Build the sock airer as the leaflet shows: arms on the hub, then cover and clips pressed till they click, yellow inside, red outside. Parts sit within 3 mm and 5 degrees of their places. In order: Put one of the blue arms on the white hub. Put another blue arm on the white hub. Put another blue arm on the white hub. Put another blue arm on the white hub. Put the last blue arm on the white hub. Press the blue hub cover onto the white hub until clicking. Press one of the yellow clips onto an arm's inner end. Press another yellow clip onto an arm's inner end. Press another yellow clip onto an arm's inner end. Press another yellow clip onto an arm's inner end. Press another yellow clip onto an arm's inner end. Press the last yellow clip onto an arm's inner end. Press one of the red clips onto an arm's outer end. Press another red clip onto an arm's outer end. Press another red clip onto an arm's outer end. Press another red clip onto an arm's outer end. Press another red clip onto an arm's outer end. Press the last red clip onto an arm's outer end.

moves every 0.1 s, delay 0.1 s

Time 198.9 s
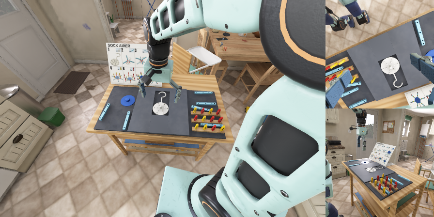C553 R499603343500600500402500522138e530500268

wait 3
Re505500503
hold
Re507500503
hold
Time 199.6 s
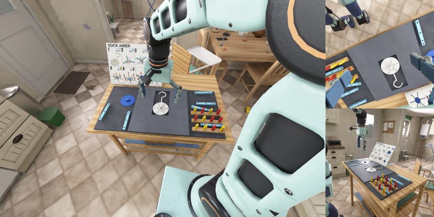C553 R499603343500600500402500522138e532500268

hold
hold
hold
hold
B500502503
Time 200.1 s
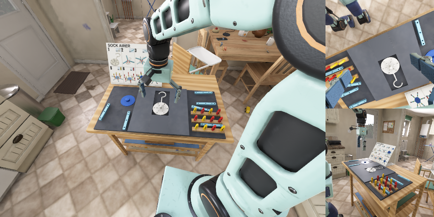C553 R499603343500600500402500522138e533500269

B501508511
B502516522
B503523532
B503527537
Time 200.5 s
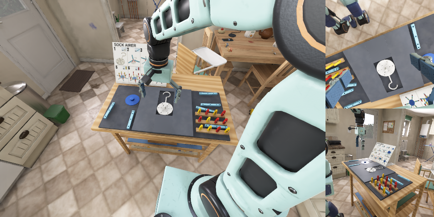C553 R499603343500600500402500522138e533500269

B503527537
B503523530
B502515520
hold
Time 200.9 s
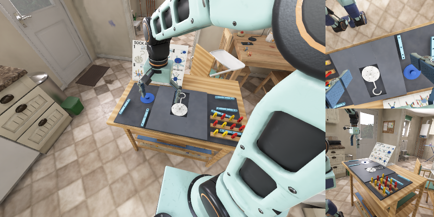C553 R499603343501600500402501522138e533500269

hold
hold
hold
hold
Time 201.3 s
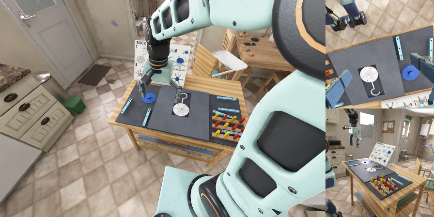C553 R499603343500600500402500522138e533500269

hold
R500500500500499500460
R497500502500495500460
R493500505500490500460
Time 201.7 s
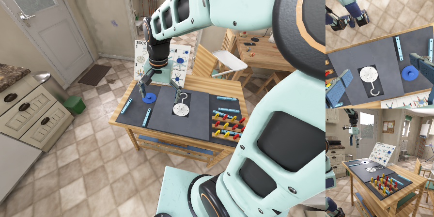C553 R499603343500600500402500519127e533500269

R486500510500480500460
R479500515500470500460
R474501518500461500460
R471501521500456500460
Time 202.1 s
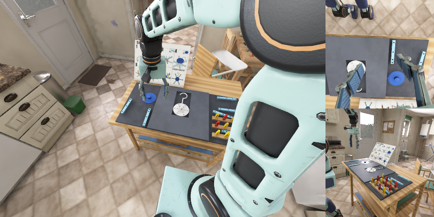C553 R490603349501600500403501477070e529502276

R469501522500454501460
R469504521500454501469
R469512521501454501500
R469521521501455501500
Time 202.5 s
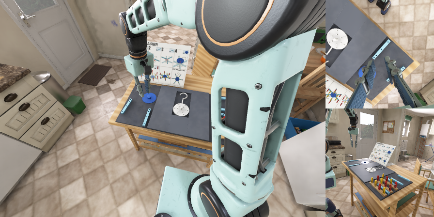C553 R477605358500600500440500420025e524509289

R469530521501455501500
R471536521501456501500
R471539520501456501500
R471539520501457501500
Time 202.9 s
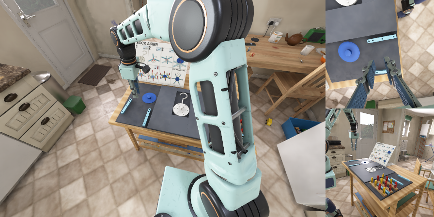C553 R464620367500600499503499400025e517520305

R471539519501458501500
R471539520501457501500
R471539520501457501500
R472539519501459501500
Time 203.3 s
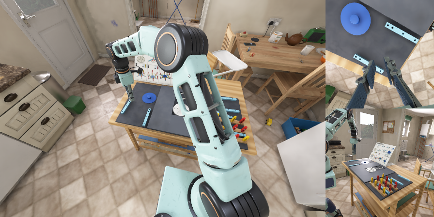C553 R451637376500600499563499422025e510538318

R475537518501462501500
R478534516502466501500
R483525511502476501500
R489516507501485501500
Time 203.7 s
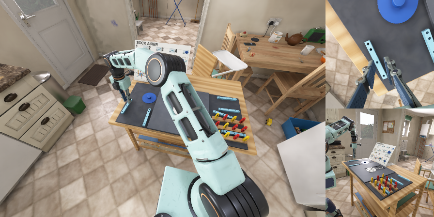C553 R442651382501600499592499461025e502556324

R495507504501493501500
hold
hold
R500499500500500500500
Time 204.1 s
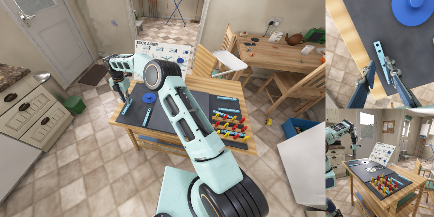C553 R441653383500600500594500467025e502558325

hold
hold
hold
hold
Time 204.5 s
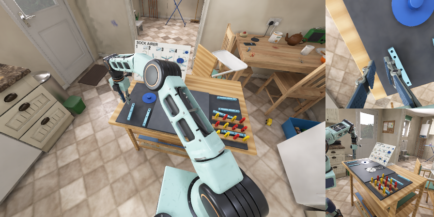C553 R441653383500600500594500467025e501558325

hold
hold
R503500496500498500500
R507500490500496500500
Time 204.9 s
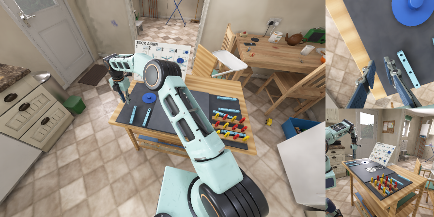C553 R441653383500600500595500468025e502557325

R514499481500492500500
R520499474500489500500
R523499471500487500500
R522500472500488500500
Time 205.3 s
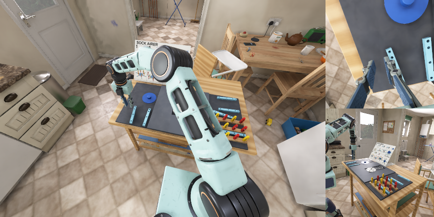C553 R449653373500600500598500483025e510545323

R517500479500491500500
R511501486499494500500
R505501494
hold
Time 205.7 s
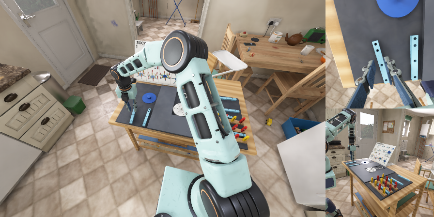C553 R454653366500600500600500492025e515539321

hold
hold
R499505500
R499511500500499500500
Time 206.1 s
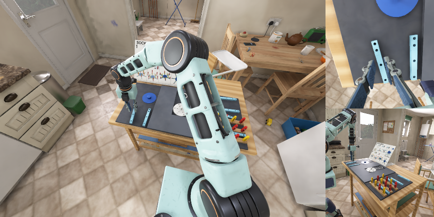C553 R454654366500600500600500492025e515540321

R499514500
R500514500
R500512500
R500510500
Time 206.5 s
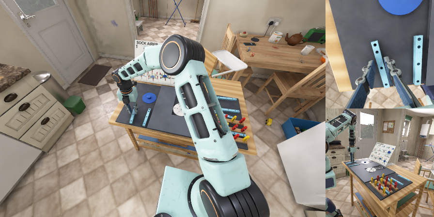C553 R454660366500600500600500493025e514543323

R500505500
hold
R500500500500500500475
hold
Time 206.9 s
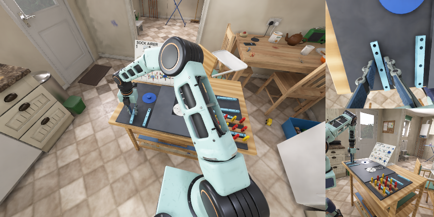C553 R454661366500600500600500493024e514543323

hold
hold
hold
hold
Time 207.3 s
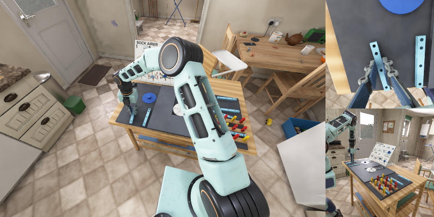C553 R454661366500600500600500493015e514543323

R500499500
R500493500
R502485499500501500500
R511475499500503500500
R521470498500506500500
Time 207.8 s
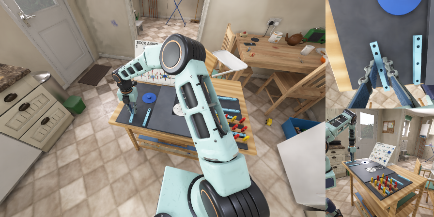C553 R456655366500600500600500491015e516539321

R535476497500510500500
R545488495499513499500
R550496496499514499500
R551499496499514500500
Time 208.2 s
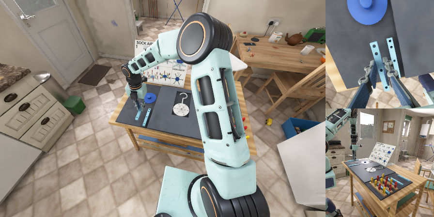C553 R473648364500600500596500474015e527528316

R552500495500515500500
R552500495500515499500
R550500495499514499500e518485486
R551500495499514499500
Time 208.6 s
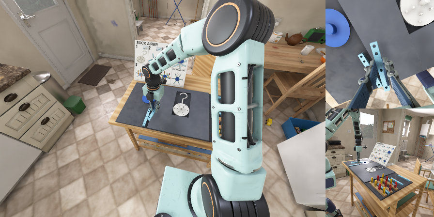C553 R496648362500600500588501453015e537521310

R552500495500515500500
R550500495500514500500
R542500496499512499500
R532501497499509499500
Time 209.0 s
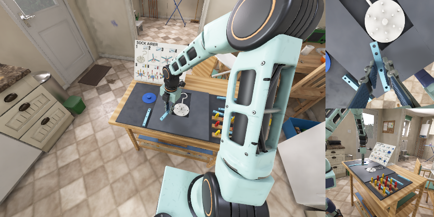C553 R517648360499600500577501436015e546516305

R518506498499505499500
R507510500
R502512501
R500511500501500500500
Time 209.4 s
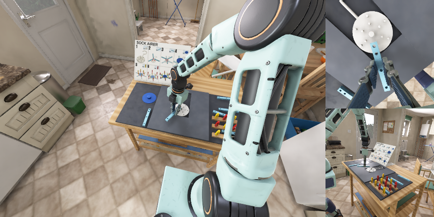C553 R522652360500600499574499433015e547518306

hold
hold
R500500500
hold
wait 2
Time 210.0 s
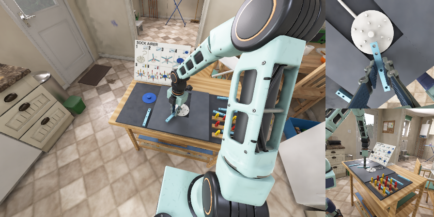C553 R522654360500600500574500433015e547518307

R500503500
R500506500500501500500
R500507501
R500505500
R500505500
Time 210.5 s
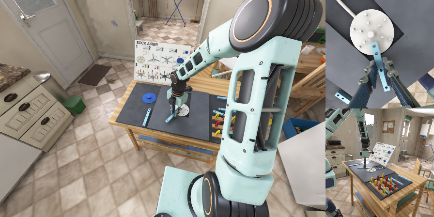C553 R522656360500600500573500432015e547519309

R500506500
R500507500
R500507500
hold
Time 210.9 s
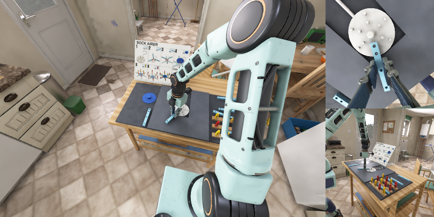C553 R522659360500600500573500432015e546521310

R500502500
hold
hold
R500502500500500500510
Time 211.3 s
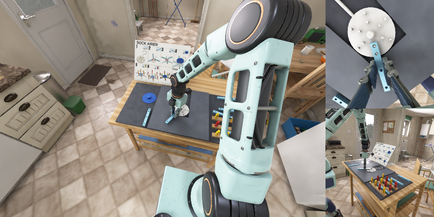C553 R522659360500600500573500432015e546521310

hold
hold
hold
R500498499
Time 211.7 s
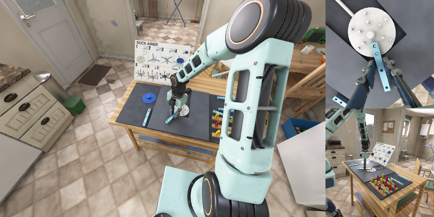C553 R522659360500600500573500432025e546521310

R500491499
R500485500
R500485500
R493491501500497500497
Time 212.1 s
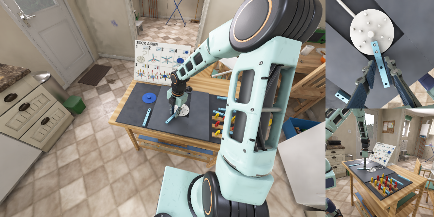C553 R522654360500600500573500432025e547518307

R481496501500493500500
R468499501500489500500
R457500501500485500500
R449501501500483500500
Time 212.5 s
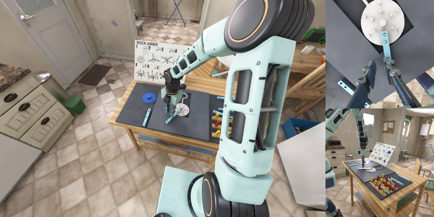C553 R509653360500600500583500444022e542520309

R446500503500482500500
R447500502500482500500
R449500502500482500500
R457500501500485501500
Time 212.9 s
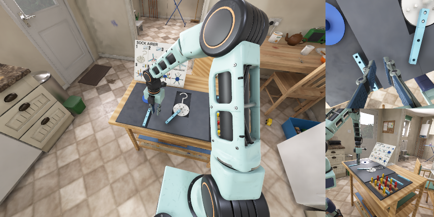C553 R486653361501600500595499469022e532525315

R470500501500490501500
R483500500501494501500
R493500500
R499500500
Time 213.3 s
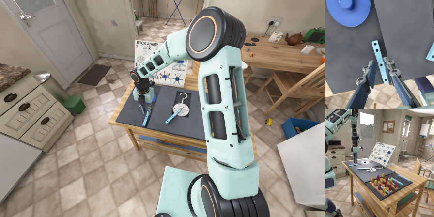C553 R477653361500600500598500479022e529528316

hold
hold
hold
R500506500
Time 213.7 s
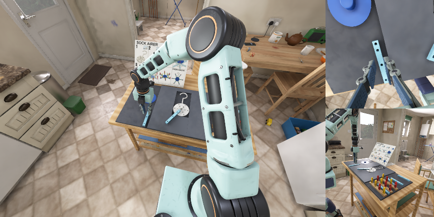C553 R477653361500600500598500479022e529528316

R500511500
R500515499
R500514499
R500512500
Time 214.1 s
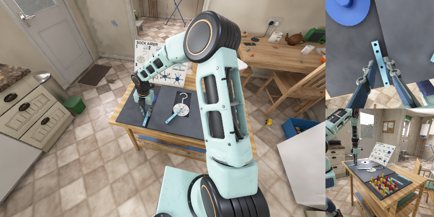C553 R477658361500600500598500479022e528531318

R500510500500500500478
hold
R500501500
hold
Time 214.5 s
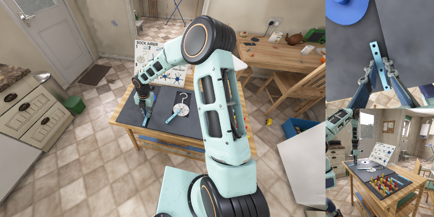C553 R477661361500600500598500479016e527532319

R500499500
R500493500
R501485501500501500500
R505475503499507500500
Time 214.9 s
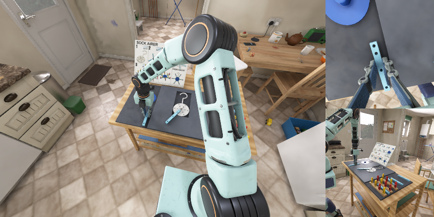C553 R477658361500600501598501478015e528530318

R510470506499514500500
R517477510499524499500
R523489513500534499500
R528497516500541500500
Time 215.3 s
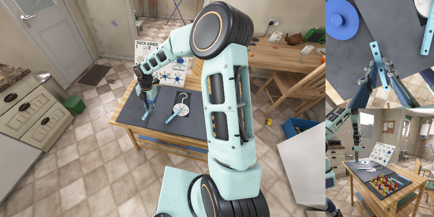C553 R484649365500600500584500446015e531525314

R530499518500544500500e500496496
R532500519500546500500
R531501518500547499500
R531500518500546499500
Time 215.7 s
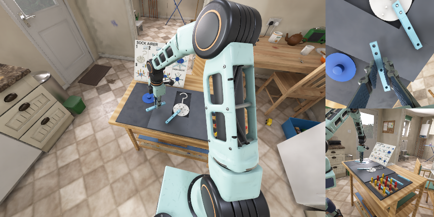C553 R498649373500600500531500405015e531524313

R531500518500545499500
R532500518500546500500
R532500518500546500500
R532500518500546500500
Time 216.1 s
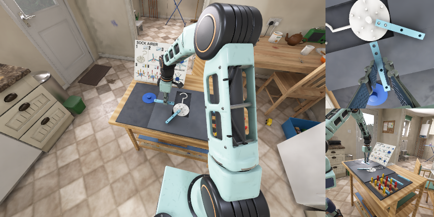C553 R511648381500600500463500407015e532525314

R531501518500546499500
R529500517500544499500
R527500516500541500500
R522500512500532500500
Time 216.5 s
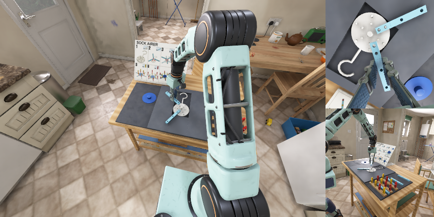C553 R524648388500600500414500449015e532528317

R516501509501523500500
R508505505501513499500
R503510502
R501512500500501500500
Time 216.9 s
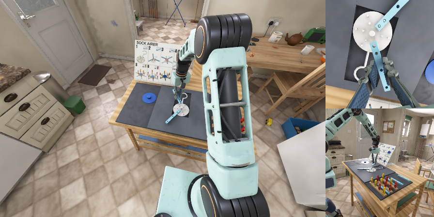C553 R528651391501600500405501470015e532530319

R500511500
R500507500
hold
hold
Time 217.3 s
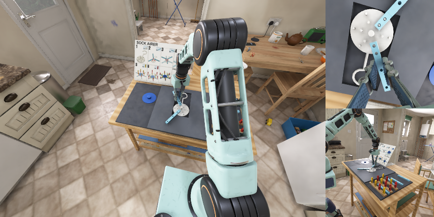C553 R529654391500600500405500470015e532532320

hold
R500502499
R500505498499501500500
R501506499
R501505500500500500500
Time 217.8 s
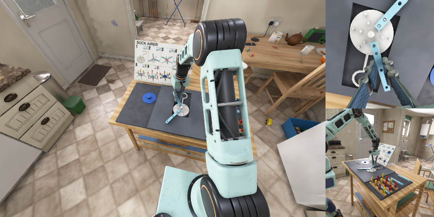C553 R529656390500600499404500471015e532533321

R500505500
R499506500
R500507500
R500507500
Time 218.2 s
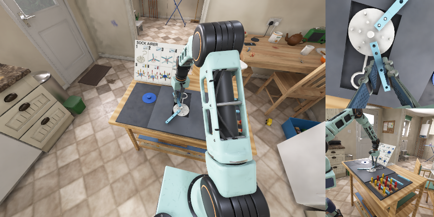C553 R529658390500600500404500471015e532534321

hold
R500502499
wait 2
R500502500500500500510
hold
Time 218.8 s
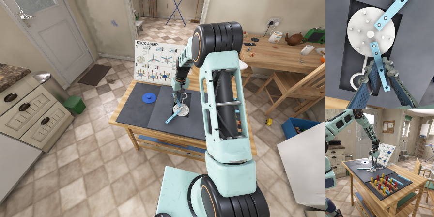C553 R529659390500600500404500471015e532534322

hold
hold
R499497500
R500490500
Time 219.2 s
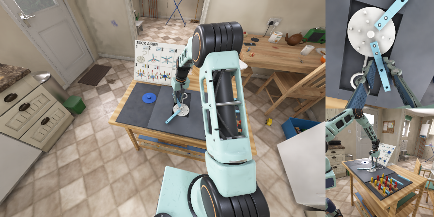C553 R529659390500600500404500471025e532534322

R500484500
R501484500
R509489501500497500500
R522495502500493500500
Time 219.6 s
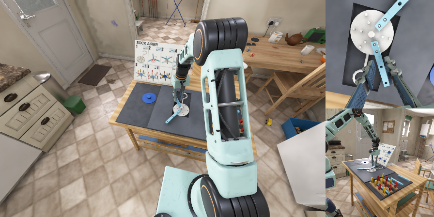C553 R529653390500600500405500470026e533531319

R535499503499488500500
R547500504500484500500
R554500505500481501500
R555500505500481501500
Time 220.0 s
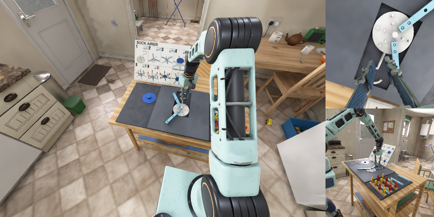C553 R546652392500600500412500452026e545532320

R554501505500481500500
R555500505501481499500e528508502
R554500505501481500500
R555500505500481500500
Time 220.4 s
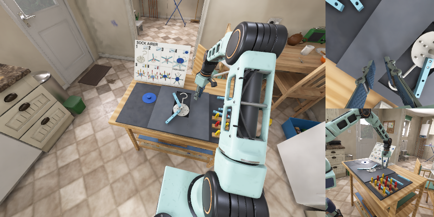C553 R570652394500600500430500429026e559535321

R554500505500482500500
R554500505501481500500
R555501505501481499500
R555501505501481499500
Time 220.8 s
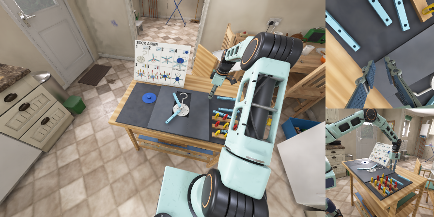C553 R593652396499600500453500412026e573543322

R554500505500481500500
R554500504500482500500
R545502504501485499500
R532503503501489499500
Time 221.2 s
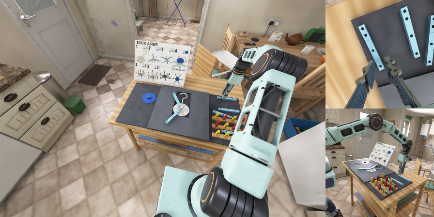C553 R617652398500600499478499402026e584555322

R517503502501493500500
hold
R501501500
hold
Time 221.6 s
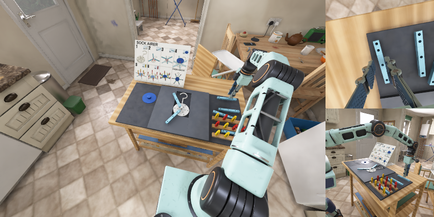C553 R623653398499600500487500401026e586559323

hold
R499504498
R498509497500500499500
R499513498
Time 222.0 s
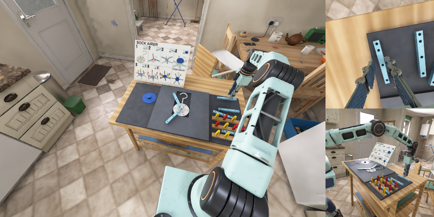C553 R623654398500600500487500401026e586558322

R499514500
R500514500
R500510500500500500474
hold
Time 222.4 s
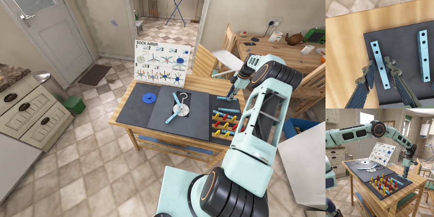C553 R623660398500600500487500401025e587561323

R500501500
hold
R500499500
R500492499
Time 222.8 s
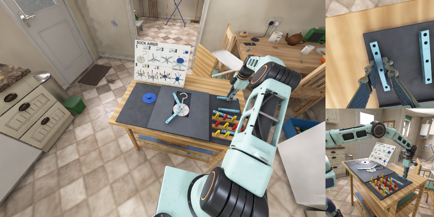C553 R623661398500600500487500401015e587561323

R498483499500502500500
R494473498500508500500
R487470495499516500500
R478479491499528500500
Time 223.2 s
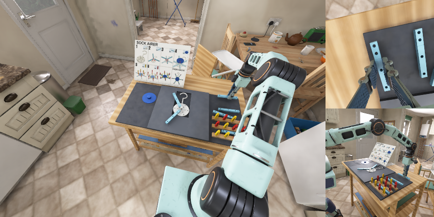C553 R621652397501600500478501402015e584553321

R470490488499538501500
R466497486499544501500
R464499485499548500500
R463500485499549500500
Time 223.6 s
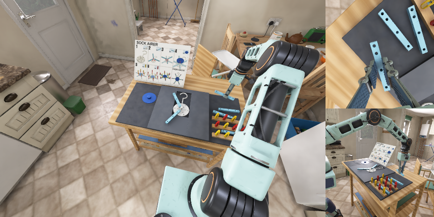C553 R608648392500600500428500431015e574539319

R463500485499549500500
R463500485499549500500e465481498
R463500485500549500500e464482497
R463500485500549500500
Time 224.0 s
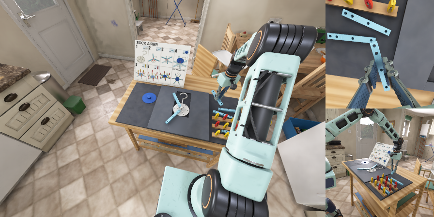C553 R592648385500600500400500497015e559530317

R463500484499550500500
R463500485499549501500
R463500485499549501500
R463500485499549500500
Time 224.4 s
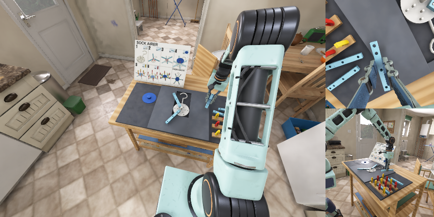C553 R576648378500600500424500565015e545525314

R463500485499549500500
R464500486500547500500
R466499486500545500500
R472500488499537500500
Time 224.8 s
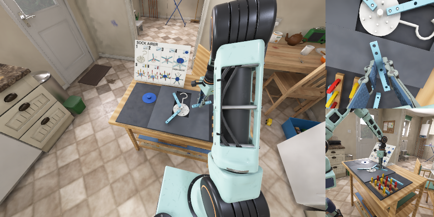C553 R560648372500600500487500599015e531521310

R480501492499527500500
R489505496499516500500
R495509498500507500500
R499512499
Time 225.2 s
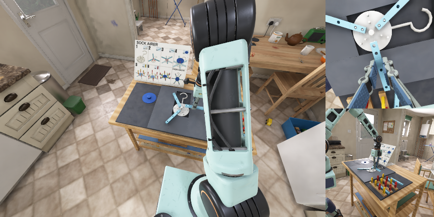C553 R552650369500600499521500598015e526522309

R500512499
R500507500
hold
R500500500
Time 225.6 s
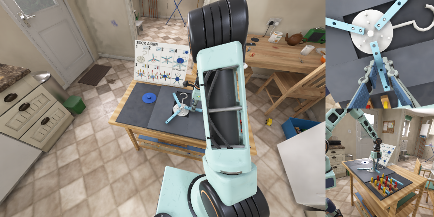C553 R552654369500600500522500598015e526523311

hold
hold
R500502500
R499505499
R499506499
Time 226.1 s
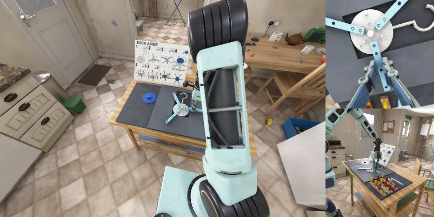C553 R552655369500600500522500598015e526524311

R500505500
R500506500
R500507500
R500507500
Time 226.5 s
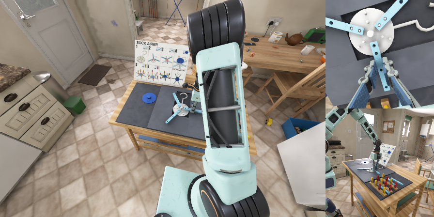C553 R552657369500600500522500598015e526525313

R500506500
R500504500
hold
hold
R499503500500500500510
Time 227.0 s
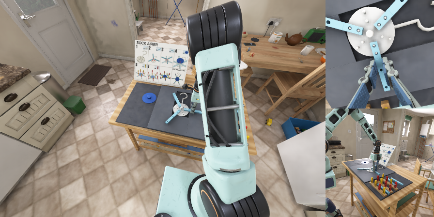C553 R552659369500600500522500598015e526526314

hold
hold
hold
R500498500
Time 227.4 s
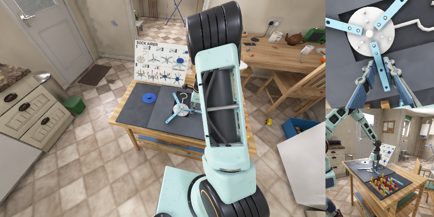C553 R552659369501600500522500598025e526526314

R500490500
R500477499
R501464498500501500500
R509463494500507500540
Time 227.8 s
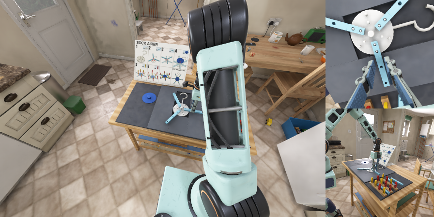C553 R552649368501600500523500597025e526521308

R520474487500515500540
R531486479500523500540
R539494472499530500540
R543499470499533500540e508496497
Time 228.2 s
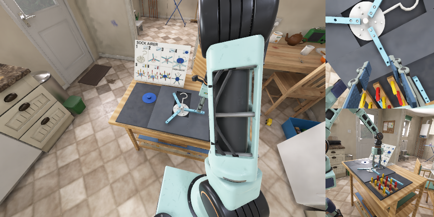C553 R564642360500600500553500585062e529515302

R544501469500534500540e509498499
R544500469500534500540e510499500
R545499469500534500540
R545500469499534500533
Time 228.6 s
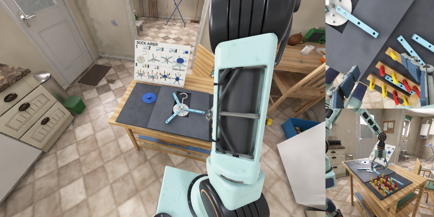C553 R584642346500600501588500548119e534514302

R543501469499533500500
R543500469499533499500
R542500470500532499500
R533502477500525499500
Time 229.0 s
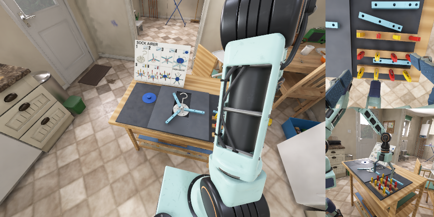C553 R602642333500600500600500500138e540516305

R522503484499517499500
R512509492499509499500
R504520497
R500529500500500500500
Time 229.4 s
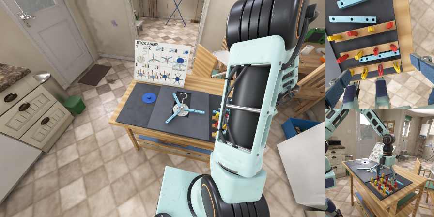C553 R608646329500600500599500483138e544519309

R500534500
R500531500
R500522500
R500511500
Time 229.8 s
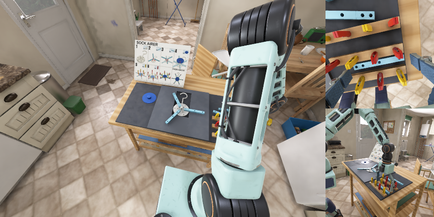C553 R608659329500600500599500483138e549525314

hold
R499500500
hold
hold
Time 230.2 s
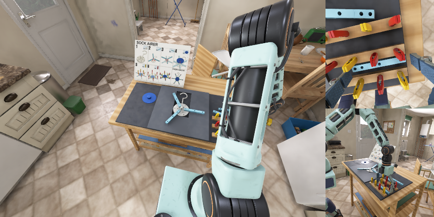C553 R608660329500600500599500483138e550525315

R498504499500503500500
R496507498500505500500
R497508499500504500500
R499507500
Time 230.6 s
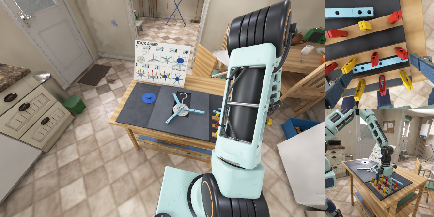C553 R607662328500600500598500478138e550527316

R500507500
R500507500
R500506500
R500505500
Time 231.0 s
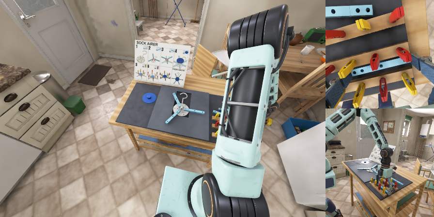C553 R607665328500600500598500478138e551528317

hold
hold
hold
R500500499500500500460
R500500500500500500460
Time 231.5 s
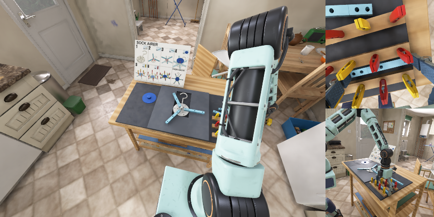C553 R607666328500600500598500478138e551528317

R500500500500500500460
R500501500500500500490
R500501500500500500490
R500501500500500500490
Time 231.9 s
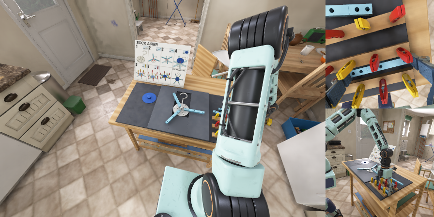C553 R607665328500600500598500478133e551528317

R500497500
R500489500
R500476500
R500464500
R500462500
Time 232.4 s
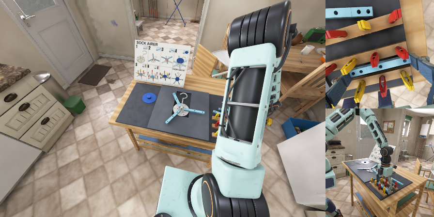C553 R607658328500600500598500478133e547523312

R500468500
R494479502499499500500
R485491505499498500500
R473499508500496500500
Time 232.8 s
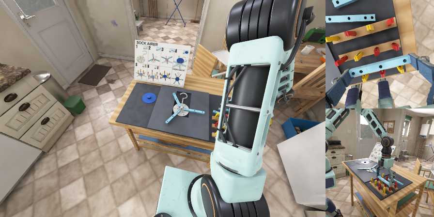C553 R605646329500600500598500479133e541518307

R460500511500494500500
R452500512500493501500
R449500514500493501500
R448500514500493501500
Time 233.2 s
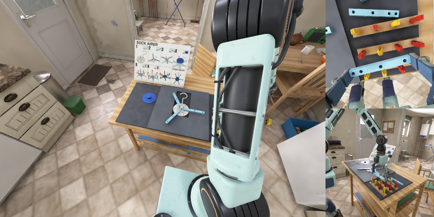C553 R588646333500600500599500488133e531515302

R448500513500493500500e470497488
R449500513500493500500
R451501513500493501500
R457507512500494501500
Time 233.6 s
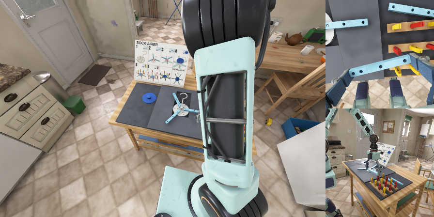C553 R565646339501600500600499498133e519514296

R468515509500495501500
R480524505
R493531502
R499529500
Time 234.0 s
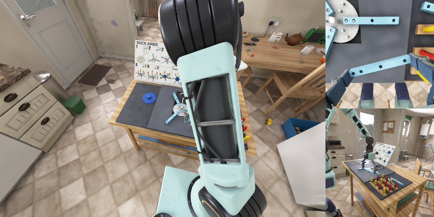C553 R553654342500600499600500504133e515519302

R501520500
R500512500
R500508500
R500506500
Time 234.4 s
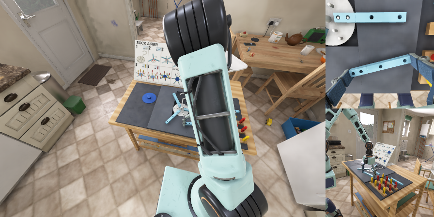C553 R553663343500600500600500504133e516522306

hold
hold
R500501500500500500510
hold
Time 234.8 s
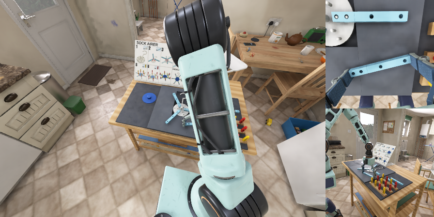C553 R553663343500600500600500504133e516522307

hold
hold
R500498500
R500492500
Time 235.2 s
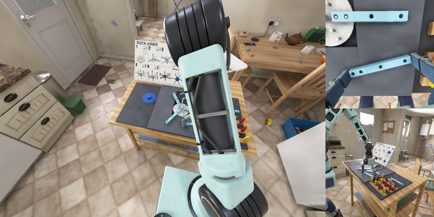C553 R553664343500600500600500504138e516522306

R500484500
R500474500
R500469500500498500460
R499477500499491500460
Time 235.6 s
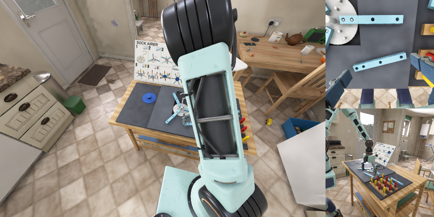C553 R553653343500600501600500505136e515517299

R499490500499482500460
R499498501500471500460
R498499501500462500460
R497499501500456500460
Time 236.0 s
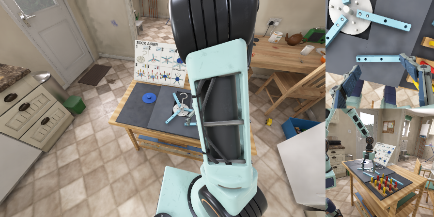C553 R552651343500600500590500545085e519514296

R496500501500454500460
R496500501500453500460
R497500501500452500469
R497500501500456500500
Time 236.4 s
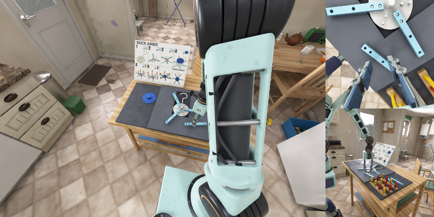C553 R551651343500600500539500592027e526511295

R497500501500463500500
R498500501500474500500
R499500501500484501500
R499500500500493501500
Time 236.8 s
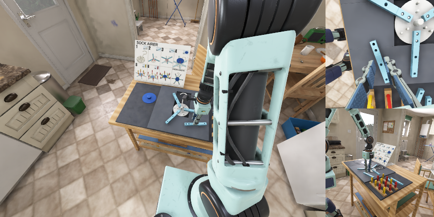C553 R550651344500600500498500600025e529511295

R500500500500498500500
hold
R500500500
R500501500
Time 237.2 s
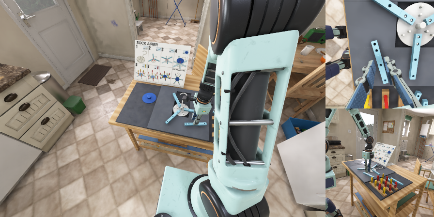C553 R550651344500600500496500600025e529511295

R500505499
R501510499
R501514499
R500514500
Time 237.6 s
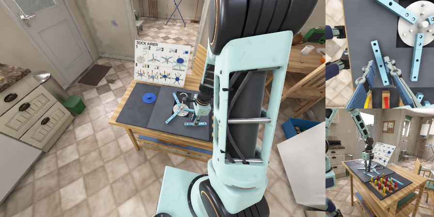C553 R550655343500600500496500600025e529512298

R500513500
R500509500500500500475
R500505500
R500501500
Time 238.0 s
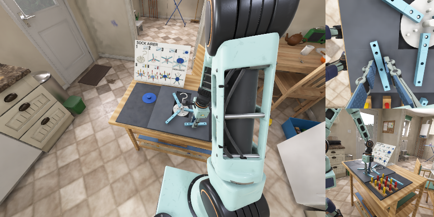C553 R550659343500600500496500600016e530514301

hold
hold
R500500500
R500499500
R500493500
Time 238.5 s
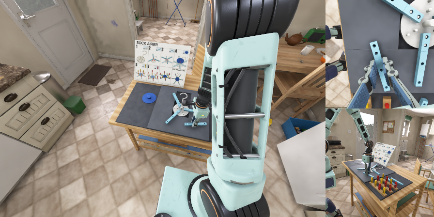C553 R550659343500600500496500600015e530514301

R499485501500502500500
R497478503500509500500
R495476506500516500500
R493484509500527500500
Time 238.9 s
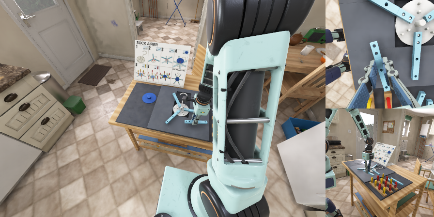C553 R549650345500600500509500600015e528511295

R490494511500536500500
R488499513499542500500
R487500515500545500500
R487500515500544500500e473513506
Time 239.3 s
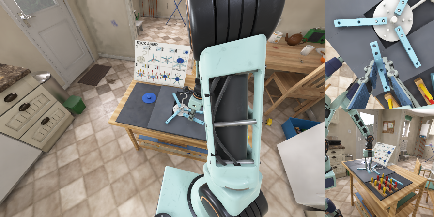C553 R544648350500600500564500577015e519514296

R488500513500541500500
R490500511500533500500
R493502508500525500500
R496506504500515500500
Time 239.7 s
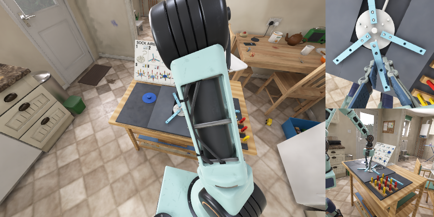C553 R540648355500600500593500536015e510518298

R498510502501506500500
R500512501501502500500
R501511500
R500506500
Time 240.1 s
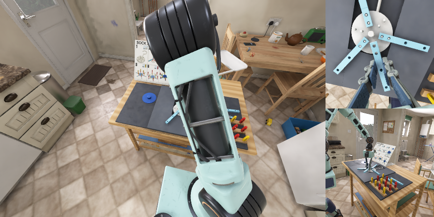C553 R539653355500600500596500530015e509521301

hold
R500500499
hold
R500501500
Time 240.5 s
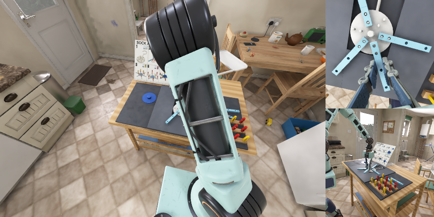C553 R539654355500600500595500530015e509521301

R499502501
R499504501
R500505500
R500505500
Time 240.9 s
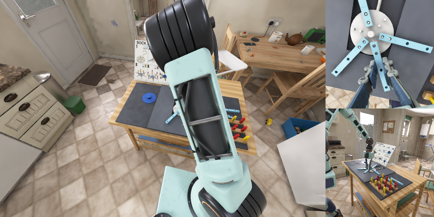C553 R539655355500600500595500530015e509522302

R500505500
R500506500
R500507500
R500507500
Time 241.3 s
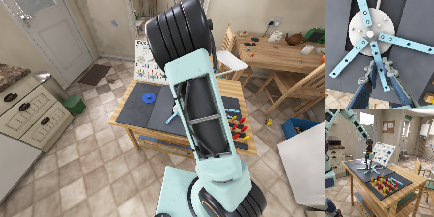C553 R539658355500600500595500530015e509523304

hold
R500502500
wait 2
R500502500500500500510
hold
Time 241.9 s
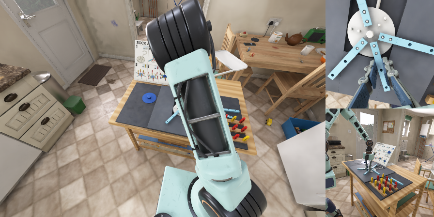C553 R539658356500600500595500530015e509524305

hold
hold
R500497500
R500490500
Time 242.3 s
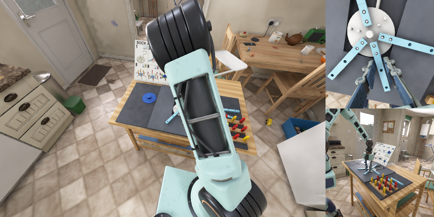C553 R539659355500600500595500530025e509523304

R501478500
R503465500500501500500
R512464502499504500540
R526473503499508500540
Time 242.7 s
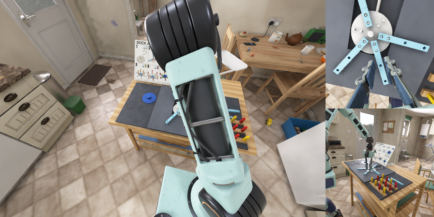C553 R540647356500600500596500529025e510518298

R539485505500512500540
R548494505500515500540
R552499505499516500540
R553501506500517500540
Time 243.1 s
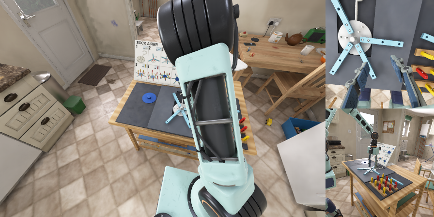C553 R558642357500600500600500510071e517519303

R553500506500517499540
R552500505500516499540
R552500505500516499532
R552500506501516500500
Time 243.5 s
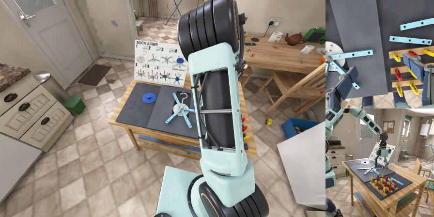C553 R581642360500600499599500485127e527525313

R548502505501515500500
R540505504500512499500
R528511503500508499500
R514521502500505499500
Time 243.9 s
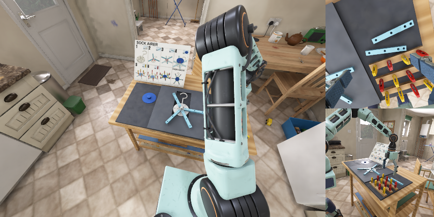C553 R600643362500600499594500465138e537531320

R505529500
R501533500
R500530500
R500521500
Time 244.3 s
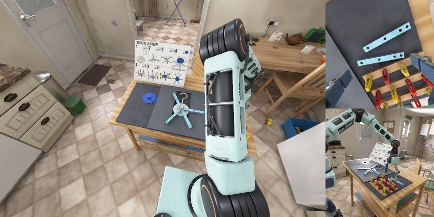C553 R602656362500600499593500462138e539538325

R500510500501500500500
R499504499
hold
hold
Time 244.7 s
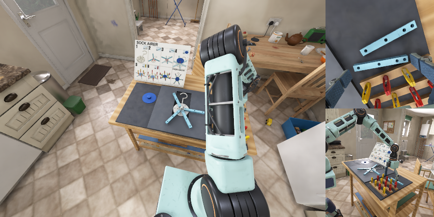C553 R602660362500600500593500463138e540539326

hold
R502503501500501500500
R503506503500502500500
R502507502500502500500e499508505
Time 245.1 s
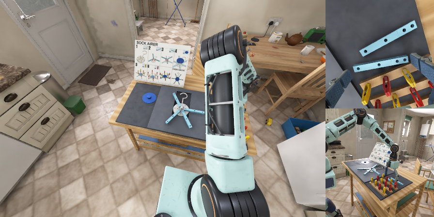C553 R603661363500600500592500461138e541540327

R501506501
R500506500
R500507500
R500507500
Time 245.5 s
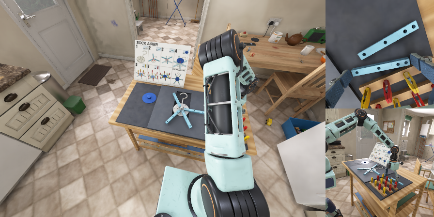C553 R603664363500600500592500460138e540543328

R500505500
R500503500
hold
hold
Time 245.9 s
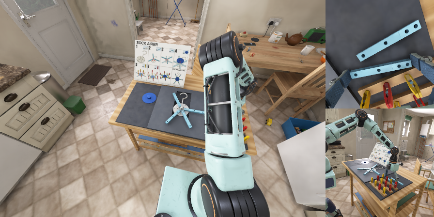C553 R603666363500600500592500460138e541543328

hold
R500499500500500500460
R500500500500500500460
R500500500500500500460
R500500500500500500490
R500501500500500500490
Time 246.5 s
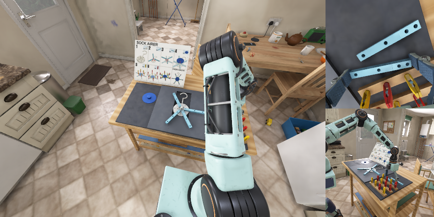C553 R603665363500600500592500460134e541543328

R500501500500500500490
R500496500
R500488500
R500479500
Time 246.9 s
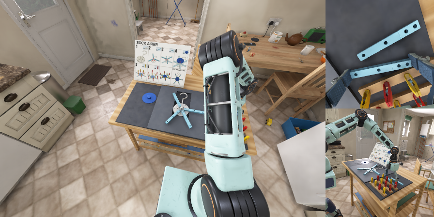C553 R603663363500600500592500460133e540542328

R500473500
R502477506500498500500
R505488516500495500500
R509498530499491500500
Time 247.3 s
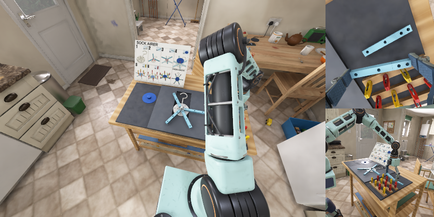C553 R604654367500600500594500465133e540539326

R512504543500486501500
R513510545501485501500
R512519537501488500500
R507522524501493499500
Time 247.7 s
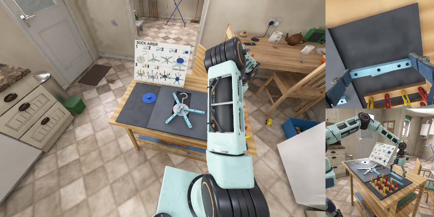C553 R609658383499600498598500482133e548551332

R503519511502497499500
R501513503502499500500
R500509500
R500506500
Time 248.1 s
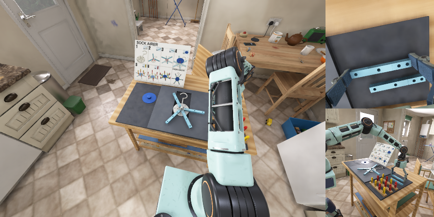C553 R610665386500600500599500485133e551556334

R500503500
hold
hold
R500502500500500500510
hold
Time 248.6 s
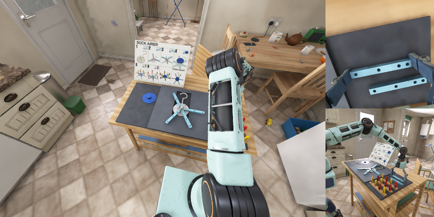C553 R610665386500600500599500485133e550556334

hold
hold
R500495500
R500487500
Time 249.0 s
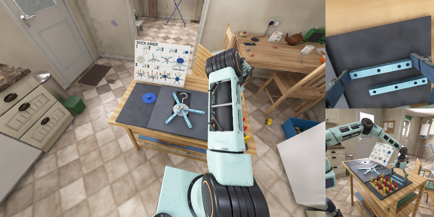C553 R610666386500600500599500485138e550556334

R500477500
R500469500500499500500
R500472500500494500460
R500484500500486500460
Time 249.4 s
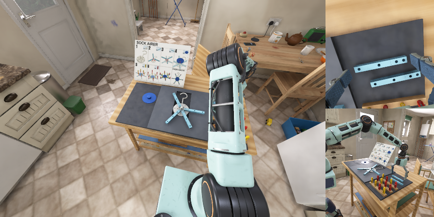C553 R610655386500600500599500487138e549550331

R500495500499475501460
R501499499499463500460e506497498
R501500499500456500460
R501500500501453500460
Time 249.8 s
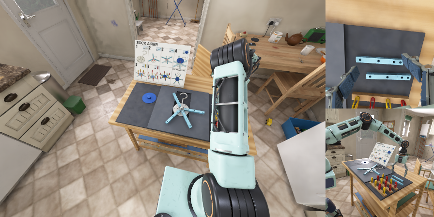C553 R610653386500600499595500531093e552547330

R502500500501451500460
R501500499500450500460
R501500500500450500468
R501500500500451500500
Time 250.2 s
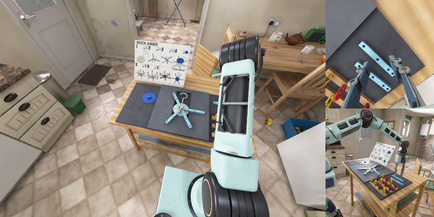C553 R610652386500600500550500587035e557544327

R501500500500450500500
R501499499500450500500
R501499499500450500500
R500500499500450500500e510496495
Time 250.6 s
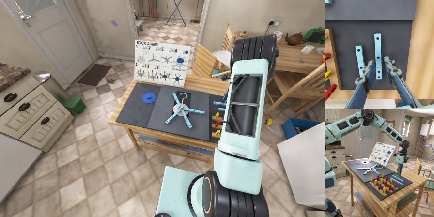C553 R611652385500600500477500597025e562541324

R501500500500450500500
R501500500500450500500
R501500500500451501500
R501500499500450501500
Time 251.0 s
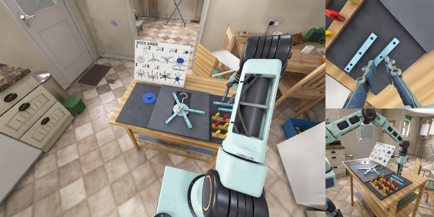C553 R611652385500600500417500555025e568540322

R501500499500450500500
R501500499501451500500
R501500500501450500500
R501500500500450500500
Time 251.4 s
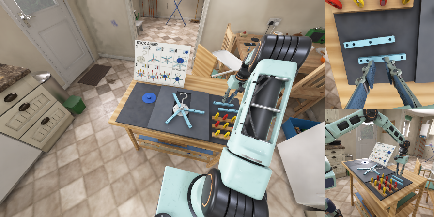C553 R612653385500600500401500484025e574539319

R501500500500450500500
R501500500500450500500
R501499499501452500500e509499495
R501500500501458500500
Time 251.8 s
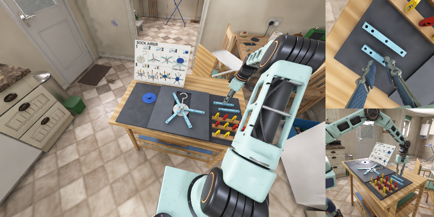C553 R612653385500600500439500421025e579539316

R500500500500466500500
R501500499500477500500
R500500500500488500500
R500500500500495500500
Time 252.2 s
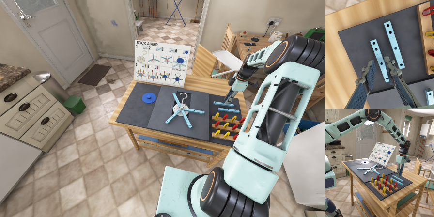C553 R612653384500600500479500402025e581539315

hold
hold
R501506499
R502512499
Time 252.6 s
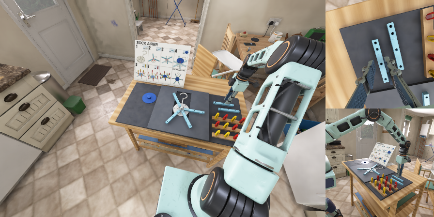C553 R612653385500600500482500402025e581540315

R502515499
R500514500
R499512500
R500510500500500500475
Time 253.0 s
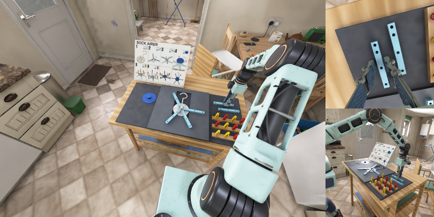C553 R613659384500600500482500402025e582543317

hold
R500502500
hold
hold
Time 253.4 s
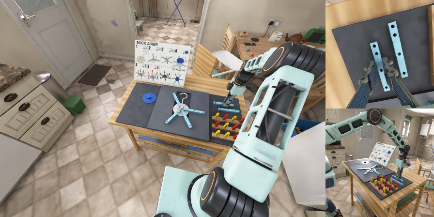C553 R613661384500600500481500402015e583544317

hold
R500499500
R500492500500501500500
R498483500500502500500
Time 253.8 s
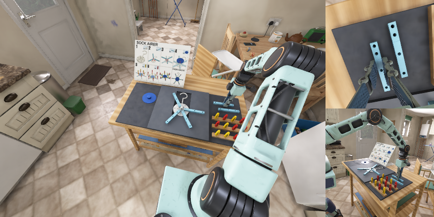C553 R613660384500600500481500402015e582543317

R491473500500508500500
R482470501500516500500
R469478501500528500500
R458490501499538500500
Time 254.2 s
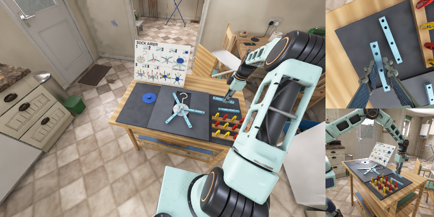C553 R605649385500600501458501409015e576535315

R450497502499545500500
R447499502499548501500
R446500501499550501500
R447500501499549500500
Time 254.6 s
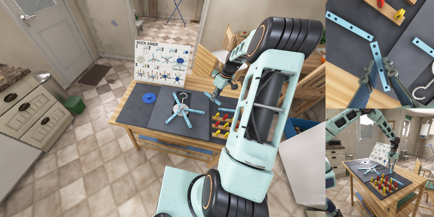C553 R583648385500600500409500458015e559529316

R446500502499549500500
R447500502499548500500
R449500502500548500500
R452500501500545500500
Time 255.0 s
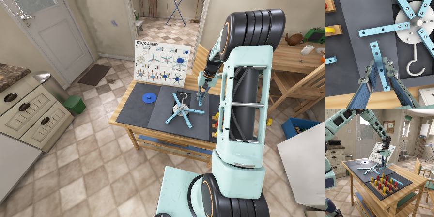C553 R560648386500600500404500529015e542527317

R459500501500538501500
R470501501500528501500
R483505500500516500500
R493509500500507500500
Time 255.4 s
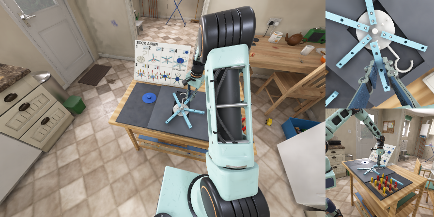C553 R547649386500600500425500566015e531528316

R498512500
R500512500
R500508500
hold
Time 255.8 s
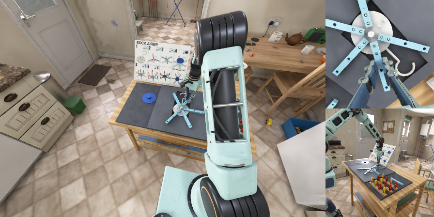C553 R546653386500600500427500568015e531530318

hold
hold
R501502499
R501505499
R501506499
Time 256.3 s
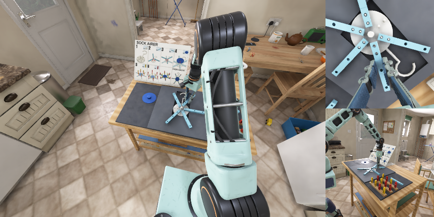C553 R546654386500600500426500568015e531530319

R501505500
R500505500
R500506500
R500508500
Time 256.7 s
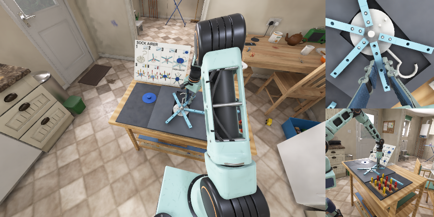C553 R546656386500600500426500568015e532531320

R500507500
R500504500
hold
hold
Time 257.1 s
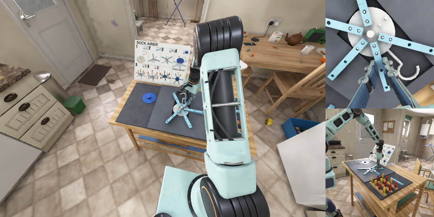C553 R546659386500600501426500568015e531532320

R500501500499500500510
hold
hold
hold
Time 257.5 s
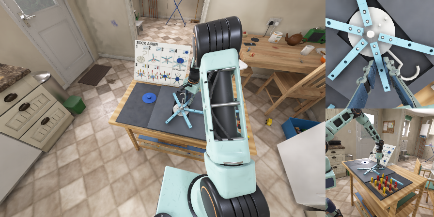C553 R546659386500600500426500568025e531532320

R500497500
R500490499
R500485500
R501486500
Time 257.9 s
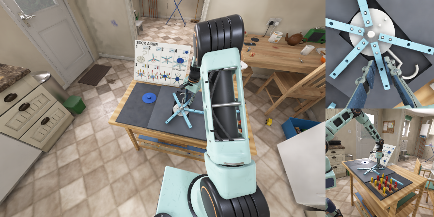C553 R546655386500600500426500568025e531530319

R505492499500496500500
R513496497500489500500e507497498
R524499495500479500500e516497499
R537500492500468500500e528496499
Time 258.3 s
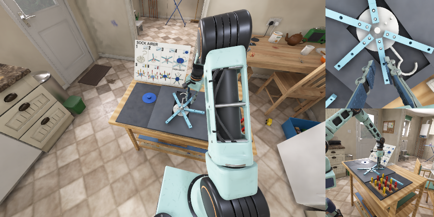C553 R552653385501600500416500554025e535528318

R546500490500461501500e536495497
R551500490500457501500
R551500490500455500500
R552500489501454500500
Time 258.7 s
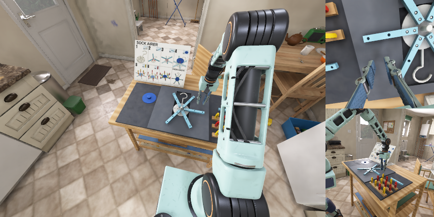C553 R573653380500600500400500495025e551527316

R552499489501455500500
R553499488500454499500
R552500489500454499500
R551501489500455500500
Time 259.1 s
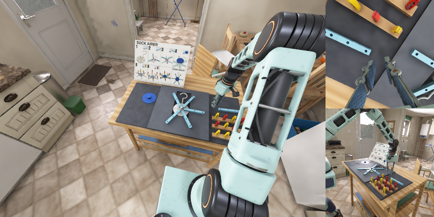C553 R595653375500600500426500433025e569528312

R551500490500456500500
R545500490500460500500
R534500493501469500500
R523500495501479500500
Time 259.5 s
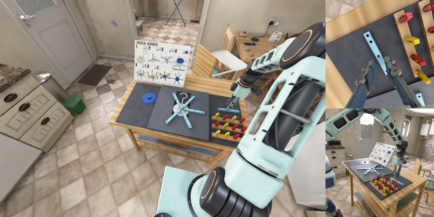C553 R615653371500600500475500403025e583532307

R513500498500489500500
R505500499500496499500
hold
hold
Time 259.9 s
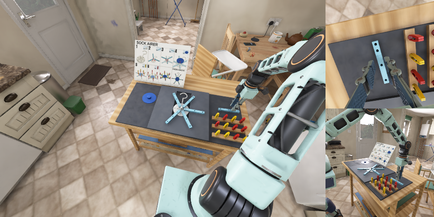C553 R618653371500600500485500401025e586533306

hold
R499506500
R498512500
R499515500
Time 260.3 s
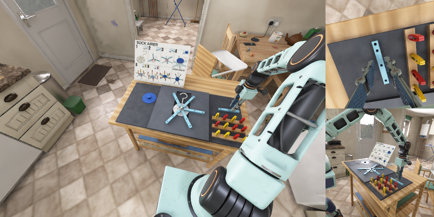C553 R618655371500600500484500401025e586534307

R500514500
R500512500
R500510500
hold
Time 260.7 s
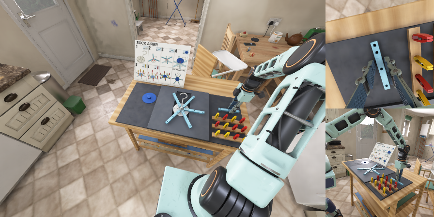C553 R618661371500600500484500401025e587537309

hold
R500500500500500500490
R500500500500500500475
hold
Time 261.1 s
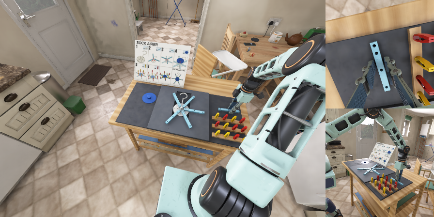C553 R618661371500600500484500401018e587537309

hold
hold
hold
R500499500
R500492500
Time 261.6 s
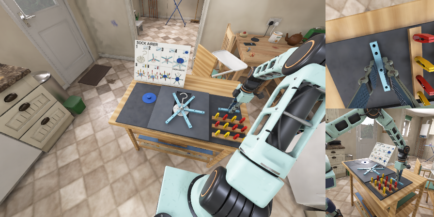C553 R618661371500600500484500401015e587537309

R497482500
R486473500
R473470501
R459478503
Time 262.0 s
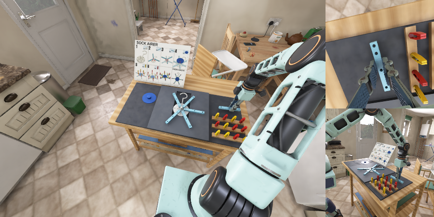C553 R614652371500600501484501401015e582529305

R449491504499501501500
R444498504
R445500503500501500500
R445500503500501500500
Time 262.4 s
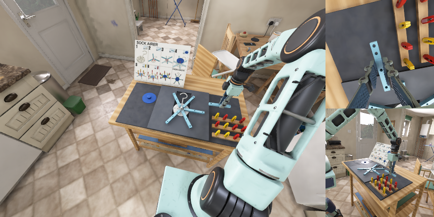C553 R592648372500600500483500401015e571523306

R443500503
R444500503499501501500
R445500503e472496505
R445500503500501501500
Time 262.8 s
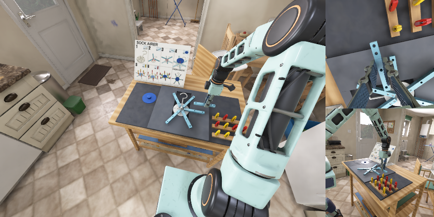C553 R567648374500600500482500402015e559521308

R445500504500501500500
R445500503500501500500
R444500503500501501500
R444499503500501501500
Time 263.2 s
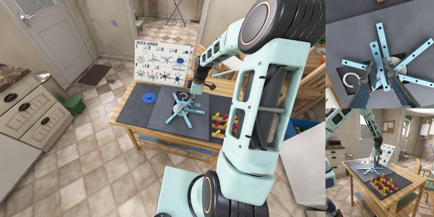C553 R543648375500600500480500402015e548520310

R446500503
R450500503500501500500
R458501503
R475504501
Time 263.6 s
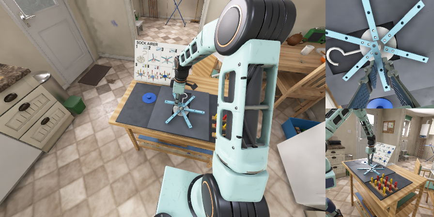C553 R521648376500600500479500402015e538522312

R489509501
R497512500
R499512500
R500507500
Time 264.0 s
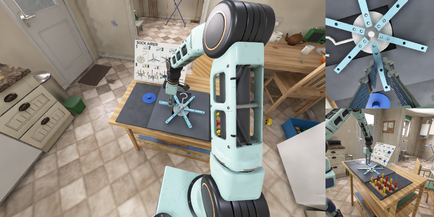C553 R516652376500600500479500402015e536525314

hold
R501500500500501500500
hold
R500500500
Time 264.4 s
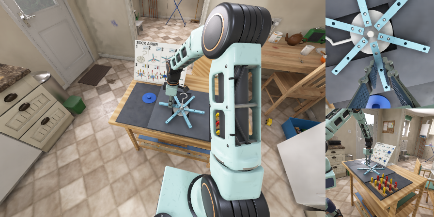C553 R516653377500600500478500403015e536525314

hold
R500503501
R500506502
R500506501
R500505500
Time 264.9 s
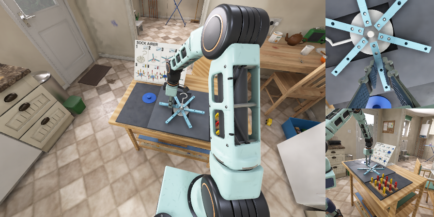C553 R516655377500600500478500403015e536526315

R501505500
R501506500
R500507500
R500507500
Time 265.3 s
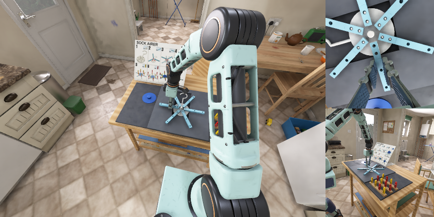C553 R516657377500600500478500402015e536527317

R500504500
hold
R500501500
hold
R500501500500500500510
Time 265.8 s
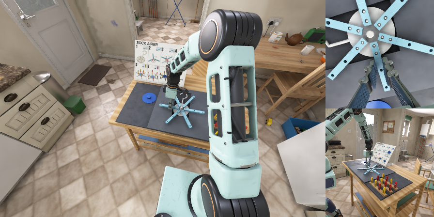C553 R516659377500600500478500402015e535528317

hold
hold
hold
R500500500
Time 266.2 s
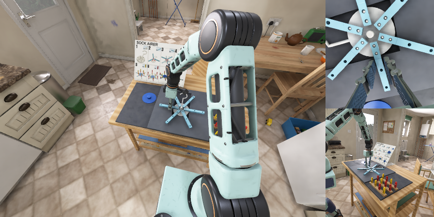C553 R516659377500600500478500402025e535528317

R500494500
R500486501
R499482501
R496484502500500500516
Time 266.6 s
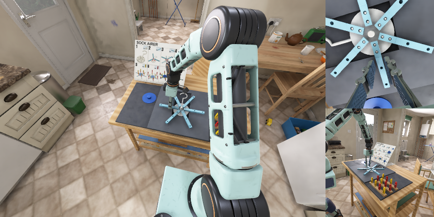C553 R516654377500600500478500403025e536525315

R487490508
R476497514
R465501521
R458501525
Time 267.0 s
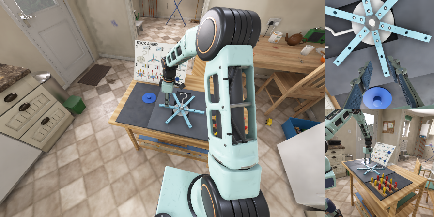C553 R507651383500600500478500403042e531529317

R454500526
R455500526
R456500526
R459501525
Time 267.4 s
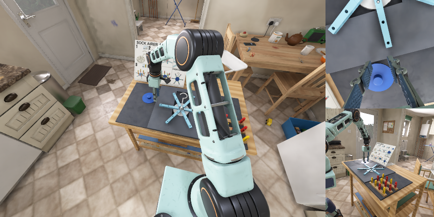C553 R487651394501600500478500403042e520541324

R469501519
R481500512
R491499506
hold
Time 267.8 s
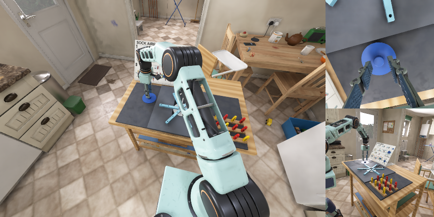C553 R477651400501600500478500403042e514550327

hold
hold
hold
hold
R500506502
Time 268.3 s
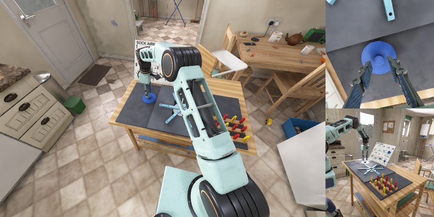C553 R478651400500600500478500403042e515549327

R501512503
R501516502
R500514501
R500512500
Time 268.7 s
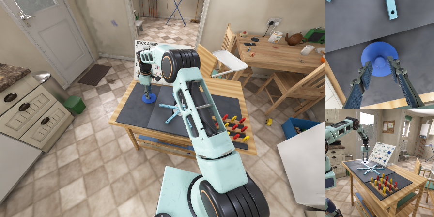C553 R478656401500600500478500403042e514553328

R500510500
R500506500
hold
R500500500500500501490
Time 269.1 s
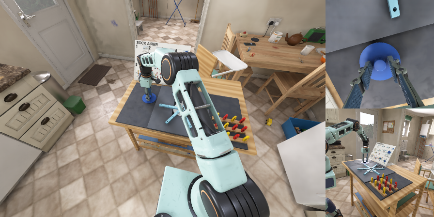C553 R478660401500600500478500403041e514554329

R500500500500500501490
R500500500500500500460
hold
hold
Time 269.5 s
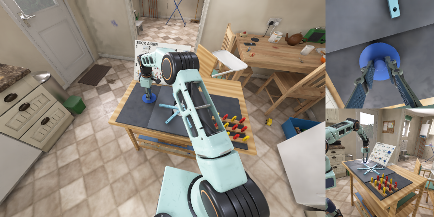C553 R478660401500600500478500403029e514554329

hold
R500499500
R500493500
R501485499
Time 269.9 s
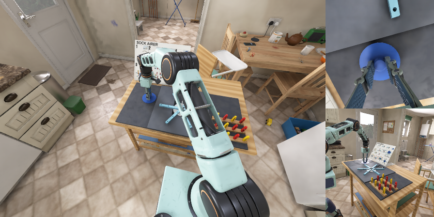C553 R478659401500600500478500403029e514554329

R509475496
R519470491
R530477485
R540488480
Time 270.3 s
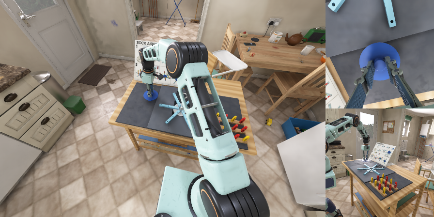C553 R488648396500600501478501403029e520542324

R544496478
R545498478
R546500478
R547500477
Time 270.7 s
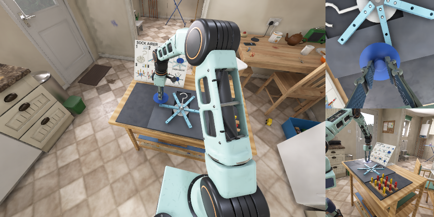C553 R505647387500600501478501402029e531529318

R546500477
R545500478e518483485
R544500479
R540500480
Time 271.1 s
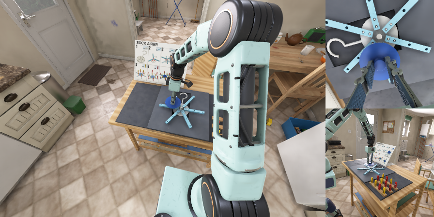C553 R525647378499600501478501403029e541522311

R530502485
R519504491
R509503496
hold
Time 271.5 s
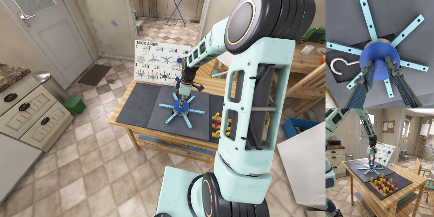C553 R534649373500600500478500403029e545520309

hold
hold
R500504499
R501507499
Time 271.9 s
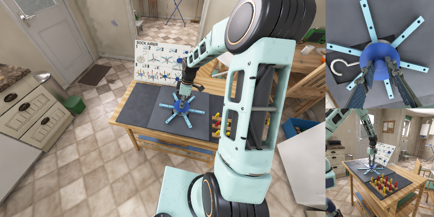C553 R534650373500600500478500403029e545520309

R501508499
R500507500
R500507500
R500509500
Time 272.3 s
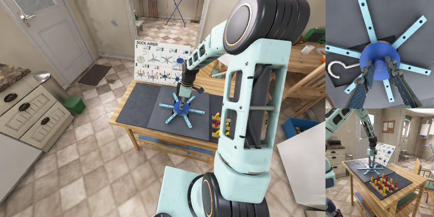C553 R534652373500600500478500403029e545521311

R500513500
R500516500
R500514500
hold
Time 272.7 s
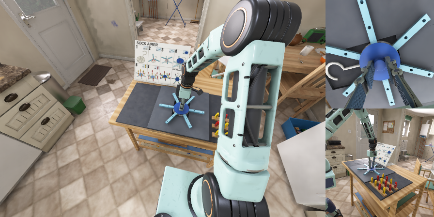C553 R534655374500600501478500402029e545523314

R500505500
R500497500
R500495500
hold
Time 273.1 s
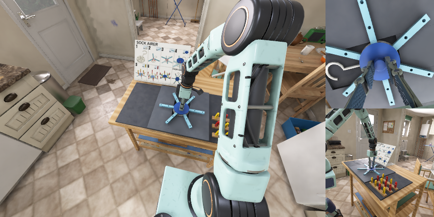C553 R534654373500600500478500403029e545522311

hold
hold
R500501500
R500504500500500500510
R501504500
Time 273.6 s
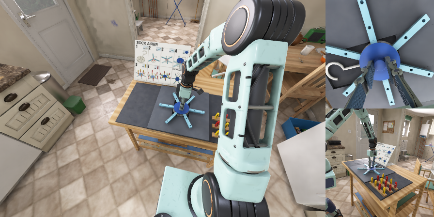C553 R534654373500600500478500403029e545522312

hold
hold
R500500500
R500494500
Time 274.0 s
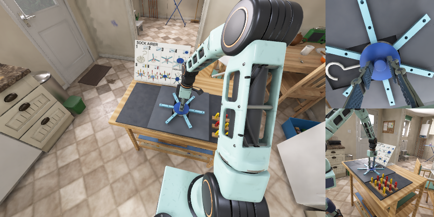C553 R534655373500600500478500403039e545522312

R500486500
R502475499
R506469498500500500483
R517476494
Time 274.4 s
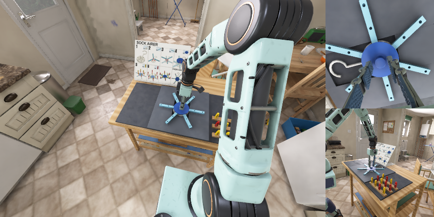C553 R535647373500600500478500403039e546518306

R528488490
R539496487
R547499484
R550500483
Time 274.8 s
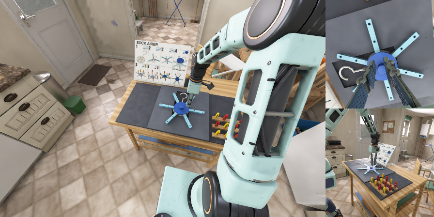C553 R549642368500600500478500403022e553514301

R549500484
R548501484
R549500484
R547500484
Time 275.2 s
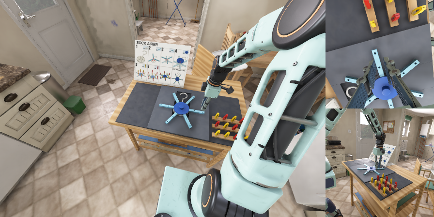C553 R570642361499600500478500403022e561513296

R543501485
R533503489
R521505493
R509504497500499499500
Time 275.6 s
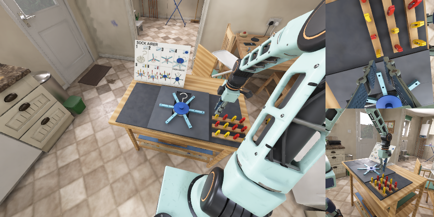C553 R586642355499600500478500403022e567513294

hold
R500500500
hold
hold
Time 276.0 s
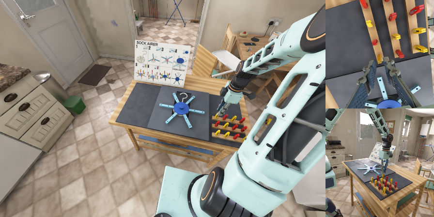C553 R588643355500600500479500402022e568513294

hold
R499505500
R499510501500501500500
R500514501
R501516501
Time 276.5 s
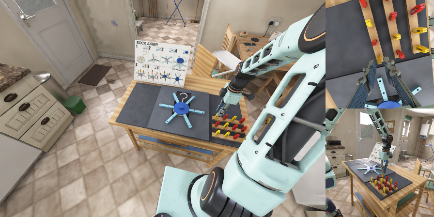C553 R588646355500600500478500403022e568515296

R500514500
R500511499
R500506500
hold
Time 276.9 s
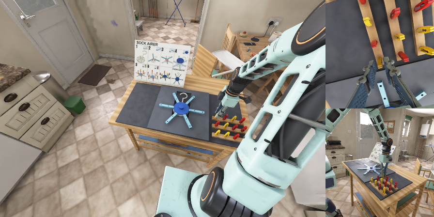C553 R588652355500600500478500403022e570517299

hold
R500499500500500500478
hold
R500500500
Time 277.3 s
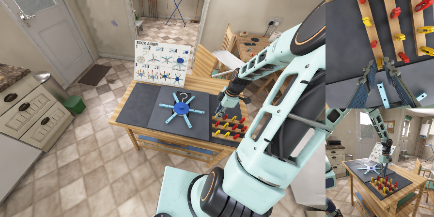C553 R588652355500600500478500403015e570517299

hold
hold
hold
R500499500
R499492500
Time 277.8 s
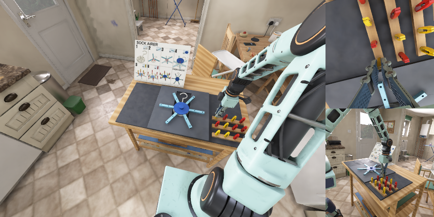C553 R588652355500600500478500403009e570517298

R497484501
R489475503
R478471507
R464478511
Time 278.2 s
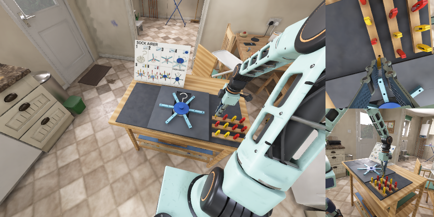C553 R584644356500600500478500403009e565513294

R453490514
R449498515
R449499515e478501510
R448500515
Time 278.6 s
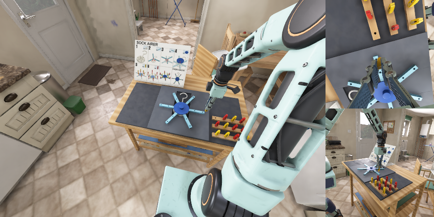C553 R565639362501600500478500403009e556512297

R449500516
R448500516500499501500
R448500516
R449500515
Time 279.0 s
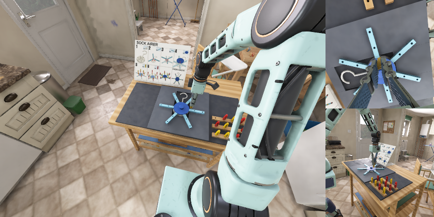C553 R542639369500600500478500402009e547514302

R449501515
R451505515
R453509515
R465511511
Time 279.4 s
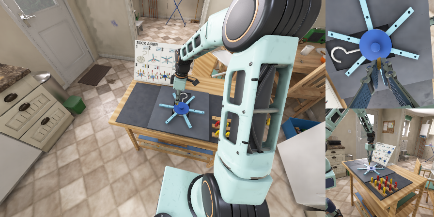C553 R520641375500600499478499402009e538519309

R478511506
R490507503
hold
hold
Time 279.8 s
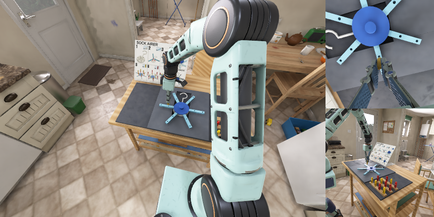C553 R512644378500600500479500402009e535522311

hold
hold
R501503500
R503506500
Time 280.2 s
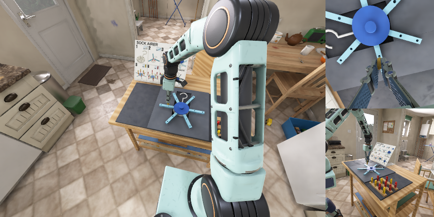C553 R512644378500600500478500402009e536522312

R503507500500501500500
R501507500
R500507500
R500508500
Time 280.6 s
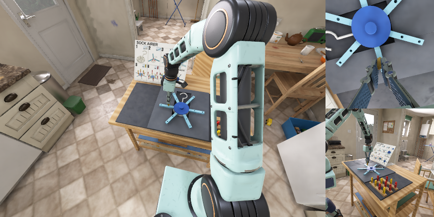C553 R513647378500600500478500403009e536523313

R500510500
R500512500
R500512500
R500511500
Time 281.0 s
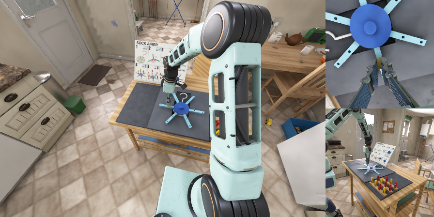C553 R513650379500600500478500403009e535525315

R500504500
R500497500
R500496500
hold
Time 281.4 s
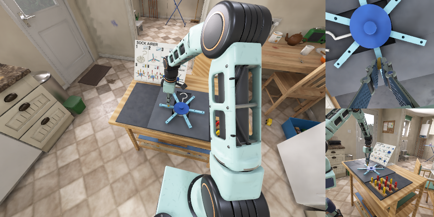C553 R513649378500600500478500403009e536524313

R500498500
hold
R500499500
R500502500
R500505500500500499513
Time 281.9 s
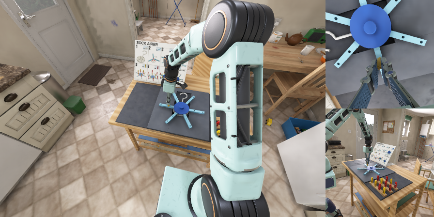C553 R513649378499600500478500403009e536524313

hold
hold
hold
R500499500
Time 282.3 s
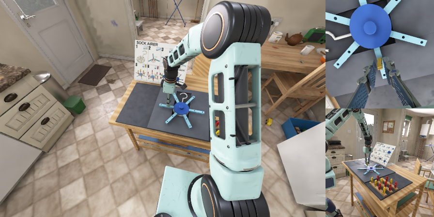C553 R513650378500600500478500403022e535524314

R500493500
R500485500
R500478500
R501475499
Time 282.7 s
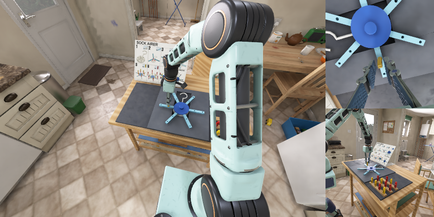C553 R513645378500600500478500403022e536522311

R506483495
R514493489
R526499481
R535500474
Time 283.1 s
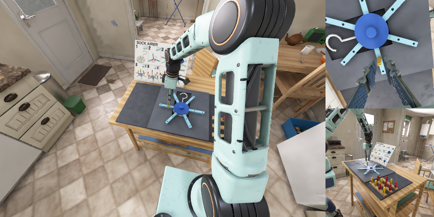C553 R517639374500600500478500403022e539517306

R539500470
R541500468
R542500468
R542500468
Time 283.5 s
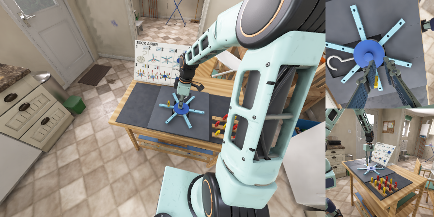C553 R534639361500600501478500403022e546510296

R542500468
R542500469
R541500469
R542500468
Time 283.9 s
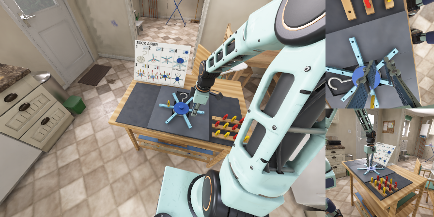C553 R552639348500600500478500403022e552506286

R541500468
R542500469
R540502470
R537504472
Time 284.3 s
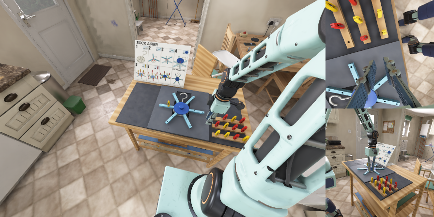C553 R570640334499600500478500403022e556503278

R528508478
R518509486
R508506494
hold
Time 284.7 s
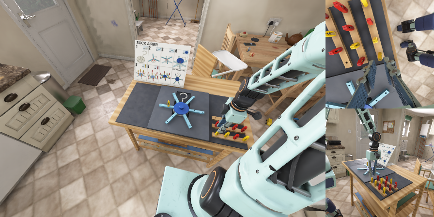C553 R581643326499600500478500403022e560503277

R500500500
hold
R500501500
R499506501
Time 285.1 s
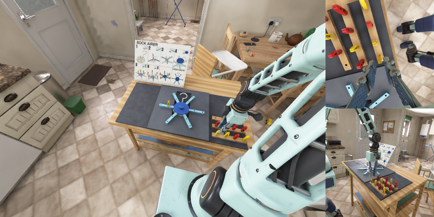C553 R581643326500600500478500403022e560503277

R498512501
R499515501501499500500
R500516500
R500514500500500500500
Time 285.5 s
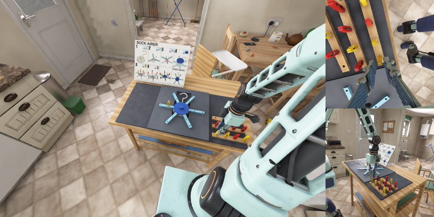C553 R581649326500600500479500402022e562506281

R500511500
R500506500
hold
hold
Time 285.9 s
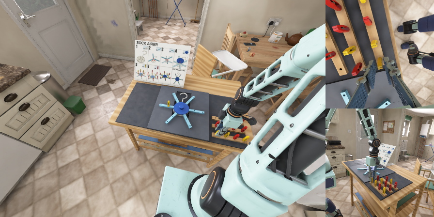C553 R581652326500600500478500402022e564507284

R500499500500500500478
hold
R500500500
hold
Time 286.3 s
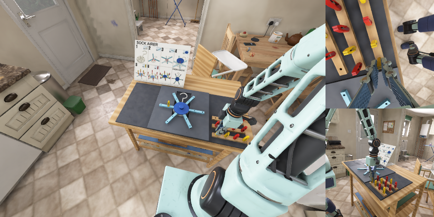C553 R581652326500600500478500402009e564507284

hold
hold
R500499500
R500493500
R499485502500501500500
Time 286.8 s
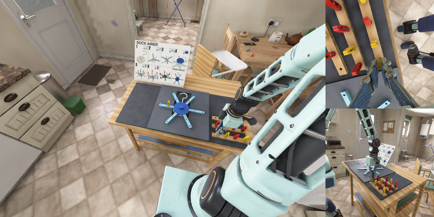C553 R581651326500600500478500402009e563506283

R493475508500504500500
R487470517500507500500
R479477528500512500500
R472489536500516500500
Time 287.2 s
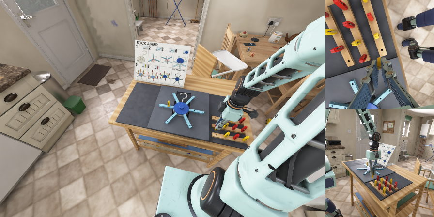C553 R575640333500600501467501405009e557503279

R469497540500517500500
R468500541500517501500e488509526
R468500541500518501500e487511527
R468500541501518500500
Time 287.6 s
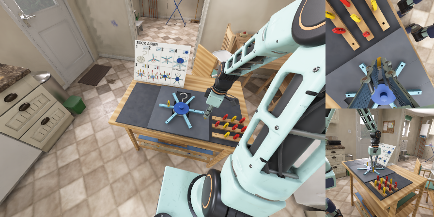C553 R562639350500600499444500417009e552507289

R468500542501518500500
R469501541501518501500
R468501541501518501500
R468500541500518500500
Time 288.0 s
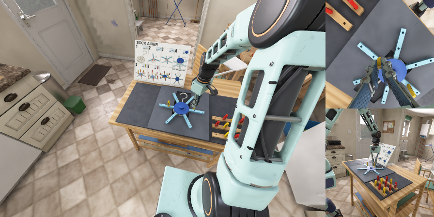C553 R548639369500600500424500435009e546513301

R468500540500518500500
R468501541501518500500
R470505540501517500500
R472509537501516500500
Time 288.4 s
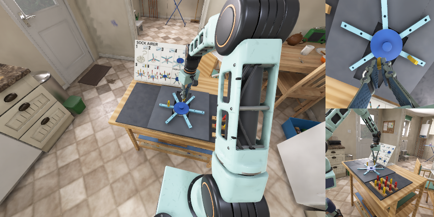C553 R534640386500600499409500458009e538523313

R479512528501512500500
R486511518501508500500
R494506508
R498502502501501501500
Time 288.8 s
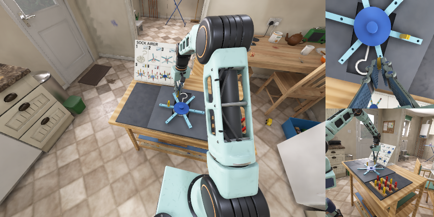C553 R527644395501600500405501470009e533530319

hold
hold
R501503498
R501507496
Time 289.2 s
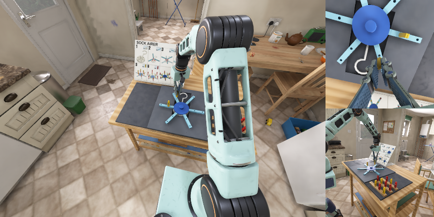C553 R527644395500600500404500470009e534530319

R501508496
R500507498
R500506500
R500508500
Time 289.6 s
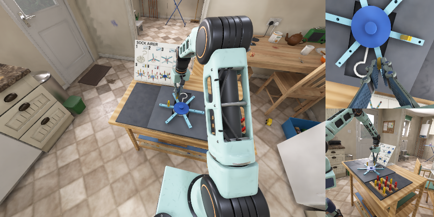C553 R528647394500600500405500470009e534531319

R500510500
R500512500
R500511500
hold
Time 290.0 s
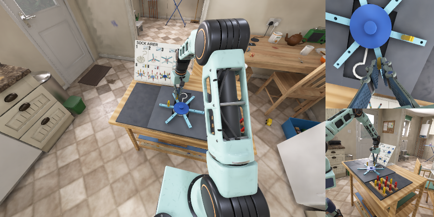C553 R528649394500600501405500470009e534532321

R500503500
R500496500
R500495500
hold
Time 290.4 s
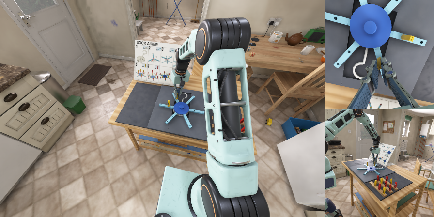C553 R528648394500600501405500470009e534531320

hold
hold
R500502500
R500504500499500500513
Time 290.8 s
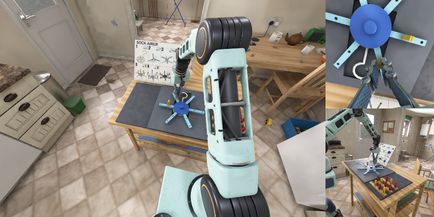C553 R528649394500600501405500470009e534531320

R500504500
hold
hold
R500498500
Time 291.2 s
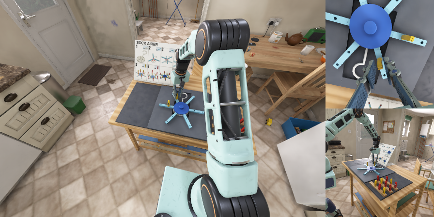C553 R528650394500600500405500470022e534532320

R500492500
R500484500
R501477499
R502475499500499500500
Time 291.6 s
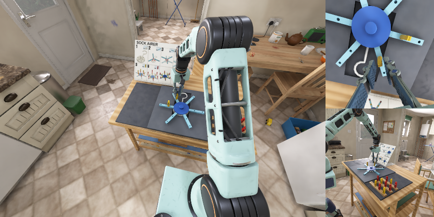C553 R528644394500600500405500470022e534529318

R507483494500497500500
R515494488500493500500
R527499478500488500500
R536500472500485500500
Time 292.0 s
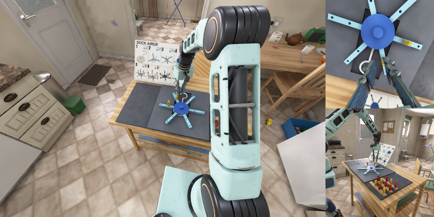C553 R534639388500600500408500460022e538523313

R540500468500483500500
R540500467500482500500
R541500465500482499500
R541499466499482499500
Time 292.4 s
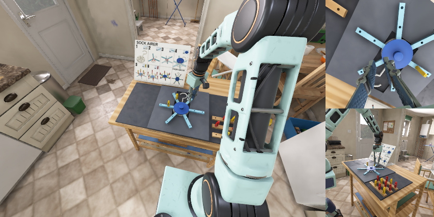C553 R552639374500600501422501438022e548516304

R541499467499482500500
R542500467499482500500
R541500466500482500500
R541500467500482500500
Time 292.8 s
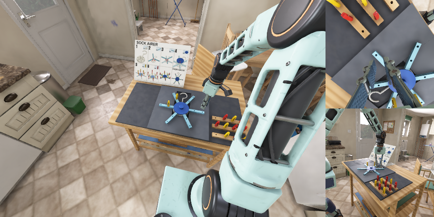C553 R570639359500600501442500419022e557511294

R541500467499482499500
R541501467499482499500
R540503467500483500500
R538505469500484500500
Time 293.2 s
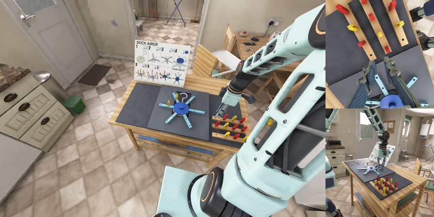C553 R588640345500600501465501406022e565508286

R528508477499487499500
R518510486499492499500
R508507494500496499500
hold
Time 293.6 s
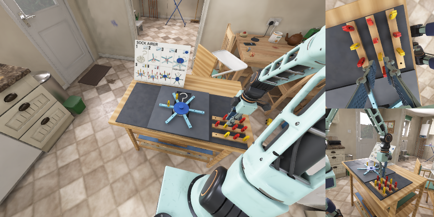C553 R596643338500600501478501402022e569509284

hold
hold
R501505500
R501511499
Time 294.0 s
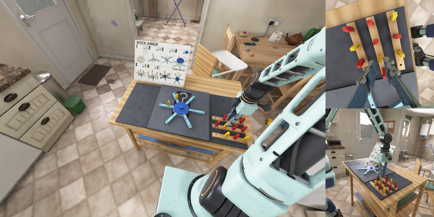C553 R597644338501600501479501402022e569509285

R500516499499501501500
R500516500
R500514501500500500500
R500510500
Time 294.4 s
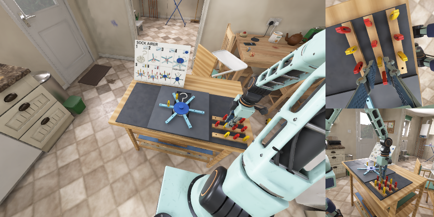C553 R597650338500600500478500402022e572512288

R499506499
hold
hold
R500499500500500500478
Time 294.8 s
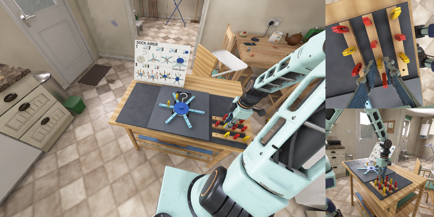C553 R597652337500600500478500402022e573513289

hold
hold
hold
hold
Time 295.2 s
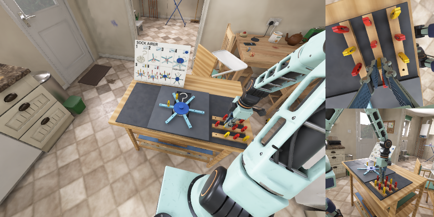C553 R597652337500600500478500402009e573513289

hold
R500499500
R500492500
R500483500
R498470501500499500500
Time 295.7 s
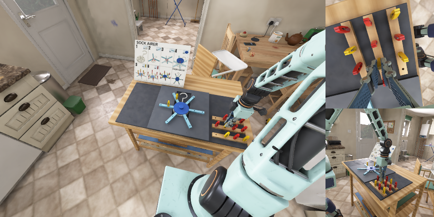C553 R597648337500600500478500402009e571511287

R494461502500497500500
R480465504500492500500
R465476508500487500500
R456489511499484500500
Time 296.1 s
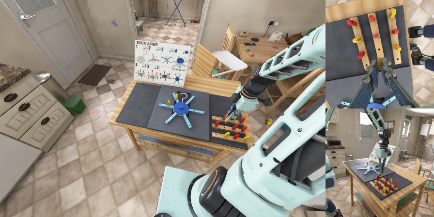C553 R588634340500600501489501401009e563505279

R452497512499482501500
R451500511500481501500
R452500511500481501500
R452500511500481500500
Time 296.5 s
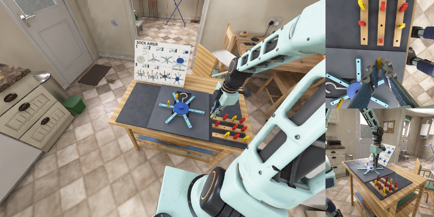C553 R568633344500600500517500401009e558504280

R451501512500481501500
R452500511500482501500
R452500512501482501500e488502511
R451504512501481501500
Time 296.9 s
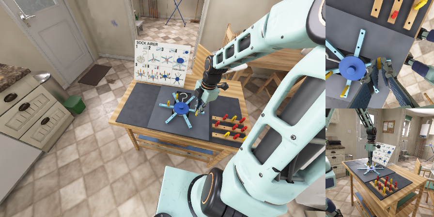C553 R547633350500600500544500410009e553505284

R451509511500481501500
R453517511500482500500
R455523510500483500500
R462521509501486501500
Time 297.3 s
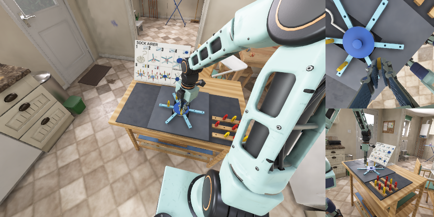C553 R526640354501600499567499425009e548510295

R473514507501490501500
R486507503
R496502501500498500500
hold
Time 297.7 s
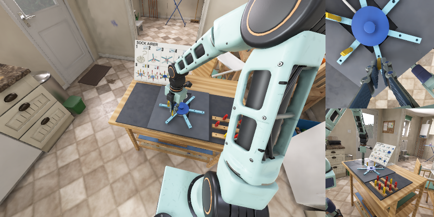C553 R519644356500600500573500432009e546513300

hold
R500500500
hold
R500502501
R501506503
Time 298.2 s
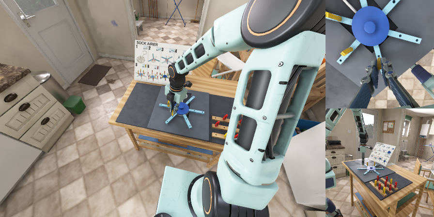C553 R519644356500600500574500432009e546513300

R501508504
R501507502
R500506500501500501500
R500507499
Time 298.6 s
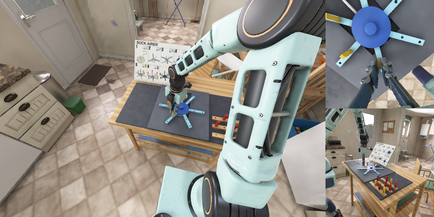C553 R519648357500600500573500432009e547515303

R500509500
R500512500
R500511500
R500510500
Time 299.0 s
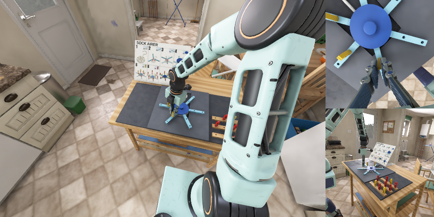C553 R519650358500600501574501432009e546516305

R500507500
R500499500
R500495500
R500495500
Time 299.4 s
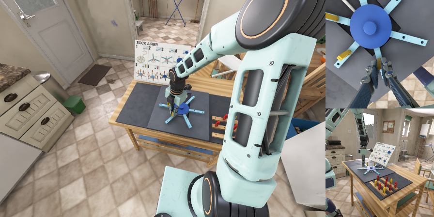C553 R519649357499600500573501432009e547515303

hold
hold
R500502501
R500505500500500499513
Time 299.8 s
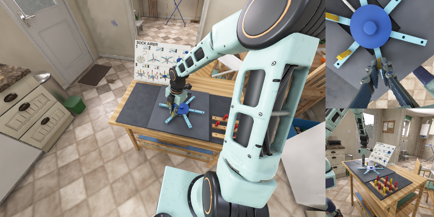C553 R519649357499600500573501432009e547515304

hold
hold
R500500500
R500499500
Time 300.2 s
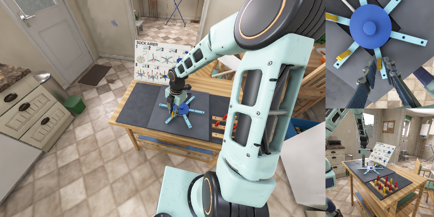C553 R519650357500600500573500432022e546516304

R500492500
R500483500
R500477500
R503476500500501500500
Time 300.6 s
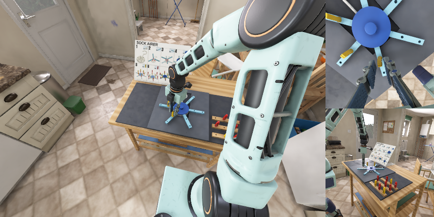C553 R519644357500600500573500432022e547513300

R512484499500504500500
R523494498500507500500
R538500497500512500500
R549501497500516500500
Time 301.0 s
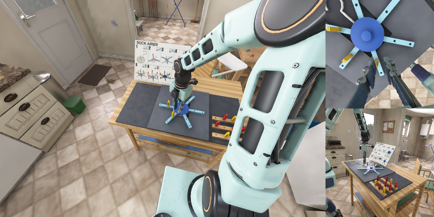C553 R529639356500600501565500424022e550510295

R554501495500517500500
R555500495500518500500
R555500495499518500500
R554500496499517500500
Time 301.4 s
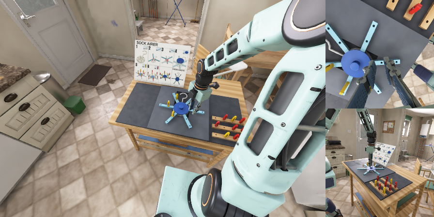C553 R552640354499600500543501410022e557509291

R555501496500517499500
R556501495500518499500
R555500495500518500500
R555500496500518500500
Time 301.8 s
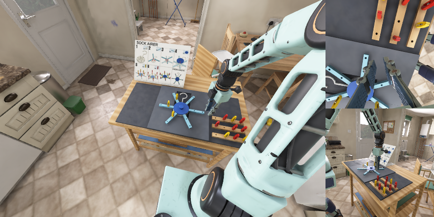C553 R576640352499600500518500402022e565510289

R554500496500518499500
R555501496500517499500
R554502495500517499500
R551504495500517500500
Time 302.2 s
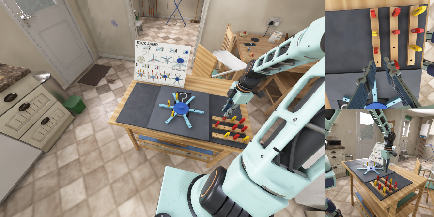C553 R600640350499600500491500400022e573513290

R538508497500512500500
R525510498500508499500e508509508
R511507500
R502502500500501499500
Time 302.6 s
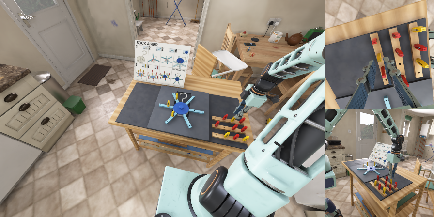C553 R612643349499600500478500402022e578517292

R500500500
hold
hold
R500505500
R500510500
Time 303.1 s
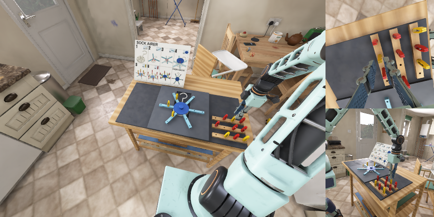C553 R612643349500600500478500403022e578517292

R500515500
R500516500
R500514500
R500511500
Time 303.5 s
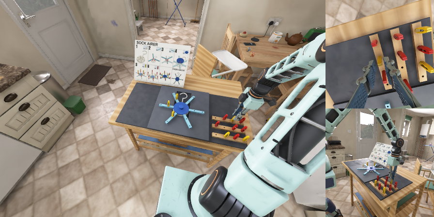C553 R612650349500600500478500402022e580520295

hold
hold
R499500500
R499500500500500500478
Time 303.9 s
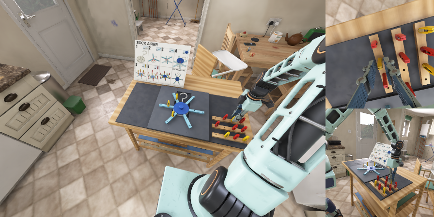C553 R612652349500600500478500402022e580520296

R500500500
hold
hold
hold
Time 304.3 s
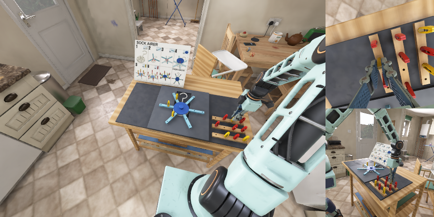C553 R612652349500600500478500402010e580520296

hold
R500496500
R500488500
R499476500
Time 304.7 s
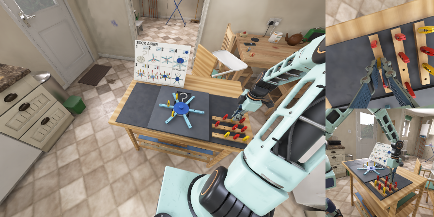C553 R612651349500600500478500402009e580519295

R498464501500499500500
R490462506500495500500
R477470514500489500500
R467483521499484500500
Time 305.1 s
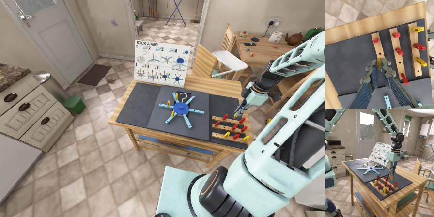C553 R609636351500600501483501401009e574513290

R463494524499482500500
R460499525500481500500
R460500524501482500500
R460500524501482501500
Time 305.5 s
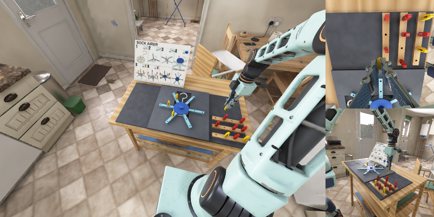C553 R593633361501600500510500400009e569514293

R461500525500481501500
R461500525500481500500
R460500524501481500500
R460502523501482501500
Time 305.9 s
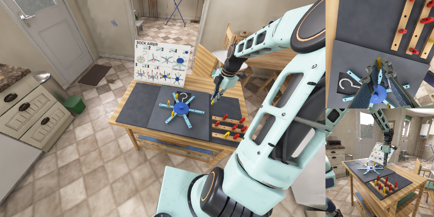C553 R575633372500600500537500407009e566516299

R461505524500482500500
R462513525500482500500
R461521525501482500500
R465523521501483501500
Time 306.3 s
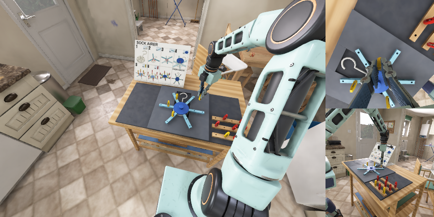C553 R558637383500600500561500421009e562523310

R473518516501487500500
R482511510501492500500
R492505505
hold
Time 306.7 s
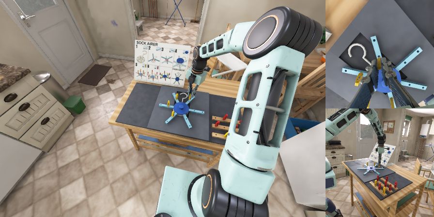C553 R548644389500600500574500432009e560528315

hold
hold
hold
R502503500
R504506500
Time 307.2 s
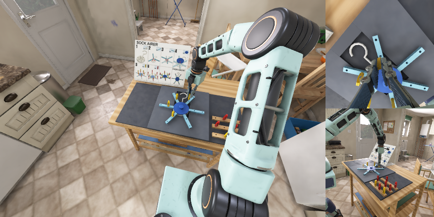C553 R548644389500600500573500432009e560528315

R503508500
R501507500
R500507500
R500507500
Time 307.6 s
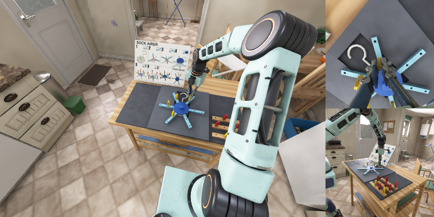C553 R549647389500600500573500432009e561530316

R500510500
R500514500
R499511501
R500509501
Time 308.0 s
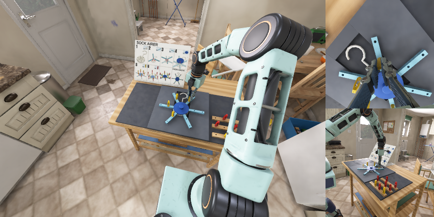C553 R549650389500600500573500432009e561531318

R500503501
R500496501
R500494501500500500500
R500495500
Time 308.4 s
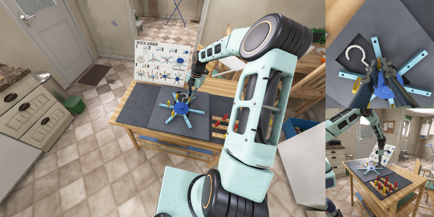C553 R549649389500600500573500432009e561530316

hold
hold
R500502500
R500505500499500501513
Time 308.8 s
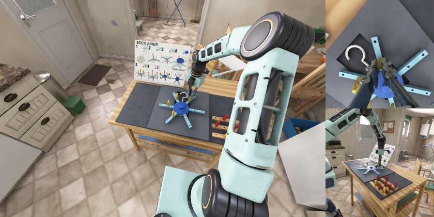C553 R549649389500600501573500432009e561530317

hold
R500501500500500500500
hold
R499499500
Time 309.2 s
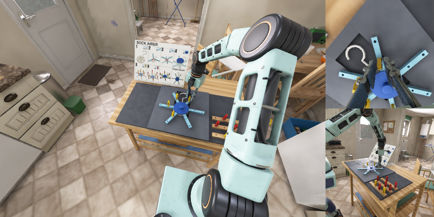C553 R549650389500600500574500432022e561531317

R500492500
R500483500
R500476500
R501475498500501500500
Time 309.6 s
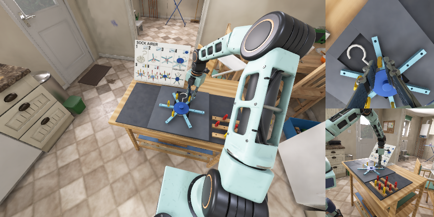C553 R549645389500600500573500432022e561528315

R508485489500505500500
R515495478499509500500
R522500468499514500500
R526500461500518500500
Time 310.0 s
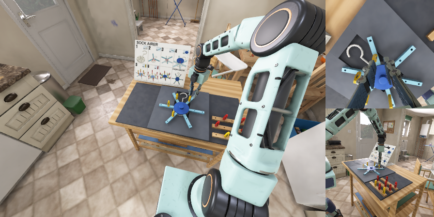C553 R553639383500600500567500425022e562521308

R529500457500520500500
R529499457500519500500
R528500458499519500500
R528500457499520500500
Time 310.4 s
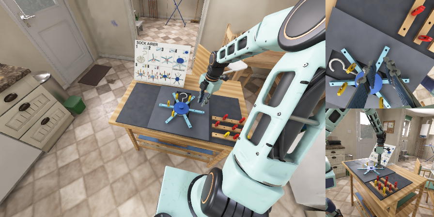C553 R566639364500600501542501409022e564512294

R528500458499519500500
R529500458499519500500
R529500458499519500500
R529500457499519500500
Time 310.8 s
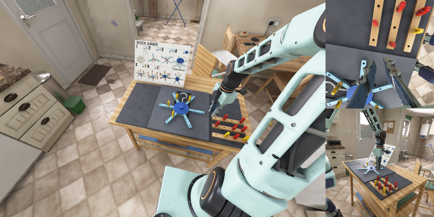C553 R578639346500600501514501401022e564507283

R528502458499519500500
R528504458499519500500
R523508466499515500500
R517510474499511500500
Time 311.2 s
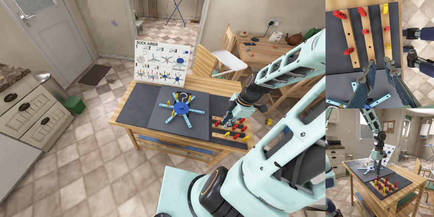C553 R590641328500600501486501401022e565504276

R508508487499506500500
R503503496
hold
hold
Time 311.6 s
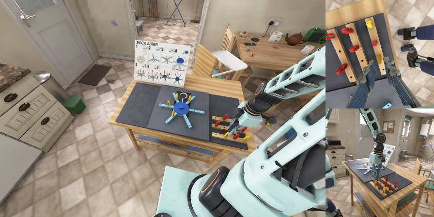C553 R594643323499600500478500402022e566505276

R499505501
R498511501
R499515501
R500516500
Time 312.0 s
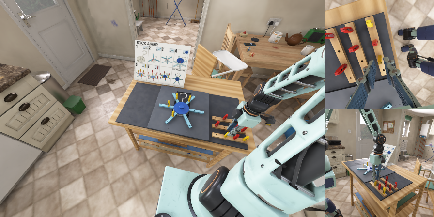C553 R593646323500600500478500402022e568506279

R500514500
R500511500
R500505500
hold
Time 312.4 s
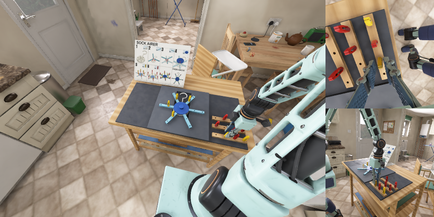C553 R593652323500600500478499402022e570508282

hold
R500500500501500499478
hold
R500500500500500500500
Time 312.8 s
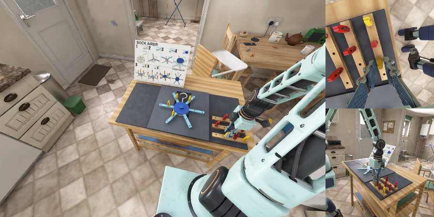C553 R593652323500600500478501402017e570508281

hold
R500500500
hold
R500499500
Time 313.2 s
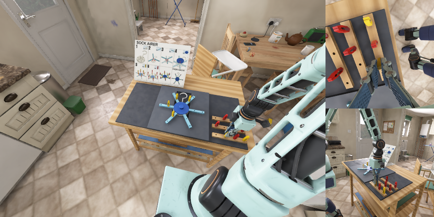C553 R593652323500600500478500402009e570508282

R500492500
R498484501500501500500
R489477506500506500500
R479476512500512500500
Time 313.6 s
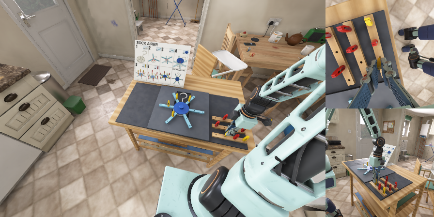C553 R591646324500600501475501403009e566505278

R472484516499516500500
R468495518499518501500
R467500519500518501500
R467501518500518501500
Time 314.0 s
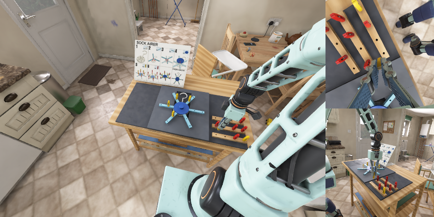C553 R576642333500600500448500415009e558504279

R466500518500519500500
R467500519501519500500
R467500519501519501500
R467500518500519501500
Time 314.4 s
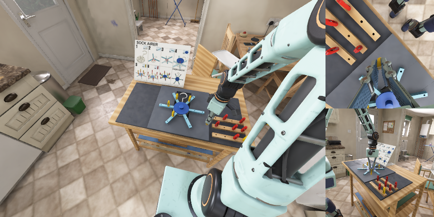C553 R564642340501600500428500430009e553505284

R467500519500519501500
R467500519500519500500
R467501518500519500500
R468502518501518501500e483505513
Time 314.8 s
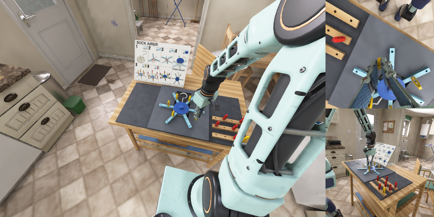C553 R549642348501600499411500454009e547507289

R473506515501515501500
R481508511500511500500
R490506505500506500500
hold
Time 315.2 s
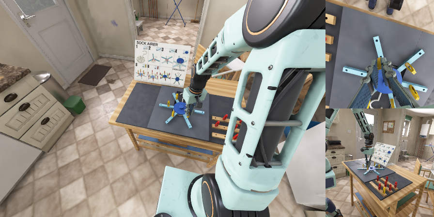C553 R540644353501600499405500469009e542509294

hold
hold
R501503499
R501506497
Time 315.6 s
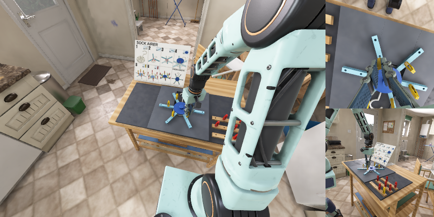C553 R540645352500600500405500469009e542509294

R501507498500501500500
R500506499
R500507500
R500508500
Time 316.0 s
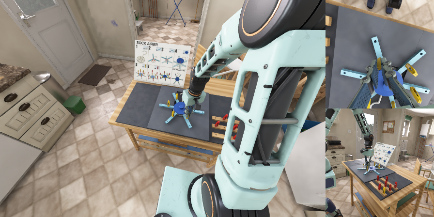C553 R541648352500600500405500470009e542510296

R500510500
R500512499
R500510499
R500509500
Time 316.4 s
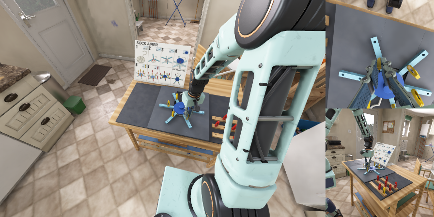C553 R541650353500600501405500470009e542511298

R500503500
R500496500
R500494499
hold
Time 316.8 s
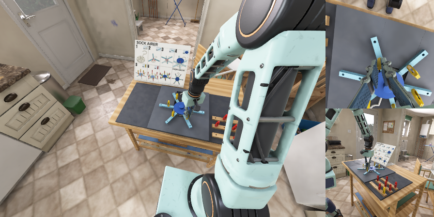C553 R541648352500600500405500470009e542510297

hold
R500499501
hold
hold
hold
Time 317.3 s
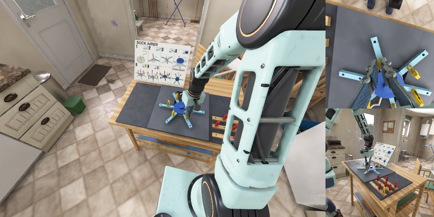C553 R541648352500600499405500470009e542511297

R500502500
R500505500501500500513
R500504500
hold
hold
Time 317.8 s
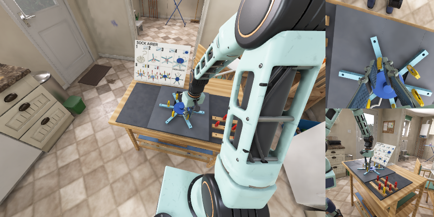C553 R541650352500600500405501470022e542511297

R500499500
R500493500
R500485500
R500478500
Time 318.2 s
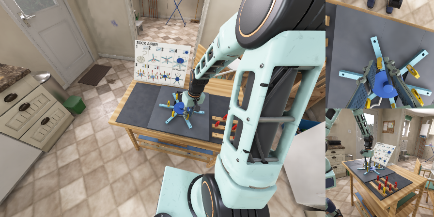C553 R541648352500600500405500470022e542510295

R502475499500499500500
R508483496500497500500
R516493493499493500500
R529500488499489500500
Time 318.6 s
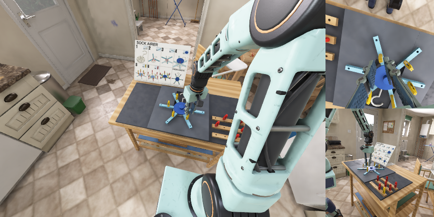C553 R543639351500600501406501467022e543506289

R540501483500485500500
R545500480500483500500
R546499479500482500500
R546500480500482500500
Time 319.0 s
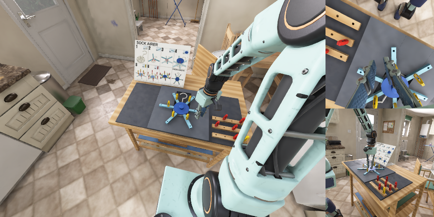C553 R560639343500600500416500446022e551505284

R547500480500481500500
R546500479500482499500
R546500480500482499500
R547500479500481499500
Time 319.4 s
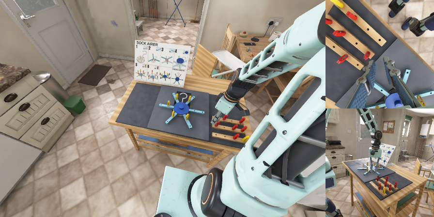C553 R580639334500600501433500426022e558504279

R546500480499482499500
R546500480499482499500
R547501480500482499500
R545503480500483499500
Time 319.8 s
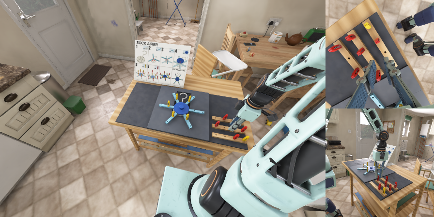C553 R600639325500600500456500410022e567505277

R542505481500483499500
R532508486500487499500
R521510491500492500500
R509507496500496499500
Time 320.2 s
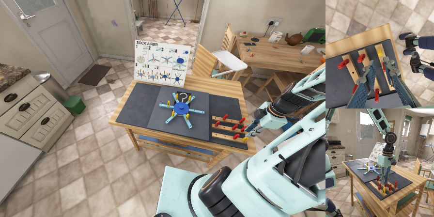C553 R616642318499600500476500403022e575508276

R502502499500499499500
R500499500
hold
hold
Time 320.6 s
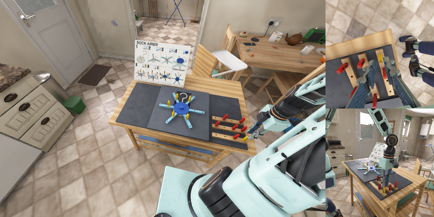C553 R618643318500600500478500402022e576508276

hold
R499506499
R499511499
R499515499
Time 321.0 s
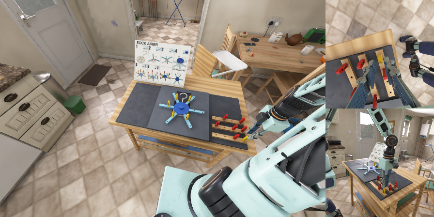C553 R618646317500600500478500402022e577509277

R499516499
R500515499
R500511500
hold
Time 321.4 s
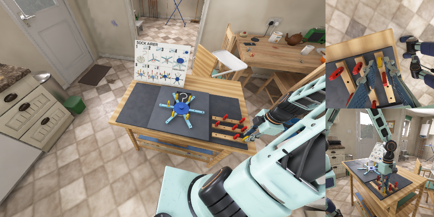C553 R617652317500600500478500402022e580512280

R500501500
hold
R500500500500500500478
R500500501
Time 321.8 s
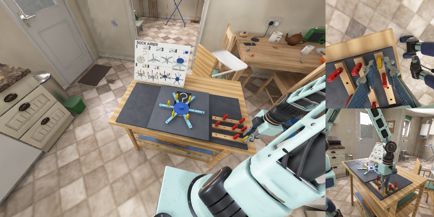C553 R617652317500600500478500402021e580512280

hold
hold
hold
hold
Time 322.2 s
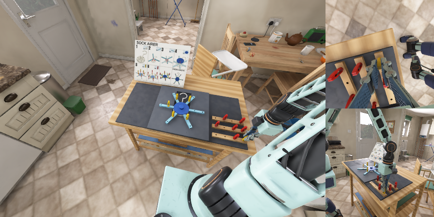C553 R617652317500600500478500402009e580512280

R500496500
R500489500
R499478501
R496465503
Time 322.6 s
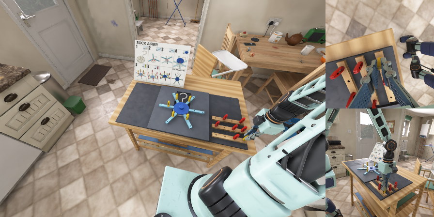C553 R617647318500600500478500402009e577510278

R488462509
R476470518
R467481527
R462492532
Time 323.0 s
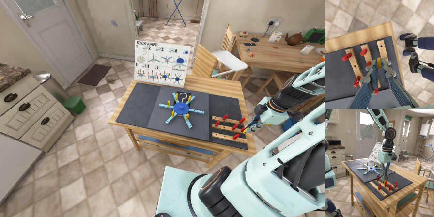C553 R608634325501600500478500402009e567505274

R460498533
R460501532
R459500533
R459500533
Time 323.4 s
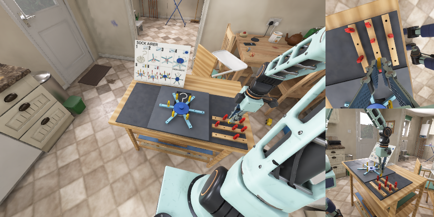C553 R591633339501600500478500402009e563505280

R459500533
R459501533
R460503532
R460507533
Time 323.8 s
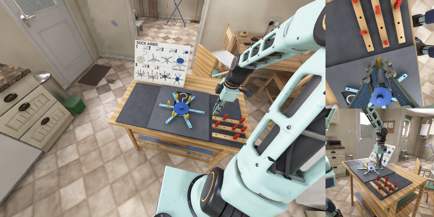C553 R573634353501600500478500402009e559508288

R462513531
R464521529
R470522524
R479517518
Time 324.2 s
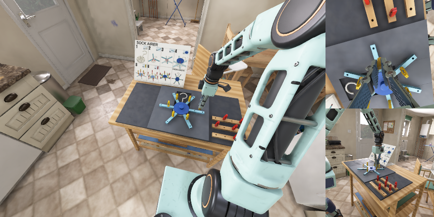C553 R558642366501600500478500402009e556514300

R489510510
R496504503
R499501500
hold
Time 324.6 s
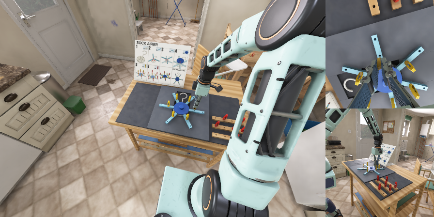C553 R554644368500600500478500402009e555516303

hold
R502503499
R504506499
R504507499
R502506500
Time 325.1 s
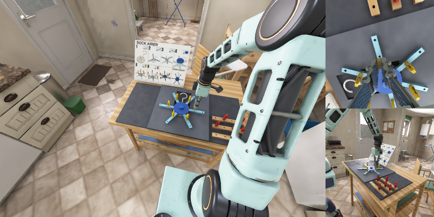C553 R556646368500600500478500402009e556517304

R500507500
R500508500
R500510500
R500512500
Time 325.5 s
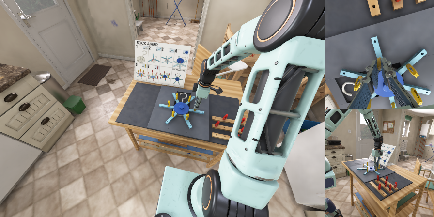C553 R556649368500600500478500402009e556518305

R500510500
R500509500
R500502500499500500500
R500496500e496498497
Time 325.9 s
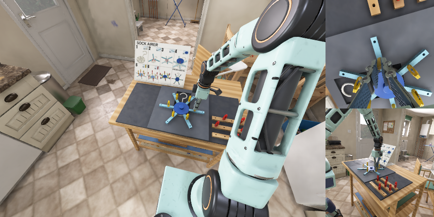C553 R556650369500600501478501402009e556518306

R500494500
hold
hold
hold
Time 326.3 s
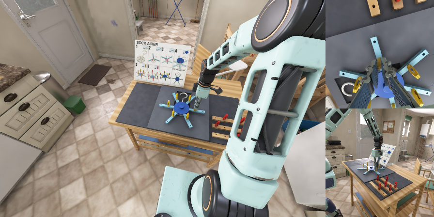C553 R556648368501600500478500402009e555517305

hold
R500502499
R500505500500500501513
R500504500
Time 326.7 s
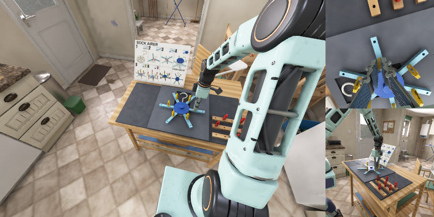C553 R556649368501600500478500402009e555518306

hold
hold
R500499500
R500493500
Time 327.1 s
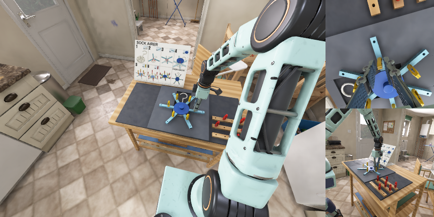C553 R556650368500600500478500402022e556518306

R500485500
R500478500
R501476499
R506483495
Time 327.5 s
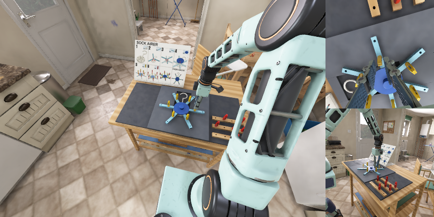C553 R556642368500600500478500402022e555514301

R512493488
R522499478
R530500470
R536500465
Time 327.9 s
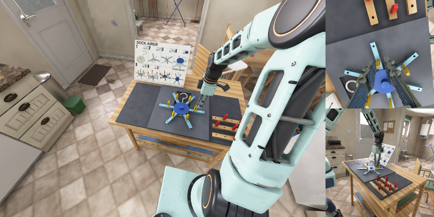C553 R563639361500600500478500402022e558511294

R536500465
R536503465
R533506468
R525508476
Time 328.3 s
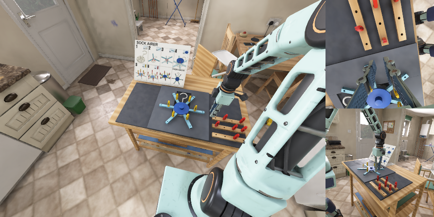C553 R578640346499600500478500402022e563508286

R515509485
R507507492
hold
hold
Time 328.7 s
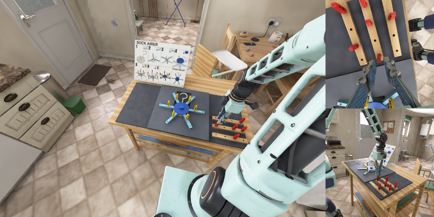C553 R584643340499600500478500402022e564508285

hold
R501505501
R501510502
R500514502
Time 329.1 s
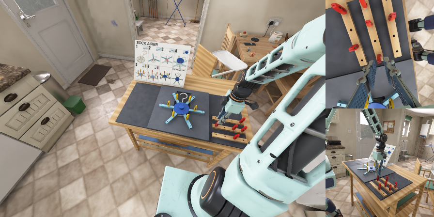C553 R584645340500600500478500402022e565509287

R500516501
R500514500
R500511499
R500506499
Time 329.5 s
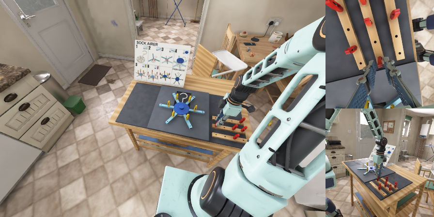C553 R584651341500600500478500402022e567511291

hold
hold
R500500500500500499478
hold
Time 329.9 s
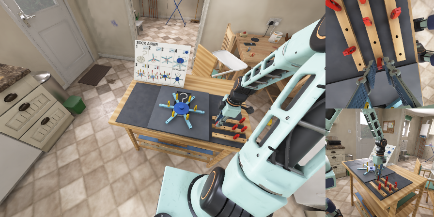C553 R584652340500600500478500402021e567512291

hold
hold
hold
hold
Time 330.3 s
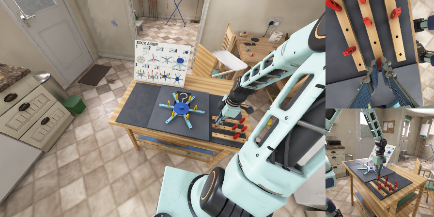C553 R584652340501600500478500402009e567511291

R500499500
R500492500
R498484501
R491472504
R482463509
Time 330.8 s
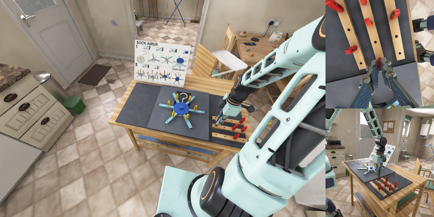C553 R584647341501600500478500402009e564508287

R472464513
R464470517
R458481519500500501500
R455491521
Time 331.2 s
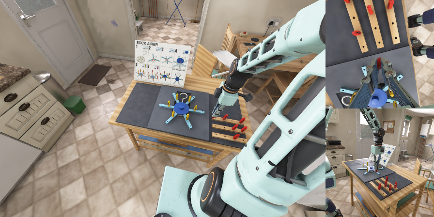C553 R568632348501600500478500402009e556505282

R454498522
R453500522
R452500522
R454500522
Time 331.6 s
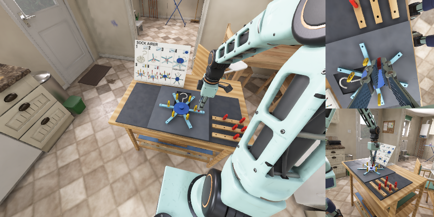C553 R550631356501600500478500402009e551507289

R454500522
R453500522
R453500522500499501500
R453501521
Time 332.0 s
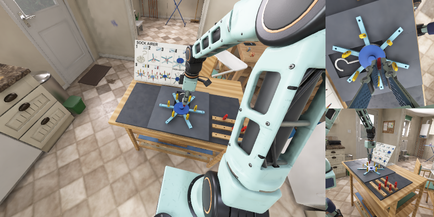C553 R530631366500600500478500402009e545511297

R453501522
R454502522
R456507520
R461514518
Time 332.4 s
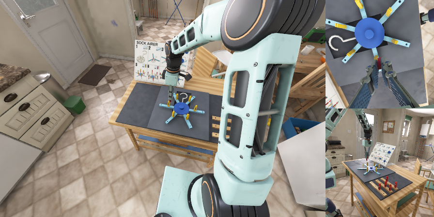C553 R510632375500600499479499402009e537518307

R472523513
R484527508
R494523503
R499514501
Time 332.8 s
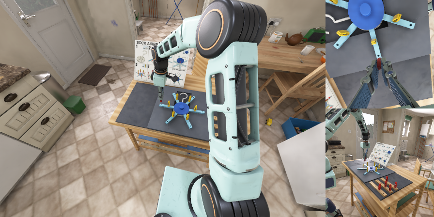C553 R499641380500600499479499402009e532525314

R501507500
hold
R500500500
hold
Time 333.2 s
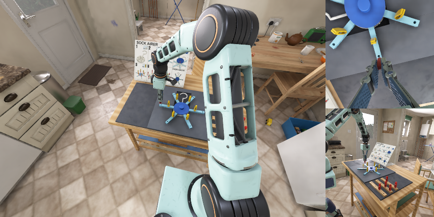C553 R499644380500600500479500402009e532526315

R500500500
R502503501
R504505501500501499500
R504506501
R501506500500501500500
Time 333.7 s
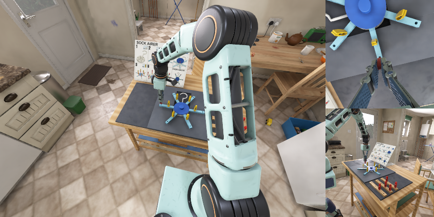C553 R500646381501600500478500402009e532526315

R500507500
R500509500
R500511500
R500512500
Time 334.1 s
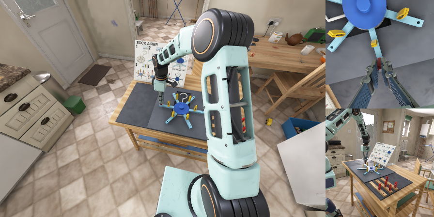C553 R500649381500600500478500403009e531528317

R500510500
R500509500
R500502500
R500495500
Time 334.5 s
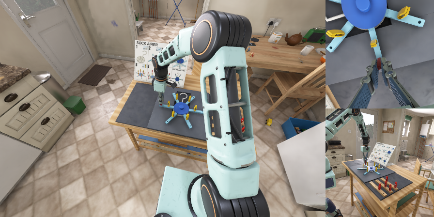C553 R500650381500600500478500403009e531528317

R500494500
hold
hold
hold
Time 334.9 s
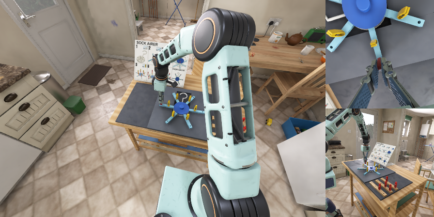C553 R500648381500600500478500403009e532527316

R500502500
R500505499500500499513
hold
hold
hold
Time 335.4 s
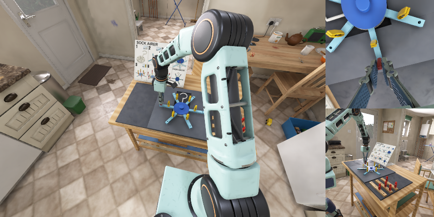C553 R500650381500600500478500403022e531528317

R500499500
R500492500
R500484500
R500477500
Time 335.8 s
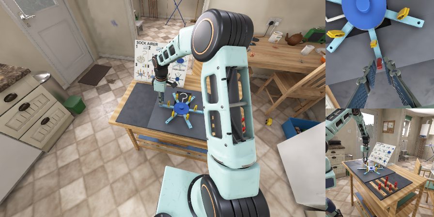C553 R500647380500600500478500403022e532526315

R502476500
R510483498
R521493494
R535499490
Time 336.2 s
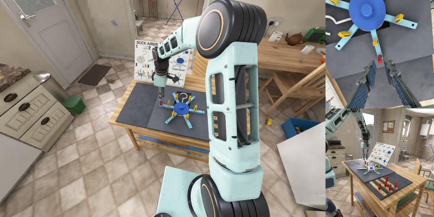C553 R503639380500600500478500403022e535522311

R546500487
R552500486
R553500485
R552500485
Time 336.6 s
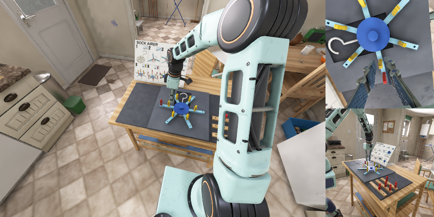C553 R523639374500600500478501403022e545517305

R552500485
R552499485
R553500485
R553500485
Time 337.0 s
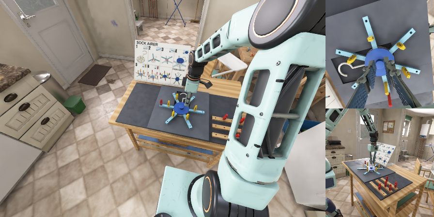C553 R546639368500600500478500403022e554513299

R553500485e516496489
R551500486e515497490
R552500486
R553500485
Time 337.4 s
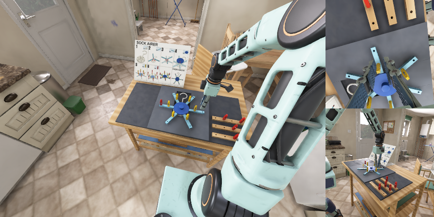C553 R569639361500600500478500403022e562512294

R552500485
R551503486
R549506486
R537509489
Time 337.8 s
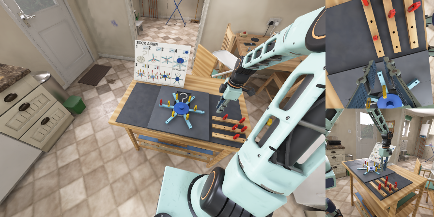C553 R591640355500600500478500403022e571513292

R523510494
R510507498
hold
hold
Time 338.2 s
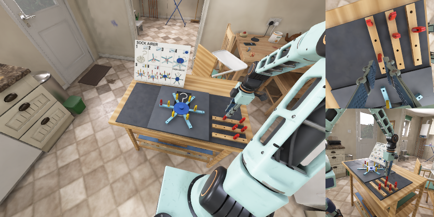C553 R600643352500600500478500403022e574515292

hold
R500505500
R500511499
R500516499
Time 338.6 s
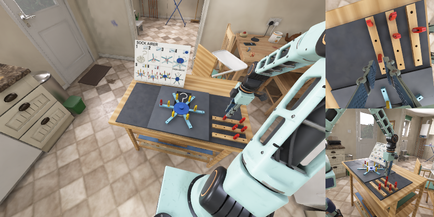C553 R600644352500600500478500403022e575516293

R500517500
R500514500501500500500
R500510500
R500506499
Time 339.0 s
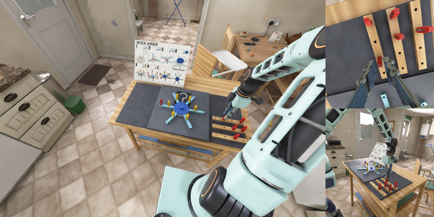C553 R600651352500600500478500402022e576518295

hold
R500500500
R500499500500500500478
hold
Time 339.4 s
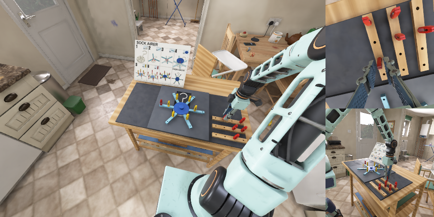C553 R600652352500600500478501403022e577518296

hold
hold
hold
hold
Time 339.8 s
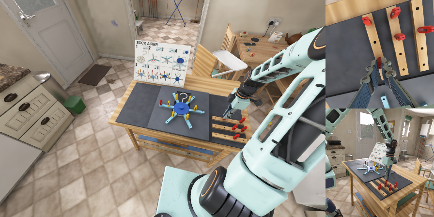C553 R600652352500600500478501402009e577518296

R500499500
R500493500
R499484501
R492472506500503500500
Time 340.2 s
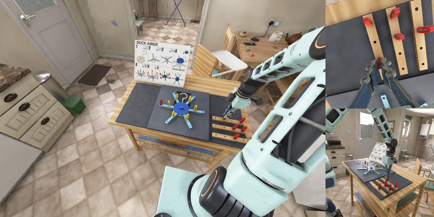C553 R600648352500600501478501403009e575517294

R484463512499506500500
R475463518499509500500
R468469523500512501500
R463481526500514501500
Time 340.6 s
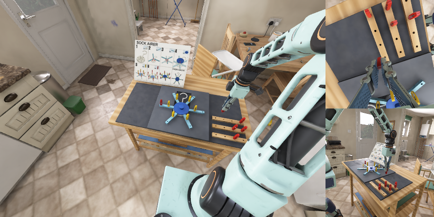C553 R588632361500600501462501407009e567512292

R460490529499516500500
R458497531500517500500
R457500531500516500500
R457500530500516501500
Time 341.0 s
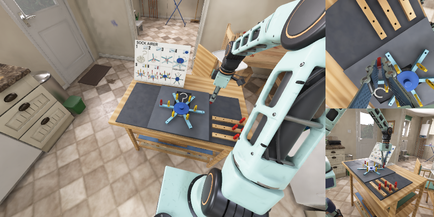C553 R572631372501600500443500418009e559514299

R458500530500517501500
R458500531501517500500
R458501531501516500500
R457501530501516500500
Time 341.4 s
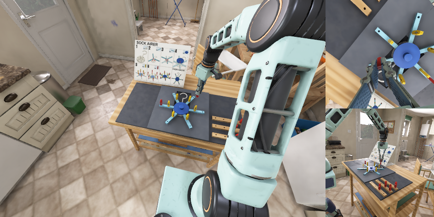C553 R553631385500600500425500434009e551520308

R458503530501516500500
R459509529500516500500
R461516528500516501500
R463523527501515501500
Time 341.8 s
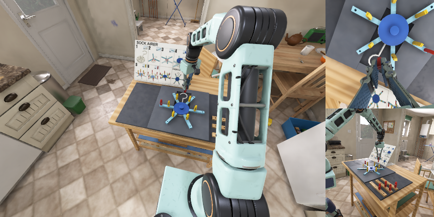C553 R536634398500600499411500454009e542529319

R466526524501513500500
R474521519501510500500
R483514513501507500500
R492506506
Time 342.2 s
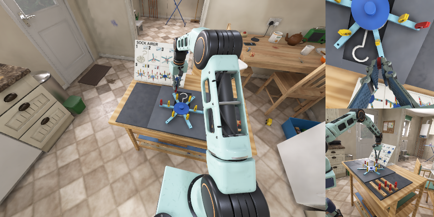C553 R524643406501600499405500469009e535540326

hold
hold
hold
hold
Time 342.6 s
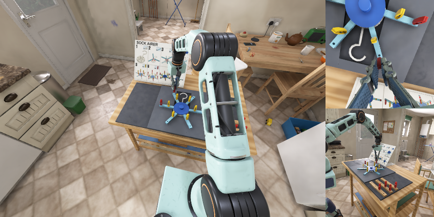C553 R523644407500600500405500469009e534540326

hold
R501504498
R502508496
R501509497
R500506499
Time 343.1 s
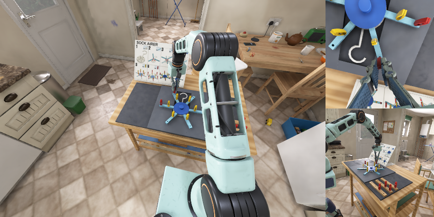C553 R524646406500600500405500469009e534540326

R500507500
R500508500
R500510500
R500511500
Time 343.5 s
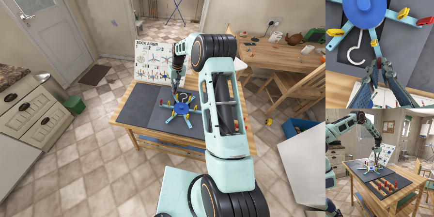C553 R524649406500600500405500469009e534542327

R500511500
hold
R500503500
R500497499
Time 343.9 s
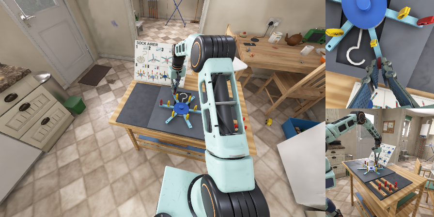C553 R524649406500600500405500469009e534542328

R500495499
hold
hold
hold
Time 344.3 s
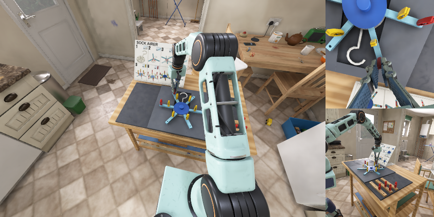C553 R524648406500600501405500469009e534541326

R500502500
R500505500499500500513
hold
hold
hold
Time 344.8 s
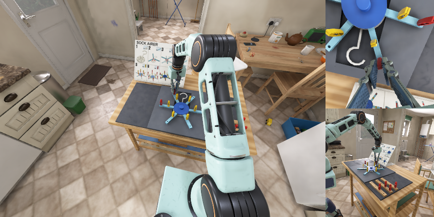C553 R524650406500600500405500469022e534542327

R500499500
R500492500
R500484500
R500477500
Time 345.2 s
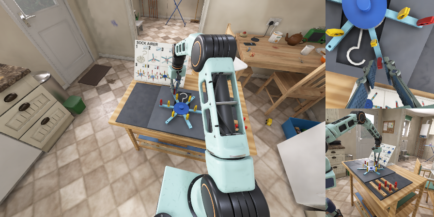C553 R524647406500600500405500469022e534540326

R502475498
R508483491500497500500
R517494482500494500500
R527500472500491500500
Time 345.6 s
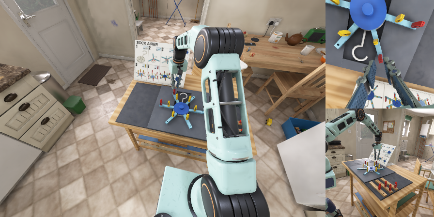C553 R526639403500600500406500466022e537534322

R534500464500488500500
R538499461500486500500
R539499460500486500500
R539500459499486500500
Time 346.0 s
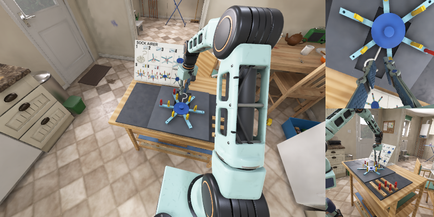C553 R541639388500600501414501450022e546522311

R539500459499486500500
R538500460499486500500
R538500460499486500500
R539500460499486499500
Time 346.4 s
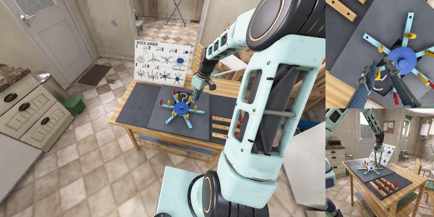C553 R557639370500600501426500433022e555514300

R539500460500486499500
R539500460500486500500
R538499460499486500500
R538500460499486500500
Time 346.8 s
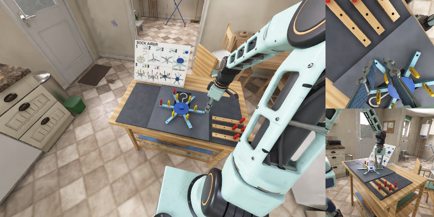C553 R574639353500600501442501419022e561509289

R539500460499486499500
R538500460499486499500
R538500461500486499500
R537503461500486500500
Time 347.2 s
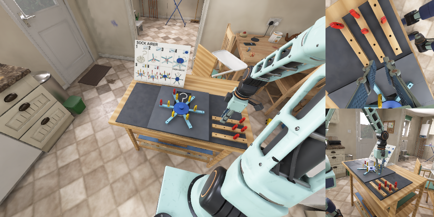C553 R591639335500600501460501408022e566506279

R535505463499487500500
R527509472499490499500
R518511481499494499500
R508507491
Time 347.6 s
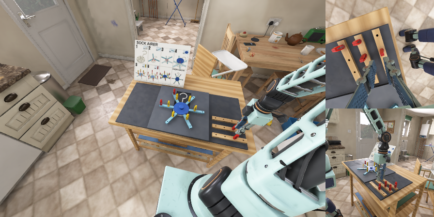C553 R604642321500600501477501403022e571506274

R502502498500499500500
hold
hold
R500505501
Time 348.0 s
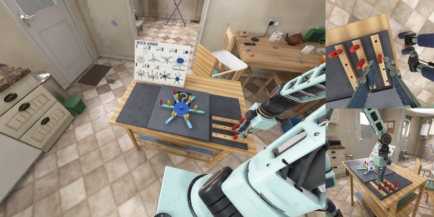C553 R606643320500600501478500402022e572506274

R499511500
R499515500
R499515500500500499500
R500514500
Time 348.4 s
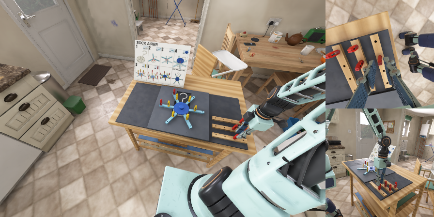C553 R605648320500600500478500402022e575508277

R500511500
R500506500
hold
hold
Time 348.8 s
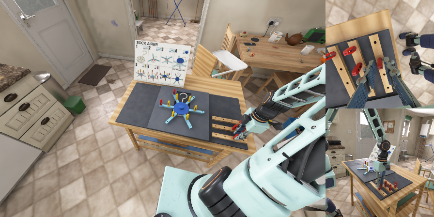C553 R605652320500600500478500402022e576510279

R500500500500500500478
hold
hold
hold
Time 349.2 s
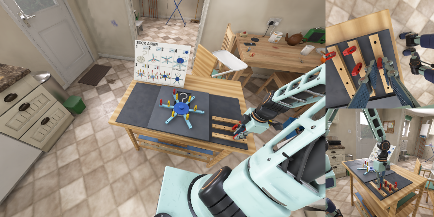C553 R605652320500600500478500402010e576510279

hold
hold
R500498500
R500492500
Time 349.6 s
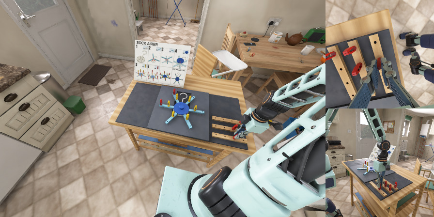C553 R605652320500600500478500402009e576510279

R498486500500499500500
R490482503500497500500
R479482506499494500500
R466489510499489500500
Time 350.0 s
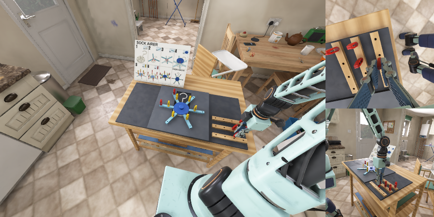C553 R601645322501600500483500401009e570506276

R456497512500486501500
R451501513500485501500
R449501513500484501500
R449500514500484500500
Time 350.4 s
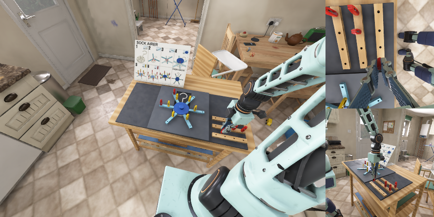C553 R581644327501600500505500400009e563504277

R449500514500484500500
R450500514500484501500
R451500513500484501500
R451500513500484501500
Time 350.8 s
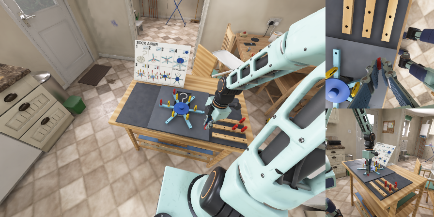C553 R556644334501600500532499405009e557504280

R449501514500484501500
R449501514500484501500e486504515
R450500514500485501500
R450500514500485501500
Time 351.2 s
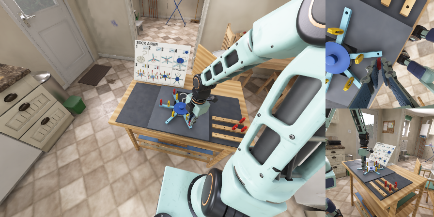C553 R537644339501600500551499414009e551506286

R450500514500484501500
R452500513501484501500
R455500512501486501500
R466500510500490501500
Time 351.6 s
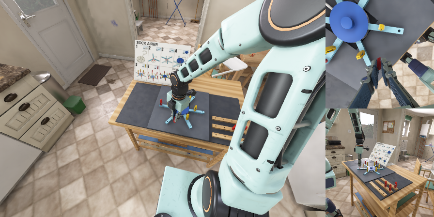C553 R516644345501600500569500428009e546509294

R478500507500493501500
R490500503
R497500500
hold
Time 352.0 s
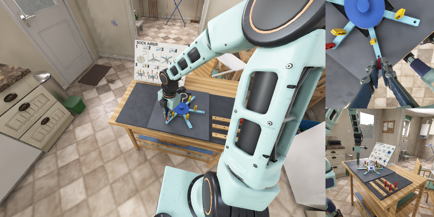C553 R510644346500600500573500432009e544511297

hold
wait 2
R501503502
R501507504
R500508504
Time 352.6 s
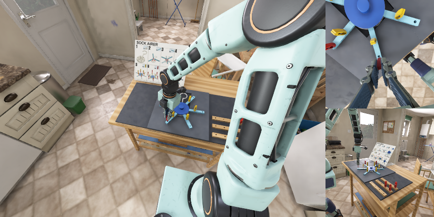C553 R510645347500600500573500432009e544511298

R500506502
R500506500
R500508500
R500511500
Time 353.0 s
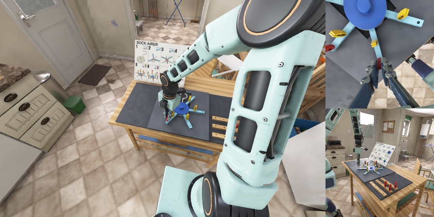C553 R510648348500600500573500432009e544513300

R500513500
R500509500
hold
R501502500
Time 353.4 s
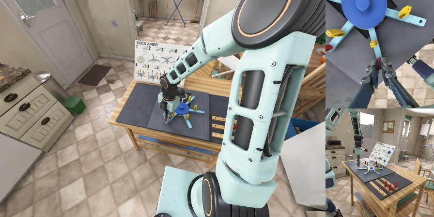C553 R510650348500600500573500432009e543514302

R501495500
R501494500
hold
R500498500501500499500
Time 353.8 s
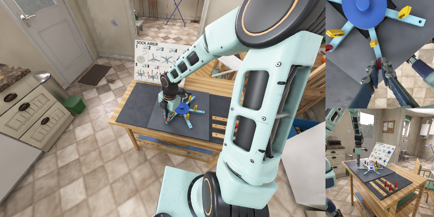C553 R510649347499600500573500432009e544513300

hold
hold
hold
R500503501
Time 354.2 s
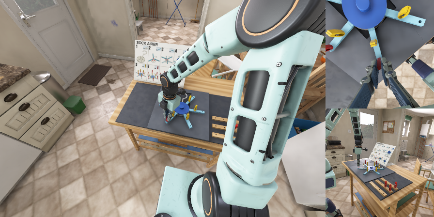C553 R510648347500600500573500432009e544513300

R500505500500500499513
R500504500
R500501500
hold
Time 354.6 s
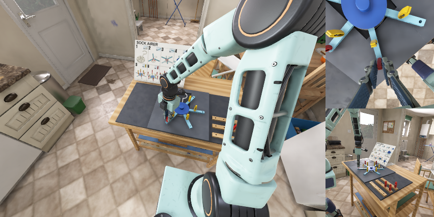C553 R510650348500600500573499432022e543514301

R500499500
R500492500
R500484500
R500477500
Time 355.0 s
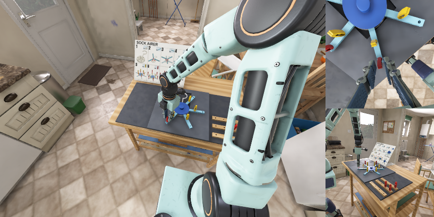C553 R510646348501600500573500432022e544512299

R501476500
R509483499500503500500
R519493497500506500500
R533499496500510500500
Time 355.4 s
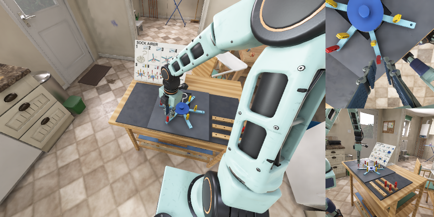C553 R514639347501600500570500429022e546508292

R544500495500513501500
R551500494500515500500
R553500493499516500500
R552500493500516500500
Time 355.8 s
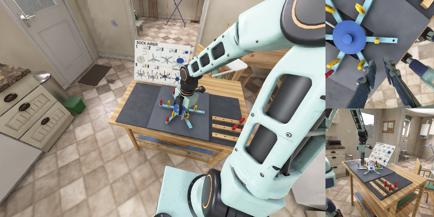C553 R535639344500600500553500415022e552506286

R552500493500516499500
R552500493500516499500
R553500493499516499500
R553500493500516500500
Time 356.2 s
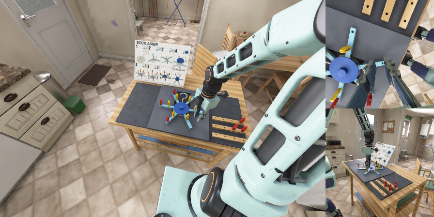C553 R558639341500600500531500405022e557505282

R552500494500516500500
R552500493500516499500
R552500493500516499500
R553500493500516499500
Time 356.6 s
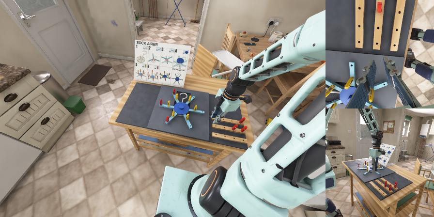C553 R581639338500600501507501400022e564506280

R551501494499515499500
R551503494500515499500
R548506494500514500500
R536508495500511500500
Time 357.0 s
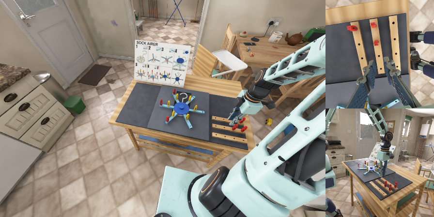C553 R602640336499600500485500401022e573509281

R523510497500507499500
R510506499
R503502500500501499500
hold
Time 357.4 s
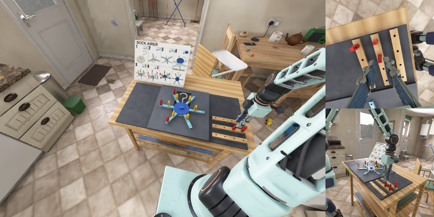C553 R609643335500600500478500402022e576511282

hold
R499505500
R499511499
R500515499
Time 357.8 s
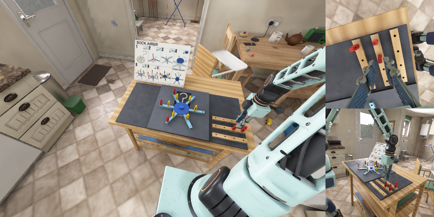C553 R609645335500600500478500402022e577512284

R500516500
R500514500
R500511500
R500506500
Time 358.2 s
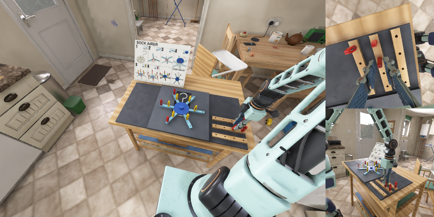C553 R609651335500600500478500402022e579514286

hold
hold
R500499500500500500478
R500500500
hold
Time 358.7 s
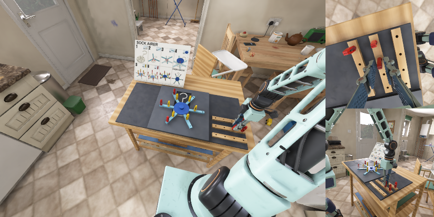C553 R609652335500600500478500402015e579514287

hold
hold
hold
R500499500
R500493501
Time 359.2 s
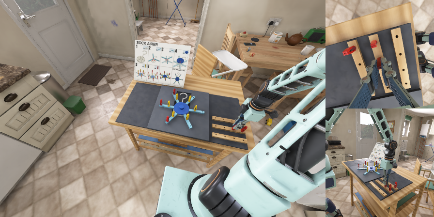C553 R609652335500600500478500402009e579514287

R499486502
R494482508500497500500
R487483515500493500500
R479489525500488500500
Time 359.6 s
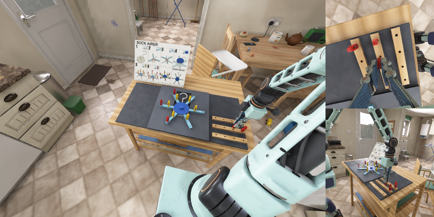C553 R607646337500600500481500402009e576512285

R472496533500484500500
R470500537500483500500
R470501538500482500500
R470500537501482500500
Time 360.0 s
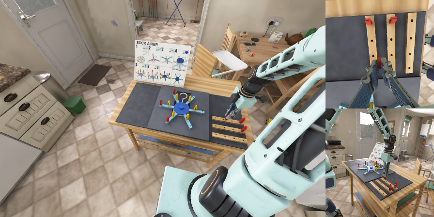C553 R595644351500600500505500400009e574515292

R470500537501483500500
R469500537501483500500
R469500538500482500500
R470500537500482500500e492514523
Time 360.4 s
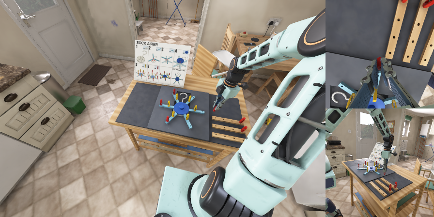C553 R582644368501600500531500405009e572520301

R470501536501483500500e491515523
R470500537501483501500e492517523
R470500537501483501500e493519524
R470500536501483500500
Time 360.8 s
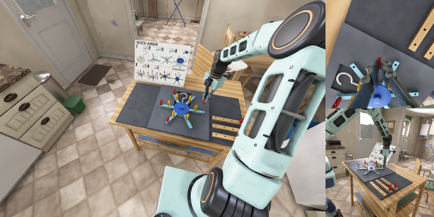C553 R569644384500600500555500417009e568527312

R472501534501484500500
R479500526501488500500
R487500517501492500500
R494500507
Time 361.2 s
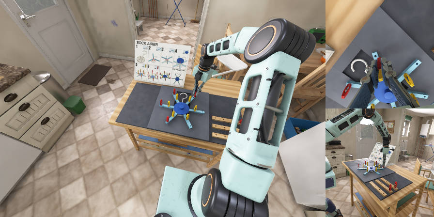C553 R558644396500600500571500430009e565535319

hold
R500500500500500500500
hold
hold
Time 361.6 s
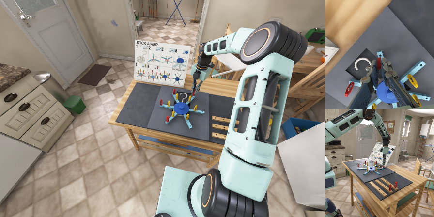C553 R557644398500600500573500431009e564535319

R503504500
R505508501500499500500
R504508501
R501506500500500500500
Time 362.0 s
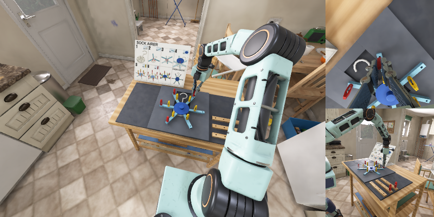C553 R558647398500600500573500432009e565536320

R500506500
R500508500
R500511500
R500512500
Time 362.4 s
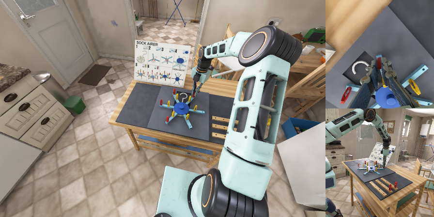C553 R558649398500600500573500432009e565538321

R500511500
hold
R500503500
R500497500
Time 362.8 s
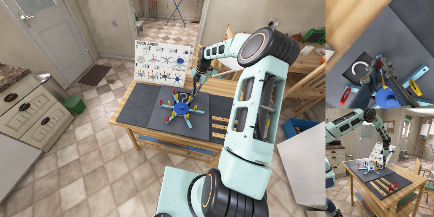C553 R558650398500600500573500432009e565538322

R500495500
hold
hold
hold
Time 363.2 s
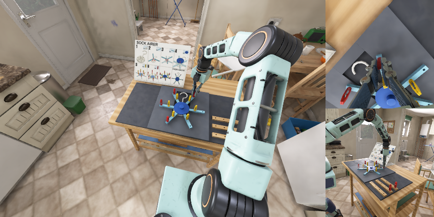C553 R558649398501600501573500432009e565537321

R500502500
R500505500
hold
R499502500500499501500
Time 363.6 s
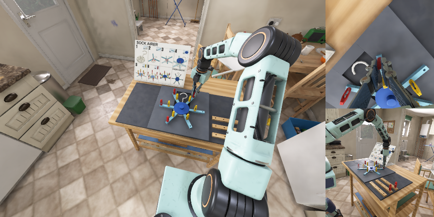C553 R558650398500600500573500432009e565538321

R499502500500499500500
R499502500500499500513
hold
R500502500500500500500
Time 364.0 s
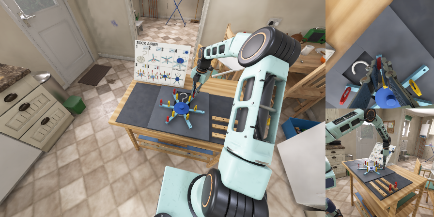C553 R558650398500600500574500433016e565538321

hold
R500498500
R500491500
R500483500
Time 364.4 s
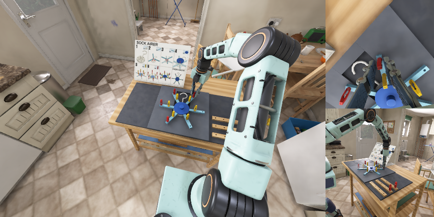C553 R558649398500600500574500432022e565537321

R500477500
R501476498
R507483493500503500500
R515494484499507500500
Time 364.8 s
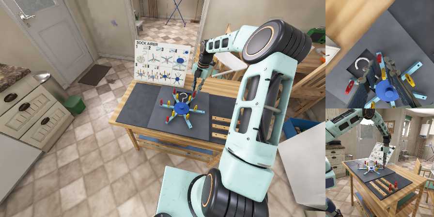C553 R559640397500600501573500431022e565533317

R525500474499512500500
R533500466500516500500
R537499461500518500500
R538499459500518500500
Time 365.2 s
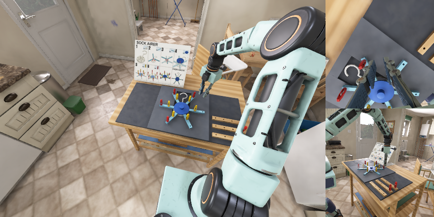C553 R572639383500600501556500417022e570525308

R538500460499518500500
R538500460499518500500
R537500461499518500500
R537500461500518500500
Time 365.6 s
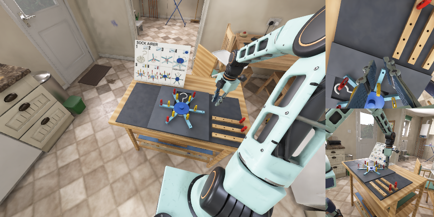C553 R589639366500600500531500405022e573517297

R537500461500518500500
R538500461499518500500
R538500461499518500500
R537500461499518500500
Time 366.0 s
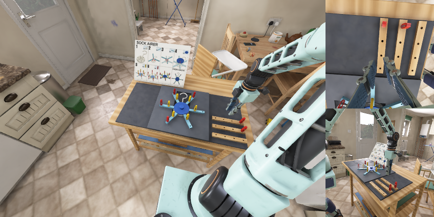C553 R605639349500600501505501400022e576513287

R537502461499517500500
R535505464500516500500
R526508473500512500500
R516510482499508500500
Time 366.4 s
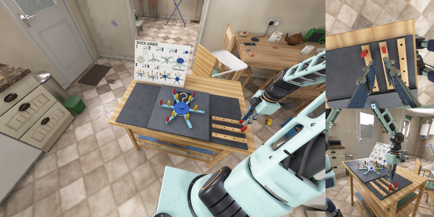C553 R620642333500600501480501402022e580513282

R507507492499504500500
hold
hold
R500500500
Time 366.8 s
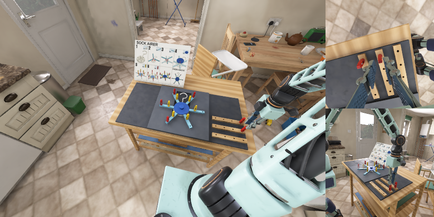C553 R621643332500600500478500402022e582513282

R500501500
R500505500
R500511499
R500515499
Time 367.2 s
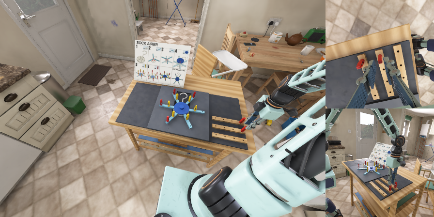C553 R621645332500600500478500402022e583514282

R500516500
R500513501
R500511500
R500506500
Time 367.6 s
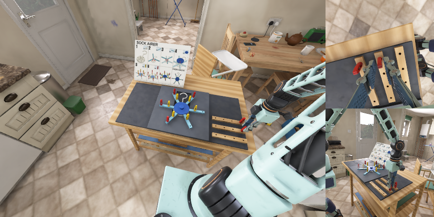C553 R621652332500600500478500402022e585517285

hold
hold
R500500500500500499478
hold
hold
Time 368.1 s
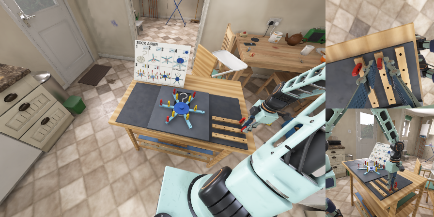C553 R621652332500600500478500402020e585517285

R500500500
hold
hold
R500499500
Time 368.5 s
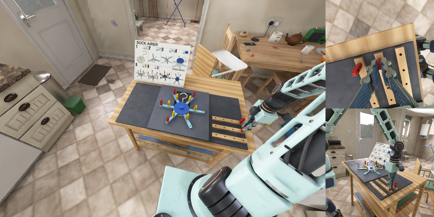C553 R621652332501600500478500402009e585517285

R500492500
R498484500500501500500
R487482501500505500500
R474485503500510501500
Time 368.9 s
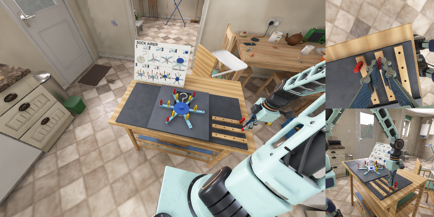C553 R619647332501600500475500403009e581514283

R462491505500515500500
R454497505500518500500
R452500505500519501500
R451500505500519501500
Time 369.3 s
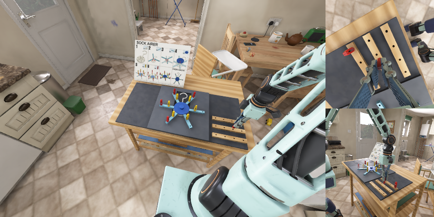C553 R598644334501600501448501414009e570509283

R451500505499519501500
R452500505500519501500
R452500505500519501500
R451500505500519501500
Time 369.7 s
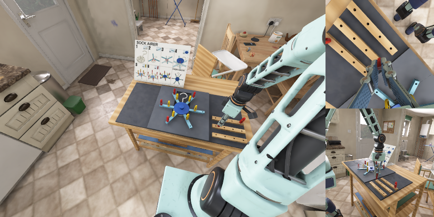C553 R579644336501600500429501430009e559506284

R451501505500519500500
R452500505500519500500
R451500505500519501500
R452500505500519501500
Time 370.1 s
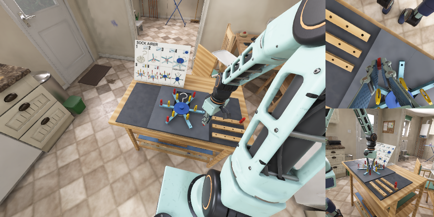C553 R558644339501600500412501453009e550505285

R461500504500515501500
R472500503500511501500
R485500501500506501500
R495500500500502501500
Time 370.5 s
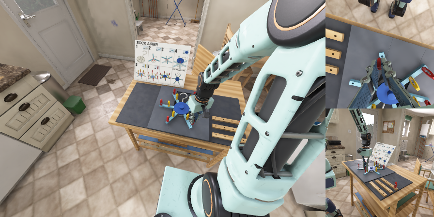C553 R545644340501600500405501469009e544505286

R500500500
hold
hold
hold
R500503498
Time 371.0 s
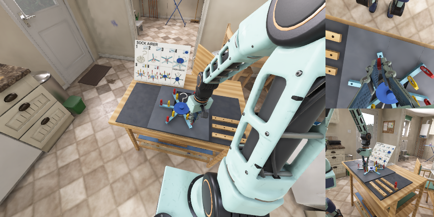C553 R545644340500600500405500469009e544505286

R499506497500501500500
R499507498
R500507499
R500507500
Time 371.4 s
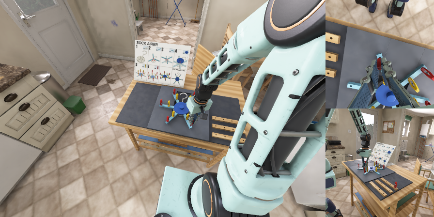C553 R545647339500600500405500470009e544506288

R500508500
R500510500
R500512500
R500511500
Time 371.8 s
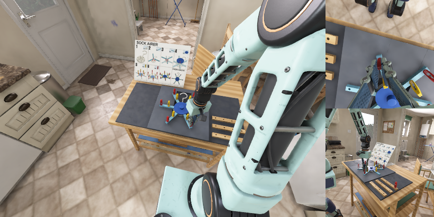C553 R545650339500600500405500470009e544507291

R500510500
R500503500
R500497500
R500495500
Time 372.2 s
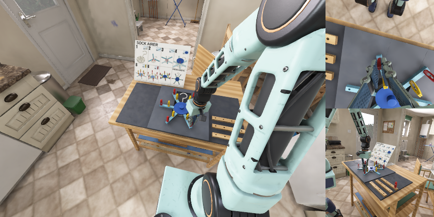C553 R545650339500600500405500470009e544507290

hold
hold
hold
R500502500
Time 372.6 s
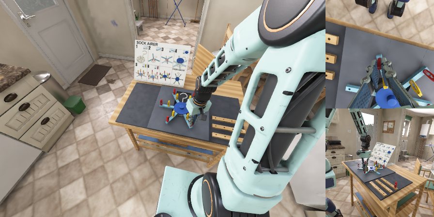C553 R545649339501600499405500470009e544506289

R500505500501500500513
R500504500
hold
hold
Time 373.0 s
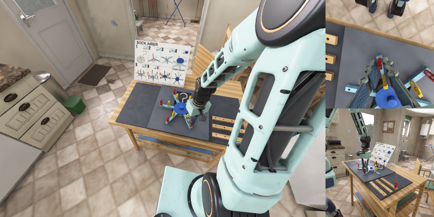C553 R545650339501600500405501470022e544507290

R500499500
R500492500
R500483500
R500477500
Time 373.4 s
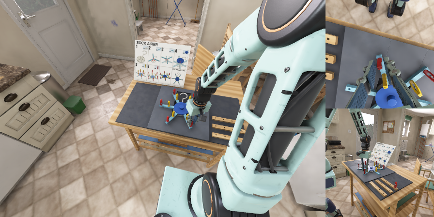C553 R545648339501600500405501470022e544505287

R502476501500499500500
R512485502499495500500
R525495502499491500500
R539500504500486501500
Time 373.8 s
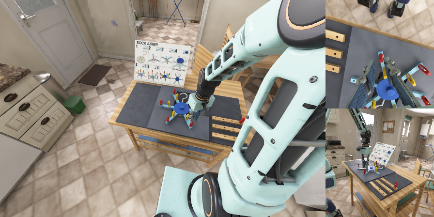C553 R548640339501600500406501465022e546503282

R548500505500482500500
R551500505500481500500
R551500505500481500500
R552500505500481499500
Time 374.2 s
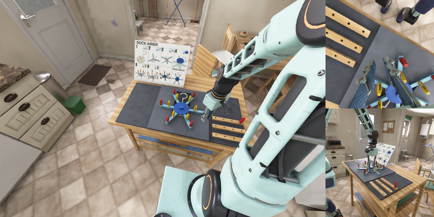C553 R569640341499600500418499442022e555505284

R551500504500480499500
R551500505501480499500
R551500505501481499500
R552500505500481499500
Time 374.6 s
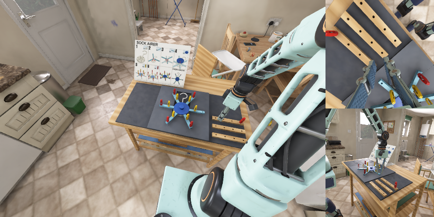C553 R591639343500600500439500421022e566509287

R552501505500480499500
R551502505500480499500
R549504505501482500500
R542508504501485500500e523515507
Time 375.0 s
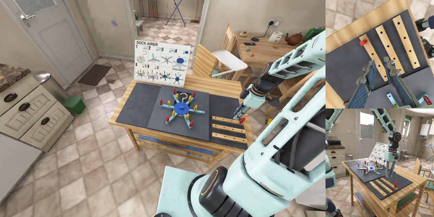C553 R613640346500600500464499407022e579515289

R531510503500488499500e517513507
R515507502e509507503
R505502500501498499500e502502500
hold
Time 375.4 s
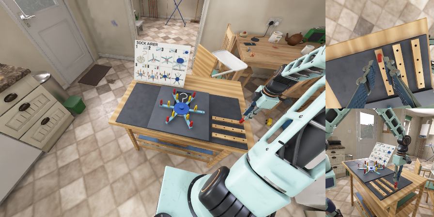C553 R624643346500600499478499403022e584519291

hold
R499505500500501500500
R499511500
R499515500
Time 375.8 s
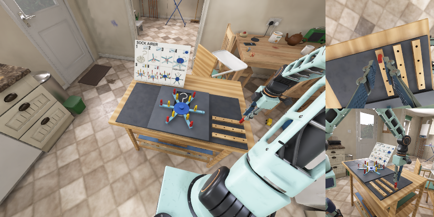C553 R624644346500600500478500403022e584520292

R500516500
R500514500
R500511500
R500506500
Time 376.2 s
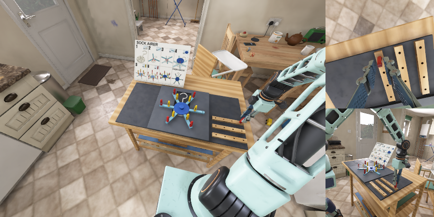C553 R624651347500600500478500403022e586523294

hold
hold
R500500500500500500478
hold
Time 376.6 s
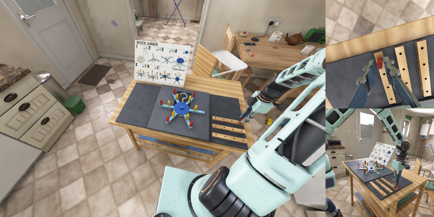C553 R624652346500600500477500403022e586523294

hold
hold
hold
hold
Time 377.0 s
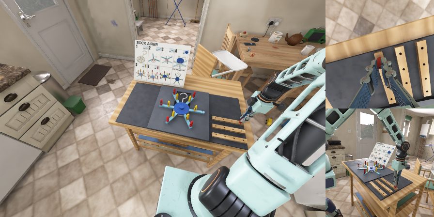C553 R624652347500600500477500403009e586523294

R500499500
R500493500
R499487501
R492483503
R483483506
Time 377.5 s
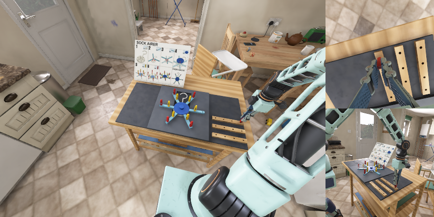C553 R624648347500600500477500403009e584520292

R470489510
R460496514
R455500516499499500500
R453500516
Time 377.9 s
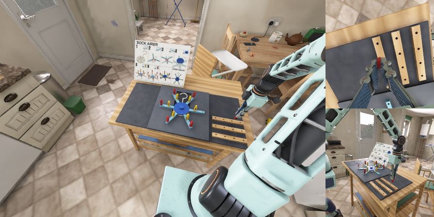C553 R610644352500600500478500403009e576517294

R453500516500499500500
R453500516
R453500516500499501500
R454501515500499501500
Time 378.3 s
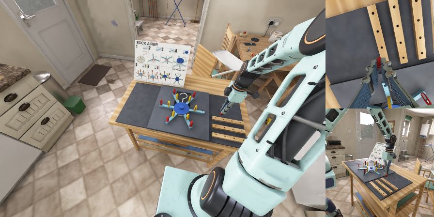C553 R589644359501600500479500402009e568515297

R456500515
R458500514500499500500
R469500511
R480500507
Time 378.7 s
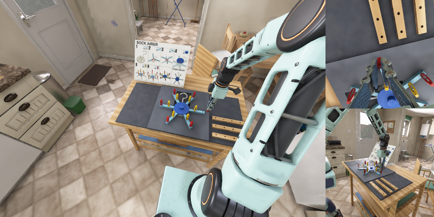C553 R571644365501600500480500402009e561516301

R491500503
hold
hold
hold
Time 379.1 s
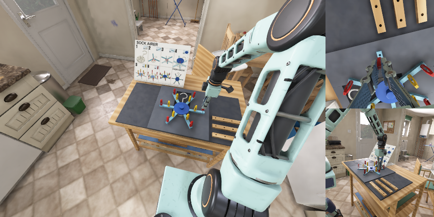C553 R567644366500600500480500402009e560516301

hold
R503503499
R504506498
R503507498
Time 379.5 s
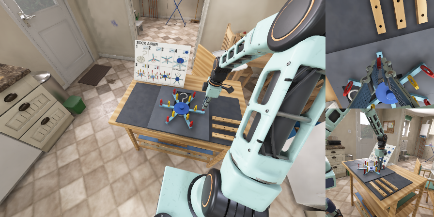C553 R568646366500600500480500402009e560516302

R501506500
R500507500
R500508500
R500511500
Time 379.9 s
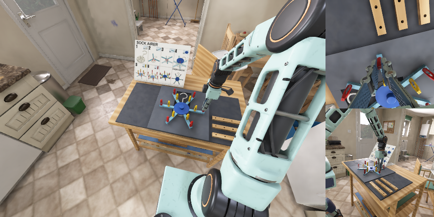C553 R568649365500600500480500402009e561518303

R500512500
R500511500
hold
R500503500
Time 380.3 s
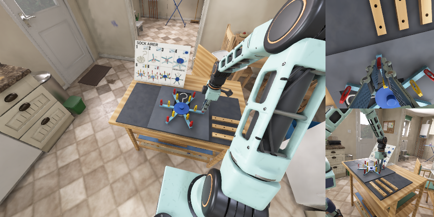C553 R569650366500600500480500402009e561518305

R500497500
R500495500
hold
hold
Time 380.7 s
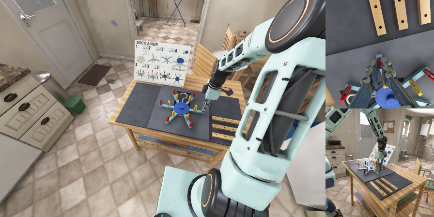C553 R568649365501600500480500402009e561517303

hold
R500502500
R500505500
R500504499501501501500
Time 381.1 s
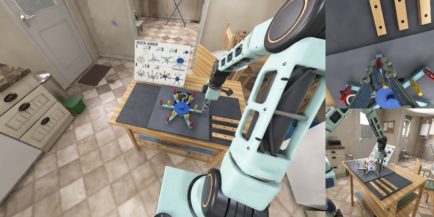C553 R568650366500600500480500402009e561518304

R500502498500502500500
hold
R500502499500501500513
hold
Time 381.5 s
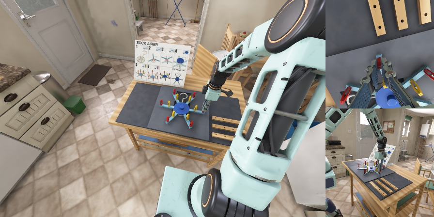C553 R569650365500600501479501402011e561518303

hold
R499500500
R499499500
R500493500
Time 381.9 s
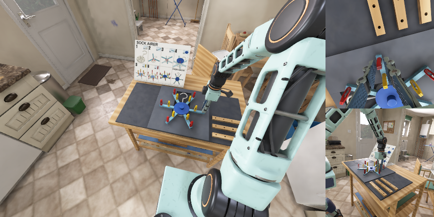C553 R568650365500600501478501402022e561518303

R500485500499500500540
R499473500499500500540
R497463501500499500540
R490457503500499500540
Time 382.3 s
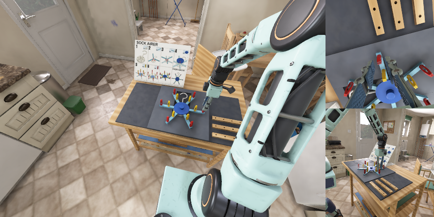C553 R568639365500600500479500402041e559513298

R482458504500499500540
R474460506500499500540
R472460507500499500540
R480460505499499500540
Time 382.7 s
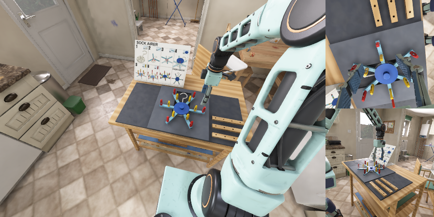C553 R558621367500600501480501402097e554508291

R489460504499499500540
R496470501500500501527
R499481500
R501492500499500500500
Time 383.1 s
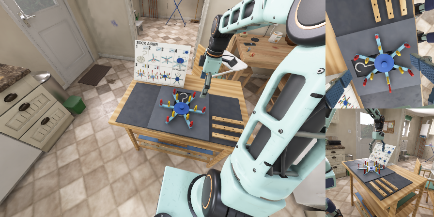C553 R555608368500600501481501402138e551506286

hold
hold
R500500500
hold
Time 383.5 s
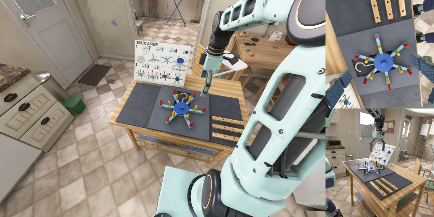C553 R555607368500600500481500402138e552506286

hold
hold
hold
hold
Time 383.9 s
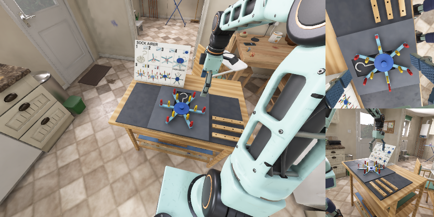C553 R555607368500600500481500402138e552506286

hold
hold
hold
hold
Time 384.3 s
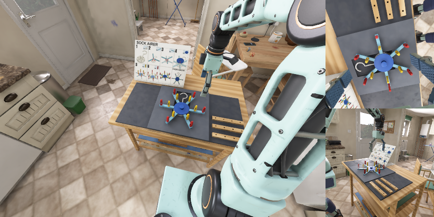C553 R555607368500600500481500402138e552506286

done
